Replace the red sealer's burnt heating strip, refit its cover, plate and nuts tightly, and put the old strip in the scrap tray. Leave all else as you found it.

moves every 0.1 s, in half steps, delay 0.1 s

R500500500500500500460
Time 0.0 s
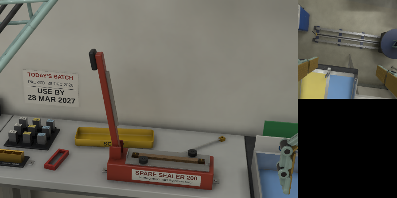C525 R596643447500600500401500512176e499491441

R495504512500508500460
R487510530500518500460
R474516555500528500460
R464522577500534500460
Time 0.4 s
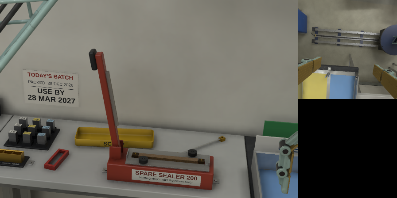C525 R594644452500600500402500520155e499491442

R456526592500538500460
R454528599500540500460
R454528599501540501460
R454528599503538500460
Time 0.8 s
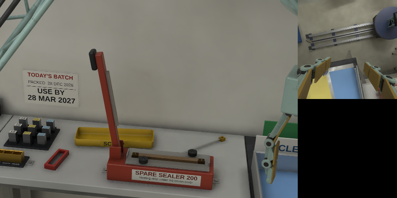C525 R585650471501600499412501547104e496490452

R454530599503538500460
R453528601503540500460
R453530601501540501472
R454530599503540503500
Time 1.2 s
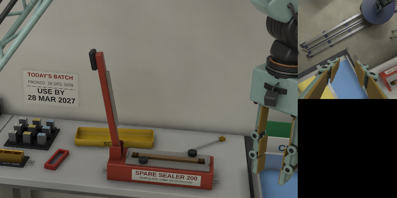C525 R576656492501600499429502570046e494490464

R454528599504538502500
R454530599504538502500
R453530598503540500500
R454530599503540500500
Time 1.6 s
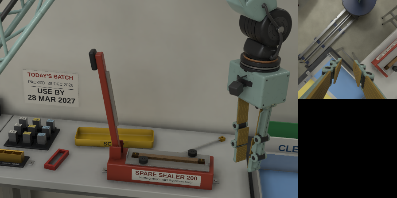C525 R566662513500600498452502588040e492492477

R454528599504540502500
R454528599504540502500
R456530598504538502500
R454528599503538500500
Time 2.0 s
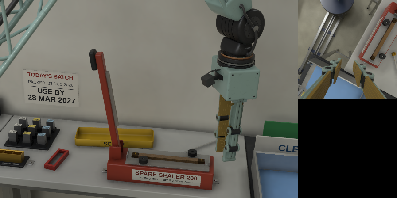C525 R556668533500600498480502598040e490496490

R456530601503540500500
R456532601503540500500
R456534595506540500500
R458540591506538500500
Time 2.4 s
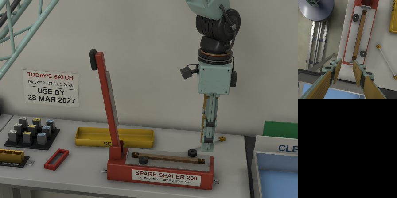C525 R546675554500600498509502600040e487501504

R469542570504536499500
R480540544503532500500
R492528521504522502500
hold
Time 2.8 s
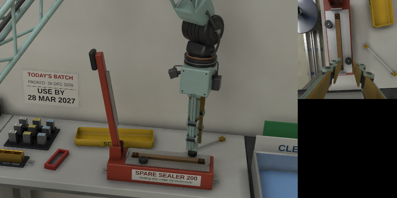C525 R540683567500600498533502594040e485507515

hold
R500498497
hold
R500508500500508500500
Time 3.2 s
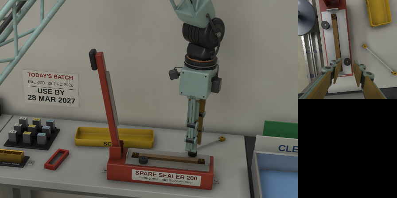C525 R540684567500600500535500594040e486508516

R500518500501518499500
R500526500501524499500
R499524499500528500500
R499516499500522500500
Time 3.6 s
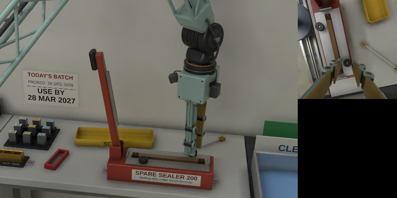C525 R540688567500600500547500588040e487509517

hold
hold
R500498500500500500477
R500500500
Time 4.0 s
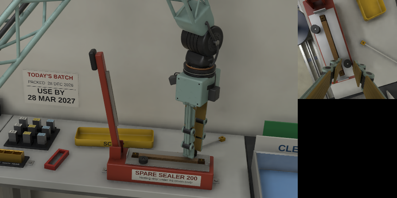C525 R540689567500600500553500585040e488510517

hold
hold
hold
hold
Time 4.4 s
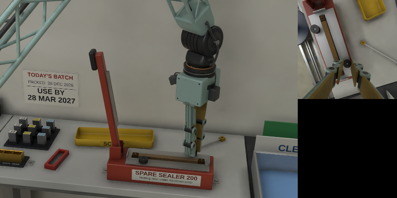C525 R540689567500600500553499585025e488510517

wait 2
R500500500500466500500
R500500500500430500500
R500500500500414500500
R499500499500414500500
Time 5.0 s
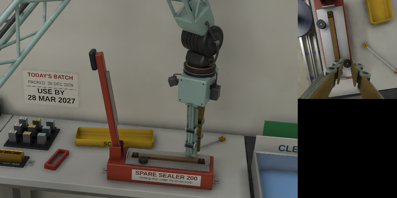C525 R540689567500600501531499595025e488510517

R499500499500414500500
R499500499499416499500
R499500499499416499500
R499500499500414500500
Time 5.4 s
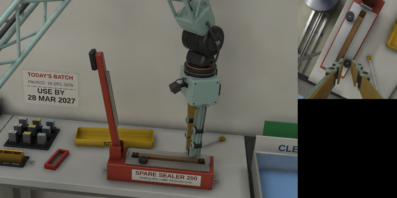C525 R540689567500600501470499595025e488510517

R499500499499414501500
R499500499497416500500
R499500499499416499500
R500500497500414500500
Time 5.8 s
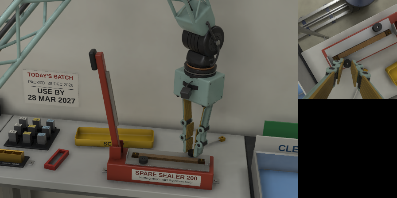C525 R540689568500600501420499560025e488511517

R500500497500414500500
R500500497499416499500
R500500497499416499500
R500500497499414499500
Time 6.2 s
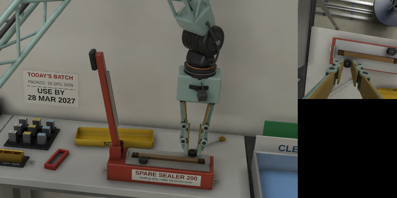C525 R540689568500600501400500502025e488511517

R500500497499414499500
R500500497499416499500
R500500497500416497500
R500500497500414497500
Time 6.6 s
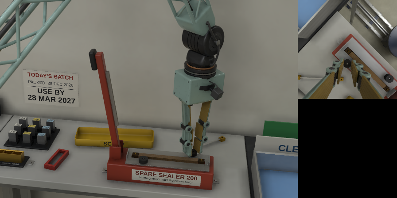C525 R540689568499600500418500443025e488511517

R501500499499414499500
R501500499499416499500
R501500499500416500500
R501500499500414500500
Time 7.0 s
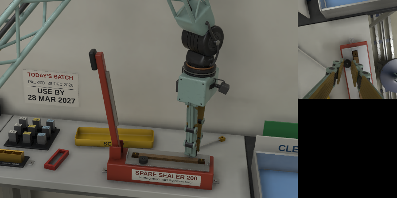C525 R540689567500600501466500406025e488510517

R501500499499414499500
R501500499500414497500
R501500499501416499500
R501500499500434500512
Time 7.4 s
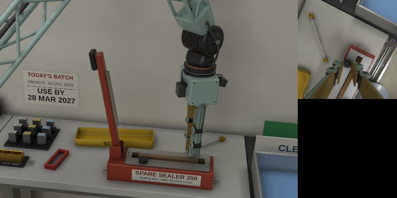C525 R540689567500600500528500404025e488510517

R501500499500468500500
R501500499500492500500
R500500500
R499500501500518500500
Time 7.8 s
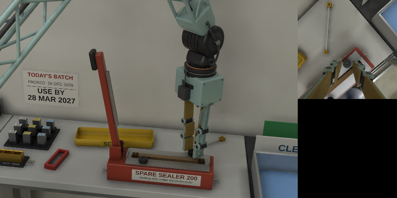C525 R540689567500600500555501417037e488510517

R500500500500552500500
R500500500500576500500
R500500500500584500500
R500500500500586500500
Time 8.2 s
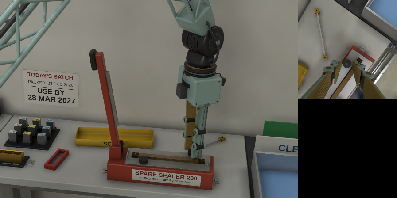C525 R540689567500600501527501404037e488510517

R500500500500586500500
R500500500500584500500
R500500500500584500500
R500500500500584500500
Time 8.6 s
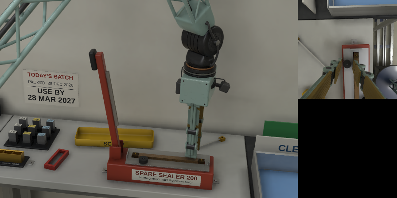C525 R540689567500600501465501406037e488510517

R500500500500584500500
R499500501500584500500
R500500500500584500500
R500500500501584501500
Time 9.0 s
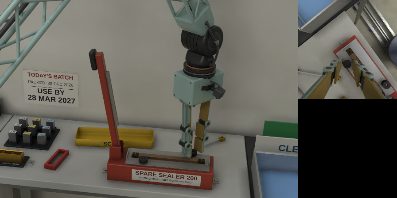C525 R540689567500600500417501444037e488510517

R500500500501584501500
R500500500500584500500
R500502500499584501500
R500502500500584500500
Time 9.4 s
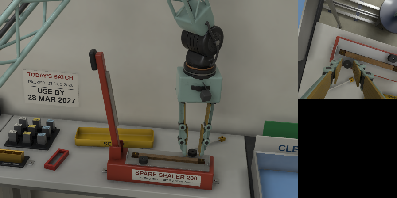C525 R540689567500600501400500503037e488510517

R500500500500584500500
R499498501500584500500
R501500501500584500500
R500502500501584501500
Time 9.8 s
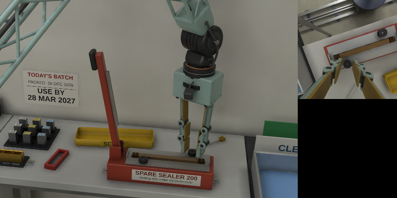C525 R540689567500600500420500560037e488510517

R500500500501582501500
R500500500500584500500
R500500500500584500500
R500500500500584500500
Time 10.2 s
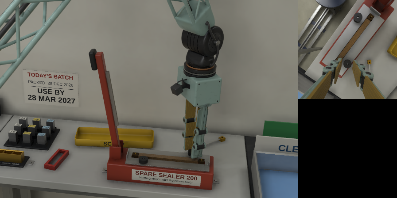C525 R540689567500600501470500595037e488510517

R500500500500584500500
R500500500500584500500
R500500500501584501500
R500500500501584501500
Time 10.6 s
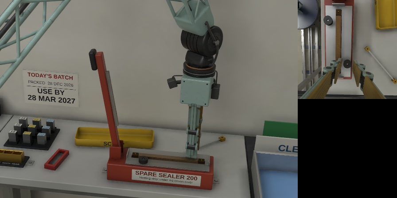C525 R540689567500600500530500595037e488511518

R500500500500584500500
R500500500500584500500
R500500500500584500500
R500502500500584500500
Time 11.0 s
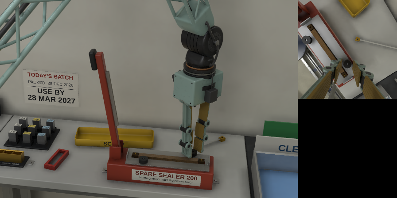C525 R540689567500600501580499560037e488510517

R500502500500584500500
R500500500500584500500
R500500500501566501500
R500500500501532501500
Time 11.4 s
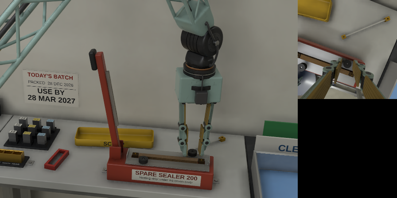C525 R540689567500600500600499502037e488511518

R500500500500508500500
hold
R500500500500498500480
hold
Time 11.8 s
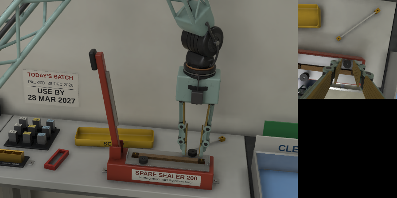C525 R540689567500600501599500487037e488511517

hold
hold
hold
hold
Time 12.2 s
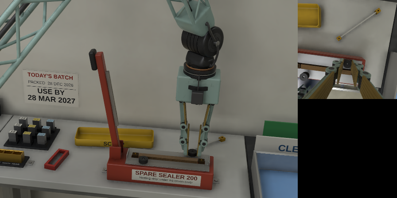C525 R540689567500600501599500488026e488511517

hold
hold
R500500500500466500500
R500500500500432500500
R500500500500416500500
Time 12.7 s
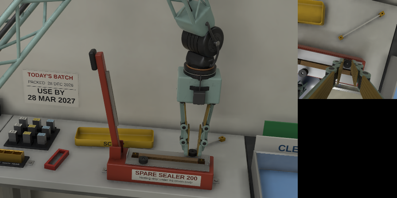C525 R540689567500600501600500504026e488511517

R500500500499416499500
R500500500499416499500
R500500500500416500500
R500500500501416501500
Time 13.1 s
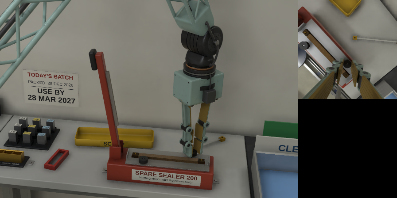C525 R540689567501600500579500562026e488511518

R500500500500416500500
R500500500500416497500
R499500499500416497500
R499500499500416500500
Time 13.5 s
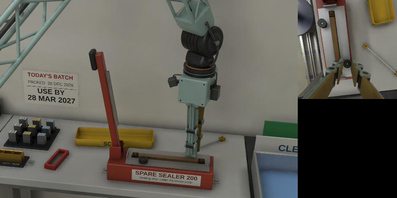C525 R540689567501600501529499596026e488511517

R500500500499416501500
R500498500499416501500
R500498500499414499500
R499498499500414497500
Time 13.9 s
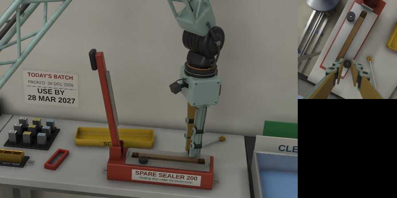C525 R540689567499600500468499595025e488511517

R499498499499416499500
R500500500499416501500
R500500500499416501500
R499500499500416500500
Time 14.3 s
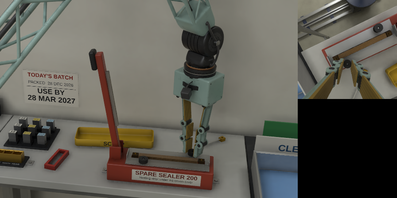C525 R540689567500600500419500558025e488511518

R499498499501416499500
R499498499501416499500
R499498499500416500500
R500498500499416499500
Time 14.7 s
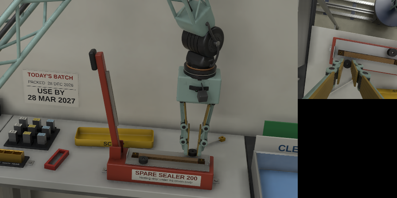C525 R540689567500600501400500500025e488511517

R500500500499416499500
R500500500500416500500
R499500499500416500500
R499500499500416500500
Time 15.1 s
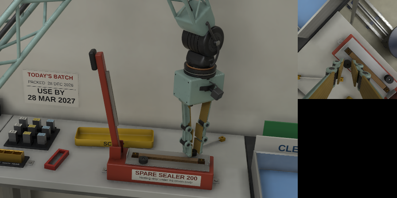C525 R540689567500600500418500442025e488511517

R499500499500416500500
R500500500501416499500
R500500500501416499500
R500500500501416499500
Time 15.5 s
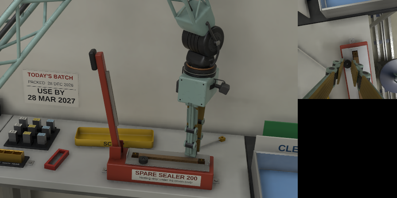C525 R540689567500600500467500406025e488511517

R500500500500416500500
R500500500500416500500
R500498500501416499500
R500498500501422499512
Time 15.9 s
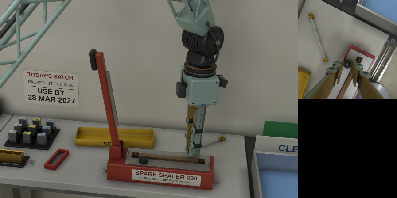C525 R540689567500600500528500404025e488511517

R500500500500450500500
R500500500500480500500
hold
R499498499500506500500
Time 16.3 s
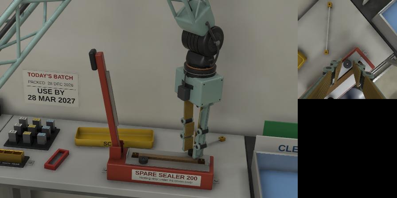C525 R540689567500600500556500417037e488511517

R500500500500536500500
R500500500500568500500
R500500500500582500500
R500500500500584500500
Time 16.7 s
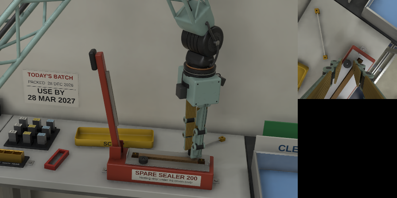C525 R540689567500600501526500404037e488510517

R500500500500584500500
R500500500500584500500
R500500500500584500500
R500500500500586500500
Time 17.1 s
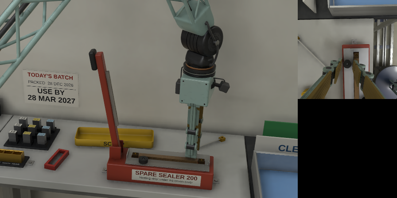C525 R540689567500600500466501406037e488510517

R500500500501586501500
R500500500501584501500
R500500500500584500500
R500500500499584501500
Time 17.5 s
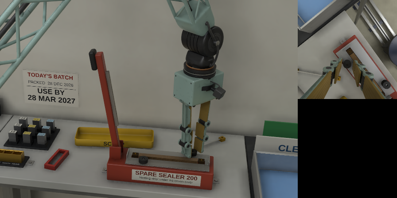C525 R540689567500600501417501444037e488510517

R500500500499584501500
R501500499500584500500
R500500500500584500500
R500500500500584500500
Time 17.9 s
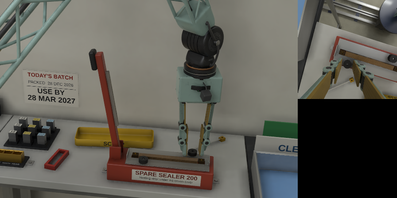C525 R540689567500600500400500502037e488511517

R500502500500584500500
R499500501500584500500
R500500500500584500500
R500500500500584500500
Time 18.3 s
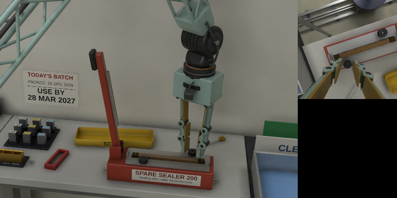C525 R540689567500600500420500560037e488511517

R500500500501584501500
R500500500501584501500
R500500500500584500500
R500500500500584500500
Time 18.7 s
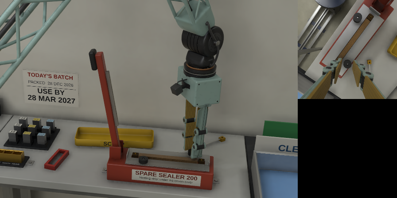C525 R540689567500600501470499595037e488511517

R500500500500584500500
R500500500500584500500
R500500500500584500500
R500500500500582500500
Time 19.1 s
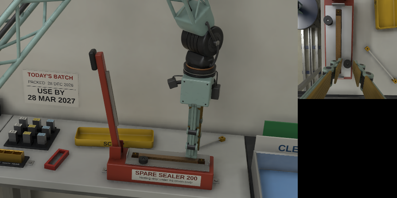C525 R540689567500600500531500595037e488511517

R500500500501584501500
R500502500501584501500
R500500500500584500500
R500500500500584500500
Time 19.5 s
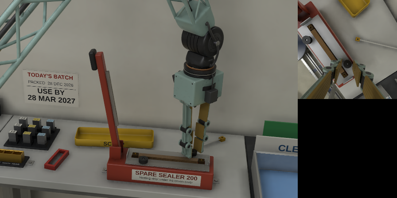C525 R540689567500600501580500560037e488511517

R499500501500584500500
R500500500500584500500
R500500500500578500500
R500500500500550500500
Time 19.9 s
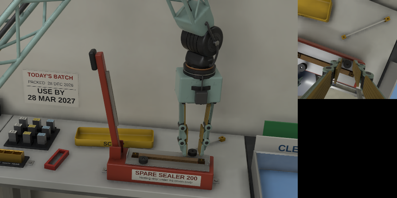C525 R540689567500600500600500503037e488511517

hold
hold
R500500500500498500480
hold
hold
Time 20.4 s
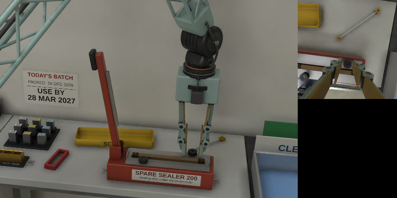C525 R540689567500600500599500488037e488511518

hold
hold
hold
hold
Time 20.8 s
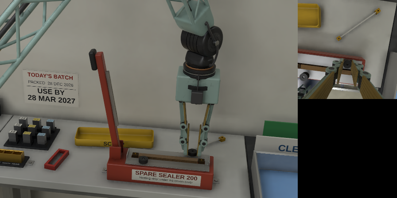C525 R540689567500600500599500488026e488511517

hold
R500500500500466500500
R500500500500432500500
R500500500500416500500
R500500500500416500500
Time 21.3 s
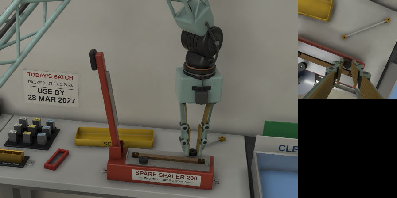C525 R540689567500600501598500520026e488511517

R500500500500416500500
R500500500500416500500
R500500500500416500500
R500500500499416499500
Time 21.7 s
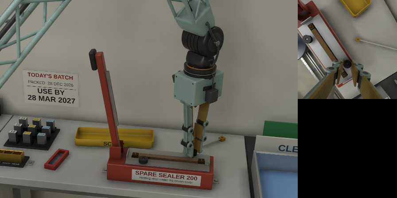C525 R540689567500600501568500573026e488511517

R500500500499416499500
R500500500500416500500
R500500500500416500500
R499500499500416500500
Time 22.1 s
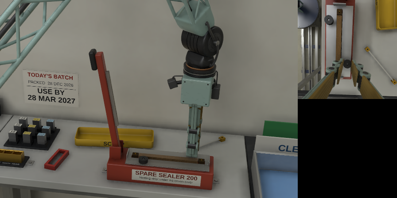C525 R540689567500600501514499599026e488511517

R499500499499416499500
R499500499500416500500
R499500499500416500500
R499500499499414499500
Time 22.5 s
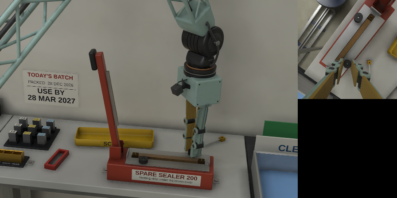C525 R540689567500600501454499589026e488511517

R499500499499414499500
R500500500499416499500
R499500499499416499500
R499500499499416499500
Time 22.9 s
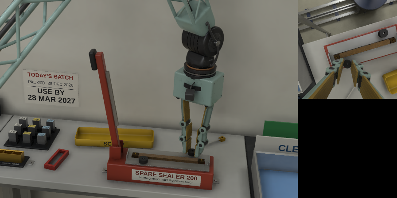C525 R540689567500600501411499545026e488511517

R499500499499416499500
R499500499499416499500
R499500499499416499500
R499500499500416500500
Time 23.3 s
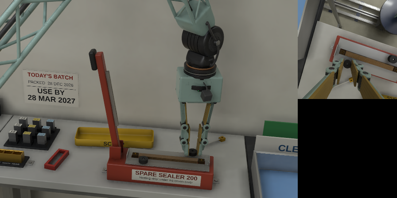C525 R540689567500600500401500485026e488511517

R499500499501416499500
R499500499501416499500
R500500500499416499500
R500500500499416499500
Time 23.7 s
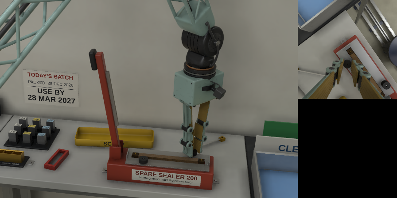C525 R540689567500600501428500431026e488511517

R500500500500416500500
R500500500500416500500
R500500500500416500500
R500500500500414500500
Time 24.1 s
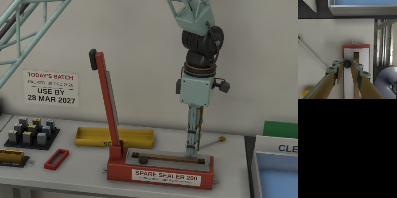C525 R540689567500600500482500402026e488511517

R500500500500416500500
R500500500500416500500
R500500500501422499511
R500500500500450500500
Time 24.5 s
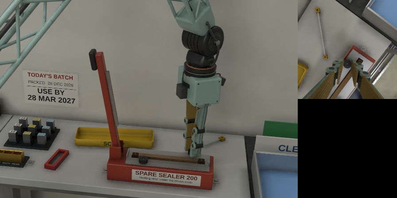C525 R540689567500600500542500409026e488511517

R500500500500480500500
R500500500
R499500499500508500500
R500500500500536500500
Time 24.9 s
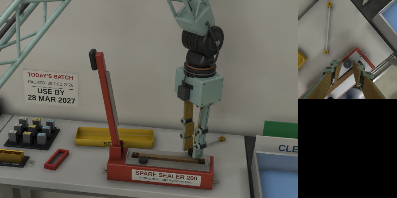C525 R540689567500600500555500417037e488511517

R500500500500566500500
R500500500500582500500
R500500500500584500500
R500500500500584500500
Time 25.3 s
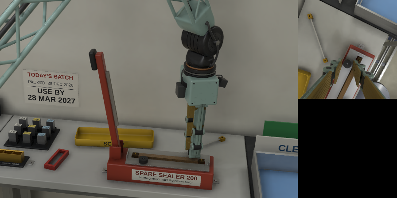C525 R540689567500600500511500401037e488511517

R500500500500584500500
R500500500500584500500
R500500500500584500500
R500500500500584500500
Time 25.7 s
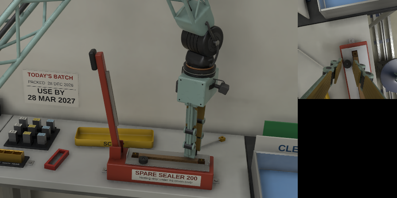C525 R540689567500600500452500413037e488510517

R500500500500584500500
R500500500500586500500
R500500500500584500500
R500500500501584501500
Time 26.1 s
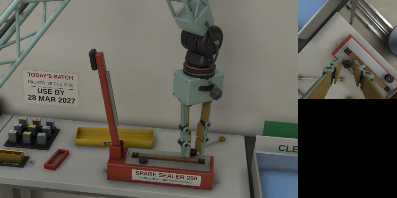C525 R540689567500600500410501457037e488510517

R500500500501584501500
R500500500500584500500
R500500500500584500500
R500500500500584500500
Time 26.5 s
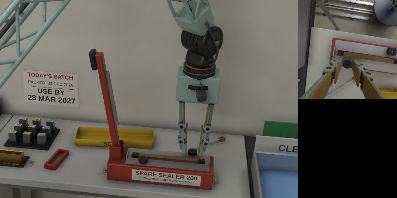C525 R540689567500600501402500518037e488510517

R501500499500584500500
R501500501500584500500
R500500500501584501500
R500500500501584501500
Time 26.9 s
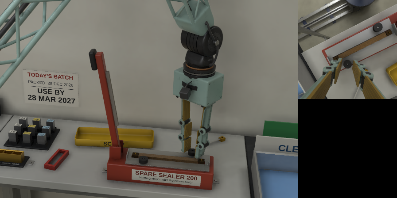C525 R540689567501600500430500572037e488510517

R500500500500584500500
R499500501499584501500
R499500501499584501500
R500500500500584500500
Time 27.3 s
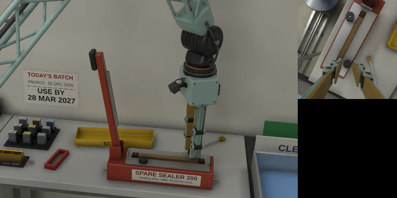C525 R540689567500600500485500599037e488511517

R500502500500584500500
R500500500500584500500
R500500500500584500500
R500500500500584500500
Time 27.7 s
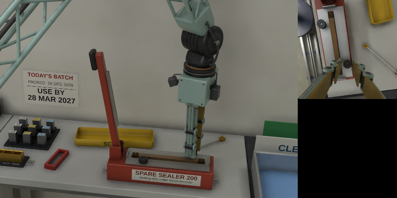C525 R540689567500600500545500589037e488511518

R500500500501584501500
R500500500501584501500
R500500497500584500500
R500500500500584500500
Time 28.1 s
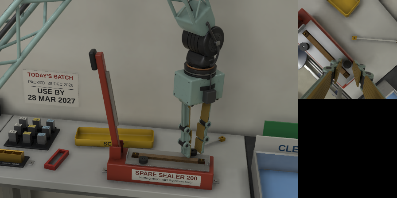C525 R540689567500600500588500547037e488511517

R500500500500584500500
R500500500500578500500
R500500500500550500500
hold
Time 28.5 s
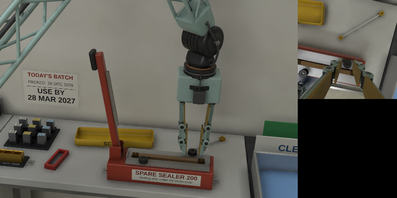C525 R540689567500600500600500491037e488511517

hold
R500500500500498500480
hold
hold
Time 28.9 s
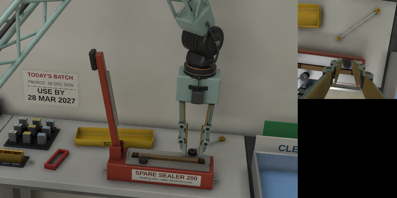C525 R540689567500600500599500488032e488511517

hold
hold
hold
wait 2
R500500500500466500500
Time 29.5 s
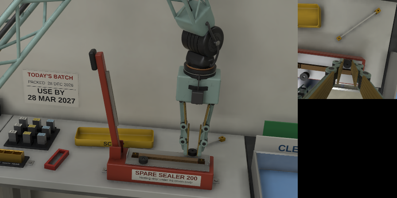C525 R540689567500600500599500488027e488511517

R500500500500432500500
R500500500500416500500
R500500500500416500500
R500500500500416500500
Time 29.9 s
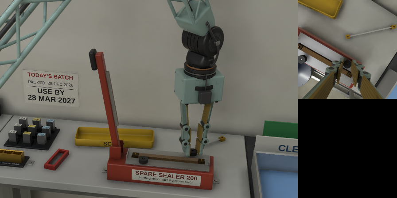C525 R540689567500600501594500535027e488511517

R500500500500416500500
R500500500500416500500
R500500500500416500500
R500500500500416500500
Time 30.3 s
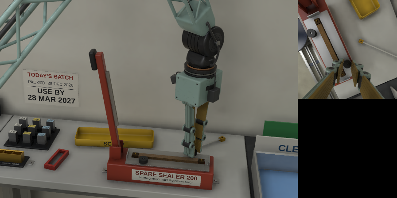C525 R540689567500600500557500582027e488511517

R499500499500416500500
R497500500501416499500
R499500499500416497500
R499500499500416500500
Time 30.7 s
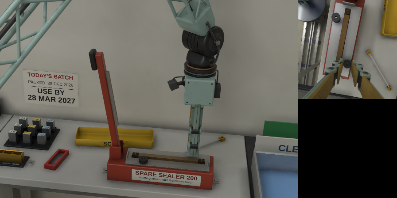C525 R540689567500600501498499600027e488511517

R499500499499416501500
R499500499499416501500
R499500499500416497500
R499500499500416500500
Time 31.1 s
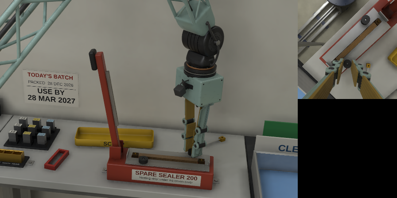C525 R540689567500600501441499580027e488511517

R499500499500416500500
R499500499497414500500
R499500499499414499500
R499500499500416500500
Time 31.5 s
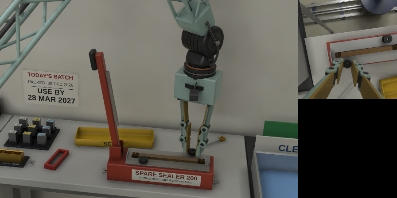C525 R540689568500600500405500530027e488511517

R499500499500416500500
R500500497499416499500
R499500499499416499500
R500500497500416500500
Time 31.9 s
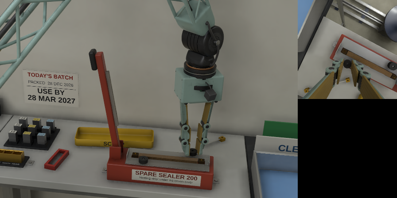C525 R540689568500600500405500470026e488511517

R500500497500416500500
R500500497500416497500
R500500497500416497500
R501500499500416500500
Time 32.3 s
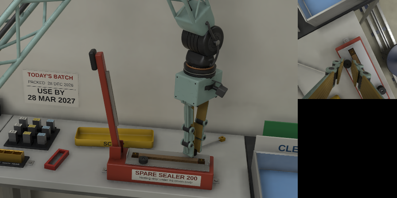C525 R540689567500600500440500420026e488511517

R501500499500416500500
R501500499500416500500
R501500499500416497500
R501500499501416499500
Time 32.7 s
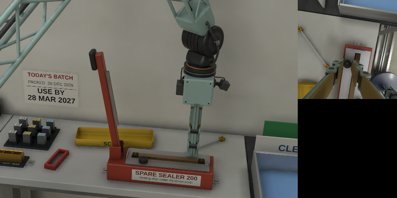C525 R540689567500600500497500400026e488511517

R500500500501416499500
R501500499500422500510
R500500500500450500500
hold
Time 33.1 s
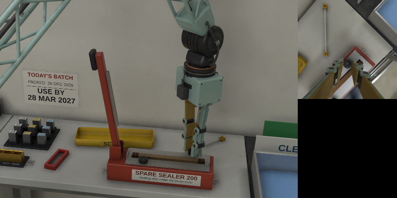C525 R540689567500600500552500415027e488511517

R500500500
R500500500500506500500
R500500500500534500500
R500500500500566500500
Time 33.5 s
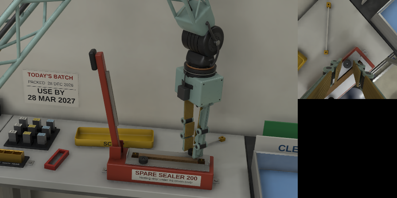C525 R540689567500600500552500415037e488511517

R500500500500582500500
R500500500500586500500
R500500500500586500500
R500500500500584500500
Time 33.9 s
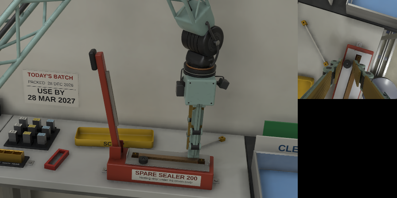C525 R540689567500600500495500400037e488511517

R500500500500584500500
R500500500500584500500
R500500500500584500500
R500500500500584500500
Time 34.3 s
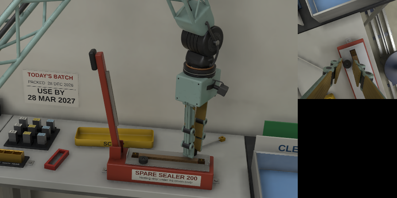C525 R540689567500600500438500421037e488510517

R500500500500584500500
R500500500500584500500
R500500500501584501500
R500500500501584501500
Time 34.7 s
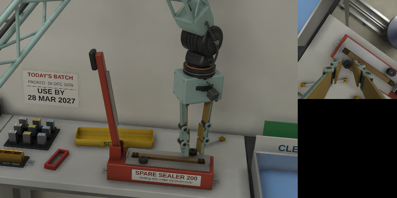C525 R540689567500600500404500472037e488510517

R500500500500584500500
R500500500500584500500
R500500500500584500500
R500500500500584500500
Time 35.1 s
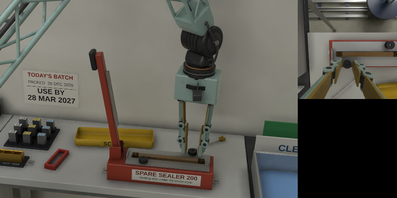C525 R540689567500600501405500533037e488510517

R500500503499584501500
R500500500501584501500
R501502499501584501500
R499500499500584500500
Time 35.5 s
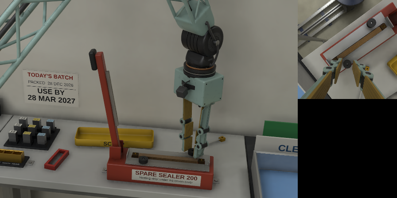C525 R540689567500600501442500581037e488511517

R501500501500584500500
R500500500500584500500
R500500500500584500500
R499500501500584500500
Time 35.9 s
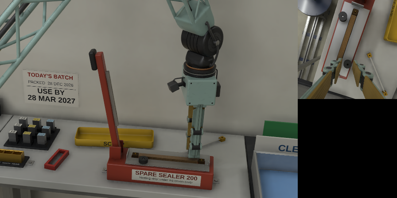C525 R540689567500600500500500600037e488510517

R500500500500584500500
R501500499501584501500
R500502500501584501500
R500500500500584500500
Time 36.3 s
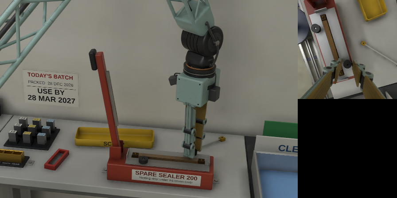C525 R540689567500600501558499582037e488511517

R500500500500584500500
R500500500500584500500
R500500500500584500500
R499500501500584500500
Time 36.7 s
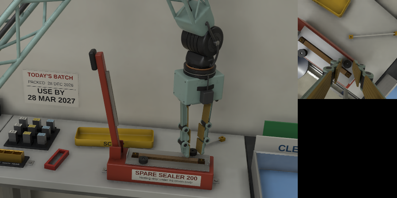C525 R540689567500600500594500533037e488511517

R500500500500578500500
R500500500501550501500
R500500500
R500500500500502500500
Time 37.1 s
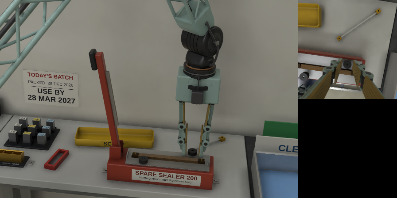C525 R540689567500600501599500488037e488511517

R500500500500500500481
hold
hold
hold
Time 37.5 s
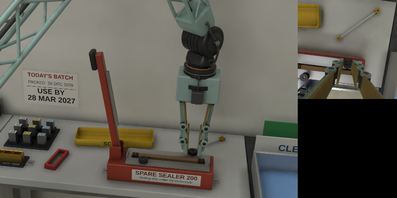C525 R540689567500600501599500487027e488511517

hold
hold
R500500500500464500500
R500500500499430499500
R500500500499416499500
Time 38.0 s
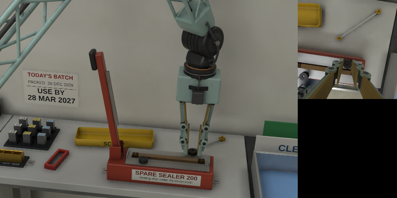C525 R540689567500600501600500497027e488511517

R500500500500416500500
R500498500500416500500
R500498500500416500500
R500498500499416499500
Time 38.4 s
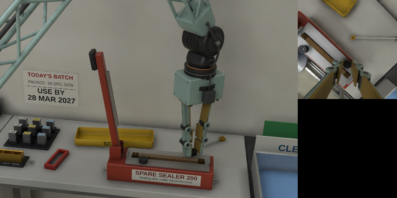C525 R540689567500600501583500555027e488511517

R499498499501416499500
R500498500500416500500
R500498500500416500500
R500498500501416499500
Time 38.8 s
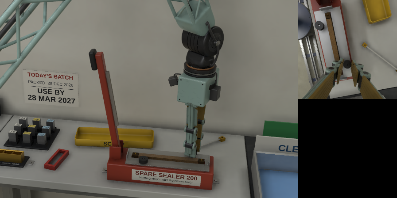C525 R540689567500600500536500593027e488511518

R499498499501416499500
R499498499500416500500
R500498500500416500500
R500498500500416500500
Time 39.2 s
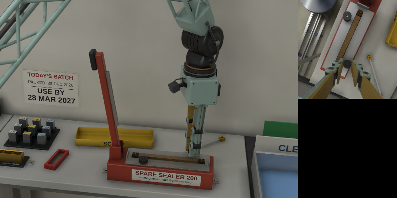C525 R540689567500600500475500597027e488511518

R499498499500416500500
R499498499500416500500
R499498499500416500500
R499498499500414500500
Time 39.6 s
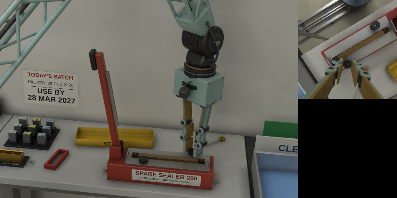C525 R540689567500600500424500565027e488511517

R499498499500414500500
R499498499500416500500
R499498499500416500500
R499498499500416500500
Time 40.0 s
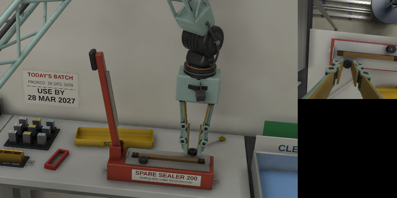C525 R540689567500600500400500508027e488511517

R499496499500416500500
R499496499500416500500
R499496499501416499500
R500496500501416499500
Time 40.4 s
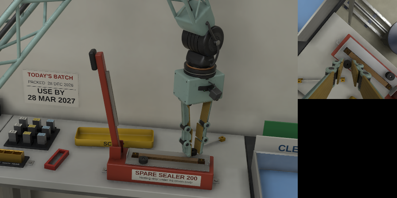C525 R540689567500600500414500448027e488511518

R500496500500416500500
R500496500499416499500
R499496499501416499500
R500496500500416500500
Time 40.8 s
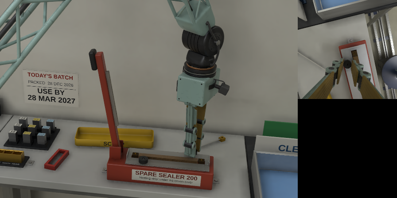C525 R540689567500600500460500408027e488511518

R500496500500416500500
R500496500500416500500
R499498499501416499500
R500500500500422500500
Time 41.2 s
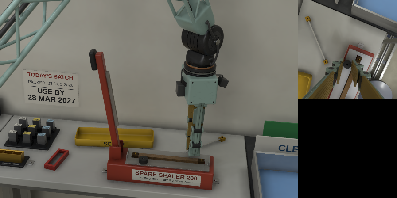C525 R540688567500600500521500402027e488510517

R500500500500450500500
R500500500
R500500500500498500500
hold
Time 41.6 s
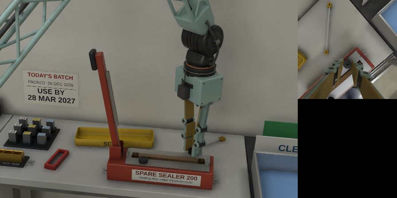C525 R540688567500600500555500417027e488510517

R500498500500502500500
R500484500500512500500
R503468500500522500500
R513460502500532500500
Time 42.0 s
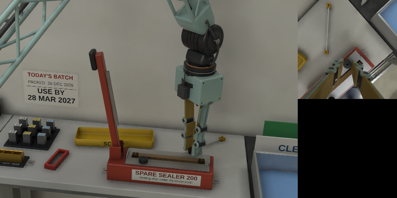C525 R540687567500600500552500415027e487510517

R529468506500536500500
R553490512499540501500
R576510516499540501500
R588534518500540500500
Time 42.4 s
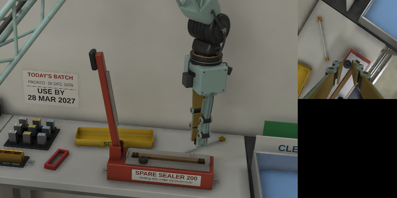C525 R546681569500600500529500404027e488508515

R591548518501540499500
R585564518503540497500
R574574514502538496500
R549576510502538493500
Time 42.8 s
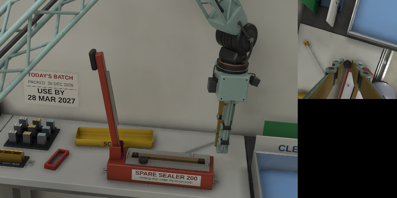C525 R564690572497600499500499400027e501523519

R527570506502538493500
R511550504502534493500
R503532500502528496500
R499514499501518499500
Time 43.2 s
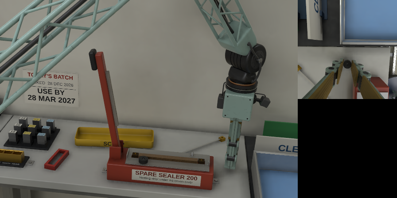C525 R571704574499600500473499404027e508534522

hold
hold
hold
R500500500500500500513
hold
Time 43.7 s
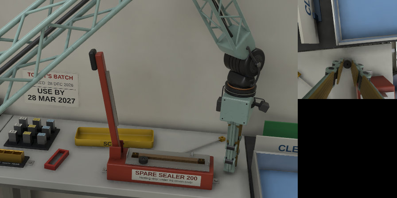C525 R571705574500600500465500406027e508535522

hold
hold
hold
hold
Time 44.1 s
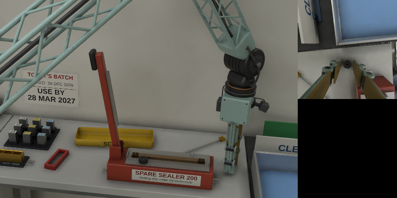C525 R571706574500600500465500406040e508535522

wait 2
R500482500500510500500
R500460500500522500500
R500434500500532500500
R499424501500538500500
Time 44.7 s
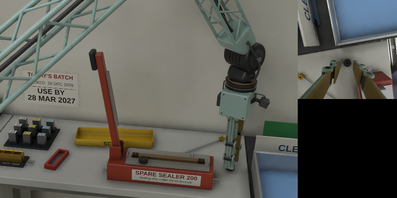C525 R571700574500600501456501410040e507532521

R487430498499540501500
R475444493499540501500
R447462485499540501500
R420472480499540501500
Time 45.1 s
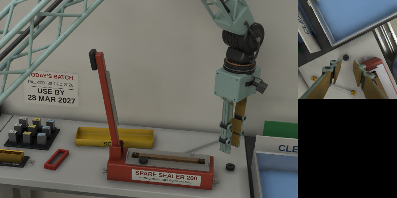C525 R567687573501600501432501427040e501523517

R404480476500538500500
R400488474499538501500
R397492471498540504500
R395492472498540504500
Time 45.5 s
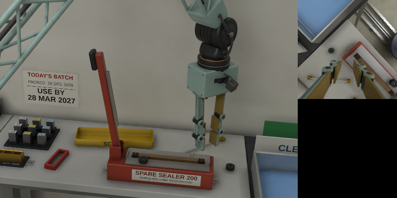C525 R547683568502600501414502450040e490510515

R397492471498538504500
R397492471498538504500
R397494471498540504500
R398496473498540504500
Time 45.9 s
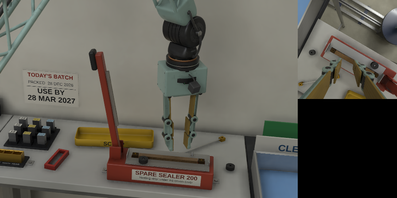C525 R526681561502600501403502477040e479500513

R402500474498538504500
R412510476498538507500
R437524483500538506500
R462536491498538504500
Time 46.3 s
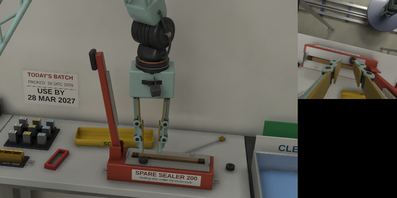C525 R506682556502600501400502506040e469494512

R485538498498534504500
R496530498498528504500
R501516499500516503500
R500508500
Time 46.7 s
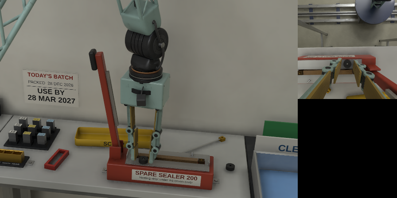C525 R503689555500600500404500528040e470497516

hold
R500500500500500500477
hold
hold
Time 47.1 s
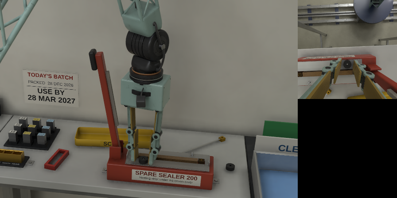C525 R503689555500600500404500530036e470498516

hold
hold
hold
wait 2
R500500500500466500500
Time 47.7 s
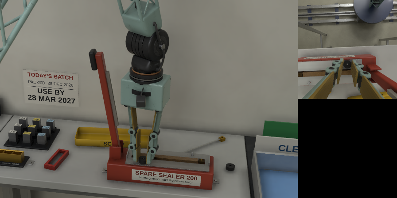C525 R503689555500600500404500529026e470498516

R500500500500432500500
R500500500500418500500
R500500500500418500500
R500500500500416500500
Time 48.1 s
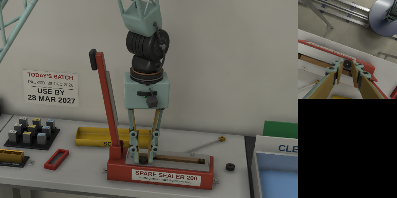C525 R503689555500600500401500484026e471498516

R500500500500416500500
R500500500500418500500
R500500500500418500500
R500500500501416499500
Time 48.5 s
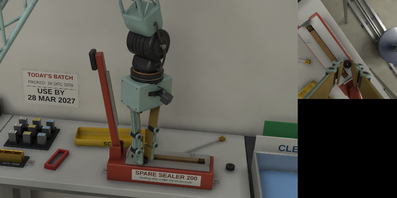C525 R503689555500600500428500430026e471498516

R499500499501416499500
R499500499500418500500
R499500499500418500500
R499500499500416500500
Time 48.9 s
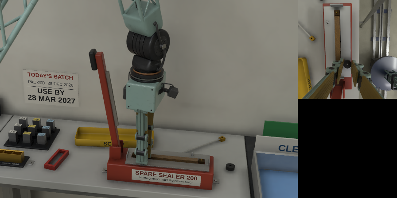C525 R503689555500600500481500402026e471498516

R499500499500416500500
R499500499500418500500
R499500499500418500500
R499500499501428499511
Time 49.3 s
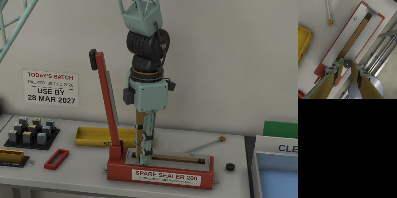C525 R503689556500600500541500409026e471498516

R499500499500458500500
R499500499500486500500
hold
hold
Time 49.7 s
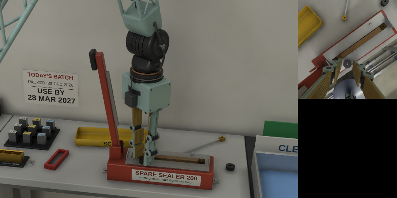C525 R503689555500600501564500423037e470498516

hold
R500500500500510500500
R500500500500542500500
R500500500500570500500
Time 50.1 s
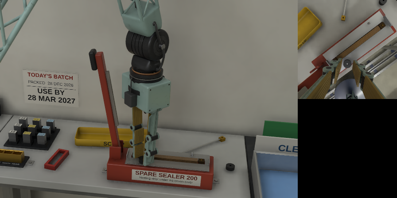C525 R503689555500600501559500419038e470498516

R500500500500584500500
R500500500500586500500
R500500500500586500500
R500500500501586501500
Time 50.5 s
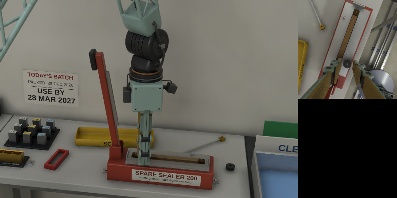C525 R503689555500600500503500400037e470498516

R500500500501584501500
R500500500500584500500
R500500500499584501500
R500500500499586501500
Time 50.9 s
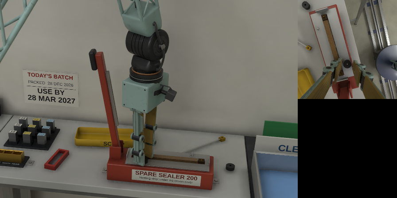C525 R503689555500600501444501417037e470498516

R500500500500586500500
R500500500500584500500
R500500500500584500500
R500500500500584500500
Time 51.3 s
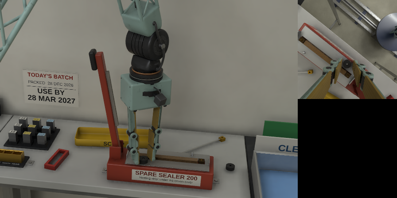C525 R503689555500600500406500466038e470498516

R499500501500584500500
R500500500500584500500
R500502500500584500500
R500500500501586501500
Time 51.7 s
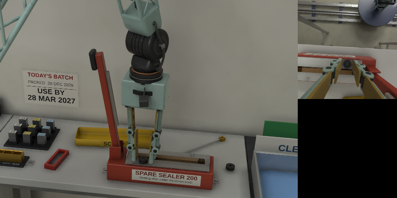C525 R503689555500600500404500527037e470498516

R500500500501586501500
R501500499500584500500
R500500500500584500500
R500500500500584500500
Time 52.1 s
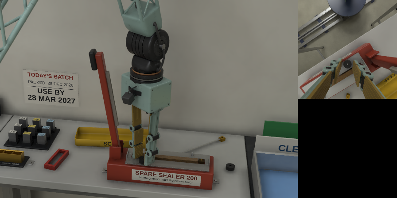C525 R503689555500600500438500578037e470498516

R500500500500584500500
R500500500500586500500
R500500500500586500500
R500500500501584501500
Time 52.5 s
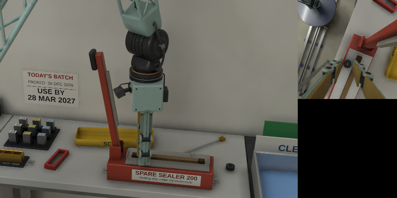C525 R503689555501600500495500600037e470498516

R500500500501584501500
R500500500500584500500
R500500500500586500500
R500500500499584501500
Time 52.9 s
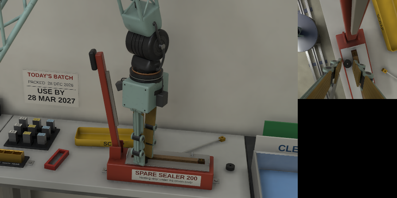C525 R503689556500600501554499584038e470498516

R499498499500584500500
R499500501500586500500
R500502500500586500500
R501500501501584501500
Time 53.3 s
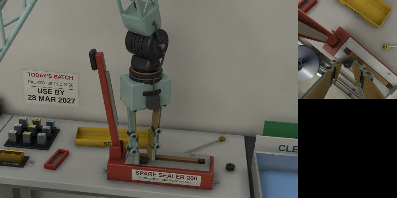C525 R503689555500600500593500536037e470498516

R500500500501584501500
R500500500500584500500
R500500500500584500500
R500500500500560500500
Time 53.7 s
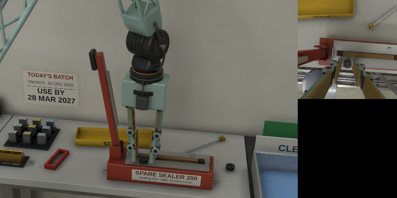C525 R503689556500600500597500475037e470498516

R500500500500526500500
R500500500
R500500500500500500480
hold
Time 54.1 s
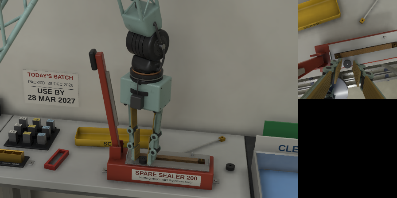C525 R503689555500600500590500457038e470498516

hold
hold
hold
hold
R500500500500464500500
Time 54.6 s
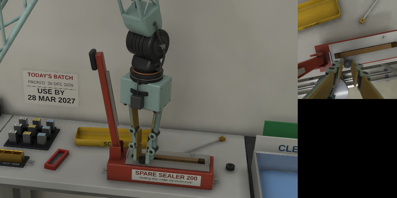C525 R503689555500600501590500456026e470498516

R500500500500430500500
R500500500500414500500
R500500500500414500500
R500500500500416500500
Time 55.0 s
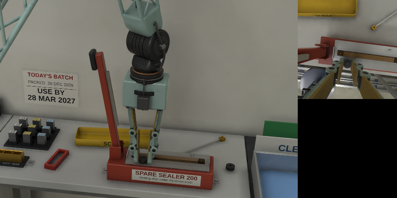C525 R503689555500600501600500496026e471498516

R500500500500416500500
R500500500501416499500
R500500500501416499500
R500500500499414499500
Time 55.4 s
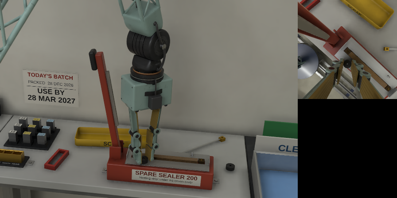C525 R503689555500600501584500554026e471498516

R500500500499414499500
R500500500499414499500
R500500500501416499500
R500500500500416500500
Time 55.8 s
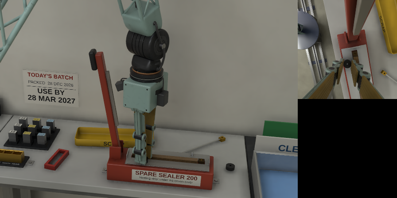C525 R503689555500600500536500593025e470498516

R500500500500416500500
R499500499500416500490
R499500499500416500500
R499500499500414500500
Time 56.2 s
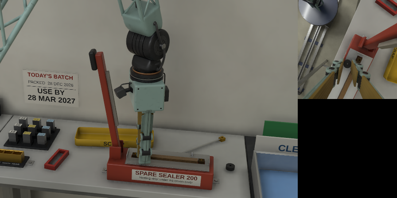C525 R503689556500600500475500597025e470498516

R499500499500414500500
R499500499500414500500
R499500499500416500500
R499500499500416500500
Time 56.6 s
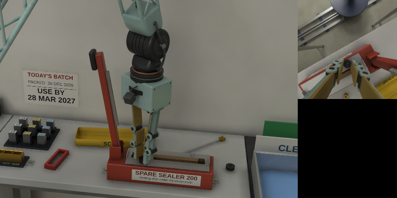C525 R503689556500600500423500564025e470498516

R499500499500416500500
R499500499500414500500
R499500499500414500500
R499500499500416500500
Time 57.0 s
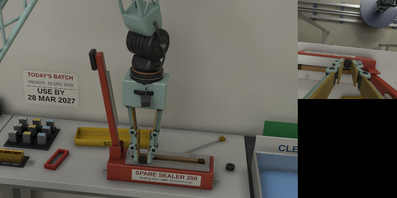C525 R503689556500600500400500507025e470498516

R499500499500416500500
R499500499500414500500
R500500500500414500500
R500500500500416500500
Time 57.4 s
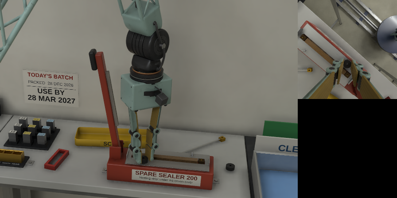C525 R503689556500600500415500447025e470498516

R500500500500416500500
R500500500500416500500
R500500500500414500500
R500500500500414500500
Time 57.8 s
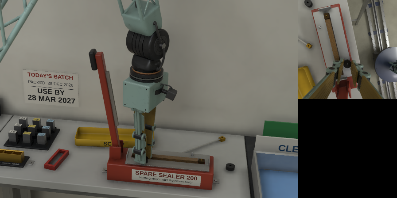C525 R503689556500600500462500408025e470498516

R500500500501416499500
R500500500501416499500
R500500500500416500500
R500500500500416500500
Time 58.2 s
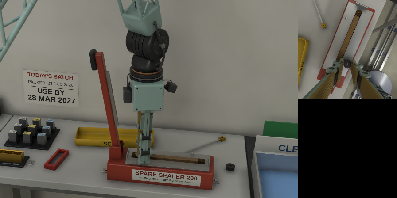C525 R503689555500600500523500403025e470498516

R500500500500434500512
R500500500500466500500
hold
hold
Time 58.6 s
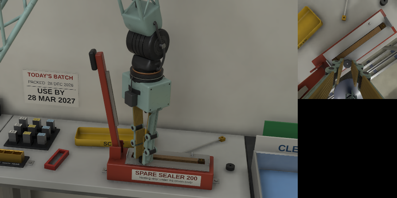C525 R503689555500600500564500423033e470498516

R500500500500520500500
R500500500500552500500
R500500500500576500500
R500500500500584500500
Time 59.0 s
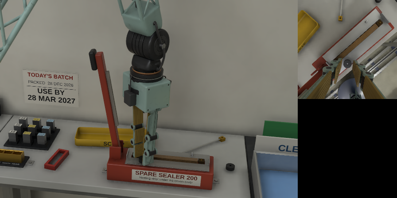C525 R503689555500600500550500413037e470498516

R500500500500586500500
R500500500500586500500
R500500500500586500500
R500500500500584500500
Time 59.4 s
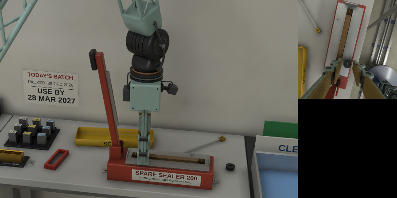C525 R503689556500600500490500401037e470498516

R500500500500584500500
R500502500500584500500
R500502500500586500500
R500500500500586500500
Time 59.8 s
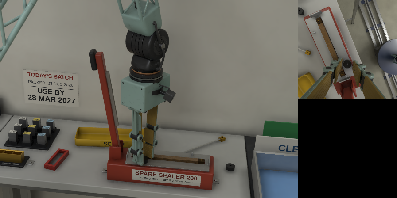C525 R503689556500600500434501425037e470498516

R500498500501584501500
R500500500501584501500
R500502500500584500500
R500500500499584501500
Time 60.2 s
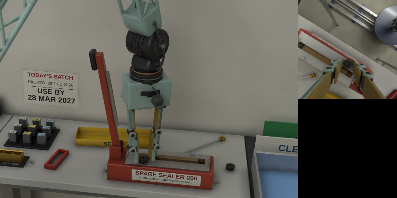C525 R503689556500600501402500478037e470498516

R499500499500586500500
R501500499500586500500
R500500500500584500500
R500500500500584500500
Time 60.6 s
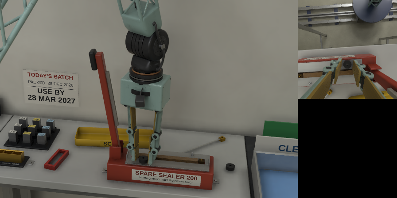C525 R503689555500600500408500539037e470498516

R500500500500584500500
R499500501501586501500
R500500500501586501500
R500500500500584500500
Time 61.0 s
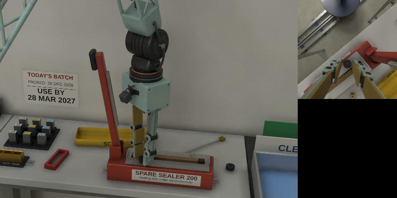C525 R503689556500600500448500585037e470498516

R500500500500584500500
R500500500500584500500
R500500500500584500500
R500500500501584501500
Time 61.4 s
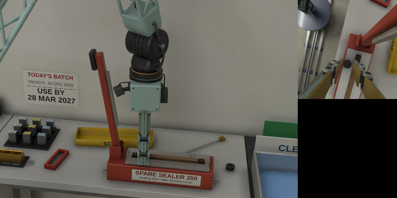C525 R503689555500600500508500600037e470498516

R500500500501586501500
R500500500500586500500
R500500500499584501500
R500500500500584500500
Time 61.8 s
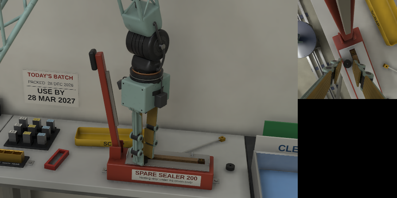C525 R503689555500600501565499576037e470498516

R500500500500584500500
R499500501500584500500
R500500500500586500500
R501500499500586500500
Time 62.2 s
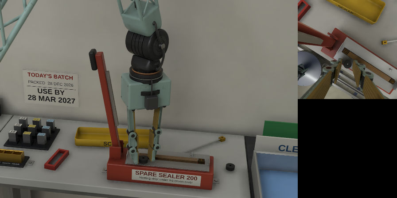C525 R503689556500600500597500525037e470498516

R500500500500584500500
R500502500501578501500
R500500500500550500500
R500500500500520500500
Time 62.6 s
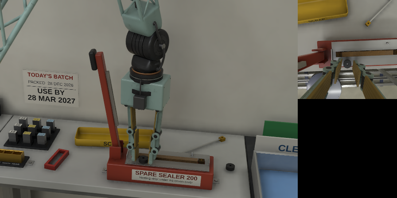C525 R503689555500600500594500465037e470498516

hold
R500500500500498500480
hold
hold
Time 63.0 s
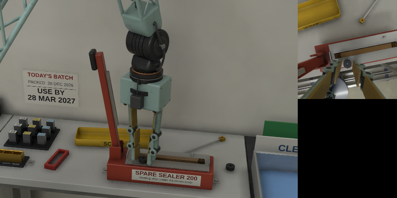C525 R503689555500600500590500457037e470498516

hold
hold
hold
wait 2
R500500500500466500500
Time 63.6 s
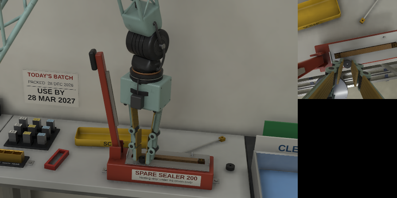C525 R503689556500600500590500457027e470498516

R500500500500432500500
R500500500500416500500
R500500500500414500500
R500500500500414500500
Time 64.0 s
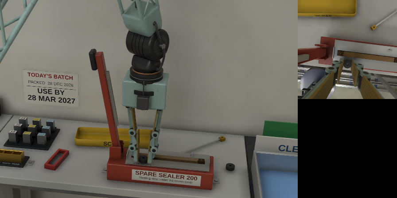C525 R503689556500600500600500495027e470498516

R500500500500416500500
R500500500500416500500
R500500500500414500500
R500500500500414500500
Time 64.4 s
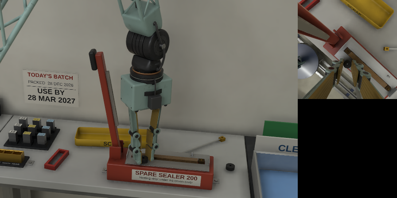C525 R503689556500600500584500554027e470498516

R500500500500416500500
R500500500500416500500
R500500500501414499500
R500500500501414499500
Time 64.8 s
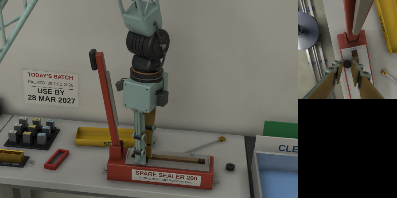C525 R503689556500600500537500593027e470498516

R500500500500416500500
R500500500500416500500
R500500500501416499500
R500500500501416499500
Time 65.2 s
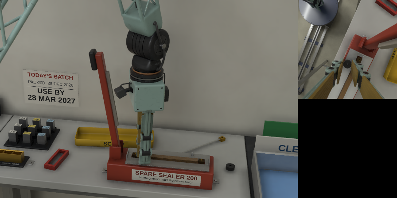C525 R503689556500600500475500597027e470498516

R500500500500414500500
R500500500500414500500
R500500500500416500500
R500500500500416500500
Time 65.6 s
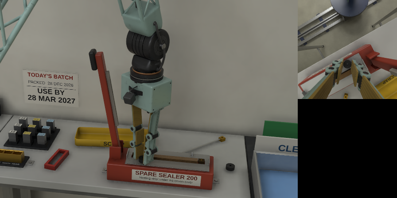C525 R503689556500600500423500564027e470498516

R500500500500414500500
R500500500500414500500
R500500500501416499500
R500500500500416500500
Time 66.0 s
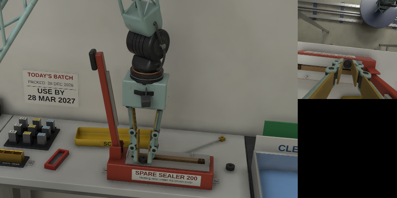C525 R503689556500600500400500507027e471498516

R500500500500414500500
R500500500499414499500
R500500500501416499500
R500500500501416499500
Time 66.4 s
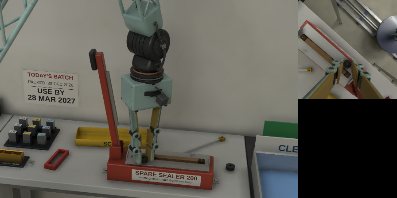C525 R503689556500600500415500447027e470498516

R500500500501414499500
R500500500500416497500
R500500500500416497500
R500500500501414501500
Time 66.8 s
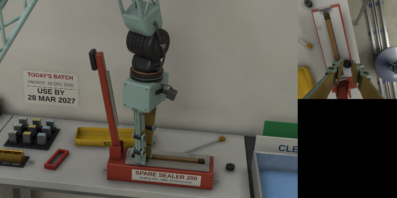C525 R503689556500600500462500408027e470498516

R500500500501416501500
R500500500501416499500
R500500500500414497500
R500500500501414499500
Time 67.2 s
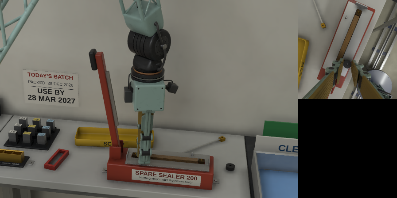C525 R503689556500600500522500403027e471498516

R500500500499434501510
R500500500500466500500
hold
hold
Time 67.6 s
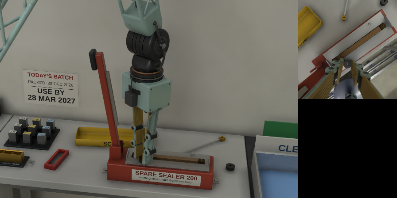C525 R503689556500600500564500423028e470498516

hold
hold
R500500500500520500500
R500500500500552500500
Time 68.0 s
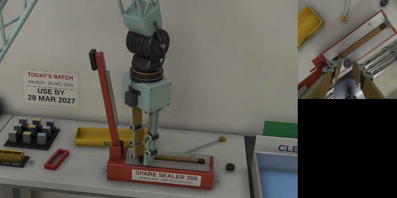C525 R503689555500600501564501423037e470498516

R499500499500576500500
R500500500500584500500
R500500500500586500500
R500500500499586501500
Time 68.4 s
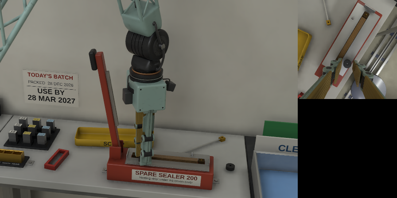C525 R503689555500600501521501402037e470498516

R500500500499584501500
R500500500500584500500
R500500500500584500500
R500500500500586500500
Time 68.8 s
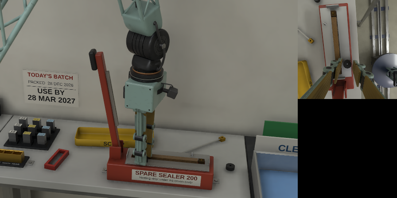C525 R503689555500600500460500408037e470498516

R500502500500586500500
R500500500500584500500
R500500500500584500500
R500500500500584500500
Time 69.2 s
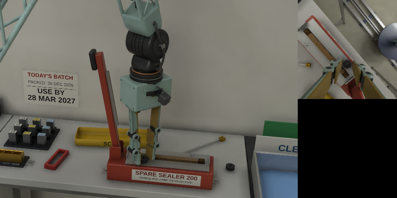C525 R503689555500600500414500449037e470498516

R500500500500584500500
R500500500500586500500
R500500500501586501500
R500500500501584501500
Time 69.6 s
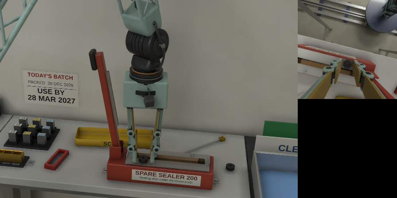C525 R503689555500600500400500509037e470498516

R500500500500584500500
R500500500500584500500
R500500500500586500500
R500500500500586500500
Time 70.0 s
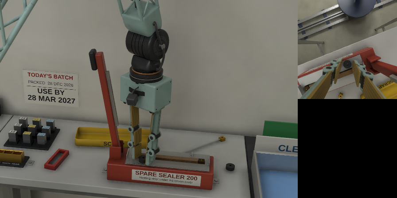C525 R503689556500600501424500565037e470498516

R499500501500584500500
R500500500500584500500
R501500499501584501500
R500502500501584501500
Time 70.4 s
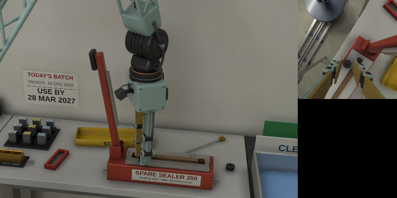C525 R503689555501600500477500597037e470498516

R500500500499586501500
R500500500499586501500
R500500500500584500500
R500500500501584499500
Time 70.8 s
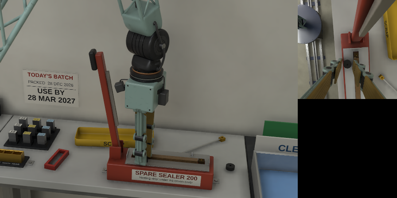C525 R503689555500600500538500592037e470498516

R499500501500584500500
R500500500500584500500
R500500500500586500500
R500500500500586500500
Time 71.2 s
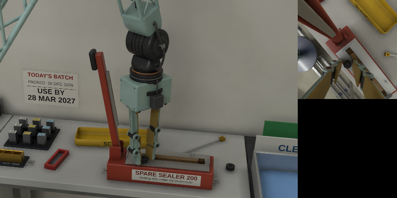C525 R503689556500600500585500553037e470498516

R500500500501584501500
R500500500501584501500
R499500499500584500500
R500500500500578500500
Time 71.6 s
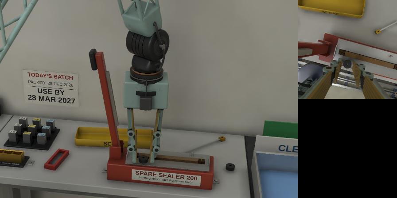C525 R503689555500600501600500493037e470498516

R500500500500550500500
R501500499500520500500
hold
R500500500500498500480
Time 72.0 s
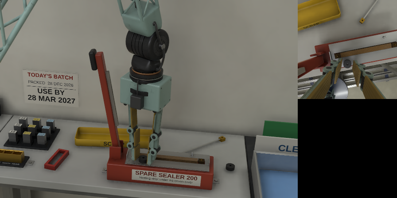C525 R503689555500600501590500456037e470498516

hold
R500500500500500500500
hold
hold
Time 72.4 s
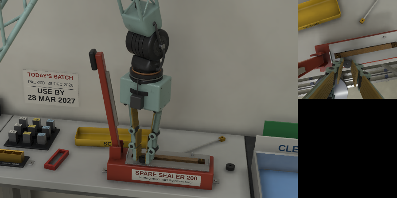C525 R503689555500600501590500457026e470498516

hold
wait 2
R500500500500466500500
R500500500500430500500
R500500500500414500500
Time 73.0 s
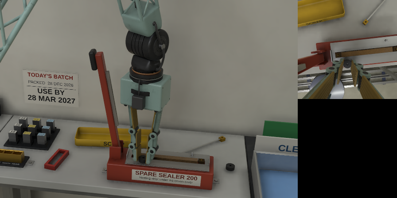C525 R503689555500600501596500472026e470498516

R500500500500416500500
R500500500500416500500
R500500500499414499500
R500500500499414499500
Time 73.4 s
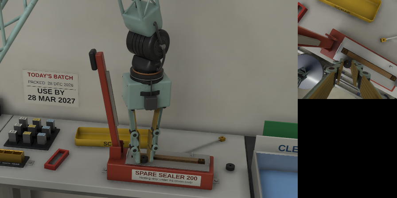C525 R503689555500600501594500533026e471498516

R500500500500414500500
R500500500500416500500
R500500500500416500500
R500500500500416500500
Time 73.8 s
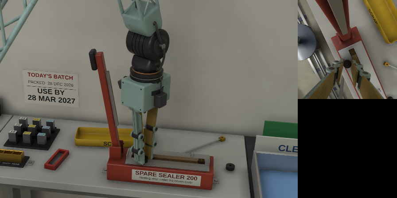C525 R503689555500600500557500582025e470498516

R500500500500416500500
R500500500500416500500
R499500499500414500500
R499500499500414500500
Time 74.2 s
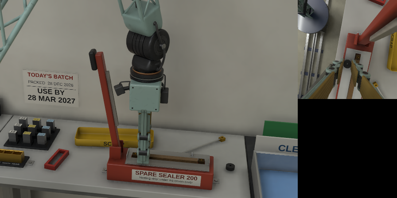C525 R503689556500600500498500600025e470498516

R499500499500414500500
R499500499500416500500
R499500499500416500500
R499500499500416500500
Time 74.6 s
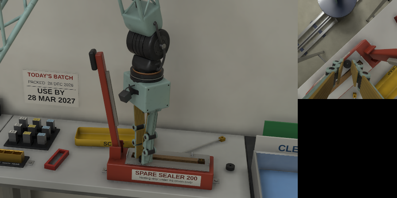C525 R503689556500600500440500580025e470498516

R499500499500414500500
R499500499499414499500
R499500499499414499500
R499500499500416500500
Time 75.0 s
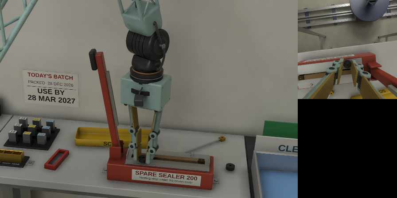C525 R503689556500600500405500530025e470498516

R499500499500416500500
R499500499500416500500
R499500499499414499500
R499500499500414500500
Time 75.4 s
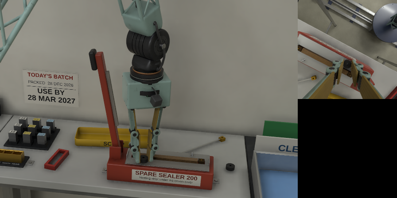C525 R503689556500600500405500469025e470498516

R500500500500416500500
R500500500500416500500
R500500500500416497500
R500500500501414499500
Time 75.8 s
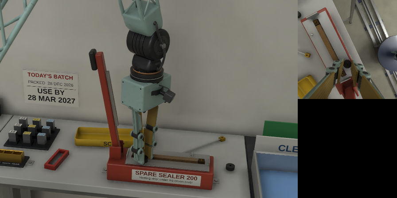C525 R503689556500600500441500419025e470498516

R500500500500414500500
R500500500500416500500
R500500500500416500500
R500500500500416500500
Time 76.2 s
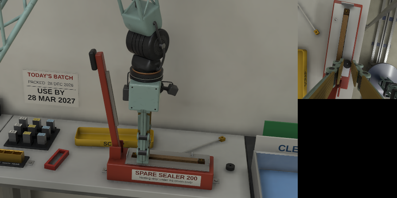C525 R503689555500600500499500400025e470498516

R500500500500416500500
R500500500501414499500
R500500500500432500512
R500502500500468500500
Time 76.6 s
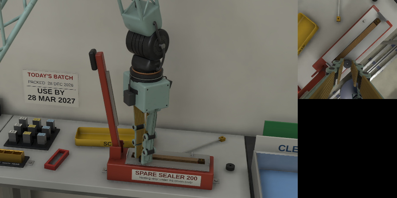C525 R503689555500600501558501418025e470498516

R500502500500492500500
hold
R500500500
hold
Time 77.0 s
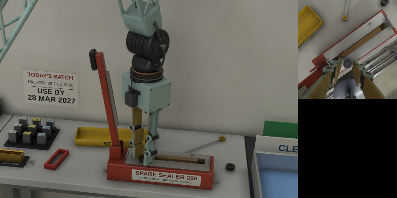C525 R503689556500600500564500423037e470498516

R500498500500520500500
R500500500500552500500
R500500500500576500500
R500500500500584500500
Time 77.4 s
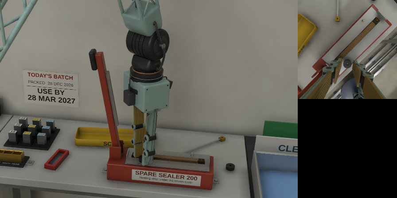C525 R503689555500600500543500410037e470498516

R500500500500586500500
R500500500500586500500
R500502500500584500500
R500500500500584500500
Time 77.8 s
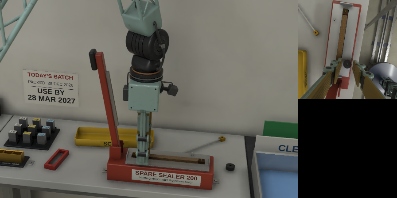C525 R503689555500600500482500402037e470498516

R500500500500586500500
R500500500500586500500
R500500500500584500500
R500500500501584501500
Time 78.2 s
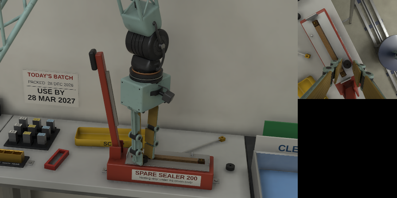C525 R503689555500600500428501431037e470498516

R500500500501584501500
R500500500500584500500
R500500500499584501500
R500500500499586501500
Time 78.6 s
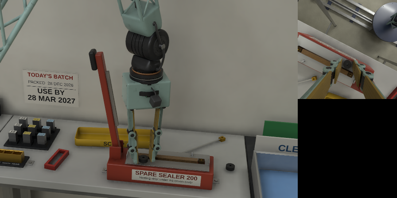C525 R503689555500600501401500485037e470498516

R500500500500586500500
R499500501500584500500
R500500500500584500500
R501502499500584500500
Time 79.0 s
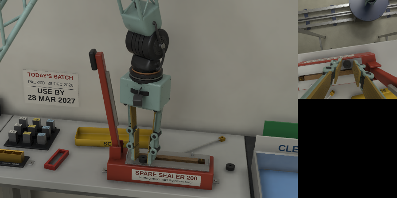C525 R503689556500600500411500546037e470498516

R500500500500584500500
R500500500500586500500
R500500500500586500500
R500500500500584500500
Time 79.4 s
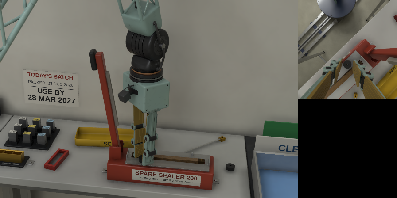C525 R503689555500600500455500589037e470498516

R500500500501584501500
R500500500501584501500
R500500500500586500500
R500500500500584500500
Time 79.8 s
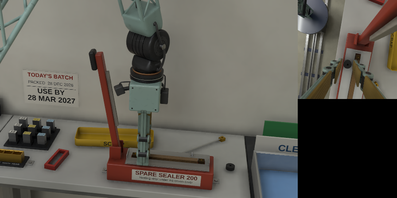C525 R503689555500600501515500599037e471498516

R500500500500584500500
R500500500500584500500
R499500501500586500500
R500500500500586500500
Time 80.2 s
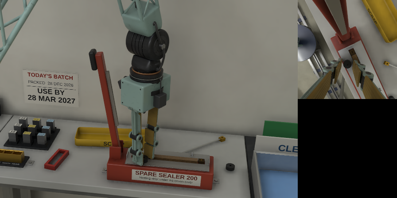C525 R503689556500600500570500571037e470498516

R500500500500584500500
R500500500500584500500
R500500500500584500500
R500500500501586501500
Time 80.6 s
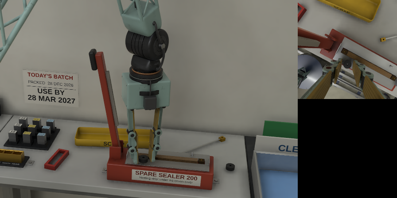C525 R503689556500600500599500517037e470498516

R500500500501586501500
R500500500500578500500
R500500500500550500500
hold
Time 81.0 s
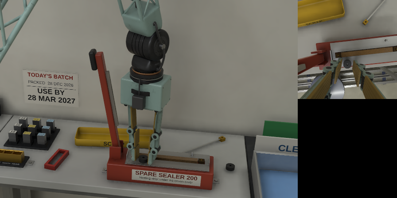C525 R503689556500600500592500460037e470498516

hold
R500500500500498500480
hold
hold
hold
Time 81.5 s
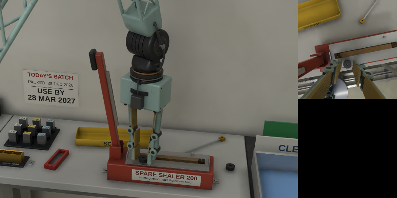C525 R503689555500600501590500457037e470498516

hold
hold
hold
hold
R500500500500466500500
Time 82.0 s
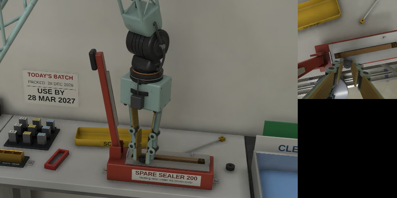C525 R503689556500600501590500457027e470498516

R500500500500432500500
R500500500500416500500
R500500500499414499500
R500500500499414499500
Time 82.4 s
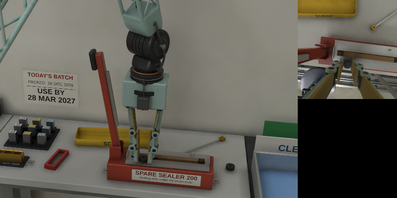C525 R503689556500600501600500495027e471498516

R500500500500416500500
R499500499501416499500
R500500500501414499500
R500500500499414499500
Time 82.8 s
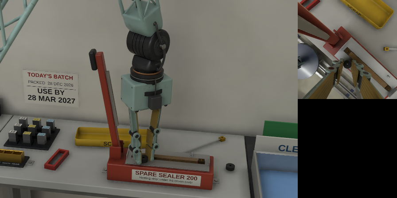C525 R503689556500600501584500554027e471498516

R500500500499416499500
R500500500499416499500
R500500500500416500500
R500498500500416500500
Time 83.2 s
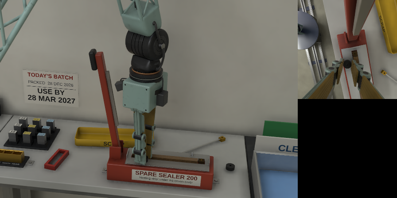C525 R503689556500600500536500593027e470498516

R500498500500414500500
R500498500500414500500
R500498500500416500500
R500498500500416500500
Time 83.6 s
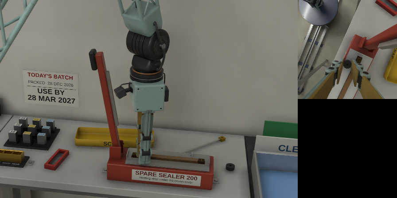C525 R503689555500600500475500597027e470498516

R500498500501416499500
R500498500501414499500
R500498500500414500500
R500498500500416500500
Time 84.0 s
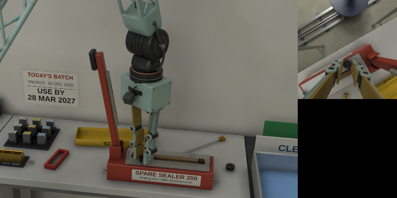C525 R503689555500600501423500564027e470498516

R500498500500416500500
R500498500501416499500
R500498500499414499500
R500498500499414499500
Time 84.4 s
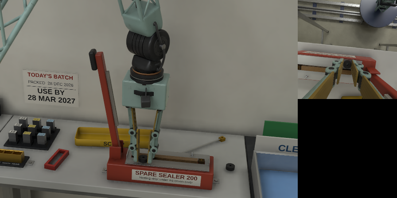C525 R503689555500600501400500507027e470498516

R500498500500416500500
R500498500500416500500
R500498500501414499500
R500498500501414499500
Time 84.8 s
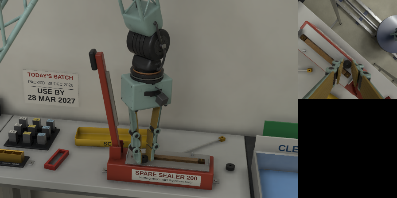C525 R503689555500600500415500448027e470498516

R500498500500416500500
R500498500499416499500
R500498500501414499500
R500496500500414500500
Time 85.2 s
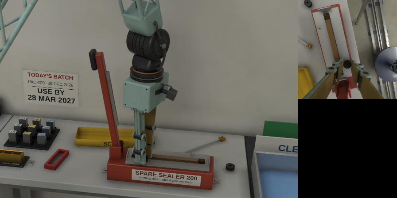C525 R503689556500600500462500408027e470498516

R500496500500416500500
R500496500501416499500
R500496500501416499500
R499500499500414500500
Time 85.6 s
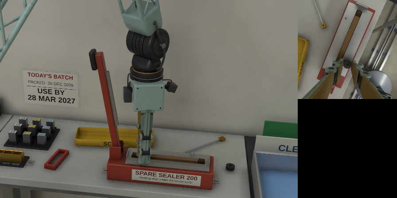C525 R503688556500600500523500403027e470498516

R499502499500434500500
R500500500500466500500
hold
R500500500
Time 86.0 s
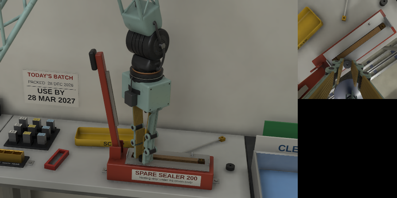C525 R503688555500600501564501423027e470497516

hold
R500492500
R500474500500502500500
R501464510
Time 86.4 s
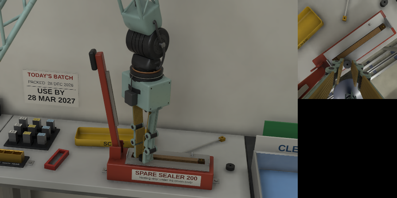C525 R503687555500600501564500423027e470497515

R503468527500502500500
R505486554499502501500
R509504583499504501500
R510520598
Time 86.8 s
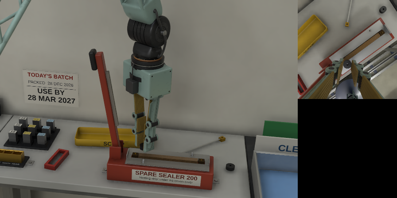C525 R504682563500600500562500422027e467495515

R511532603501502499500
R510546596
R509562586506502498500
R506572561506504498500
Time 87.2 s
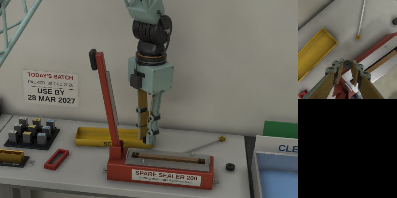C525 R506690583499600498561499421027e468506529

R502574533
R501564513
R500544503504502499500
R500522497
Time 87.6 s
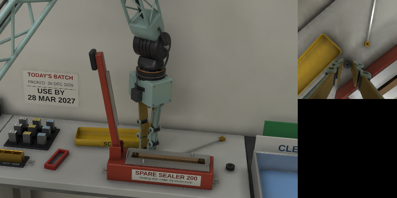C525 R507704590500600499560500420027e472518539

R500508497
hold
hold
R500502500500500500513
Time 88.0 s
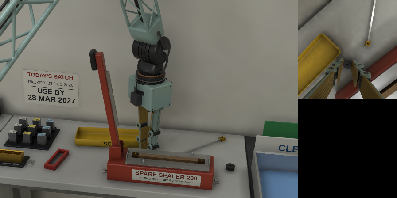C525 R507705590500600500559500419027e473519540

hold
hold
hold
hold
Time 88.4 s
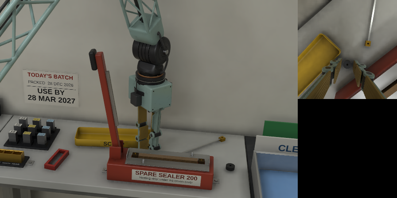C525 R507706590500600500559500419040e473519540

hold
R500480500
R501458501500500500492
R506446500
R518450500
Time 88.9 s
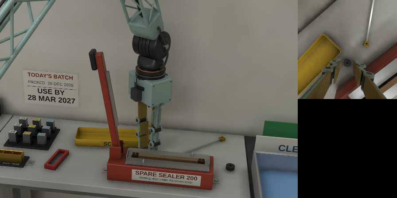C525 R507700590501600501559500419036e472517538

R547468499
R575484500
R592506498
R592520498
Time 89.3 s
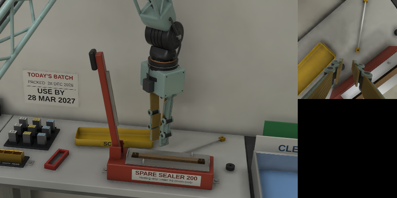C525 R518694590500600500559500419032e474514534

R568530498
R541532498
R516522500
hold
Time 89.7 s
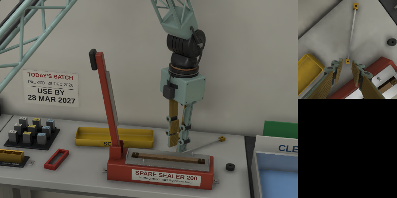C525 R530700590499600500559501419032e484522534

hold
hold
R500514500
R499530499
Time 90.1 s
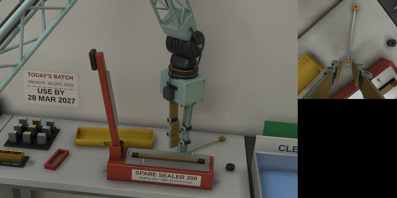C525 R531700590500600500559500419032e484522534

R500536500
R500528500
R500514500
hold
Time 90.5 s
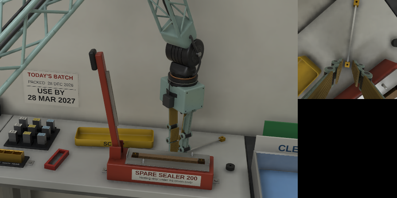C525 R531707590500600500559500419032e486526536

hold
R500500500500500500477
hold
hold
hold
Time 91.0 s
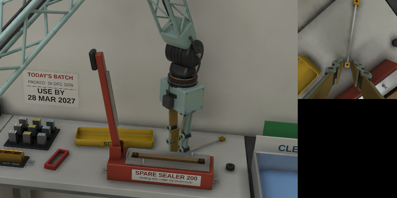C525 R531707590500600500559500419023e486526537

hold
hold
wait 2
R499484501500502500500
R497468505500504500500
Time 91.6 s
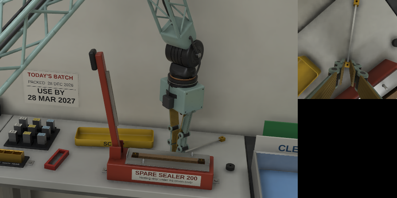C525 R531707590500600500559500419015e486526537

R495464515500512500500
R491472529500522500500
R489484542499530501500
R486488547500534500500
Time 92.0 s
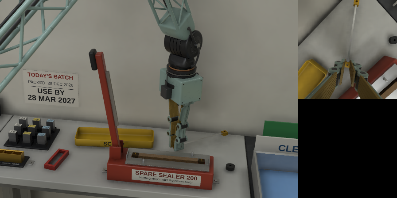C525 R529700594500600500549500413015e483523536

R487496549500536500500
R484498549501536499500
R486500550501536499500
R486504547501536499500
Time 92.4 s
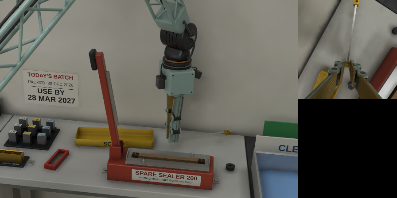C525 R526699604500600499524499403015e480526541

R487508549503534500500
R484514546503534500500
R489522536503528500500
R491530526501518499500
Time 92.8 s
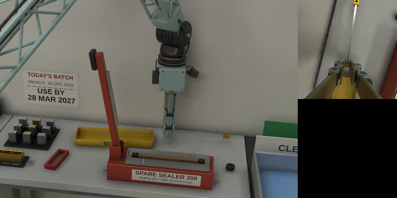C525 R523701614500600499499499400015e478530546

R496532514501510499500
R498526504
R500510500
hold
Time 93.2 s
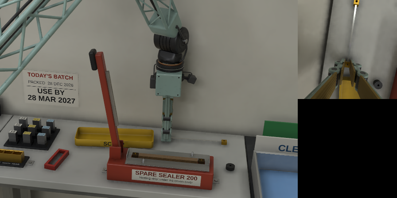C525 R522707617501600499492499400015e478535550

hold
hold
R500502500500500500514
hold
hold
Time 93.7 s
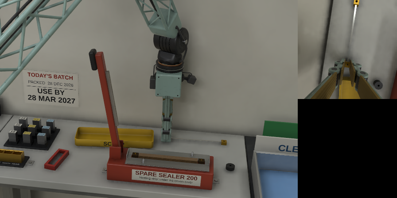C525 R522707617501600500492500400016e478535550

hold
hold
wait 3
R500482500
R500464497
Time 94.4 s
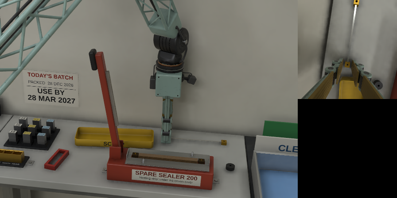C525 R522707617501600500492500400030e478535550

R501446486
R502446472
R500448446
R499452423500502500540
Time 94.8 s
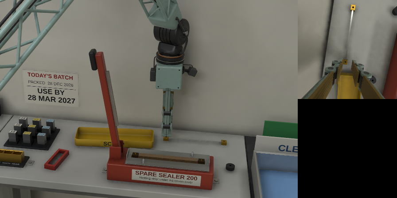C525 R522698614501600500492500400030e476528546

R498460408500502500540
R497466403499502501540
R498472401497502503540
R499474399497502503540
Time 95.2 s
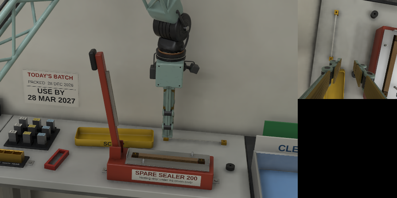C525 R522689596502600502491502400050e475514533

R499478399497502503538
R498480401
R497488406494502502500
R498496416496502501500
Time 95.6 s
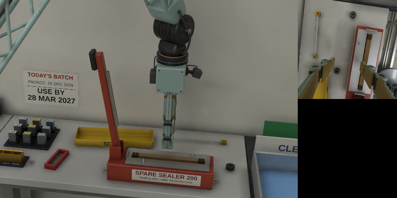C525 R522684575501600502490503401094e475504520

R499512442496502501500
R501518465
R501516486
hold
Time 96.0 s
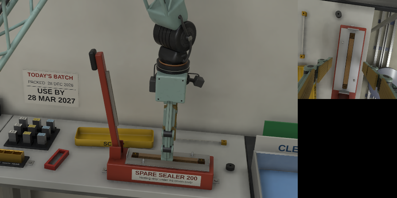C525 R522685562501600502489502401102e477501514

R500500500
hold
hold
hold
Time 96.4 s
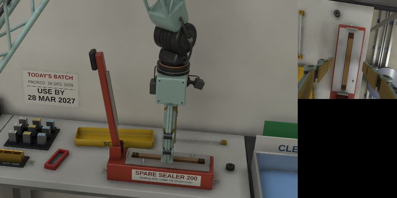C525 R522686561500600501489501401102e478502515

R500516500
R500532500
R500536500
R499526501500502500500
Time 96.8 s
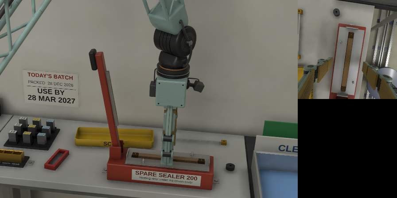C525 R522689561500600500489500401102e479504517

R499514501
R501506501500500500500
hold
hold
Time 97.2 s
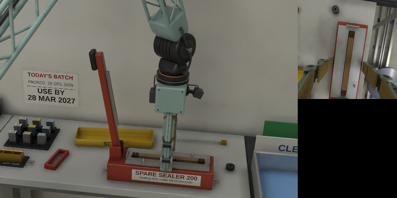C525 R521693562500600500488500401102e481506519

hold
R499500499500500500475
hold
R500500500
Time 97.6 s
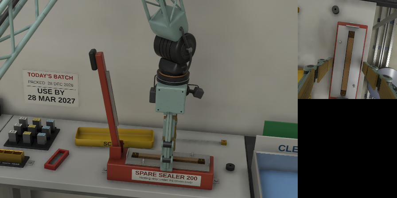C525 R521693561500600500488500401102e481506518

hold
hold
hold
hold
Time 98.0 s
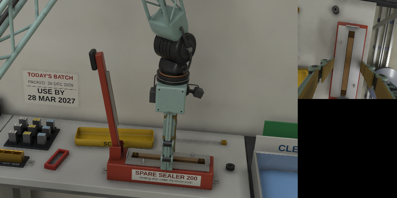C525 R522693561500600500488500401087e481506518

hold
R500482500
R500462500
R500440500
R501434504
R508446515
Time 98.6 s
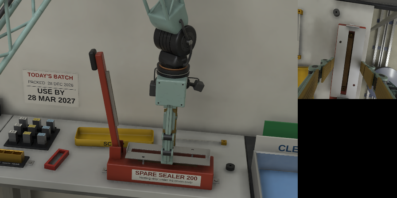C525 R522686561501600500488501401087e478502515

R518468532
R530498561
R538516582
R541532595
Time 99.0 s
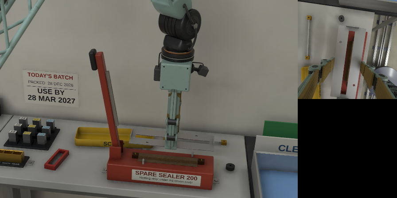C525 R525678568500600500488500401087e476501515

R542538596
R544544589
R548550578
R552560553
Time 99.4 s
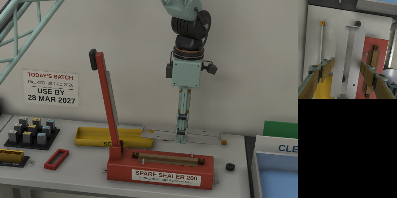C525 R534686587499600498488498401087e482515528

R555566529
R541572510
R523570501
R506556498
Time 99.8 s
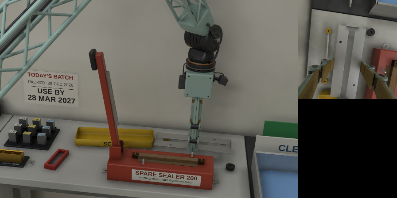C525 R544699595499600499488499401087e491529535

R503534497
R500514497
hold
hold
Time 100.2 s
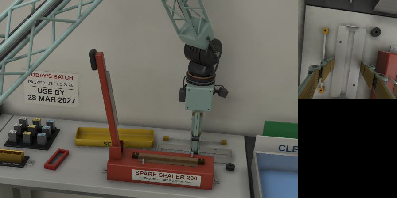C525 R545707595500600500488500401087e493534537

R500502500500500500513
hold
hold
hold
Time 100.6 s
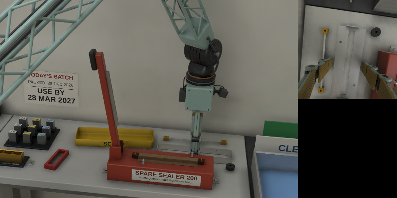C525 R545707595500600500488500401100e493534537

hold
hold
R500482500
R499462499500500500460
R495436494500500500460
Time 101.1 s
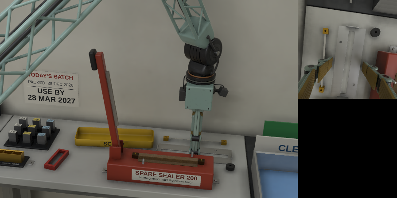C525 R545705595500600500488500401100e493533537

R491424487500500500460
R480420472500500500460
R468428451499500501460
R456446435499500501465
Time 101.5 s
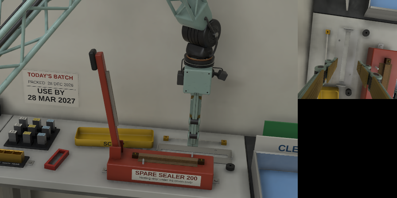C525 R541690591501600501488501401060e487521531

R449460425
R444474419
R444486419
R445496420
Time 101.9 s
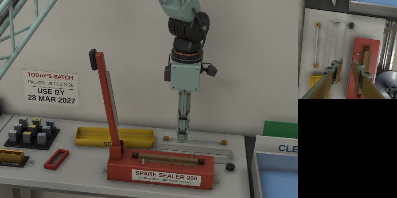C525 R531682575502600502488502401033e480507520

R452504430
R465516451
R479522473
R492518488
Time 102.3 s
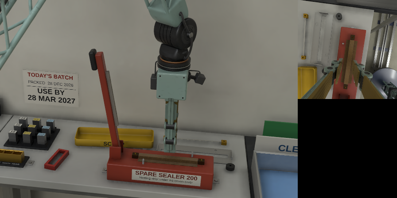C525 R522683562502600502488502401033e476500514

hold
R500502500
hold
hold
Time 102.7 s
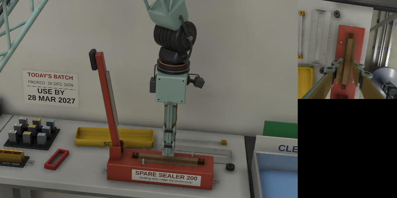C525 R522685561501600500488500401033e477501515

hold
R500514500
R500530500
R500536500499500501500
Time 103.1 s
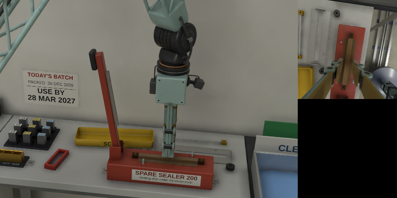C525 R521687561500600500488500401033e478502515

R500526500
R500514500
hold
hold
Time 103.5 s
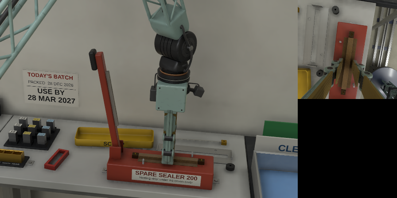C525 R522692561500600499488499401033e480506518

R500498500501500499480
hold
hold
hold
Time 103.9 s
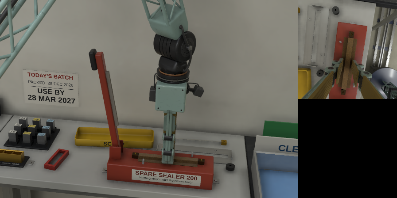C525 R521692561500600500488500401024e480505518

hold
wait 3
R500484500
R501468501
R502456506
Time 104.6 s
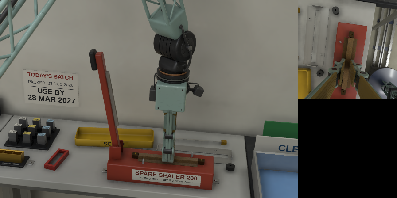C525 R522691561500600500488500401016e480505517

R509460513
R522474531
R536492553
R548512572
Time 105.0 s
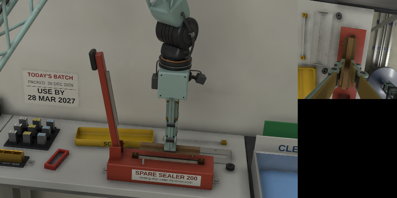C525 R524682564501600500488500401016e477501515

R556522581
R559532584
R557540583
R552552574
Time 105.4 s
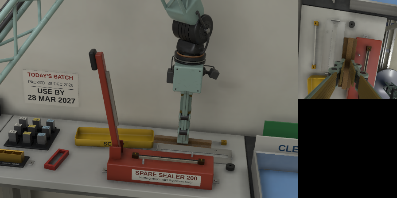C525 R535686580499600498488498401016e483513525

R546562564
R531568544
R517564525
R506548510
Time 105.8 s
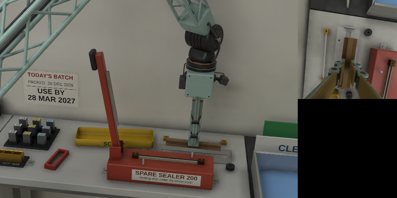C525 R544698594499600498489498401016e490528534

R503532503
R499514499
hold
hold
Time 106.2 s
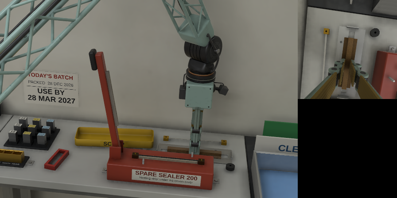C525 R545705595500600500488500401016e492532537

hold
R500500500499500501516
hold
hold
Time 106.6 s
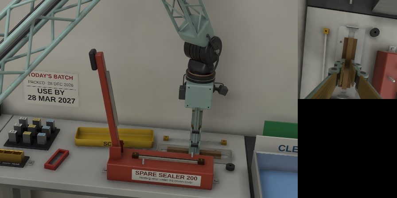C525 R544705595500600500488500401016e492532537

hold
hold
hold
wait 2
R500480500
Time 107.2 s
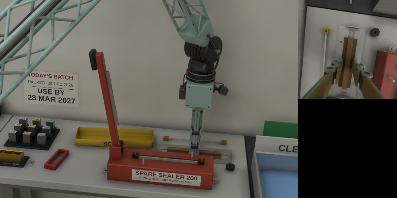C525 R544705595500600499488499401032e492533537

R502458496
R501438480
R501434459
R503434434
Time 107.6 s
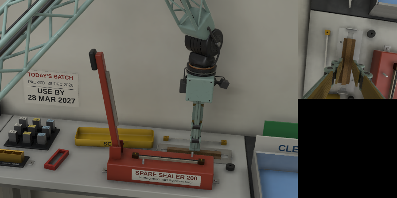C525 R545698594500600500489500401032e490527534

R504440414
R503450401
R503458398
R503474404
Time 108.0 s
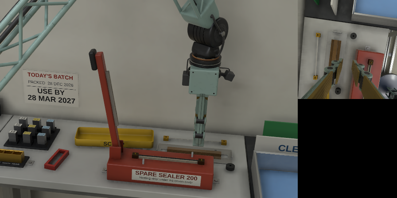C525 R545686577501600501489501401032e488513521

R504492417
R503512444
R500524470
R501522489
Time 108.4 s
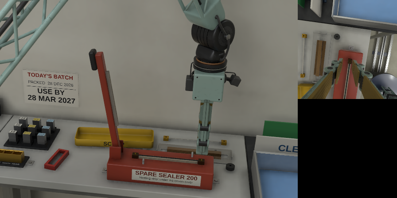C525 R546683560500600501488501401032e489507510

hold
hold
R499500501500500500500
hold
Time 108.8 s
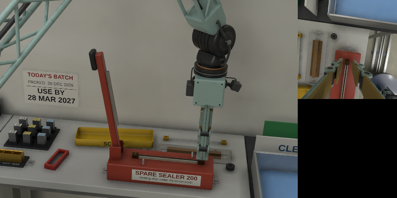C525 R546685559500600500488500401032e491508511

hold
R500516500
R500532500
R500536500
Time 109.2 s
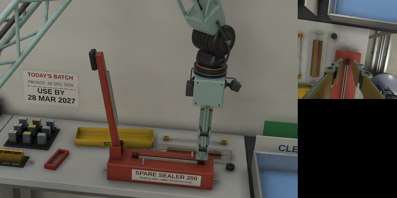C525 R546686559500600500488500401032e491509511

R500526500
R500514500
hold
hold
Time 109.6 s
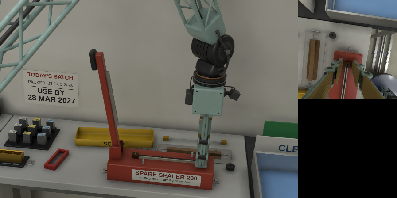C525 R546692559500600500488500401032e494512513

R500500500500500500476
hold
R500500500
hold
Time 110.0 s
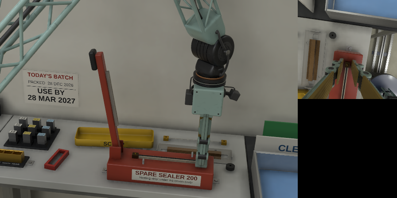C525 R546692559500600500488500401022e493512514

hold
hold
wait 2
R500484500
R499464501
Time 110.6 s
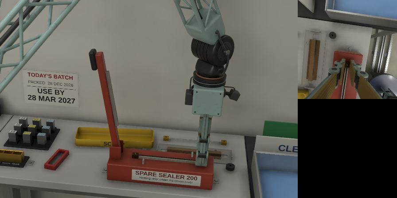C525 R546692559500600500488500401015e493512514

R497446508
R494444521
R484456549
R473472575
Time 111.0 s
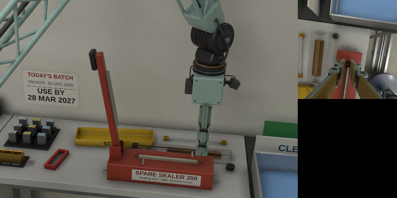C525 R545683561500600500488500401015e489507511

R460490594
R452502599500498500500
R445512597503496500500
R438518593503494500500
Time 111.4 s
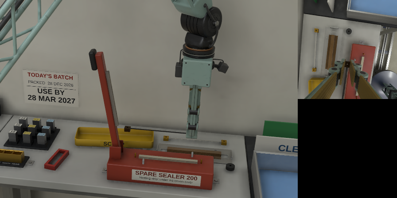C525 R538679578500600499489499401015e482509521

R430522586504494502500
R424524583504494502500
R419528574504494502500
R417530569503492500500
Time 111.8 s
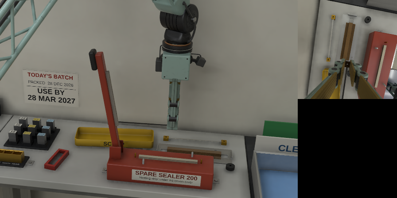C525 R523684597500600499493499400015e475513533

R417538560503492500500
R423546549503492503500
R446546532503494503500
R469540517
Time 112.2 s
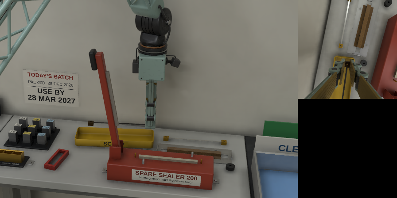C525 R506691609501600499498499400015e466518543

R487526503
hold
hold
hold
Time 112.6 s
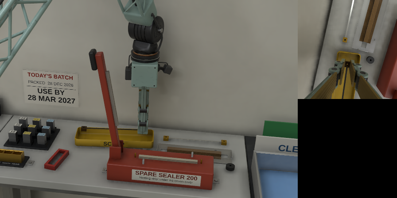C525 R502697612500600500500500400015e465521547

R501512499
R501524499
R501534499
R501534499500502500500
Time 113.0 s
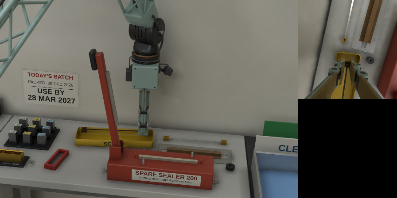C525 R502699611500600500500500400015e466523547

R501530499
R500522500
hold
R500502500
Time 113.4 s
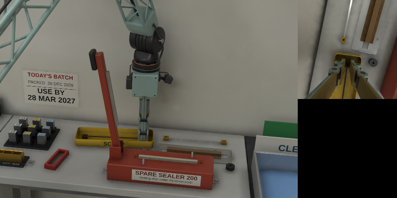C525 R503705611499600500499500400015e468527550

hold
hold
R500500500500500500513
hold
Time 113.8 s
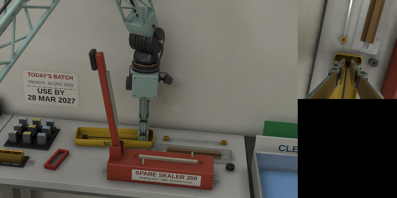C525 R503706611500600500499500400015e468527550

hold
hold
hold
hold
R500480500
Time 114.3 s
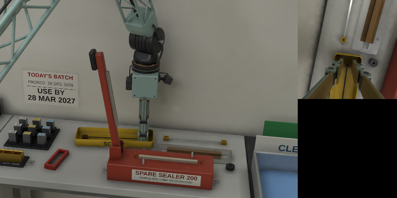C525 R503706611500600500499500400029e468527550

R500462500
R506446500
R517450501
R545462500500502500500
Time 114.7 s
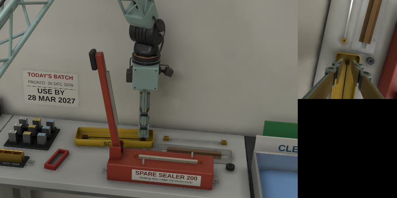C525 R503698611500600500499500400029e466522547

R572474500500502500504
R595488501499502501500
R603498502499504501500
R607502504
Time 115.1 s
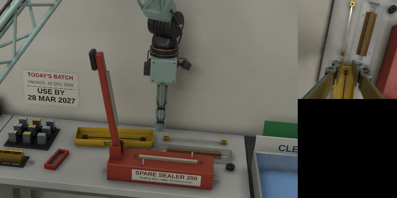C525 R519693611499600499497499400033e472523543

R609506502501502499500
R609504502502502496500
R609506502502504496500
R609506502
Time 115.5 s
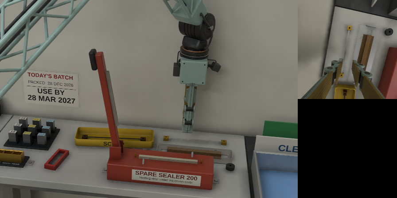C525 R542693612499600499495499400033e485532542

R609510502502504496500
R603514502
R593520503502502496500
R568528501
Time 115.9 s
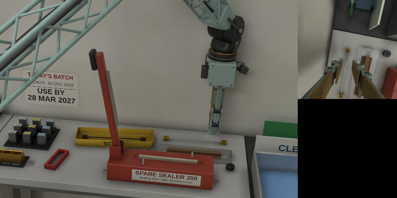C525 R564695613498600499493499400033e497543541

R538532501
R515520502
hold
hold
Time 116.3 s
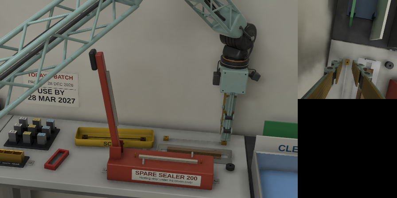C525 R571700613499600499493499400033e503552541

hold
R497518500
R497532500500502500500
R499536501
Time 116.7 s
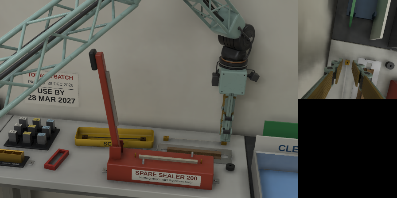C525 R571702613500600500492500400033e503552541

R499526501
R500514500
R500508500
hold
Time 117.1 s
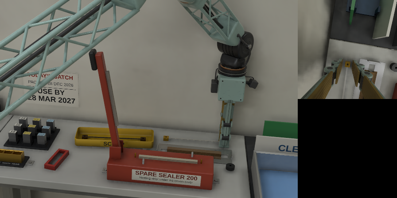C525 R571707613500600500492500400033e504555543

R500500500500500500476
hold
hold
hold
hold
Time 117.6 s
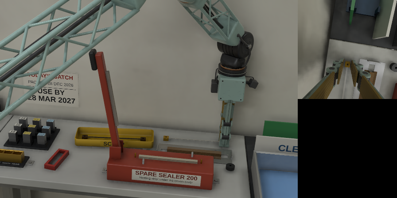C525 R571707613500600500492500400018e504555542

hold
hold
hold
R499484499
R496468493
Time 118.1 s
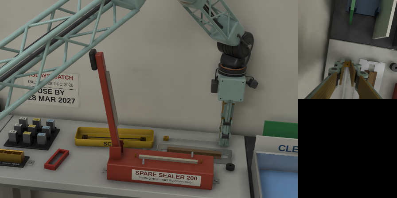C525 R571707613500600500492500400015e504555542

R486454472
R477454450
R467454430500502500500
R462456418
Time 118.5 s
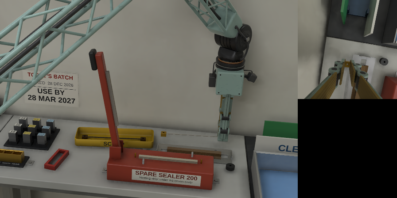C525 R568698606501600501492501400015e501545538

R459462411497502503500
R459466411
R459470411
R457470410496502504500
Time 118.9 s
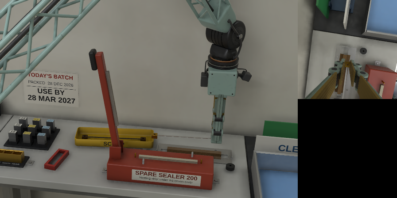C525 R559690587502600502490502400015e496526527

R457468410
R457470412496502504500
R461480417496502504500
R466492426
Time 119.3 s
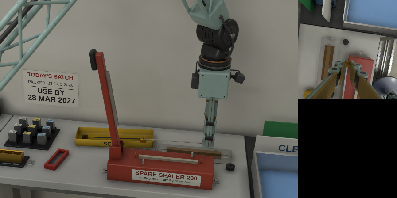C525 R550684569502600502489502401015e491512516

R475506447
R485516468
R494520487
R499514496
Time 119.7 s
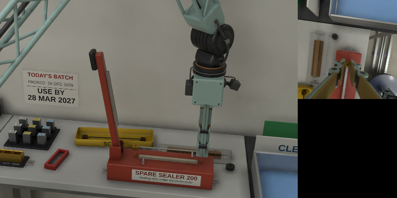C525 R546685559501600501489501401015e490507511

R501506501
hold
R500500500
hold
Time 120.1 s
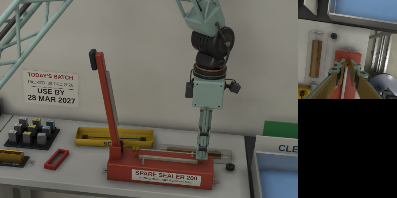C525 R546687559500600500489500401015e491509512

hold
R500502500500502500500
R500504500
R500510500
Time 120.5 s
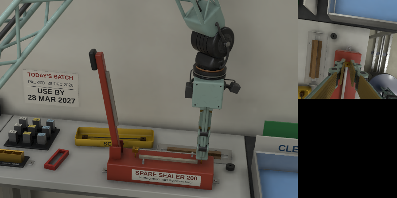C525 R546687559500600500488500401015e491509512

R500514500
R500518500
R500518500
R500516500
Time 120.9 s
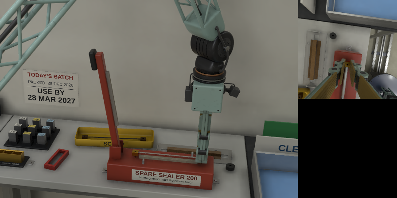C525 R546690559500600500488500401015e492510513

R500514500
R500510500
hold
hold
R500502500501500501515
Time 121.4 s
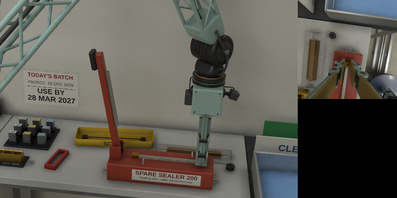C525 R546692559500600500488500401015e493512514

hold
hold
hold
hold
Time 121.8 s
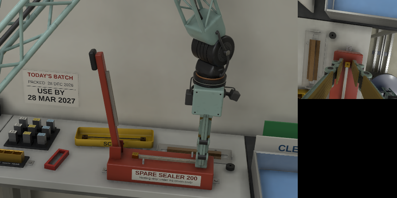C525 R546692559500600500488500401031e494512513

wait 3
R500482500
R500462503
R499454514
R498464531
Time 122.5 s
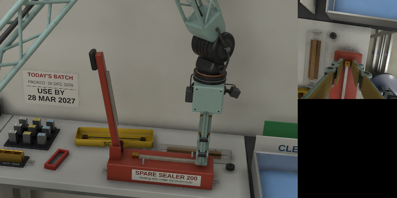C525 R546689559500600500488500401031e492510512

R498486561
R496504586
R497522605
R496530607
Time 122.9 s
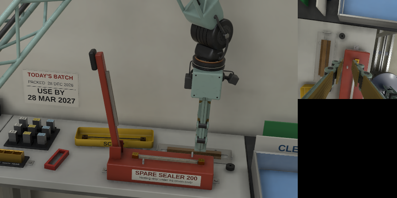C525 R545685570500600500488500401031e489511517

R497542602501500499500
R496554589
R498554561
R499546533
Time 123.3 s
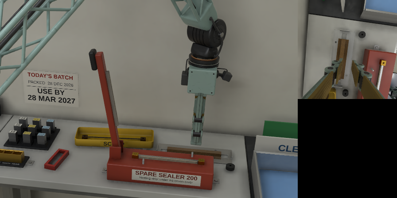C525 R544693591499600498488498401031e489524531

R501526510
R500510503
hold
hold
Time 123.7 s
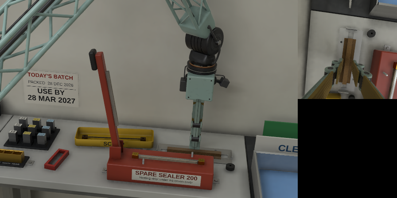C525 R544699595500600499488499401031e491529535

R501516499
R500530500501498499500
R500536500
R500526500
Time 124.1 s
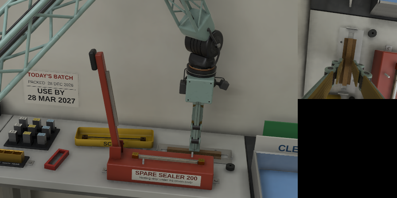C525 R544702595500600500488500401031e491530535

R500514500
hold
hold
R500500500500500500482
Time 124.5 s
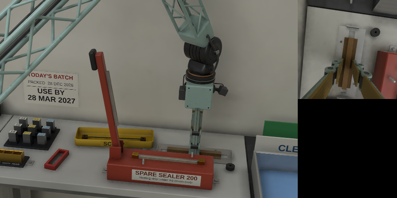C525 R544706595500600500489501401031e492532537

hold
hold
hold
hold
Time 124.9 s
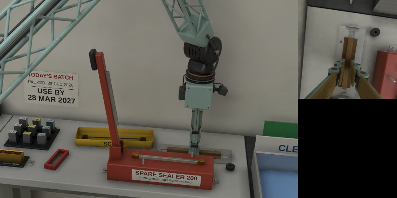C525 R544706595500600500489501401016e492532537

hold
R499480499
R498458494
R486434478
R473428460
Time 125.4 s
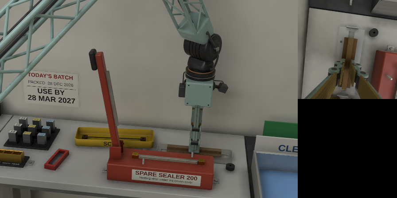C525 R544702595501600501489501401016e491529535

R457432439
R448444423
R443458414
R440466411
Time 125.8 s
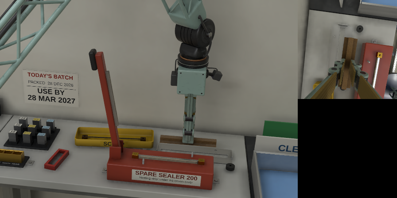C525 R536688583502600502489502401016e484513525

R441478416
R446490425
R462506445
R476518467
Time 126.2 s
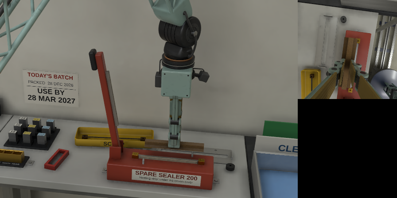C525 R524683566502600502489503401016e477501515

R490522485
R498516494
R500508500
hold
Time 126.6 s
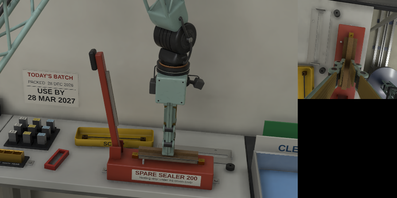C525 R521686561500600501489501401016e478502515

hold
hold
R500502500
R501504501
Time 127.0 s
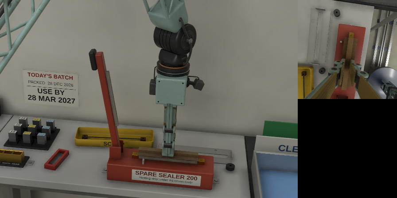C525 R521687561500600500489500401016e478502515

R501510501
R500514500
R500516500
R500516500
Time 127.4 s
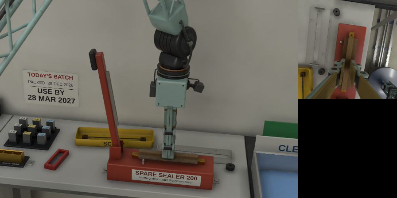C525 R521689561500600500489500401016e479503516

R500518500
R500516500
R500510500
hold
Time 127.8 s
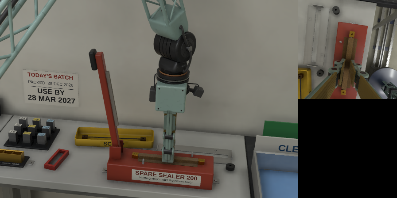C525 R521692562500600500489500401016e480505518

hold
R500502500500500500516
hold
hold
hold
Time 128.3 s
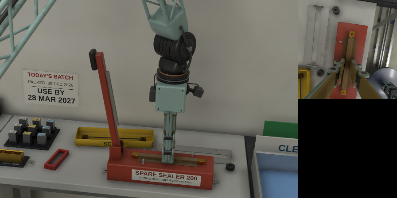C525 R521692562500600500489500401026e480505518

hold
hold
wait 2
R500482500
R501464501
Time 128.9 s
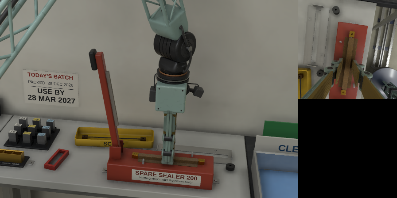C525 R521692561500600500489500401032e480505518

R506454510
R516462524500500500540
R534478547499500501540
R550492568500500500540
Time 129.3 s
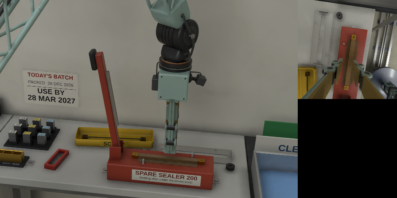C525 R524683565500600501489501401034e477502515

R559508584500500500540
R558514587500500500540
R560526589501500499534
R559540584
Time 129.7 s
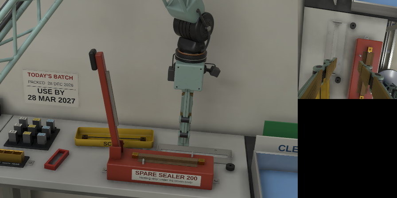C525 R535684582499600499489499401079e482510523

R548556567
R534566547
R517564525
R506548510
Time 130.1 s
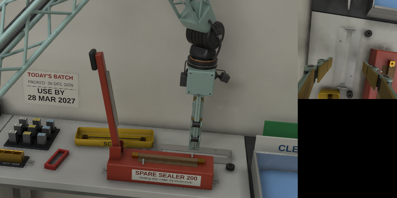C525 R544696594499600498489498401102e490526533

R501526501
R500510500
hold
hold
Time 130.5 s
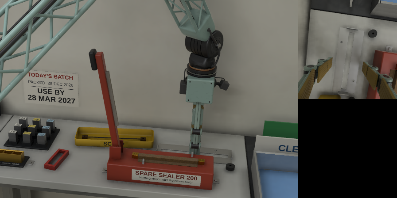C525 R545701595500600500489500401102e491530535

R501516499
R501532499
R501538499
R499528499
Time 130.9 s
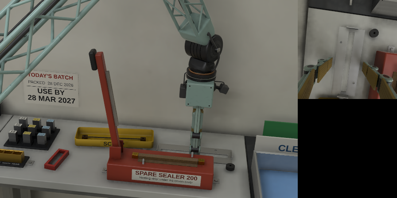C525 R545705595500600500489500401102e492531536

R499514499
R500506500
R501502501500500500490
R501502501500500500475
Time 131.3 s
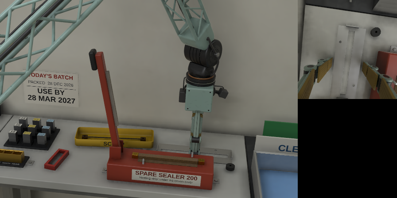C525 R545708595500600500489500401102e493534537

hold
R500502500
hold
hold
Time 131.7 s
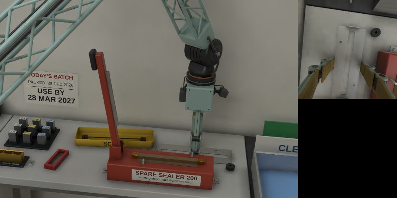C525 R545707595500600500489500401087e493534537

hold
hold
R500486500
R499466499
R495436494
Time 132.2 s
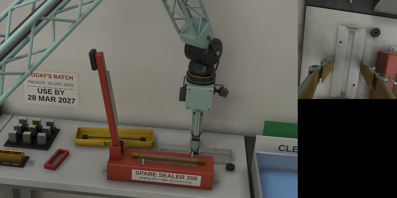C525 R545706595500600500489500401087e493533537

R490422485
R477418465
R464426447
R453438432
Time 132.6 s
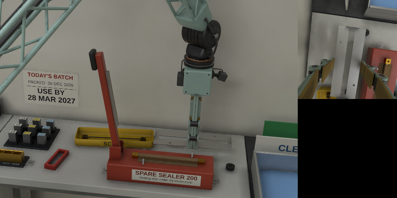C525 R541690590501600501489501401087e488521531

R448450423
R445460420
R444466419
R448476426
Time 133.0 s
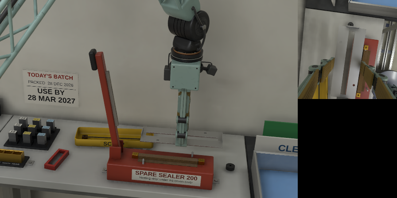C525 R530680574502600502489502401087e480506519

R454490433
R469510456
R483528475
R495542491
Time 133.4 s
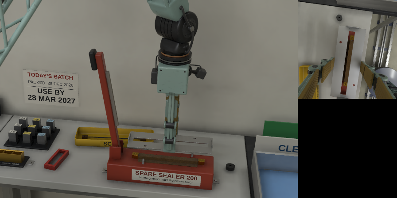C525 R522679562501600501489502401087e475498512

R497540497
R500528500
R500516500
R500506500
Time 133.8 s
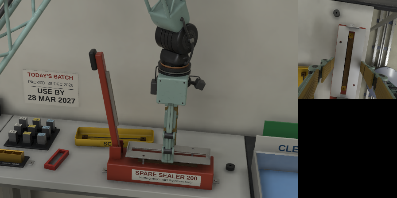C525 R522687561500600500489500401087e478502515

hold
hold
R500500500
R499504501500502500500
R499508501
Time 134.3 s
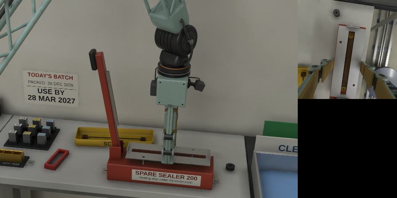C525 R522687561500600500489500401087e479503516

R500512500
R500514500
R500516500
R500516500
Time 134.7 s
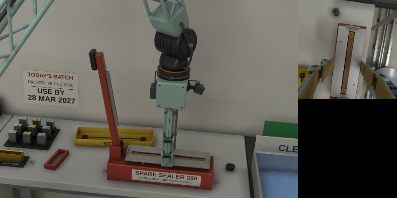C525 R522690561500600500488500401087e480504517

R500516500
R499508499
hold
hold
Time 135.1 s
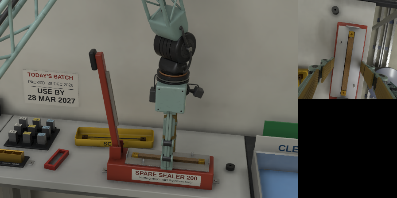C525 R522692561500600500488500401087e481506518

hold
R500502500500500500513
hold
hold
hold
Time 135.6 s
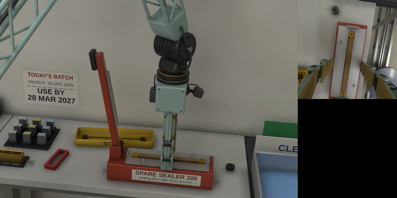C525 R522693561500600500488500401096e481506518

hold
hold
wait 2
R500480500500494500500
R503460500500486500460
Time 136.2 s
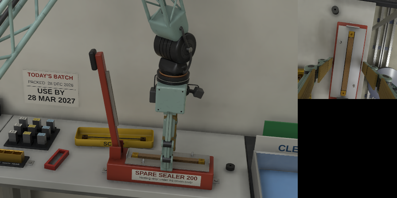C525 R522693561500600500488500401100e481506518

R514450504500480500460
R535460509500478500460
R566476517500478500460
R592486523500478500464
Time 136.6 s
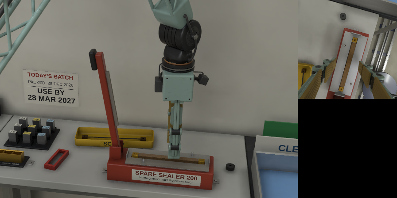C525 R526683563501600500503500400069e478502514

R606500526500478500500
R610506528500478500500
R610510528501478499500
R610514528501476499500
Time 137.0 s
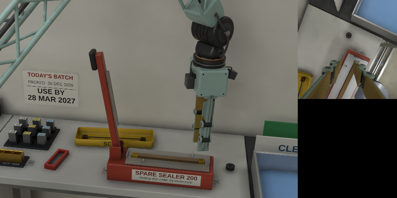C525 R548683568499600500519500402040e489509515

R605520525502476496500
R592530523502478496500
R561544515503478495500
R532556509503478495500
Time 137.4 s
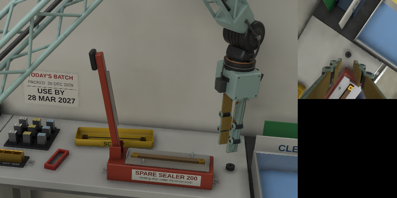C525 R568687573498600499535500406040e501522517

R511556504503480495500
R503550500502484496500
R499530499502490496500
hold
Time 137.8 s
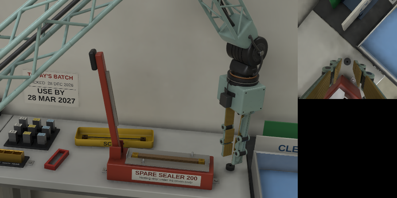C525 R571698574499600500548500412040e506530520

hold
hold
R500484500
R500464500
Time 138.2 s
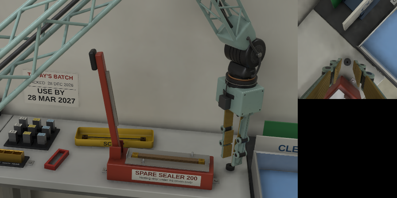C525 R571698574500600500548500412040e506530520

R499456499
R500470500499500501500
R500502500
R500530500
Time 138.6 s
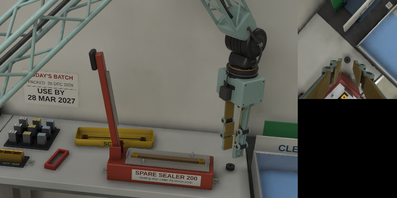C525 R571691574500600500548500412040e504526519

R500556500
R500564500
R501552501
R500534500
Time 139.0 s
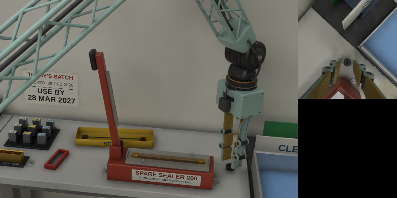C525 R571702574499600500548500412040e507532521

R500516500
hold
hold
R500498500500500500477
hold
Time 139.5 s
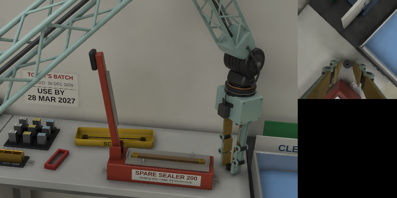C525 R571705574500600500548500412040e508535522

hold
hold
hold
hold
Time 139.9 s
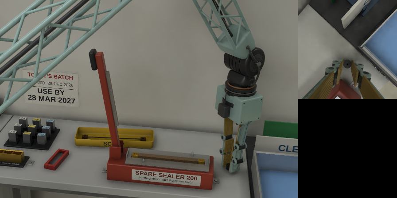C525 R571705574500600500548500412027e508535522

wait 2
R500484500
R497464500500498500500
R483440496
R468428494500498500500
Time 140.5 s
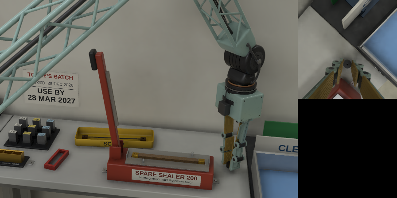C525 R571702574500600500549500413027e507533521

R447430488500496500500
R429438486499496501500
R416452484497496503500
R412460482496496504500
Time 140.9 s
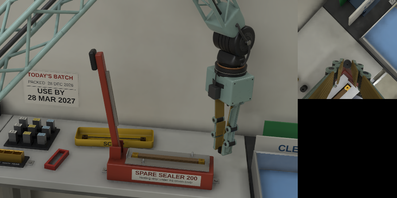C525 R561688572502600501551500414027e497518517

R417474482498496504500
R429488486498496504500
R451506490498496504500
R471518494
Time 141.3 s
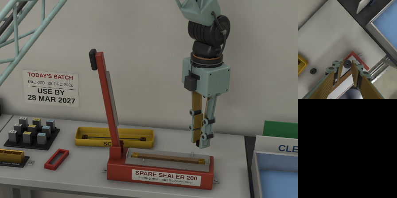C525 R544682568502600501553500415027e486507515

R487520498
R496514498
R500508500
hold
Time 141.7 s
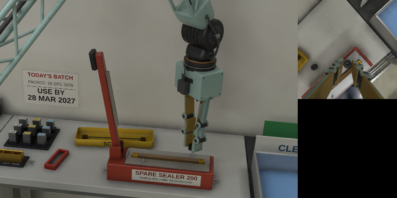C525 R540685567500600500554500416027e486508516

hold
hold
R500502500
R500504500
R500510500
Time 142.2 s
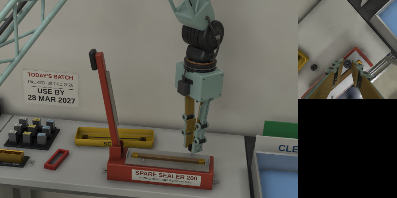C525 R540685567500600500554500416027e487509516

R500512500
R500514500
R500512500
R500508500
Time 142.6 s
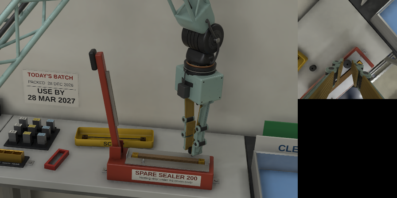C525 R540688567500600500554500416027e488510517

hold
R500502500
hold
R500502500500504500500
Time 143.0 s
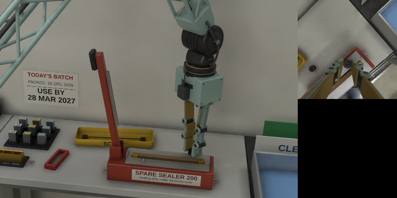C525 R540689567500600500554500416027e488511517

R500502500500532500500
R500502500500564500500
R500502500500580500500
R500502500500584500500
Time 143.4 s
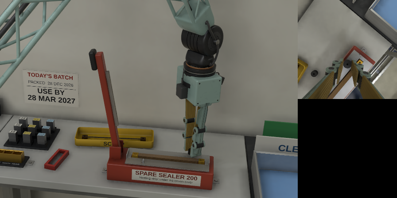C525 R540689567500600500534500406027e488511518

R500502500500584500500
R500502500500584500500
R500502500500584500500
R500502500500584500500
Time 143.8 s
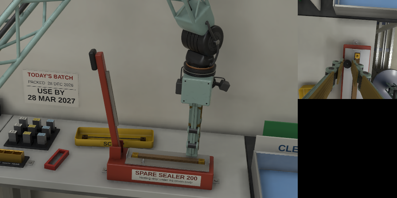C525 R540689567500600500474500403027e488511518

R500502500500582500500
R500502500500582500500
R500502500500582500500
R500502500500582500500
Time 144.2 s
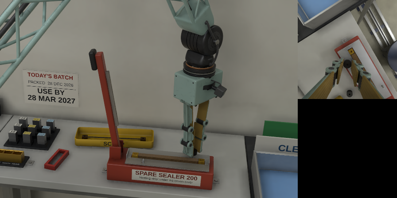C525 R540689567500600500423500436027e488511518

R500502500500582500500
R500502500500582500500
R500502500500582500500
R500502500500582500500
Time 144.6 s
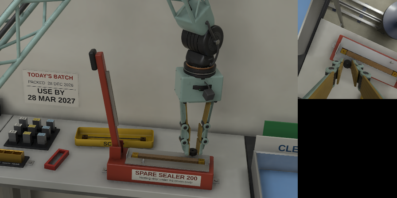C525 R540689568500600500400500491027e488511518

R500502500500584500500
R500502500500584500500
R500502500501582499500
R500502500500582500500
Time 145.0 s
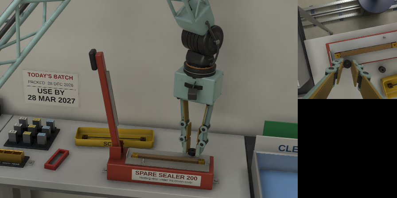C525 R540689568500600500413500550027e488511518

R500502500500582500500
R500502500500582500500
R500502500500582500500
R500502500500582500500
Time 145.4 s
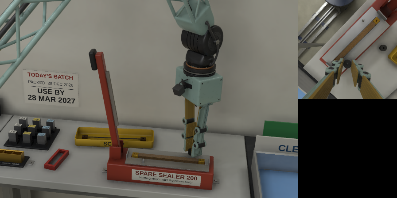C525 R540689567500600500457500590027e488511518

R500502500500582500500
R500502500500582500500
R500502500500582500500
R499502499501582499500
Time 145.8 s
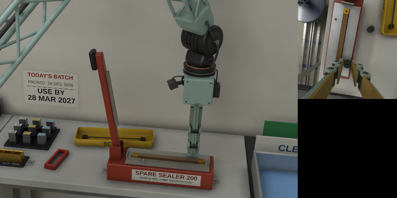C525 R540689567500600500516500599027e488511518

R500502500500582500500
R500502500501582501500
R499502499503582500500
R499502499500582500500
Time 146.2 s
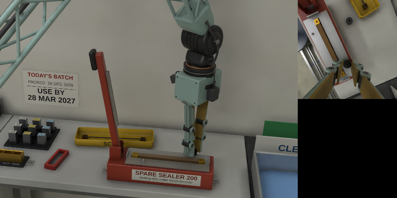C525 R540689567500600500569500572027e488511518

R500502500500582500500
R500502500500582500500
R500502500500584500500
R500502500500584500500
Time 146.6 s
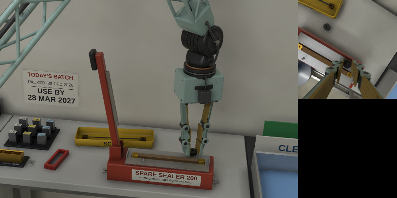C525 R540689567500600500598500520027e488511517

R500502500500582500500
R500502500500582500500
R500502500500576500510
R500502500500548500500
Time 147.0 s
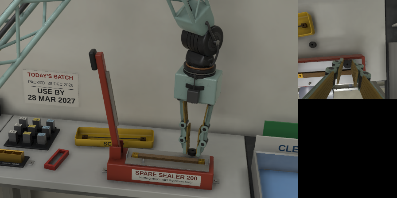C525 R540689567500600500592500461027e488511518

R500502500500518500500
hold
hold
hold
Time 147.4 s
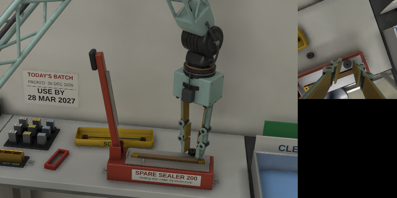C525 R540689567500600500581500441037e488511518

R500500500500494500500
R500500500500464500500
R500500500500434500500
R500500500500418500500
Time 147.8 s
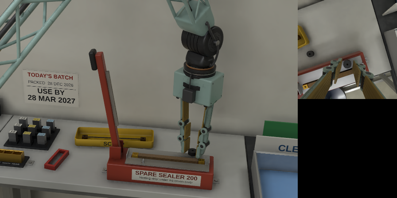C525 R540689567500600500586500450037e488511518

R500500500500416500500
R500500500500416500500
R500500500500416500500
R500500500500416500500
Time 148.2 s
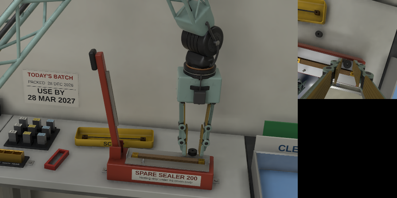C525 R540689567500600500600500508037e488511518

R500500500500416500500
R500500500500416500500
R500498500500416500500
R500498500500416500500
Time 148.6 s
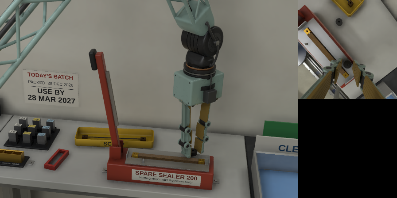C525 R540689567500600500577500564037e488511518

R500500500500416500500
R500502500500416500500
R500500500500416500500
R500498500500416500500
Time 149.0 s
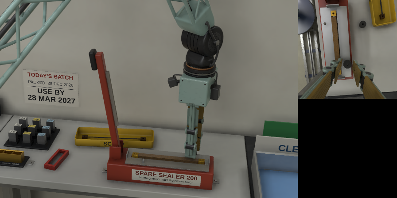C525 R540689567500600500525500597037e488511518

R500500500500416500500
R500500500499418499500
R500500500499418499500
R500500500500416500500
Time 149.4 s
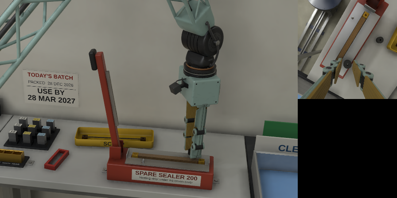C525 R540689567500600500465500594037e488511518

R500500500500416500500
R500500500500416500500
R499500501500416500500
R500500500500416500500
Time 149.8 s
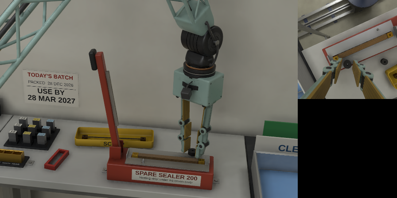C525 R540689567500600500417500556037e488510518

R500500500500416500500
R500500500500416500500
R500500500500418500500
R500500500500416500500
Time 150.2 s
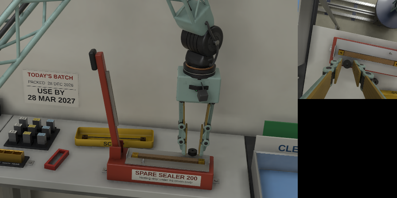C525 R540689567500600500400500497037e488511517

R500498500499416499500
R500500500499416499500
R500500500500416500500
R501500499500416500500
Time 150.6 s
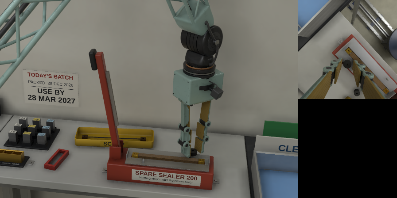C525 R540689567501600500420500440037e488510518

R500500500500418500500
R500500500500418500500
R500500500500416500500
R500500500500416500500
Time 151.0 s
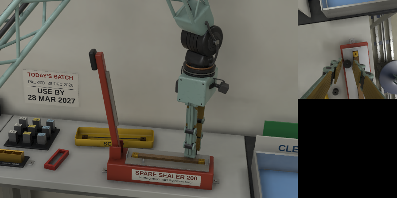C525 R540689567500600500469500405037e488510518

R500500500500416500500
R500500500500438500500
R500500500500470500500
hold
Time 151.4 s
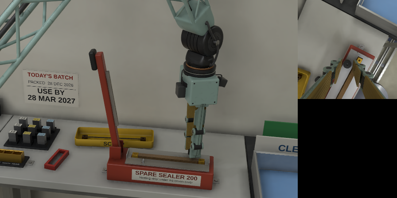C525 R540689567500600500525500403037e488510517

R500500500500502500480
hold
hold
hold
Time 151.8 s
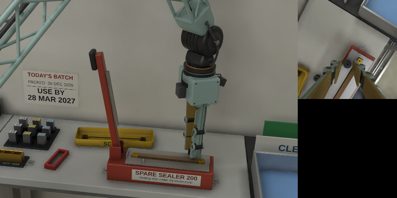C525 R540689567500600500527500404035e488510517

hold
hold
hold
hold
R500500500500534500500
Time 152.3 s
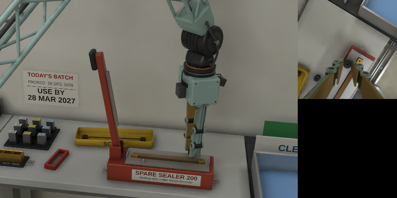C525 R540689567500600500527500404027e488510517

R500500500500568500500
R500500500500582500500
R500500500500584500500
R500500500500584500500
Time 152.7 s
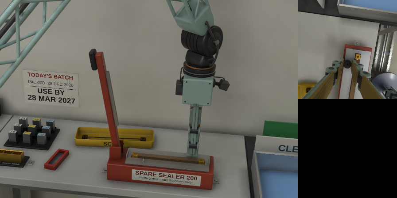C525 R540689567500600500481500402027e488510518

R500500500500584500500
R500500500500584500500
R500500500500584500500
R500500500500584500500
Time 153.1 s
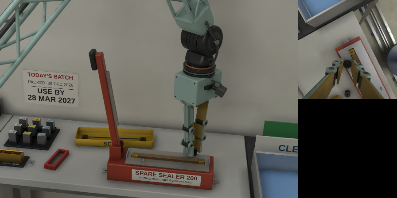C525 R540689567501600500427500431027e488511518

R500500500500584500500
R500500500500584500500
R500500500500584500500
R500500500500584500500
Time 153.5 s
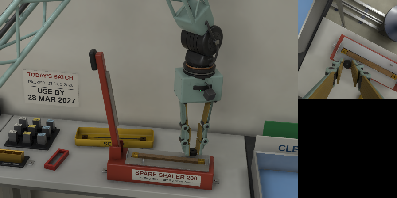C525 R540689567500600500401500486027e488511518

R500500500500584500500
R500500500501584499500
R499500499501584499500
R500500500500584500500
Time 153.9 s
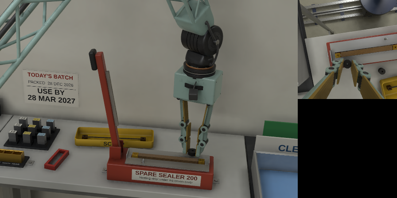C525 R540689567501600500411501546027e488511518

R500500500500584500500
R500500500500584500500
R499500499501584499500
R500500500500584500500
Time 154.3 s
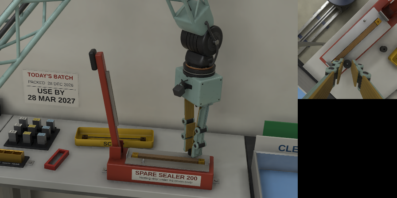C525 R540689567501600500454500589027e488511518

R500500500501584501500
R500500500501582501500
R500500500501584501500
R500500500500584500500
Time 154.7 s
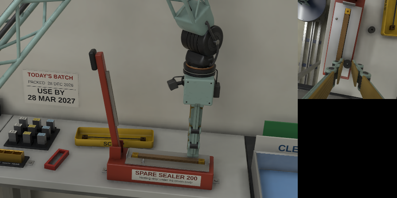C525 R540689567500600500513500599027e488511518

R500500500501584499500
R500500500501584499500
R500500500501584499500
R500500500501584499500
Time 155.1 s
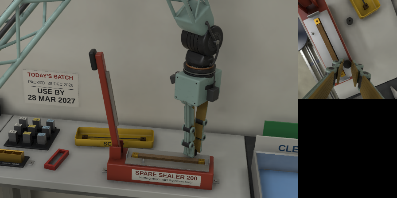C525 R540689567500600499568500573027e488511518

R500500500501584499500
R500500500501584499500
R500500500501584499500
R500500500501584499500
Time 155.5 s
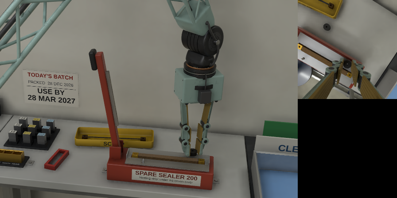C525 R540689567500600500598500520027e488511518

R500500500501584499500
R500500500500584500500
R500500500500584500510
R500500500500562500500
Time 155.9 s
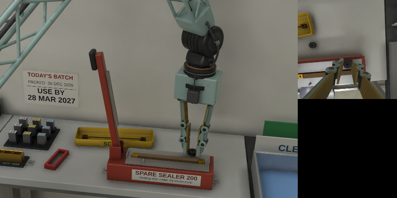C525 R540689567500600500591500459027e488511518

R500500500500530500500
hold
hold
R500500500500476500500
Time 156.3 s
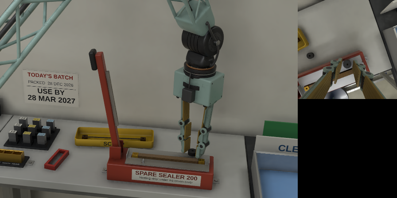C525 R540689567500600500581500441037e488511518

R500500500500444500500
R500500500500422500500
R500500500500416500500
R500500500500416500500
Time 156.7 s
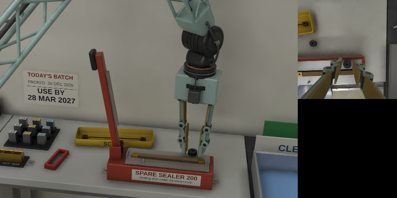C525 R540689567500600500598500479037e488511518

R500500500500416500500
R500500500500416500500
R500500500500416500500
R500500500500416500500
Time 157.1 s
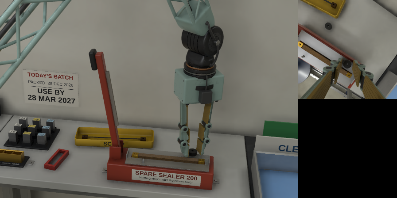C525 R540689567500600500592500539037e488511518

R500500500500416500500
R500500500500416500500
R500500500500418500500
R500500500500418500500
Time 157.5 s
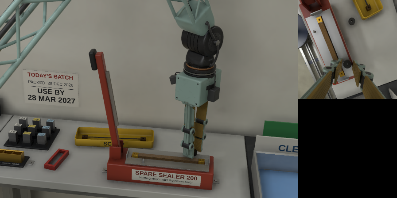C525 R540689567500600500552500585037e488511518

R500500500500416500500
R500498500500416500500
R500498500500416500500
R500500500500416500500
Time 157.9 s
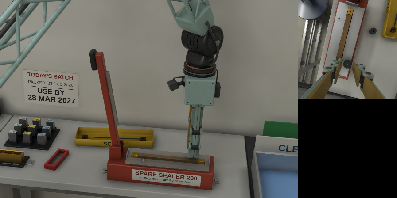C525 R540689567500600500494500600037e488511518

R500500500500416500500
R500500500500416500500
R500500500500416500500
R500500500500416500500
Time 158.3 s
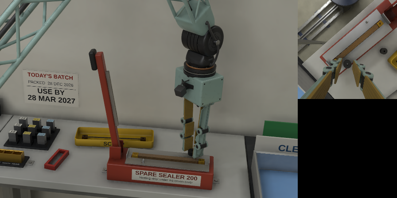C525 R540689567500600500437500577037e488511517

R500500500500418500500
R500500500499418499500
R500500500499416499500
R499500501500416500500
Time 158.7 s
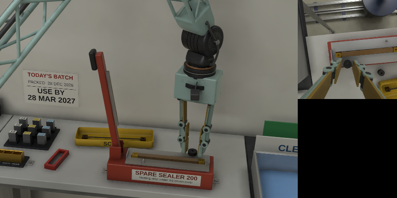C525 R540689567500600500404500527037e488511518

R500500500500416500500
R500500500500416500500
R500500500500416500500
R501500499500416500500
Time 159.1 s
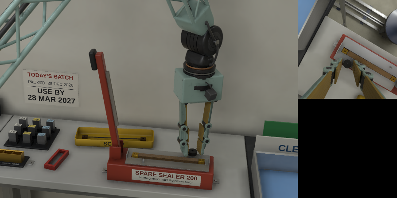C525 R540689568500600500406500466037e488511518

R500500500500416500500
R500500500500418500500
R500500500500418500500
R500500500500416500500
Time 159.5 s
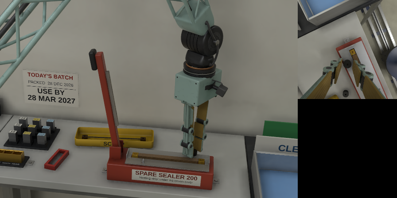C525 R540689567500600500443500418037e488511518

R500500500500416500500
R500500500500416500500
R500500500500416500500
R500500500500426500500
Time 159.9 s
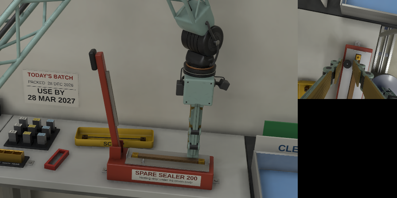C525 R540689567500600500501500400037e488511518

R500500500500458500500
R500500500500486500500
hold
R500500500500502500480
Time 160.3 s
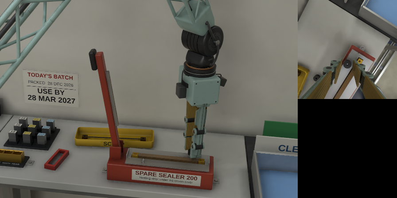C525 R540689567500600500528500404037e488511518

R500500500
hold
hold
hold
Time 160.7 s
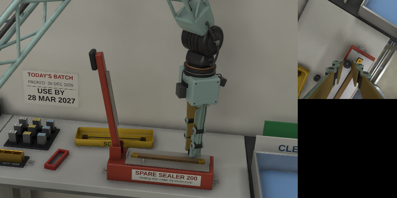C525 R540689567500600500527500404027e488511518

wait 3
R500500500500534500500
R500500500500568500500
R500500500500584500500
R500500500500584500500
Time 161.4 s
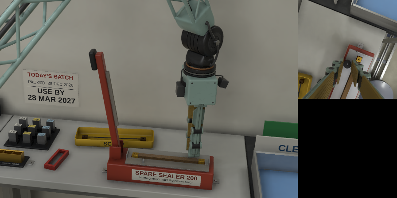C525 R540689567500600500503500400026e488511518

R500500500500584500500
R500500500500584500500
R500500500500584500500
R500500500500584500500
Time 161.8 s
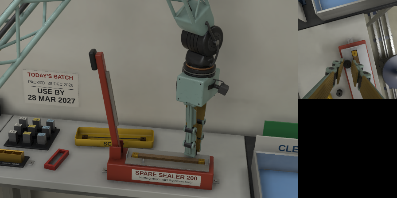C525 R540689567500600500445500417026e488511518

R500500500500584500500
R500500500500584500500
R500500500500582500500
R500500500500584500500
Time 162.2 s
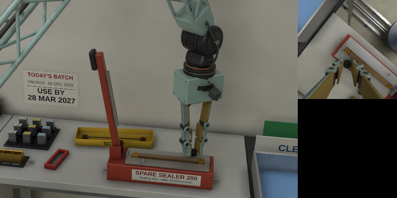C525 R540689567500600500407500464026e488511518

R500500500500584500500
R500500500500584500500
R500500500500584500500
R500500500500584500500
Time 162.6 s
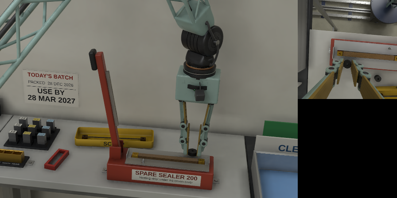C525 R540689567500600500403500524026e488511518

R500500500500584500500
R500500500500584500500
R500500500500584500500
R500500500500582500500
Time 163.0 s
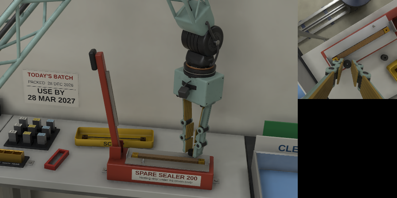C525 R540689567500600500435500576026e488511518

R500500500500584500500
R500500500501584499500
R500500500500584500500
R500500500500584500500
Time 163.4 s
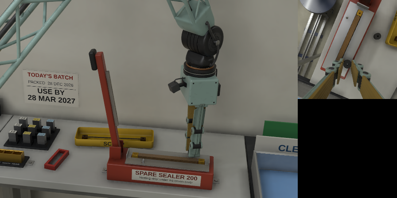C525 R540689567500600500491500600026e488511518

R500500500500584500500
R500500500500584500500
R500500500500584500500
R500500500500584500500
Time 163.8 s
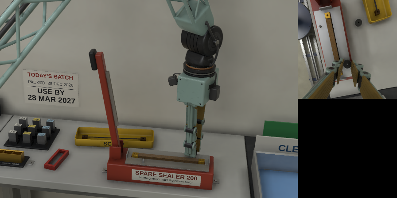C525 R540689567500600500550500587026e488511518

R500500500501584499500
R500500500501584499500
R500500500501582499500
R500500500500582500500
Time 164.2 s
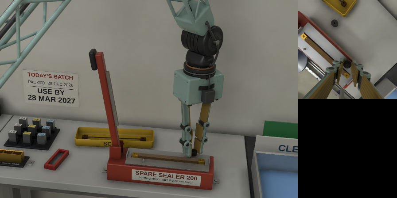C525 R540689567500600500591500541026e488511518

R500500500500584500500
R500500500501584499500
R500500500501584499500
R500500500500584500511
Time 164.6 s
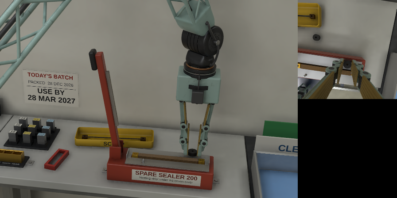C525 R540689567500600500598500482026e488511518

R500500500500562500500
R500500500500530500500
hold
R500500500
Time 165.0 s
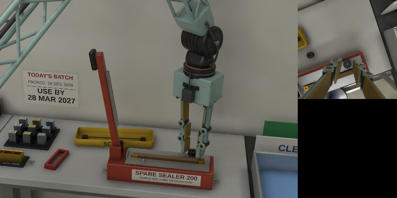C525 R540689567500600500581500441038e488511518

R500500500500476500500
R500498500500444500500
R500500500500422500500
R500500500500416500500
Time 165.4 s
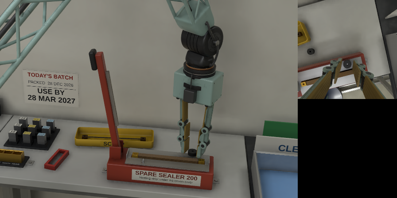C525 R540689567500600500590500457038e488511518

R500500500500416500500
R500500500499416499500
R500500500499416499500
R500500500500416500500
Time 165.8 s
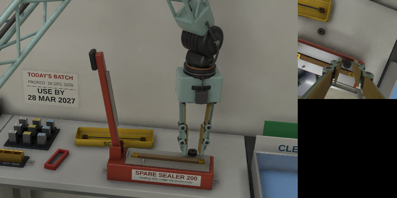C525 R540689567500600500598500517038e488511518

R500500500499416501500
R500500500500416500500
R499500501500418500500
R500498497500418500500
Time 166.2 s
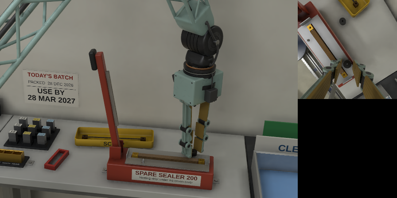C525 R540689568500600500570500571038e488511518

R500500500500416500500
R500500500500416500500
R500500500500416500500
R500500500500416500500
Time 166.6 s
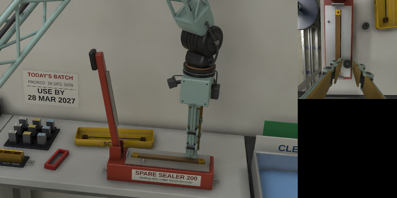C525 R540689567500600500516500599038e488511518

R500500500500416500500
R500500500500416500500
R500500500499416499500
R500500500499416499500
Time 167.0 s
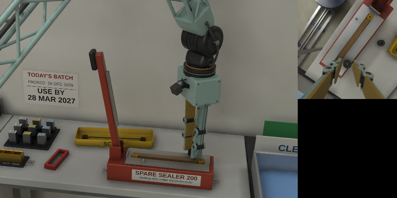C525 R540689567500600501456500590038e488510517

R500500500500416500500
R500500500500418500500
R500500500500418500500
R500500500500416500500
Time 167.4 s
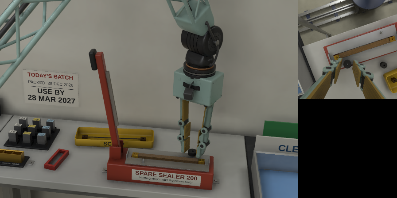C525 R540689567500600500412500548038e488510517

R501498499500416500500
R500500500500416500500
R499500501499416499500
R500500500499416499500
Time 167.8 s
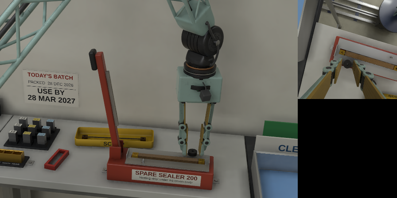C525 R540689567500600501401500489038e488510517

R500500500500416500500
R500500500500416500500
R500500500500416500500
R500500500500416500500
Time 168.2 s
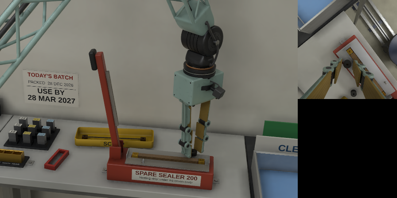C525 R540689567500600500426500433038e488510517

R501500499500416500500
R500500500500418500500
R499500501500418500500
R500500500500416500500
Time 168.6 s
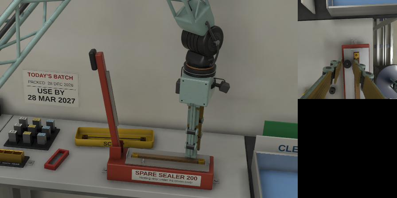C525 R540689567500600500478500402038e488510517

R500500500499426499500
R500500500499456499500
R500500500500486500500
hold
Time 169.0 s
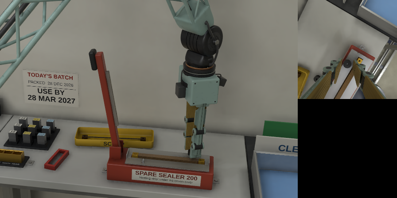C525 R540689567501600500527500404038e488510518

R500500500500502500480
hold
hold
hold
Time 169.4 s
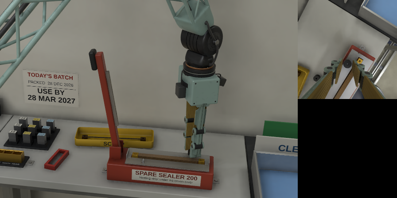C525 R540689567501600500527500404028e488511518

hold
hold
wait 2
R500500500500534500500
R500500500500568500500
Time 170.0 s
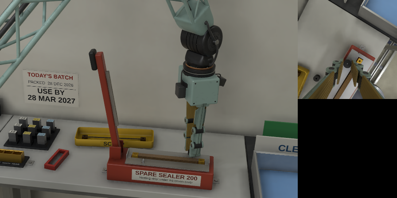C525 R540689567501600500527500404026e488511518

R500500500500584500500
R500500500500584500500
R500500500500584500500
R501500499500584500500
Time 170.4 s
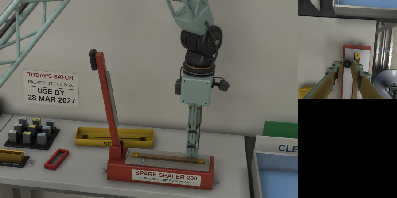C525 R540689567500600500473500404026e488511518

R501500499500584500500
R500500500500584500500
R500500500500584500500
R500500500501584499500
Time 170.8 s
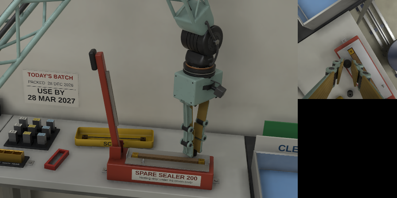C525 R540689568500600500422500437026e488511518

R501500499501584499500
R500500497500584500500
R500500500500584500500
R499500499500582500500
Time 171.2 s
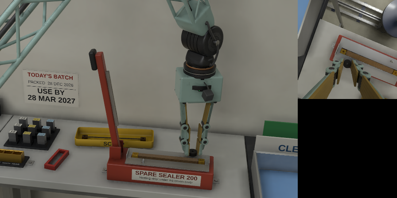C525 R540689568500600500400500494026e488511518

R499500499500584500500
R499500499500584500500
R499500499500584500500
R499500499500584500500
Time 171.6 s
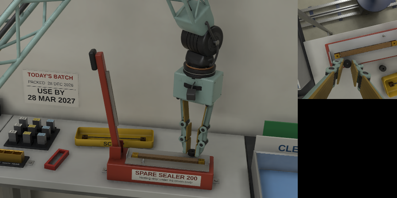C525 R540689568500600500415500553026e488511518

R499500499500584500500
R499500499500584500500
R499500499500584500500
R499500499501582501500
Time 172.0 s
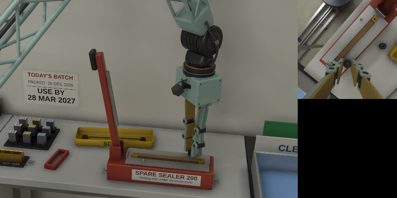C525 R540689567501600500461500592026e488511518

R499500499501582501500
R499500499500584500500
R499500499500584500500
R500500500500584500500
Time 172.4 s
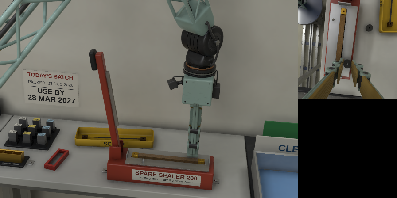C525 R540689567500600500521500598026e488511518

R500500500501584501500
R500500500500584500500
R500500500500584500500
R499500501500584500500
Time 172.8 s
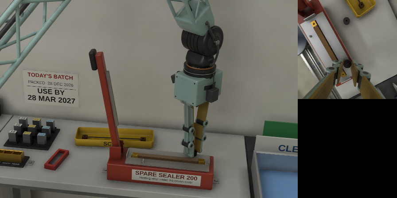C525 R540689567500600500574500567026e488511518

R500500500501584499500
R500500500501584499500
R500500500501584499500
R500500500500584500500
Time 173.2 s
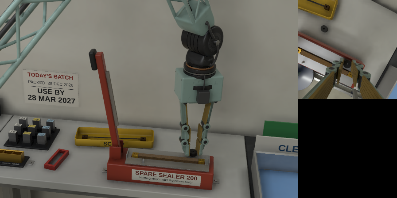C525 R540689567500600500599500512026e488511518

R500500500500584500500
R500500500500582500500
R500500500500562500500
R500500500500530500500
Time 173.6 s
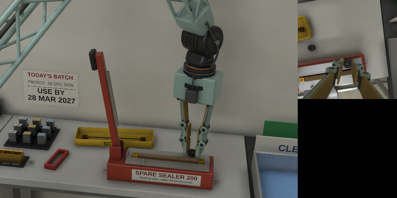C525 R540689567500600500588500453026e488511518

hold
hold
R500498500500498500514
hold
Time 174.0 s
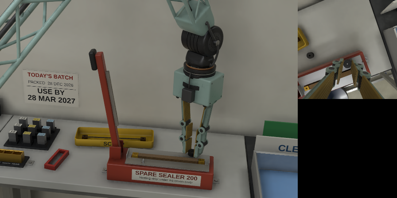C525 R540689567500600500581500441026e488511518

hold
hold
hold
hold
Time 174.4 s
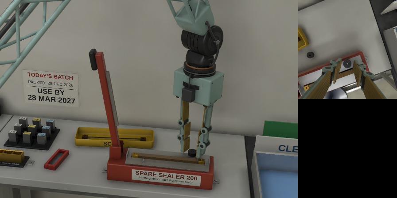C525 R540689567500600500581500442040e488511518

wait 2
R500484500500490500500
R499468501500478500500
R488462508500468500500
R476472518500462500500
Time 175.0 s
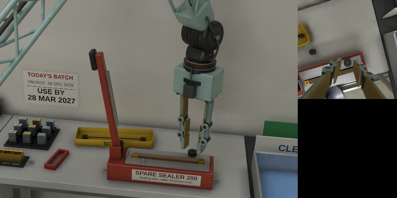C525 R540684567500600500587500451040e487509516

R456490531500460500500
R438502542500460500500
R425514551500460500500
R422520556500460500500
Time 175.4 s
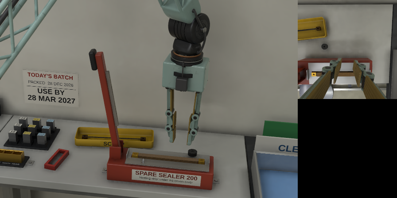C525 R529683574501600500598499478040e480506519

R423526555500460500500
R423534552500460503500
R432544547500462503500
R445550538501462501500
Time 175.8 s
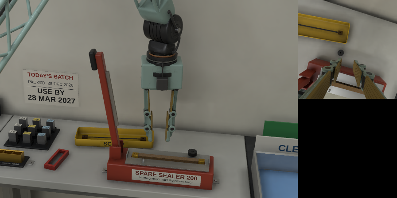C525 R513689586501600499600499507040e472508529

R465548523501466501500
R484538509503472503500
R497522503503484503500
hold
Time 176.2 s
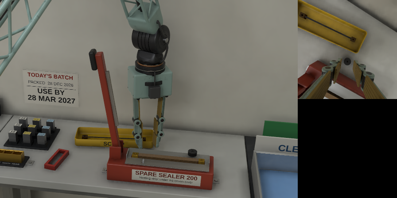C525 R506698590501600499595500530040e470514537

hold
hold
R500502500500490500500
R500506500500476500500
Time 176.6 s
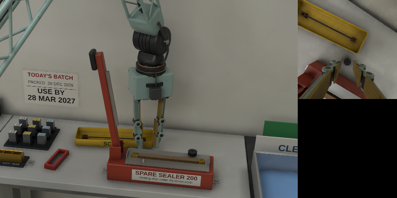C525 R507698590500600500595500531040e470515537

R500520500500466500500
R500530500500464500500
R500532500500466500500
R500524500500472500500
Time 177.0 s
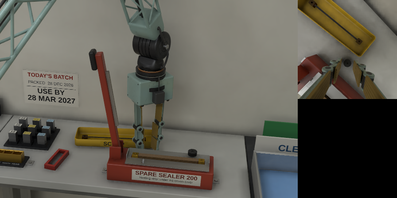C525 R507703590500600500585500553040e472517539

R500512500500484500500
hold
hold
R500500500501500499477
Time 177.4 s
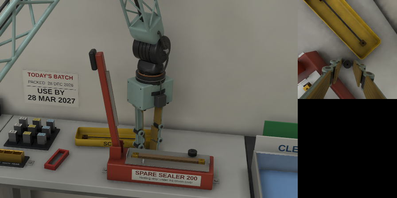C525 R507705590500600499579500561040e473519540

hold
hold
hold
hold
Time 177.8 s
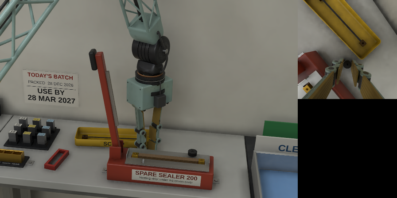C525 R507705590501600500579499561027e472519540

hold
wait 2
R501482499500488500500
R504462496500476500500
R518442487499468501500
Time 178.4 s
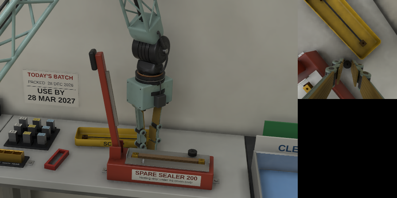C525 R507704590501600500577499564027e472518539

R534434478499464501500
R551436461499462501500
R559444445500460500500
R552458435500460500500
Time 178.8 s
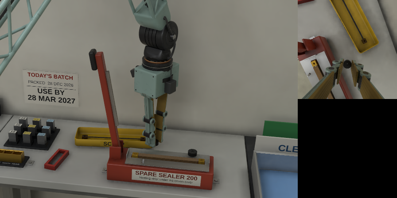C525 R513691585500600500558500581027e472510531

R538466431499462501500
R516474430497460500500
R490478431496460498500
R459480435496460498500
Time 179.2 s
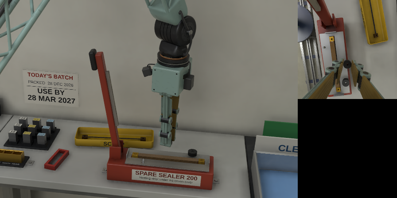C525 R521684571499600502532499595027e476503519

R437482441497460500500
R429492450497460500500
R431504462496462501500
R450516477497466503500
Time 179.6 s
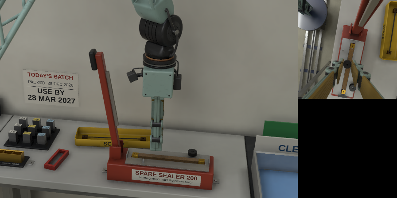C525 R510680559501600502503498600027e469494512

R471526488497472503500
R489524496497484503500
R496516498
R500506500
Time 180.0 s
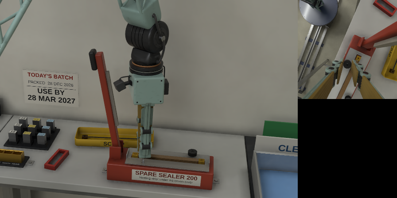C525 R503684555501600500483500599027e468495514

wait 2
R500500500
hold
R500502500
R500504500501500501500
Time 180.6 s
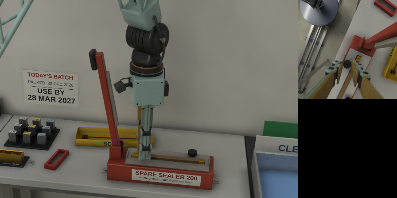C525 R503685555500600500483500599027e468496514

R500510500
R500514500
R500516500
R500514500
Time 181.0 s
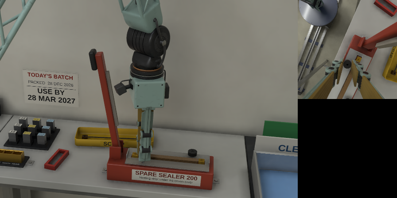C525 R503687556500600500483500599027e470497515

R500508500
R500504500
hold
hold
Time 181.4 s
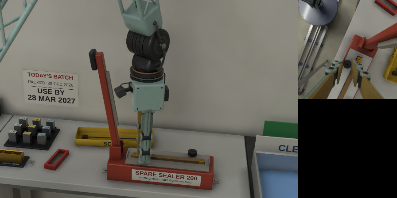C525 R503689555500600500483500599027e470498516

R500502500500532500500
R500502500500566500500
R500502500500582500500
R500502500500582500500
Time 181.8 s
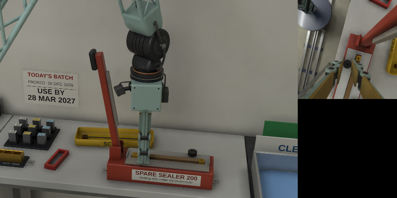C525 R503689556500600500506500600027e470498516

R500502500500584500500
R500502500500584500500
R500502500500582500500
R500502500500582500500
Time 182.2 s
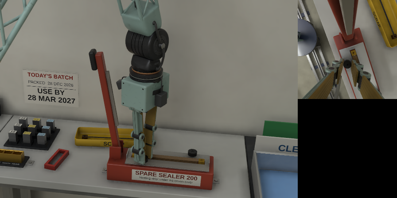C525 R503689556500600500562500579027e470498516

R500502500500582500500
R500502500501582501500
R500502500501582501500
R500502500501582501500
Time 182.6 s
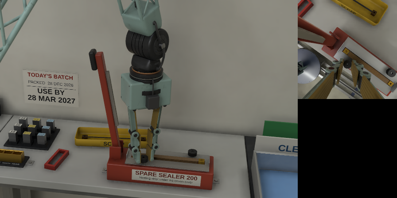C525 R503689556500600500595500530027e470498516

R500502500500582500500
R500502500499582501500
R500502500500578503510
R500502500500550500500
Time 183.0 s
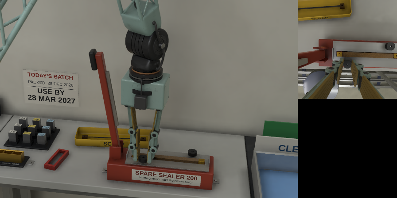C525 R503689556500600500596500471027e470498516

hold
hold
R500500500501494501500
R500500500501466501500
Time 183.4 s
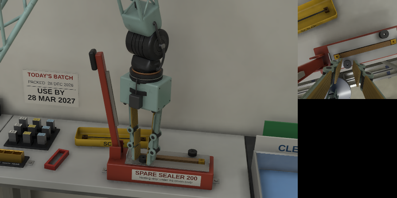C525 R503689556500600500587500450037e470498517

R501500499500434500500
R500500500500416500500
R500500500500414500500
R500500500500416500500
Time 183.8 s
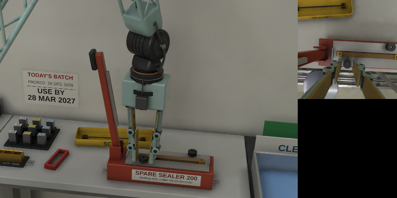C525 R503689556500600500599500488037e471498516

R500500500500416500500
R500500500501416499500
R500500500501414499500
R500498500500416500500
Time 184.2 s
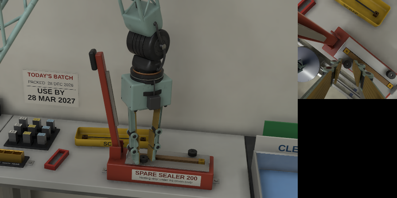C525 R503689556500600500588500548037e471498516

R500500500500416500500
R500500500500416500500
R499500499500416500500
R500500500499414499500
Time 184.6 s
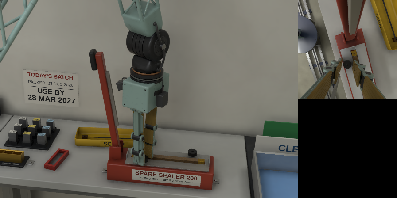C525 R503689555500600501543500590037e471498516

R500500500499414499500
R500500500500416500500
R500500500500416500500
R500500500500416500500
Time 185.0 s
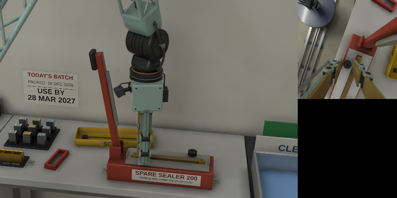C525 R503689555500600500482500598037e470498516

R500500500500416500500
R500500500500416500500
R500500500500416500500
R500500500500416500500
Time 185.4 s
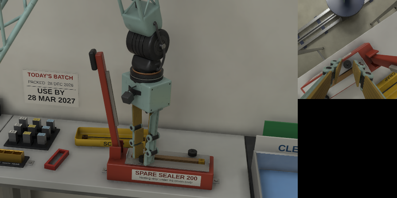C525 R503689555500600500428500570037e470498516

R500500500500416500500
R500500500500416500500
R500500500500416500500
R500500500501414499500
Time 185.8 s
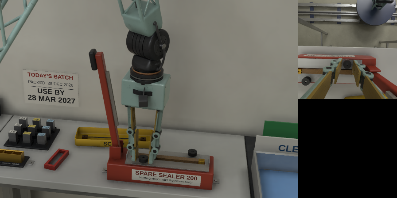C525 R503689555500600500401500515037e470498516

R500500500501414499500
R500500500500416500500
R500500500500416500500
R500500500500416500500
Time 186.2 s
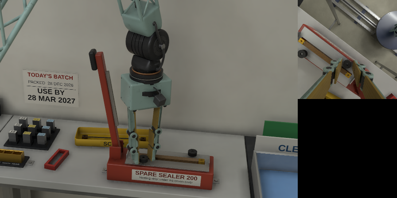C525 R503689556500600501411500454037e470498516

R501500499500416500500
R500500500500416500500
R500500500500416500500
R500500500501416499500
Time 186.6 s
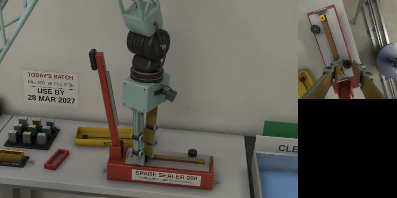C525 R503689555499600500454500411037e471498516

R500500500501416499500
R500500500500416500500
R500498500499416499500
R500500500499416499500
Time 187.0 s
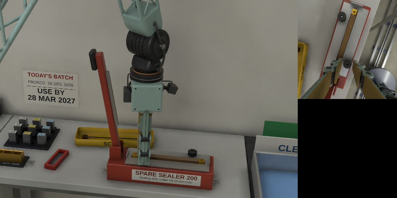C525 R503689555500600501514501401037e471498516

R500500500500434500500
R500500500500466500500
hold
hold
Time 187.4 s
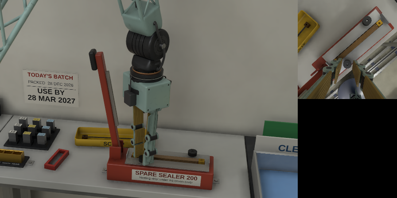C525 R503689555500600500557500418037e470498516

R500500500500502500480
hold
hold
hold
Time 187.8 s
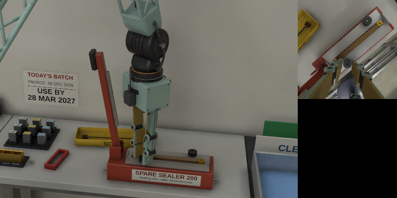C525 R503689555500600500557500418027e470498516

hold
hold
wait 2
R500502500500534500500
R500502500500568500500
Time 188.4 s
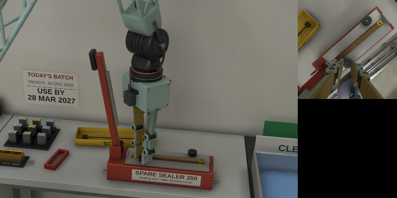C525 R503689555500600500556500417025e470498516

R500502500501584501500
R500502500501586501500
R501502499500586500500
R501502499500586500500
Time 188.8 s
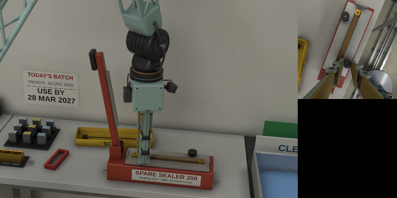C525 R503689555500600500505500400025e470498516

R501502499500586500500
R500502500500584500500
R500502500500584500500
R501502499500584500500
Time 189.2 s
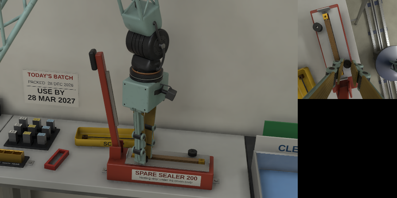C525 R503689556500600500446500416025e470498516

R501502499500584500500
R501502499500586500500
R501502499499586501500
R500502500499584501500
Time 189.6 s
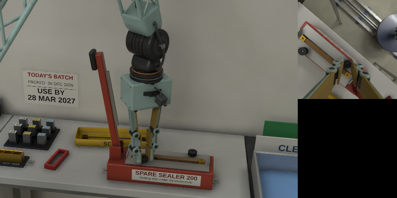C525 R503689556500600501407500464025e470498516

R501502499500584500500
R500502500500584500500
R501500499500584500500
R500500500500584500500
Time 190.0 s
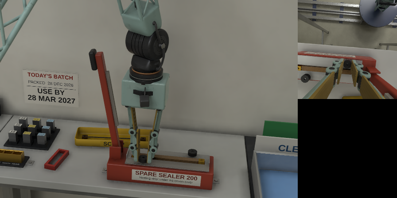C525 R503689556500600500403500525025e470498516

R500502500501584501500
R500502500501584501500
R500502500500584500500
R500502500500586500500
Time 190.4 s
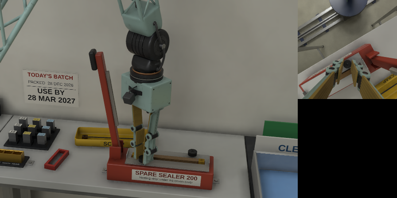C525 R503689556500600500435500576025e470498516

R500500500501586501500
R500500500501584501500
R500500500500584500500
R500500500500584500500
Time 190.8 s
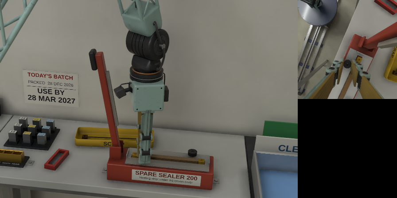C525 R503689556500600500492500600025e470498516

R500500500501586501500
R500500500501586501500
R500500500500584500500
R500500500500584500500
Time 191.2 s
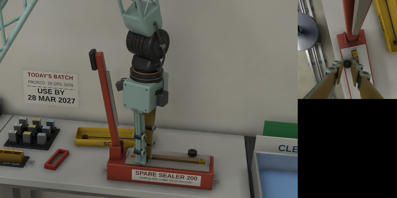C525 R503689555500600500552500585025e470498516

R500500500501584501500
R500500500501584501500
R500500500500584500500
R500500500500586500500
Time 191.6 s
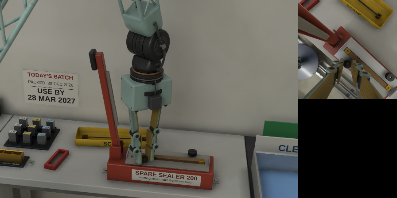C525 R503689555500600501592500540025e471498516

R500500500500586500500
R500500500500584500500
R500500500500584500500
R500500500501566501512
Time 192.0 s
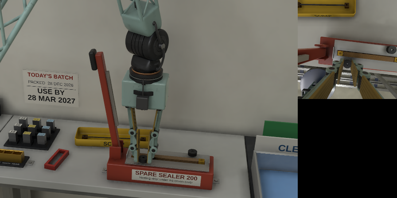C525 R503689555500600500598500479025e470498516

R500500500500532500500
R500500500500508500500
hold
R500500500500480500500
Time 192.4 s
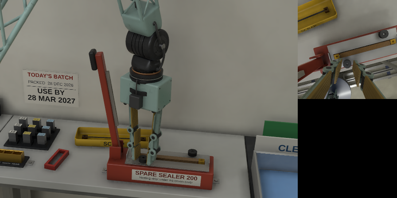C525 R503689555500600500587500450037e470498516

R500500500500448500500
R500500500500424500500
R500500500500416500500
R500500500500414500500
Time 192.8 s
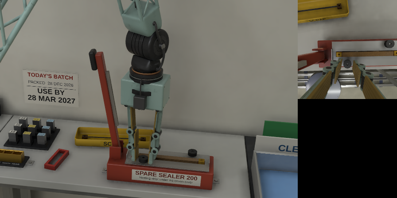C525 R503689555500600500598500480037e470498516

R500500500500416500500
R500500500500416500500
R500500500500416500500
R500500500500414500500
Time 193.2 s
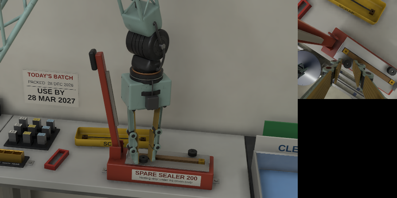C525 R503689555500600500591500541037e470498516

R500500500500414500500
R500502500500416500500
R500500500500416500500
R501500499500416500500
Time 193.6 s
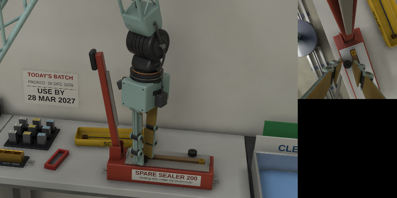C525 R503689555500600500550500587037e470498516

R500500500500416500500
R500500500500416500500
R501500501501414499500
R500500500501414499500
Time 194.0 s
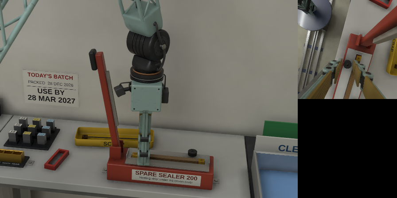C525 R503689555499600500490500600037e471498516

R500500500500416500500
R500500500499416499500
R500500500499416499500
R500500500500416500500
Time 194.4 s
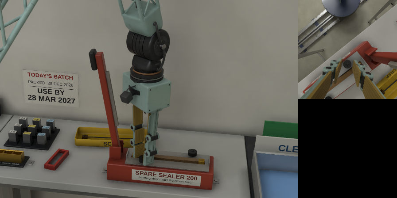C525 R503689555500600500434500575037e470498516

R500500500500416500500
R500500500500416500500
R500500500500416500500
R500500500500416500500
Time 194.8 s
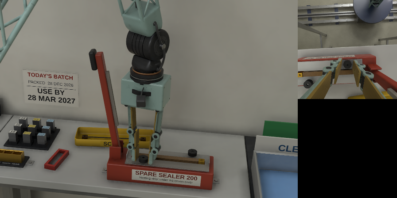C525 R503689556500600500403500523037e470498516

R500500500500414500500
R500500500500414500500
R500500500500416500500
R500500500501416499500
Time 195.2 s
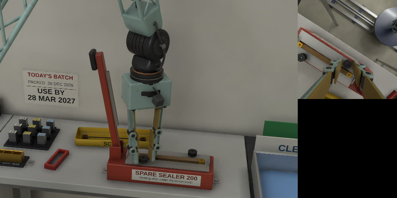C525 R503689556500600500408500461037e471498516

R500500500501416499500
R501500499500416500500
R500500500500416500500
R500500500500416500500
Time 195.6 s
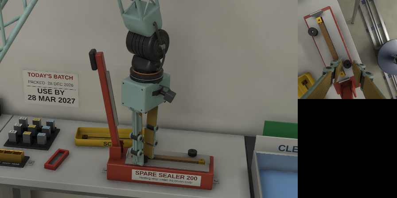C525 R503689555500600501447500415037e471498516

R500498500500416500500
R500500500500416500500
R500500500500416500500
R500500500501414499500
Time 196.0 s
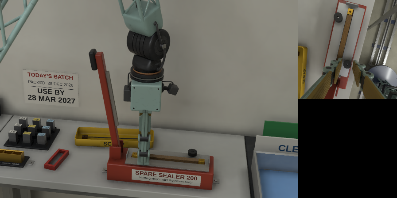C525 R503689556500600500506500400037e471498516

R500500500501420499500
R500500500500450500500
R500500500
hold
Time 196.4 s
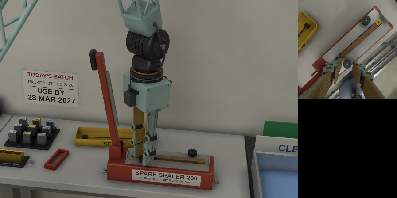C525 R503689556500600501556501417037e471498516

R500500500500502500480
hold
hold
hold
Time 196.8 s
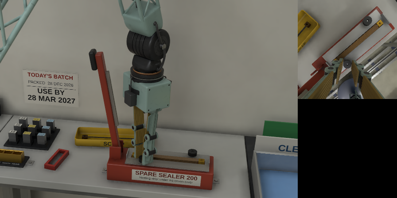C525 R503689556500600500556501417028e471498516

hold
hold
R500500500500534500500
R500500500500568500500
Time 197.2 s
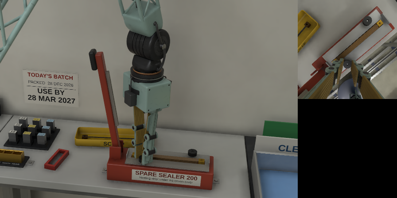C525 R503689556500600500555501416027e471498516

R500500500500584500500
R500500500500584500500
R500500500500584500500
R500500500500586500500
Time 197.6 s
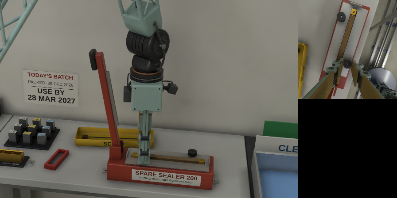C525 R503689555500600501497501400027e470498516

R500500500500584500500
R500500500500584500500
R500500500499584501500
R500500500500586500500
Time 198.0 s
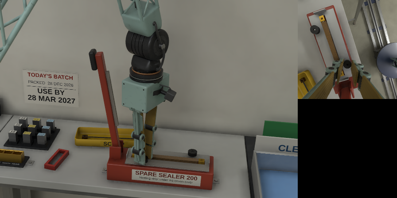C525 R503689555500600500439501420027e470498516

R500500500500586500500
R500500500500584503500
R500500500501584501500
R500500500500584500500
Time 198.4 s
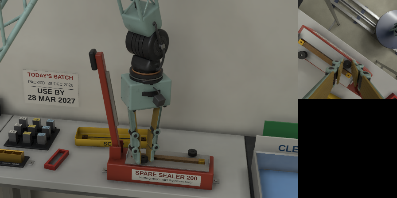C525 R503689555500600501404500471027e470498516

R500500500499584501500
R500500500499584501500
R500500500501586501500
R500500500501586501500
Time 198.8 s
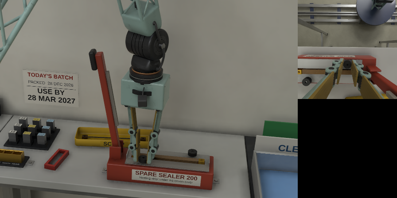C525 R503689555500600500405500532027e470498517

R500500500501584501500
R500500500501584501500
R500500500501584501500
R500500500501586501500
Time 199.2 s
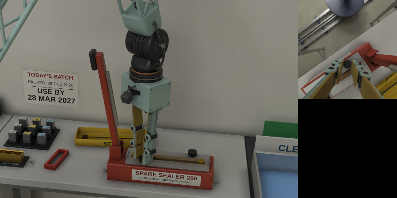C525 R503689555500600500441500581027e470498517

R500500500501586501500
R500500500501584501500
R500500500501584501500
R501500499503586500500
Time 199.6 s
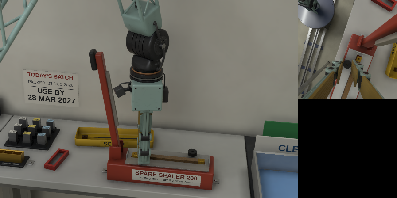C525 R503689556500600500499500600027e470498517

R501500499501586499500
R500500500500584500500
R500500500500584500500
R500500500500584500500
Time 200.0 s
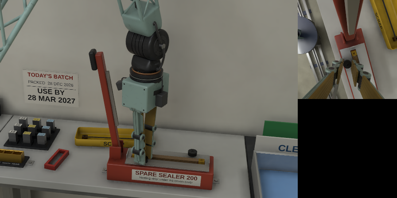C525 R503689556500600500558500582027e470498517

R501500499500584500500
R501500499500584500500
R501500499500586500500
R500500500500584500500
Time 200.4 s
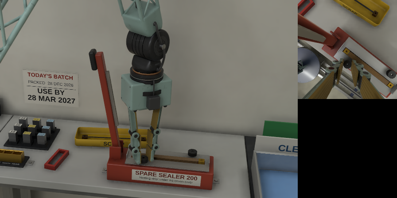C525 R503689556500600500595500532027e471498516

R500500500500584500500
R500500500500584500500
R500500500500586500500
R500500500500566500510
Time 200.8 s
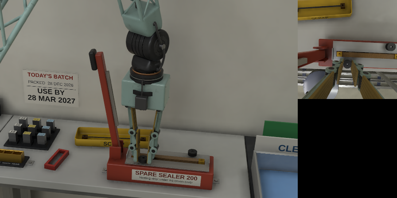C525 R503689556500600500596500471027e470498516

R500500500500534500500
hold
hold
hold
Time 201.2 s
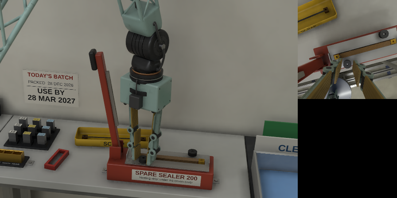C525 R503689556500600500587500450037e470498516

hold
R500500500500480500500
R500500500500448500500
R500500500500424500500
R500500500500416500500
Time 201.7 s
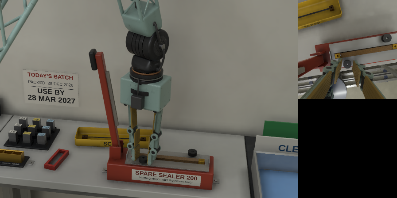C525 R503689556500600500594500466037e470498516

R500500500500414500500
R501500499500414500500
R501500499500416500500
R500500500500416500500
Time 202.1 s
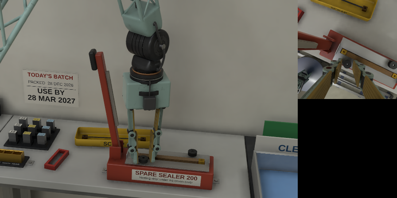C525 R503689556500600500596500527037e471498516

R499500501500416500500
R500500500500416500500
R500500500500416500500
R500500500500416500500
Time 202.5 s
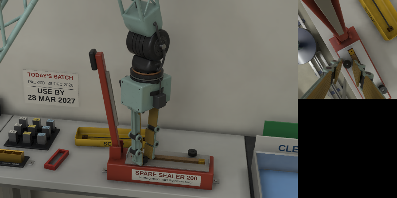C525 R503689556500600500563500578037e471498516

R500500500500414500500
R500500500501414499500
R500500500501416499500
R500498500500416500500
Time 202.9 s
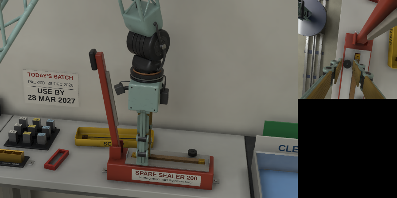C525 R503689556500600501505499600037e471498516

R500500500499416499500
R500500500500416500500
R499500499500416500500
R501500499500416500500
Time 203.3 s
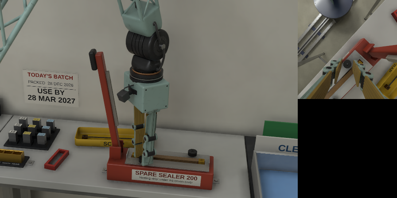C525 R503689556500600500446500584037e470498516

R500500500500416500500
R500500500500416500500
R500500500500414500500
R500500500500416500500
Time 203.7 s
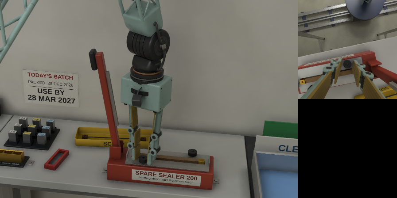C525 R503689555500600500407499538037e471498516

R500500500501416499500
R500500500501416499500
R500500500500416500500
R500500500499416499500
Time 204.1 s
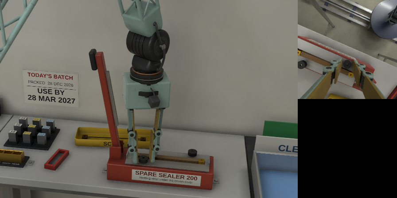C525 R503689555500600501403500477037e471498516

R500500500499416499500
R500498500500414500500
R500500500500416500500
R500500500500416500500
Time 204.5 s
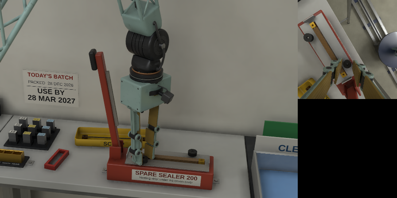C525 R503689555500600500435500424037e470498516

R500500500500416500500
R500500500500416500500
R500500500500416500500
R500500500500416500500
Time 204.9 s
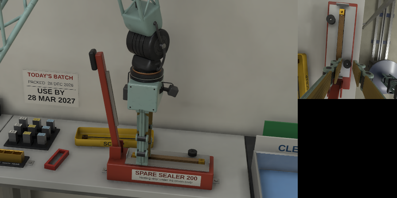C525 R503689555500600500491500400037e470498516

R500500500500414500500
R500500500500420500500
R500500500500450500500
hold
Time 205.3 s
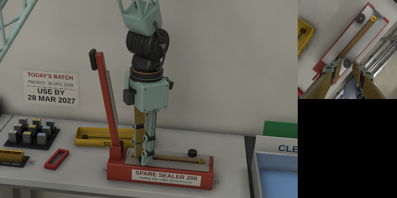C525 R503689555500600500550500413037e470498516

hold
R500500500500502500480
hold
hold
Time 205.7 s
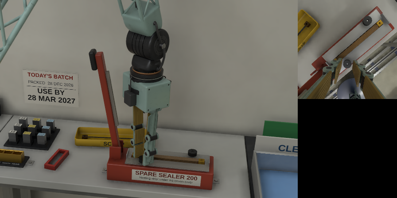C525 R503689555500600500557500417037e470498516

hold
hold
hold
hold
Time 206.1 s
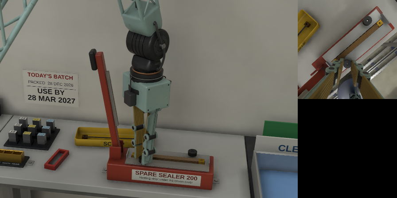C525 R503689555500600500556500417026e470498516

hold
R500500500500534500500
R500500500500568500500
R500500500500584500500
R500500500500584500500
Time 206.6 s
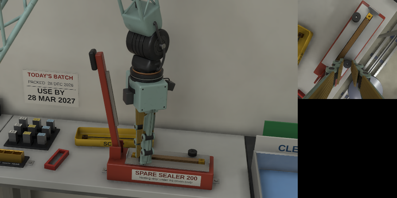C525 R503689556500600500528500404026e470498516

R500500500500584500500
R500500500500586500500
R500500500500586500500
R500500500500584500500
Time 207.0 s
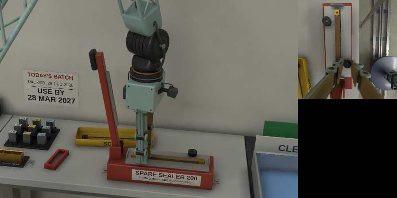C525 R503689556500600500466500406026e470498516

R500500500500584500500
R500500500500584500500
R500500500500584500500
R500500500500584500500
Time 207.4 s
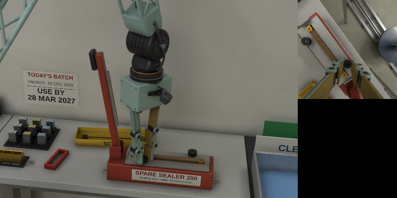C525 R503689556500600500418500443026e470498516

R500500500500586500500
R500500500500586500500
R500500500500584500500
R500500500500584500500
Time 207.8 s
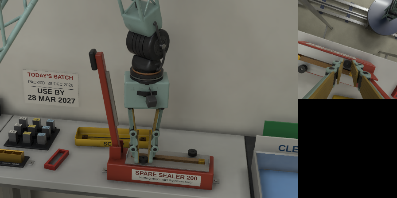C525 R503689556500600500400500502026e470498516

R500500500500584500500
R500500500500584500500
R500500500500586500500
R500500500500586500500
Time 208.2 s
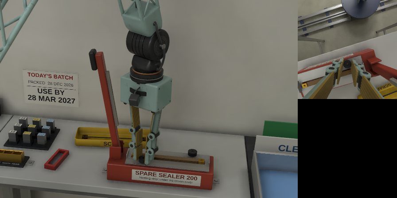C525 R503689556500600500419500559026e470498516

R500500500500584500500
R500500500500584500500
R500500500500584500500
R500500500500584500500
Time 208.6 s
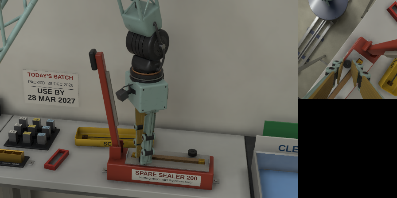C525 R503689556500600500469500595026e470498516

R500500500500584500500
R500500500500586500500
R500500500501586501500
R500500500501584501500
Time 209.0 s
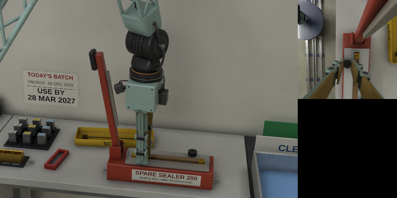C525 R503689555500600500531500595026e470498516

R500500500500584500500
R500500500497584500500
R500500500499584501500
R500500500503584503500
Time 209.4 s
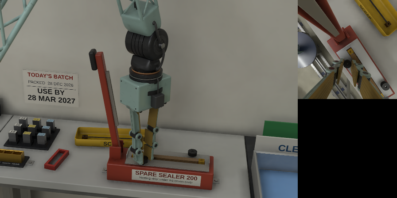C525 R503689555501600499580500560026e470498517

R500500500503586500500
R500500500499584499500
R500500500499584499500
R500500500500584500500
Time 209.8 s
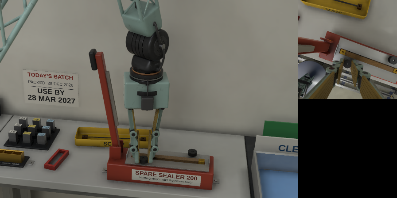C525 R503689555500600500600500502025e470498516

R500500500503584500500
R500500500501566501512
R501500501500534500500
hold
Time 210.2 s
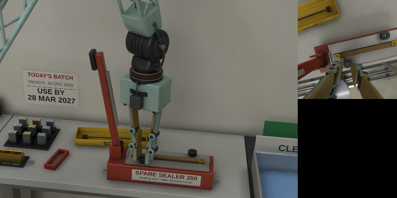C525 R503689555500600500587500451026e470498516

hold
hold
hold
R499500499500480500500
R499500499500448500500
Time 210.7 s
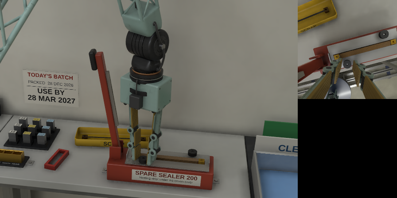C525 R503689556500600500587500450037e470498516

R500498500500424500500
R500498500500416500500
R500500500500416500500
R500502500500414500500
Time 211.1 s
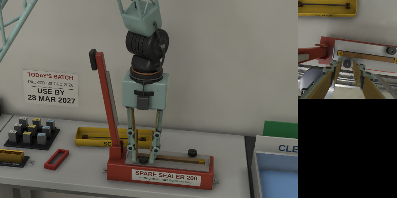C525 R503689555500600500600500496037e470498516

R500500500500416500500
R500500500500416500500
R500500500500416500500
R500500500500416500500
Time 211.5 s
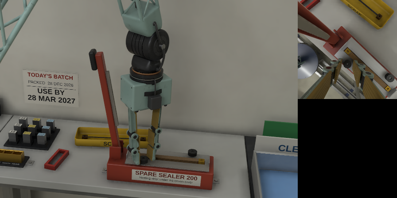C525 R503689555500600501584500555037e470498516

R500500500500416500500
R500500500500414500500
R500500500500414500500
R500498500500416500500
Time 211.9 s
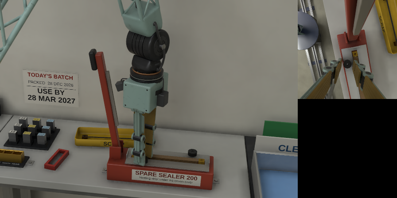C525 R503689556500600501536500593037e471498516

R500498500500416500500
R500500500500416500500
R500502500501416499500
R500500500501416499500
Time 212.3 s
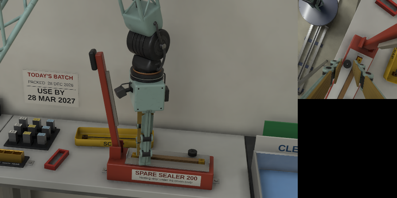C525 R503689555499600500475500597037e471498516

R500500500499416499500
R500500500499416499500
R500500500500416500500
R501500499500416500500
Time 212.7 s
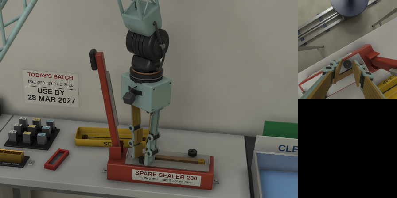C525 R503689556500600500423500564037e470498516

R500500500500414500500
R500500500500414500500
R500500500500416500500
R500500500500416500500
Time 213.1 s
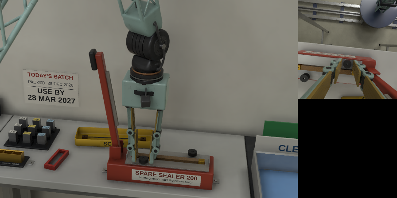C525 R503689555500600500400500507037e470498516

R500500500500416500500
R500498500501416499500
R500500500501416499500
R500500500500416500500
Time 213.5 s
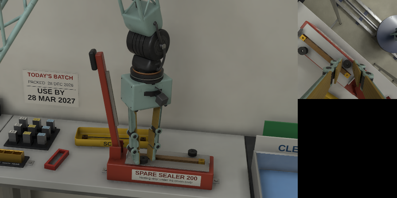C525 R503689555500600500415500448037e470498516

R500500500500414500500
R500500500500416500500
R500500500500416500500
R500500500500416500500
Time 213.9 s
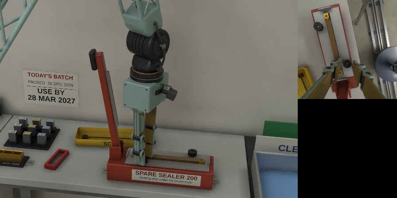C525 R503689555500600501461500408037e470498516

R500500500500416500500
R500500500501416499500
R500500500501416499500
R500500500500420500500
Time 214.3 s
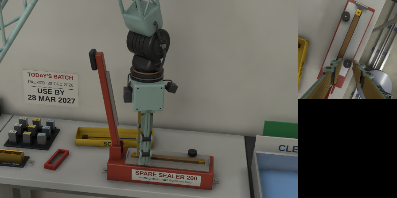C525 R503689556500600500522501402037e471498516

R500500500500450500500
R500500500500482500500
hold
R500500500500500500480
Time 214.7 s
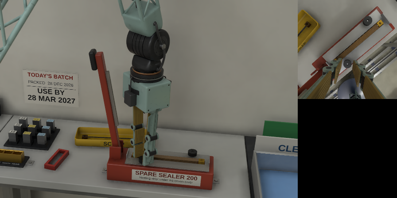C525 R503689555500600501557501418037e470498516

hold
hold
hold
hold
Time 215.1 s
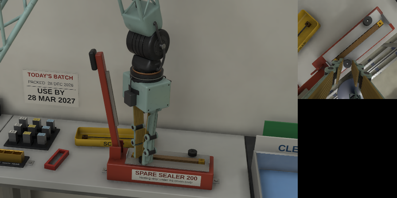C525 R503689555500600501557501418028e470498516

hold
hold
hold
R500500500500534500500
R500500500500568500500
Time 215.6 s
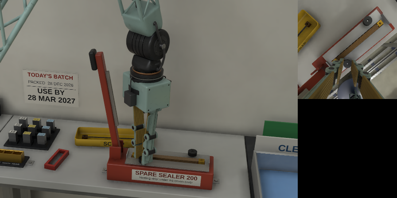C525 R503689555500600501555501417027e470498516

R500500500500584500500
R500500500500582500500
R500500500500582500500
R500500500499582501500
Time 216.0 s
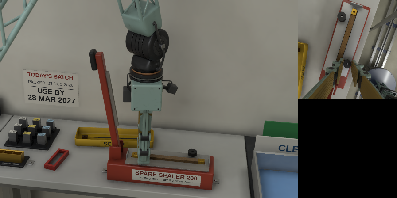C525 R503689555500600501499501400027e470498516

R500500500499584501500
R501500499500582500500
R501500499500582500500
R501500499500582500500
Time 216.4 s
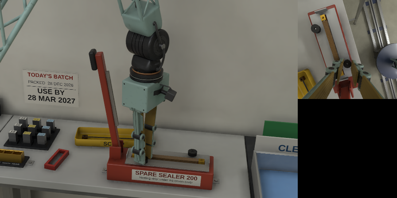C525 R503689556500600501442501419027e470498516

R500500500500582500500
R500500500499584501500
R500500500499582501500
R501500499501582501500
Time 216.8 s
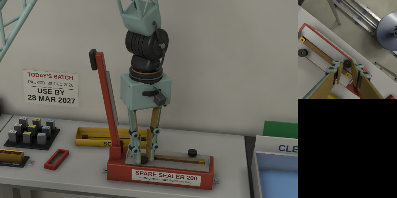C525 R503689556500600500406500466027e470498516

R501500499500584500500
R501500499499584501500
R500500500499582501500
R500500500501582501500
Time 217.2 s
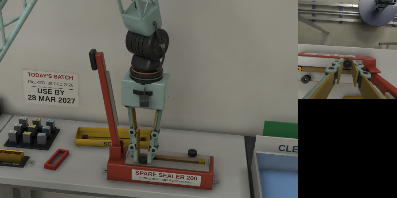C525 R503689556500600500403500526027e470498516

R500500500501584501500
R501500499500584500500
R500500500499582501500
R500500500501582501500
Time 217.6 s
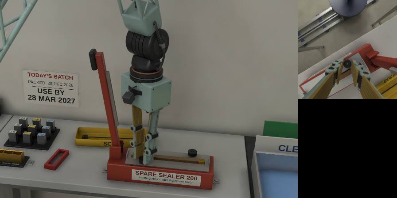C525 R503689556500600500436500577027e470498516

R500500500500582500500
R500500500500584500500
R500500500500584500500
R500500500500584500500
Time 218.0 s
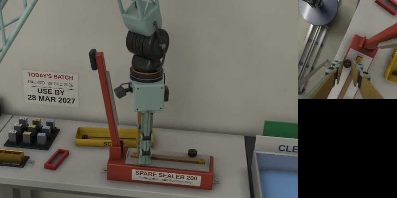C525 R503689556500600500491500600027e470498516

R500500500500584500500
R500500500501584501500
R500500500501582501500
R500500500500582500500
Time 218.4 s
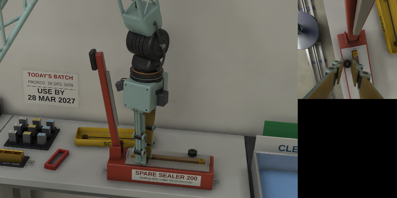C525 R503689555500600501549500587025e470498516

R500500500499584499500
R500500500500584500500
R500500500501584501500
R500500500501576501500
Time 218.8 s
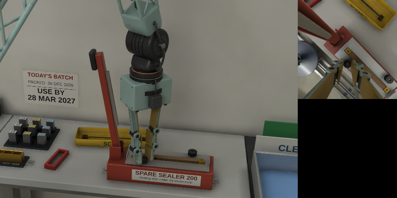C525 R503689555500600501589500545025e470498516

R500500500499546499500
R500500500500518500500
hold
hold
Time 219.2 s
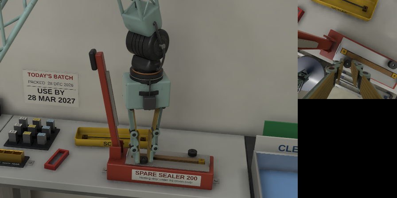C525 R503689555500600500598500520026e470498516

R500500500500504500514
hold
hold
hold
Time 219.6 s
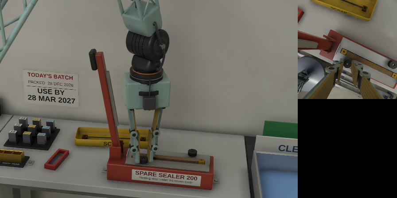C525 R503689555500600501598500519030e470498516

hold
hold
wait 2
R500482500500488500500
R503466500500476500500
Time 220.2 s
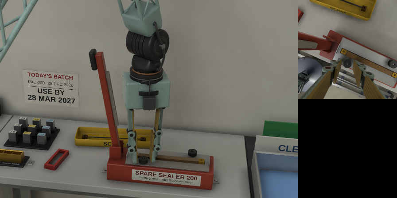C525 R503689555500600501598500518040e470498516

R518456505500466500500
R538464512500462500500
R565474522499460501500
R583484528499462501500
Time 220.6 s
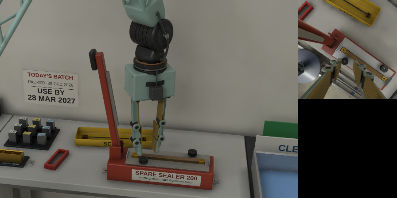C525 R507681557500600501592499539040e469494512

R599496533500462500500
R600502532501460499500
R596510530500460497500
R586518528502460496500
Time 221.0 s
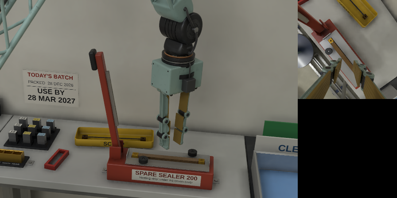C525 R526679563498600500577501564040e478500513

R561530521502460496500
R536538511502462496500
R515538505502466496500
R504530502502466496500
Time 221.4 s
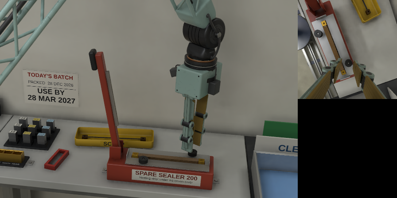C525 R539685567498600499555502583040e487509516

R500518500503450497500
R499508501503430497500
R500500500501418499500
R499498501501416499500
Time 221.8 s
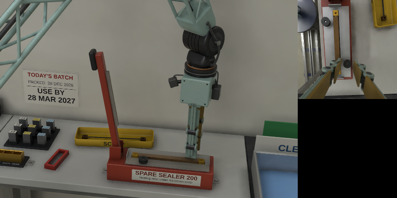C525 R540689567499600500521500598040e488511518

R500500500500416500500
R499500499500416500500
R500502500500416500500
R500500500500416500500
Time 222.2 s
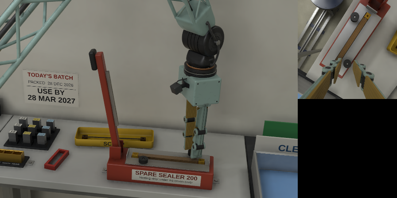C525 R540689567500600500460499592040e488511517

R500500500500416500500
R500500500501416499500
R500500500501418499500
R500500500499422499500
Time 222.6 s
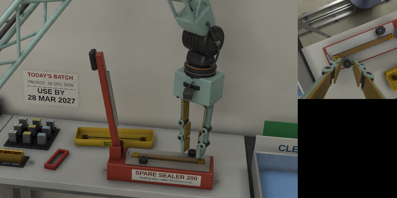C525 R540689567500600501415499552040e488511517

R500500500499450499500
R500500500500482500500
hold
R500500500500502500478
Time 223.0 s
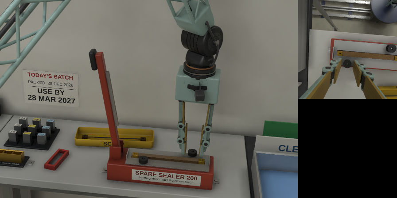C525 R540689567500600500401500517040e488511518

hold
hold
hold
hold
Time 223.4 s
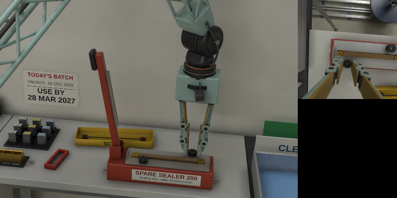C525 R540689567500600500402500517027e488511517

hold
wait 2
R500500500500534500500
R500500500500568500500
R500500500500584500500
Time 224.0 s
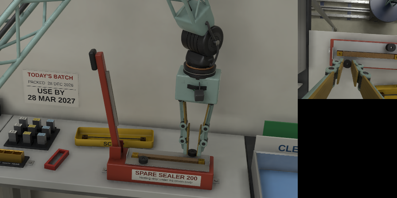C525 R540689567500600500403500525027e488511517

R500500500500584500500
R500500500500584500500
R500500500501584501500
R500500500501584501500
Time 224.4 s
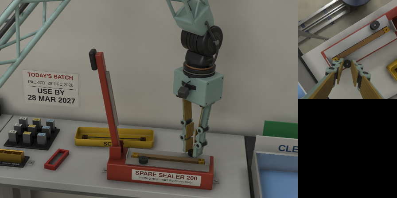C525 R540689567501600500435500576026e488511518

R500500500501586501490
R500500500500586500500
R500500500500586500500
R500500500500586500500
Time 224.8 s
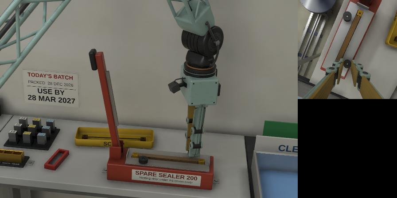C525 R540689567500600500490500600025e488511517

R500500500501586501500
R500500500501586501500
R500500500500588500500
R500500500500588500500
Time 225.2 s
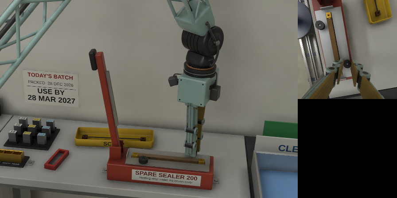C525 R540689567500600501548499588025e488511517

R500500500500588500500
R500500500500588500490
R500500500500588500500
R500500500500580500500
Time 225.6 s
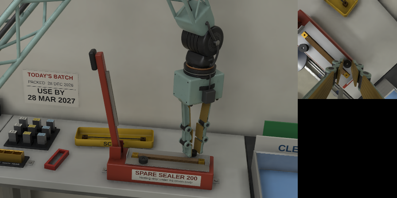C525 R540689567500600500590500544027e488511518

R500500500500550500500
hold
hold
hold
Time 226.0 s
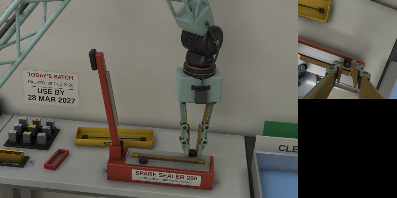C525 R540689567500600500600500508025e488511518

hold
R500500500501532501500
R500500500501558501500
R500500500500550500500
hold
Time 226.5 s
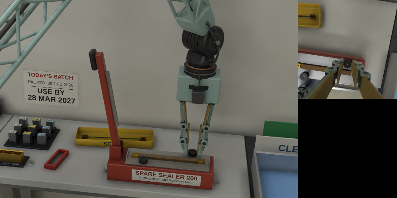C525 R540689567500600500599500485027e488511517

hold
hold
R500500500500502500513
hold
hold
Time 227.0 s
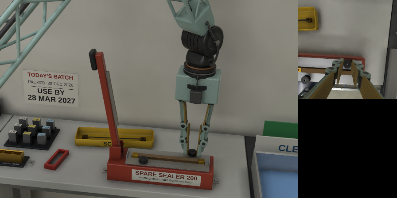C525 R540689567500600500598500481027e488511518

hold
hold
hold
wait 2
R500480500
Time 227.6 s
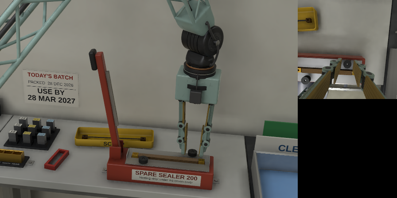C525 R540689567500600500598500480040e488511518

R501456499500500500540
R509426498
R520410498
R527402497
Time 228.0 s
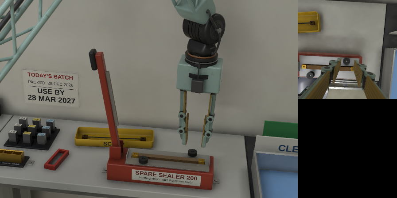C525 R541678567500600501598500480050e485506514

R529406496
R527428497
R520454498
R511480501
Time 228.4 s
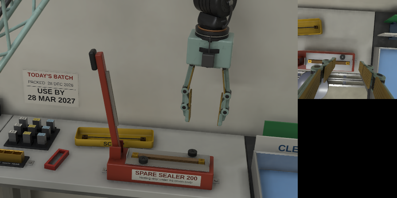C525 R547661567500600501598500480080e481498507

hold
R500502500
hold
hold
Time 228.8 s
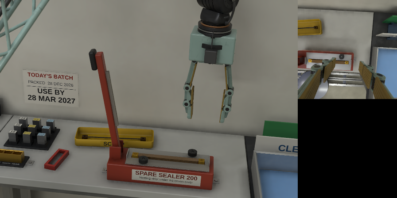C525 R547659567500600500598500480080e481498506

hold
hold
hold
hold
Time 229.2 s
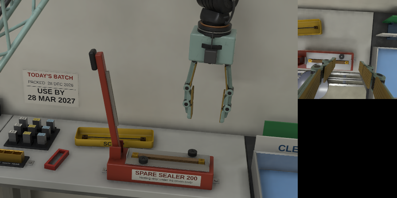C525 R547659567500600500598500480080e481498506

hold
hold
hold
hold
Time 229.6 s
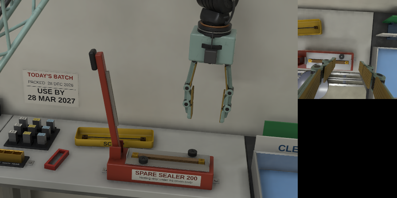C525 R547659567500600500598500480080e481498506

done
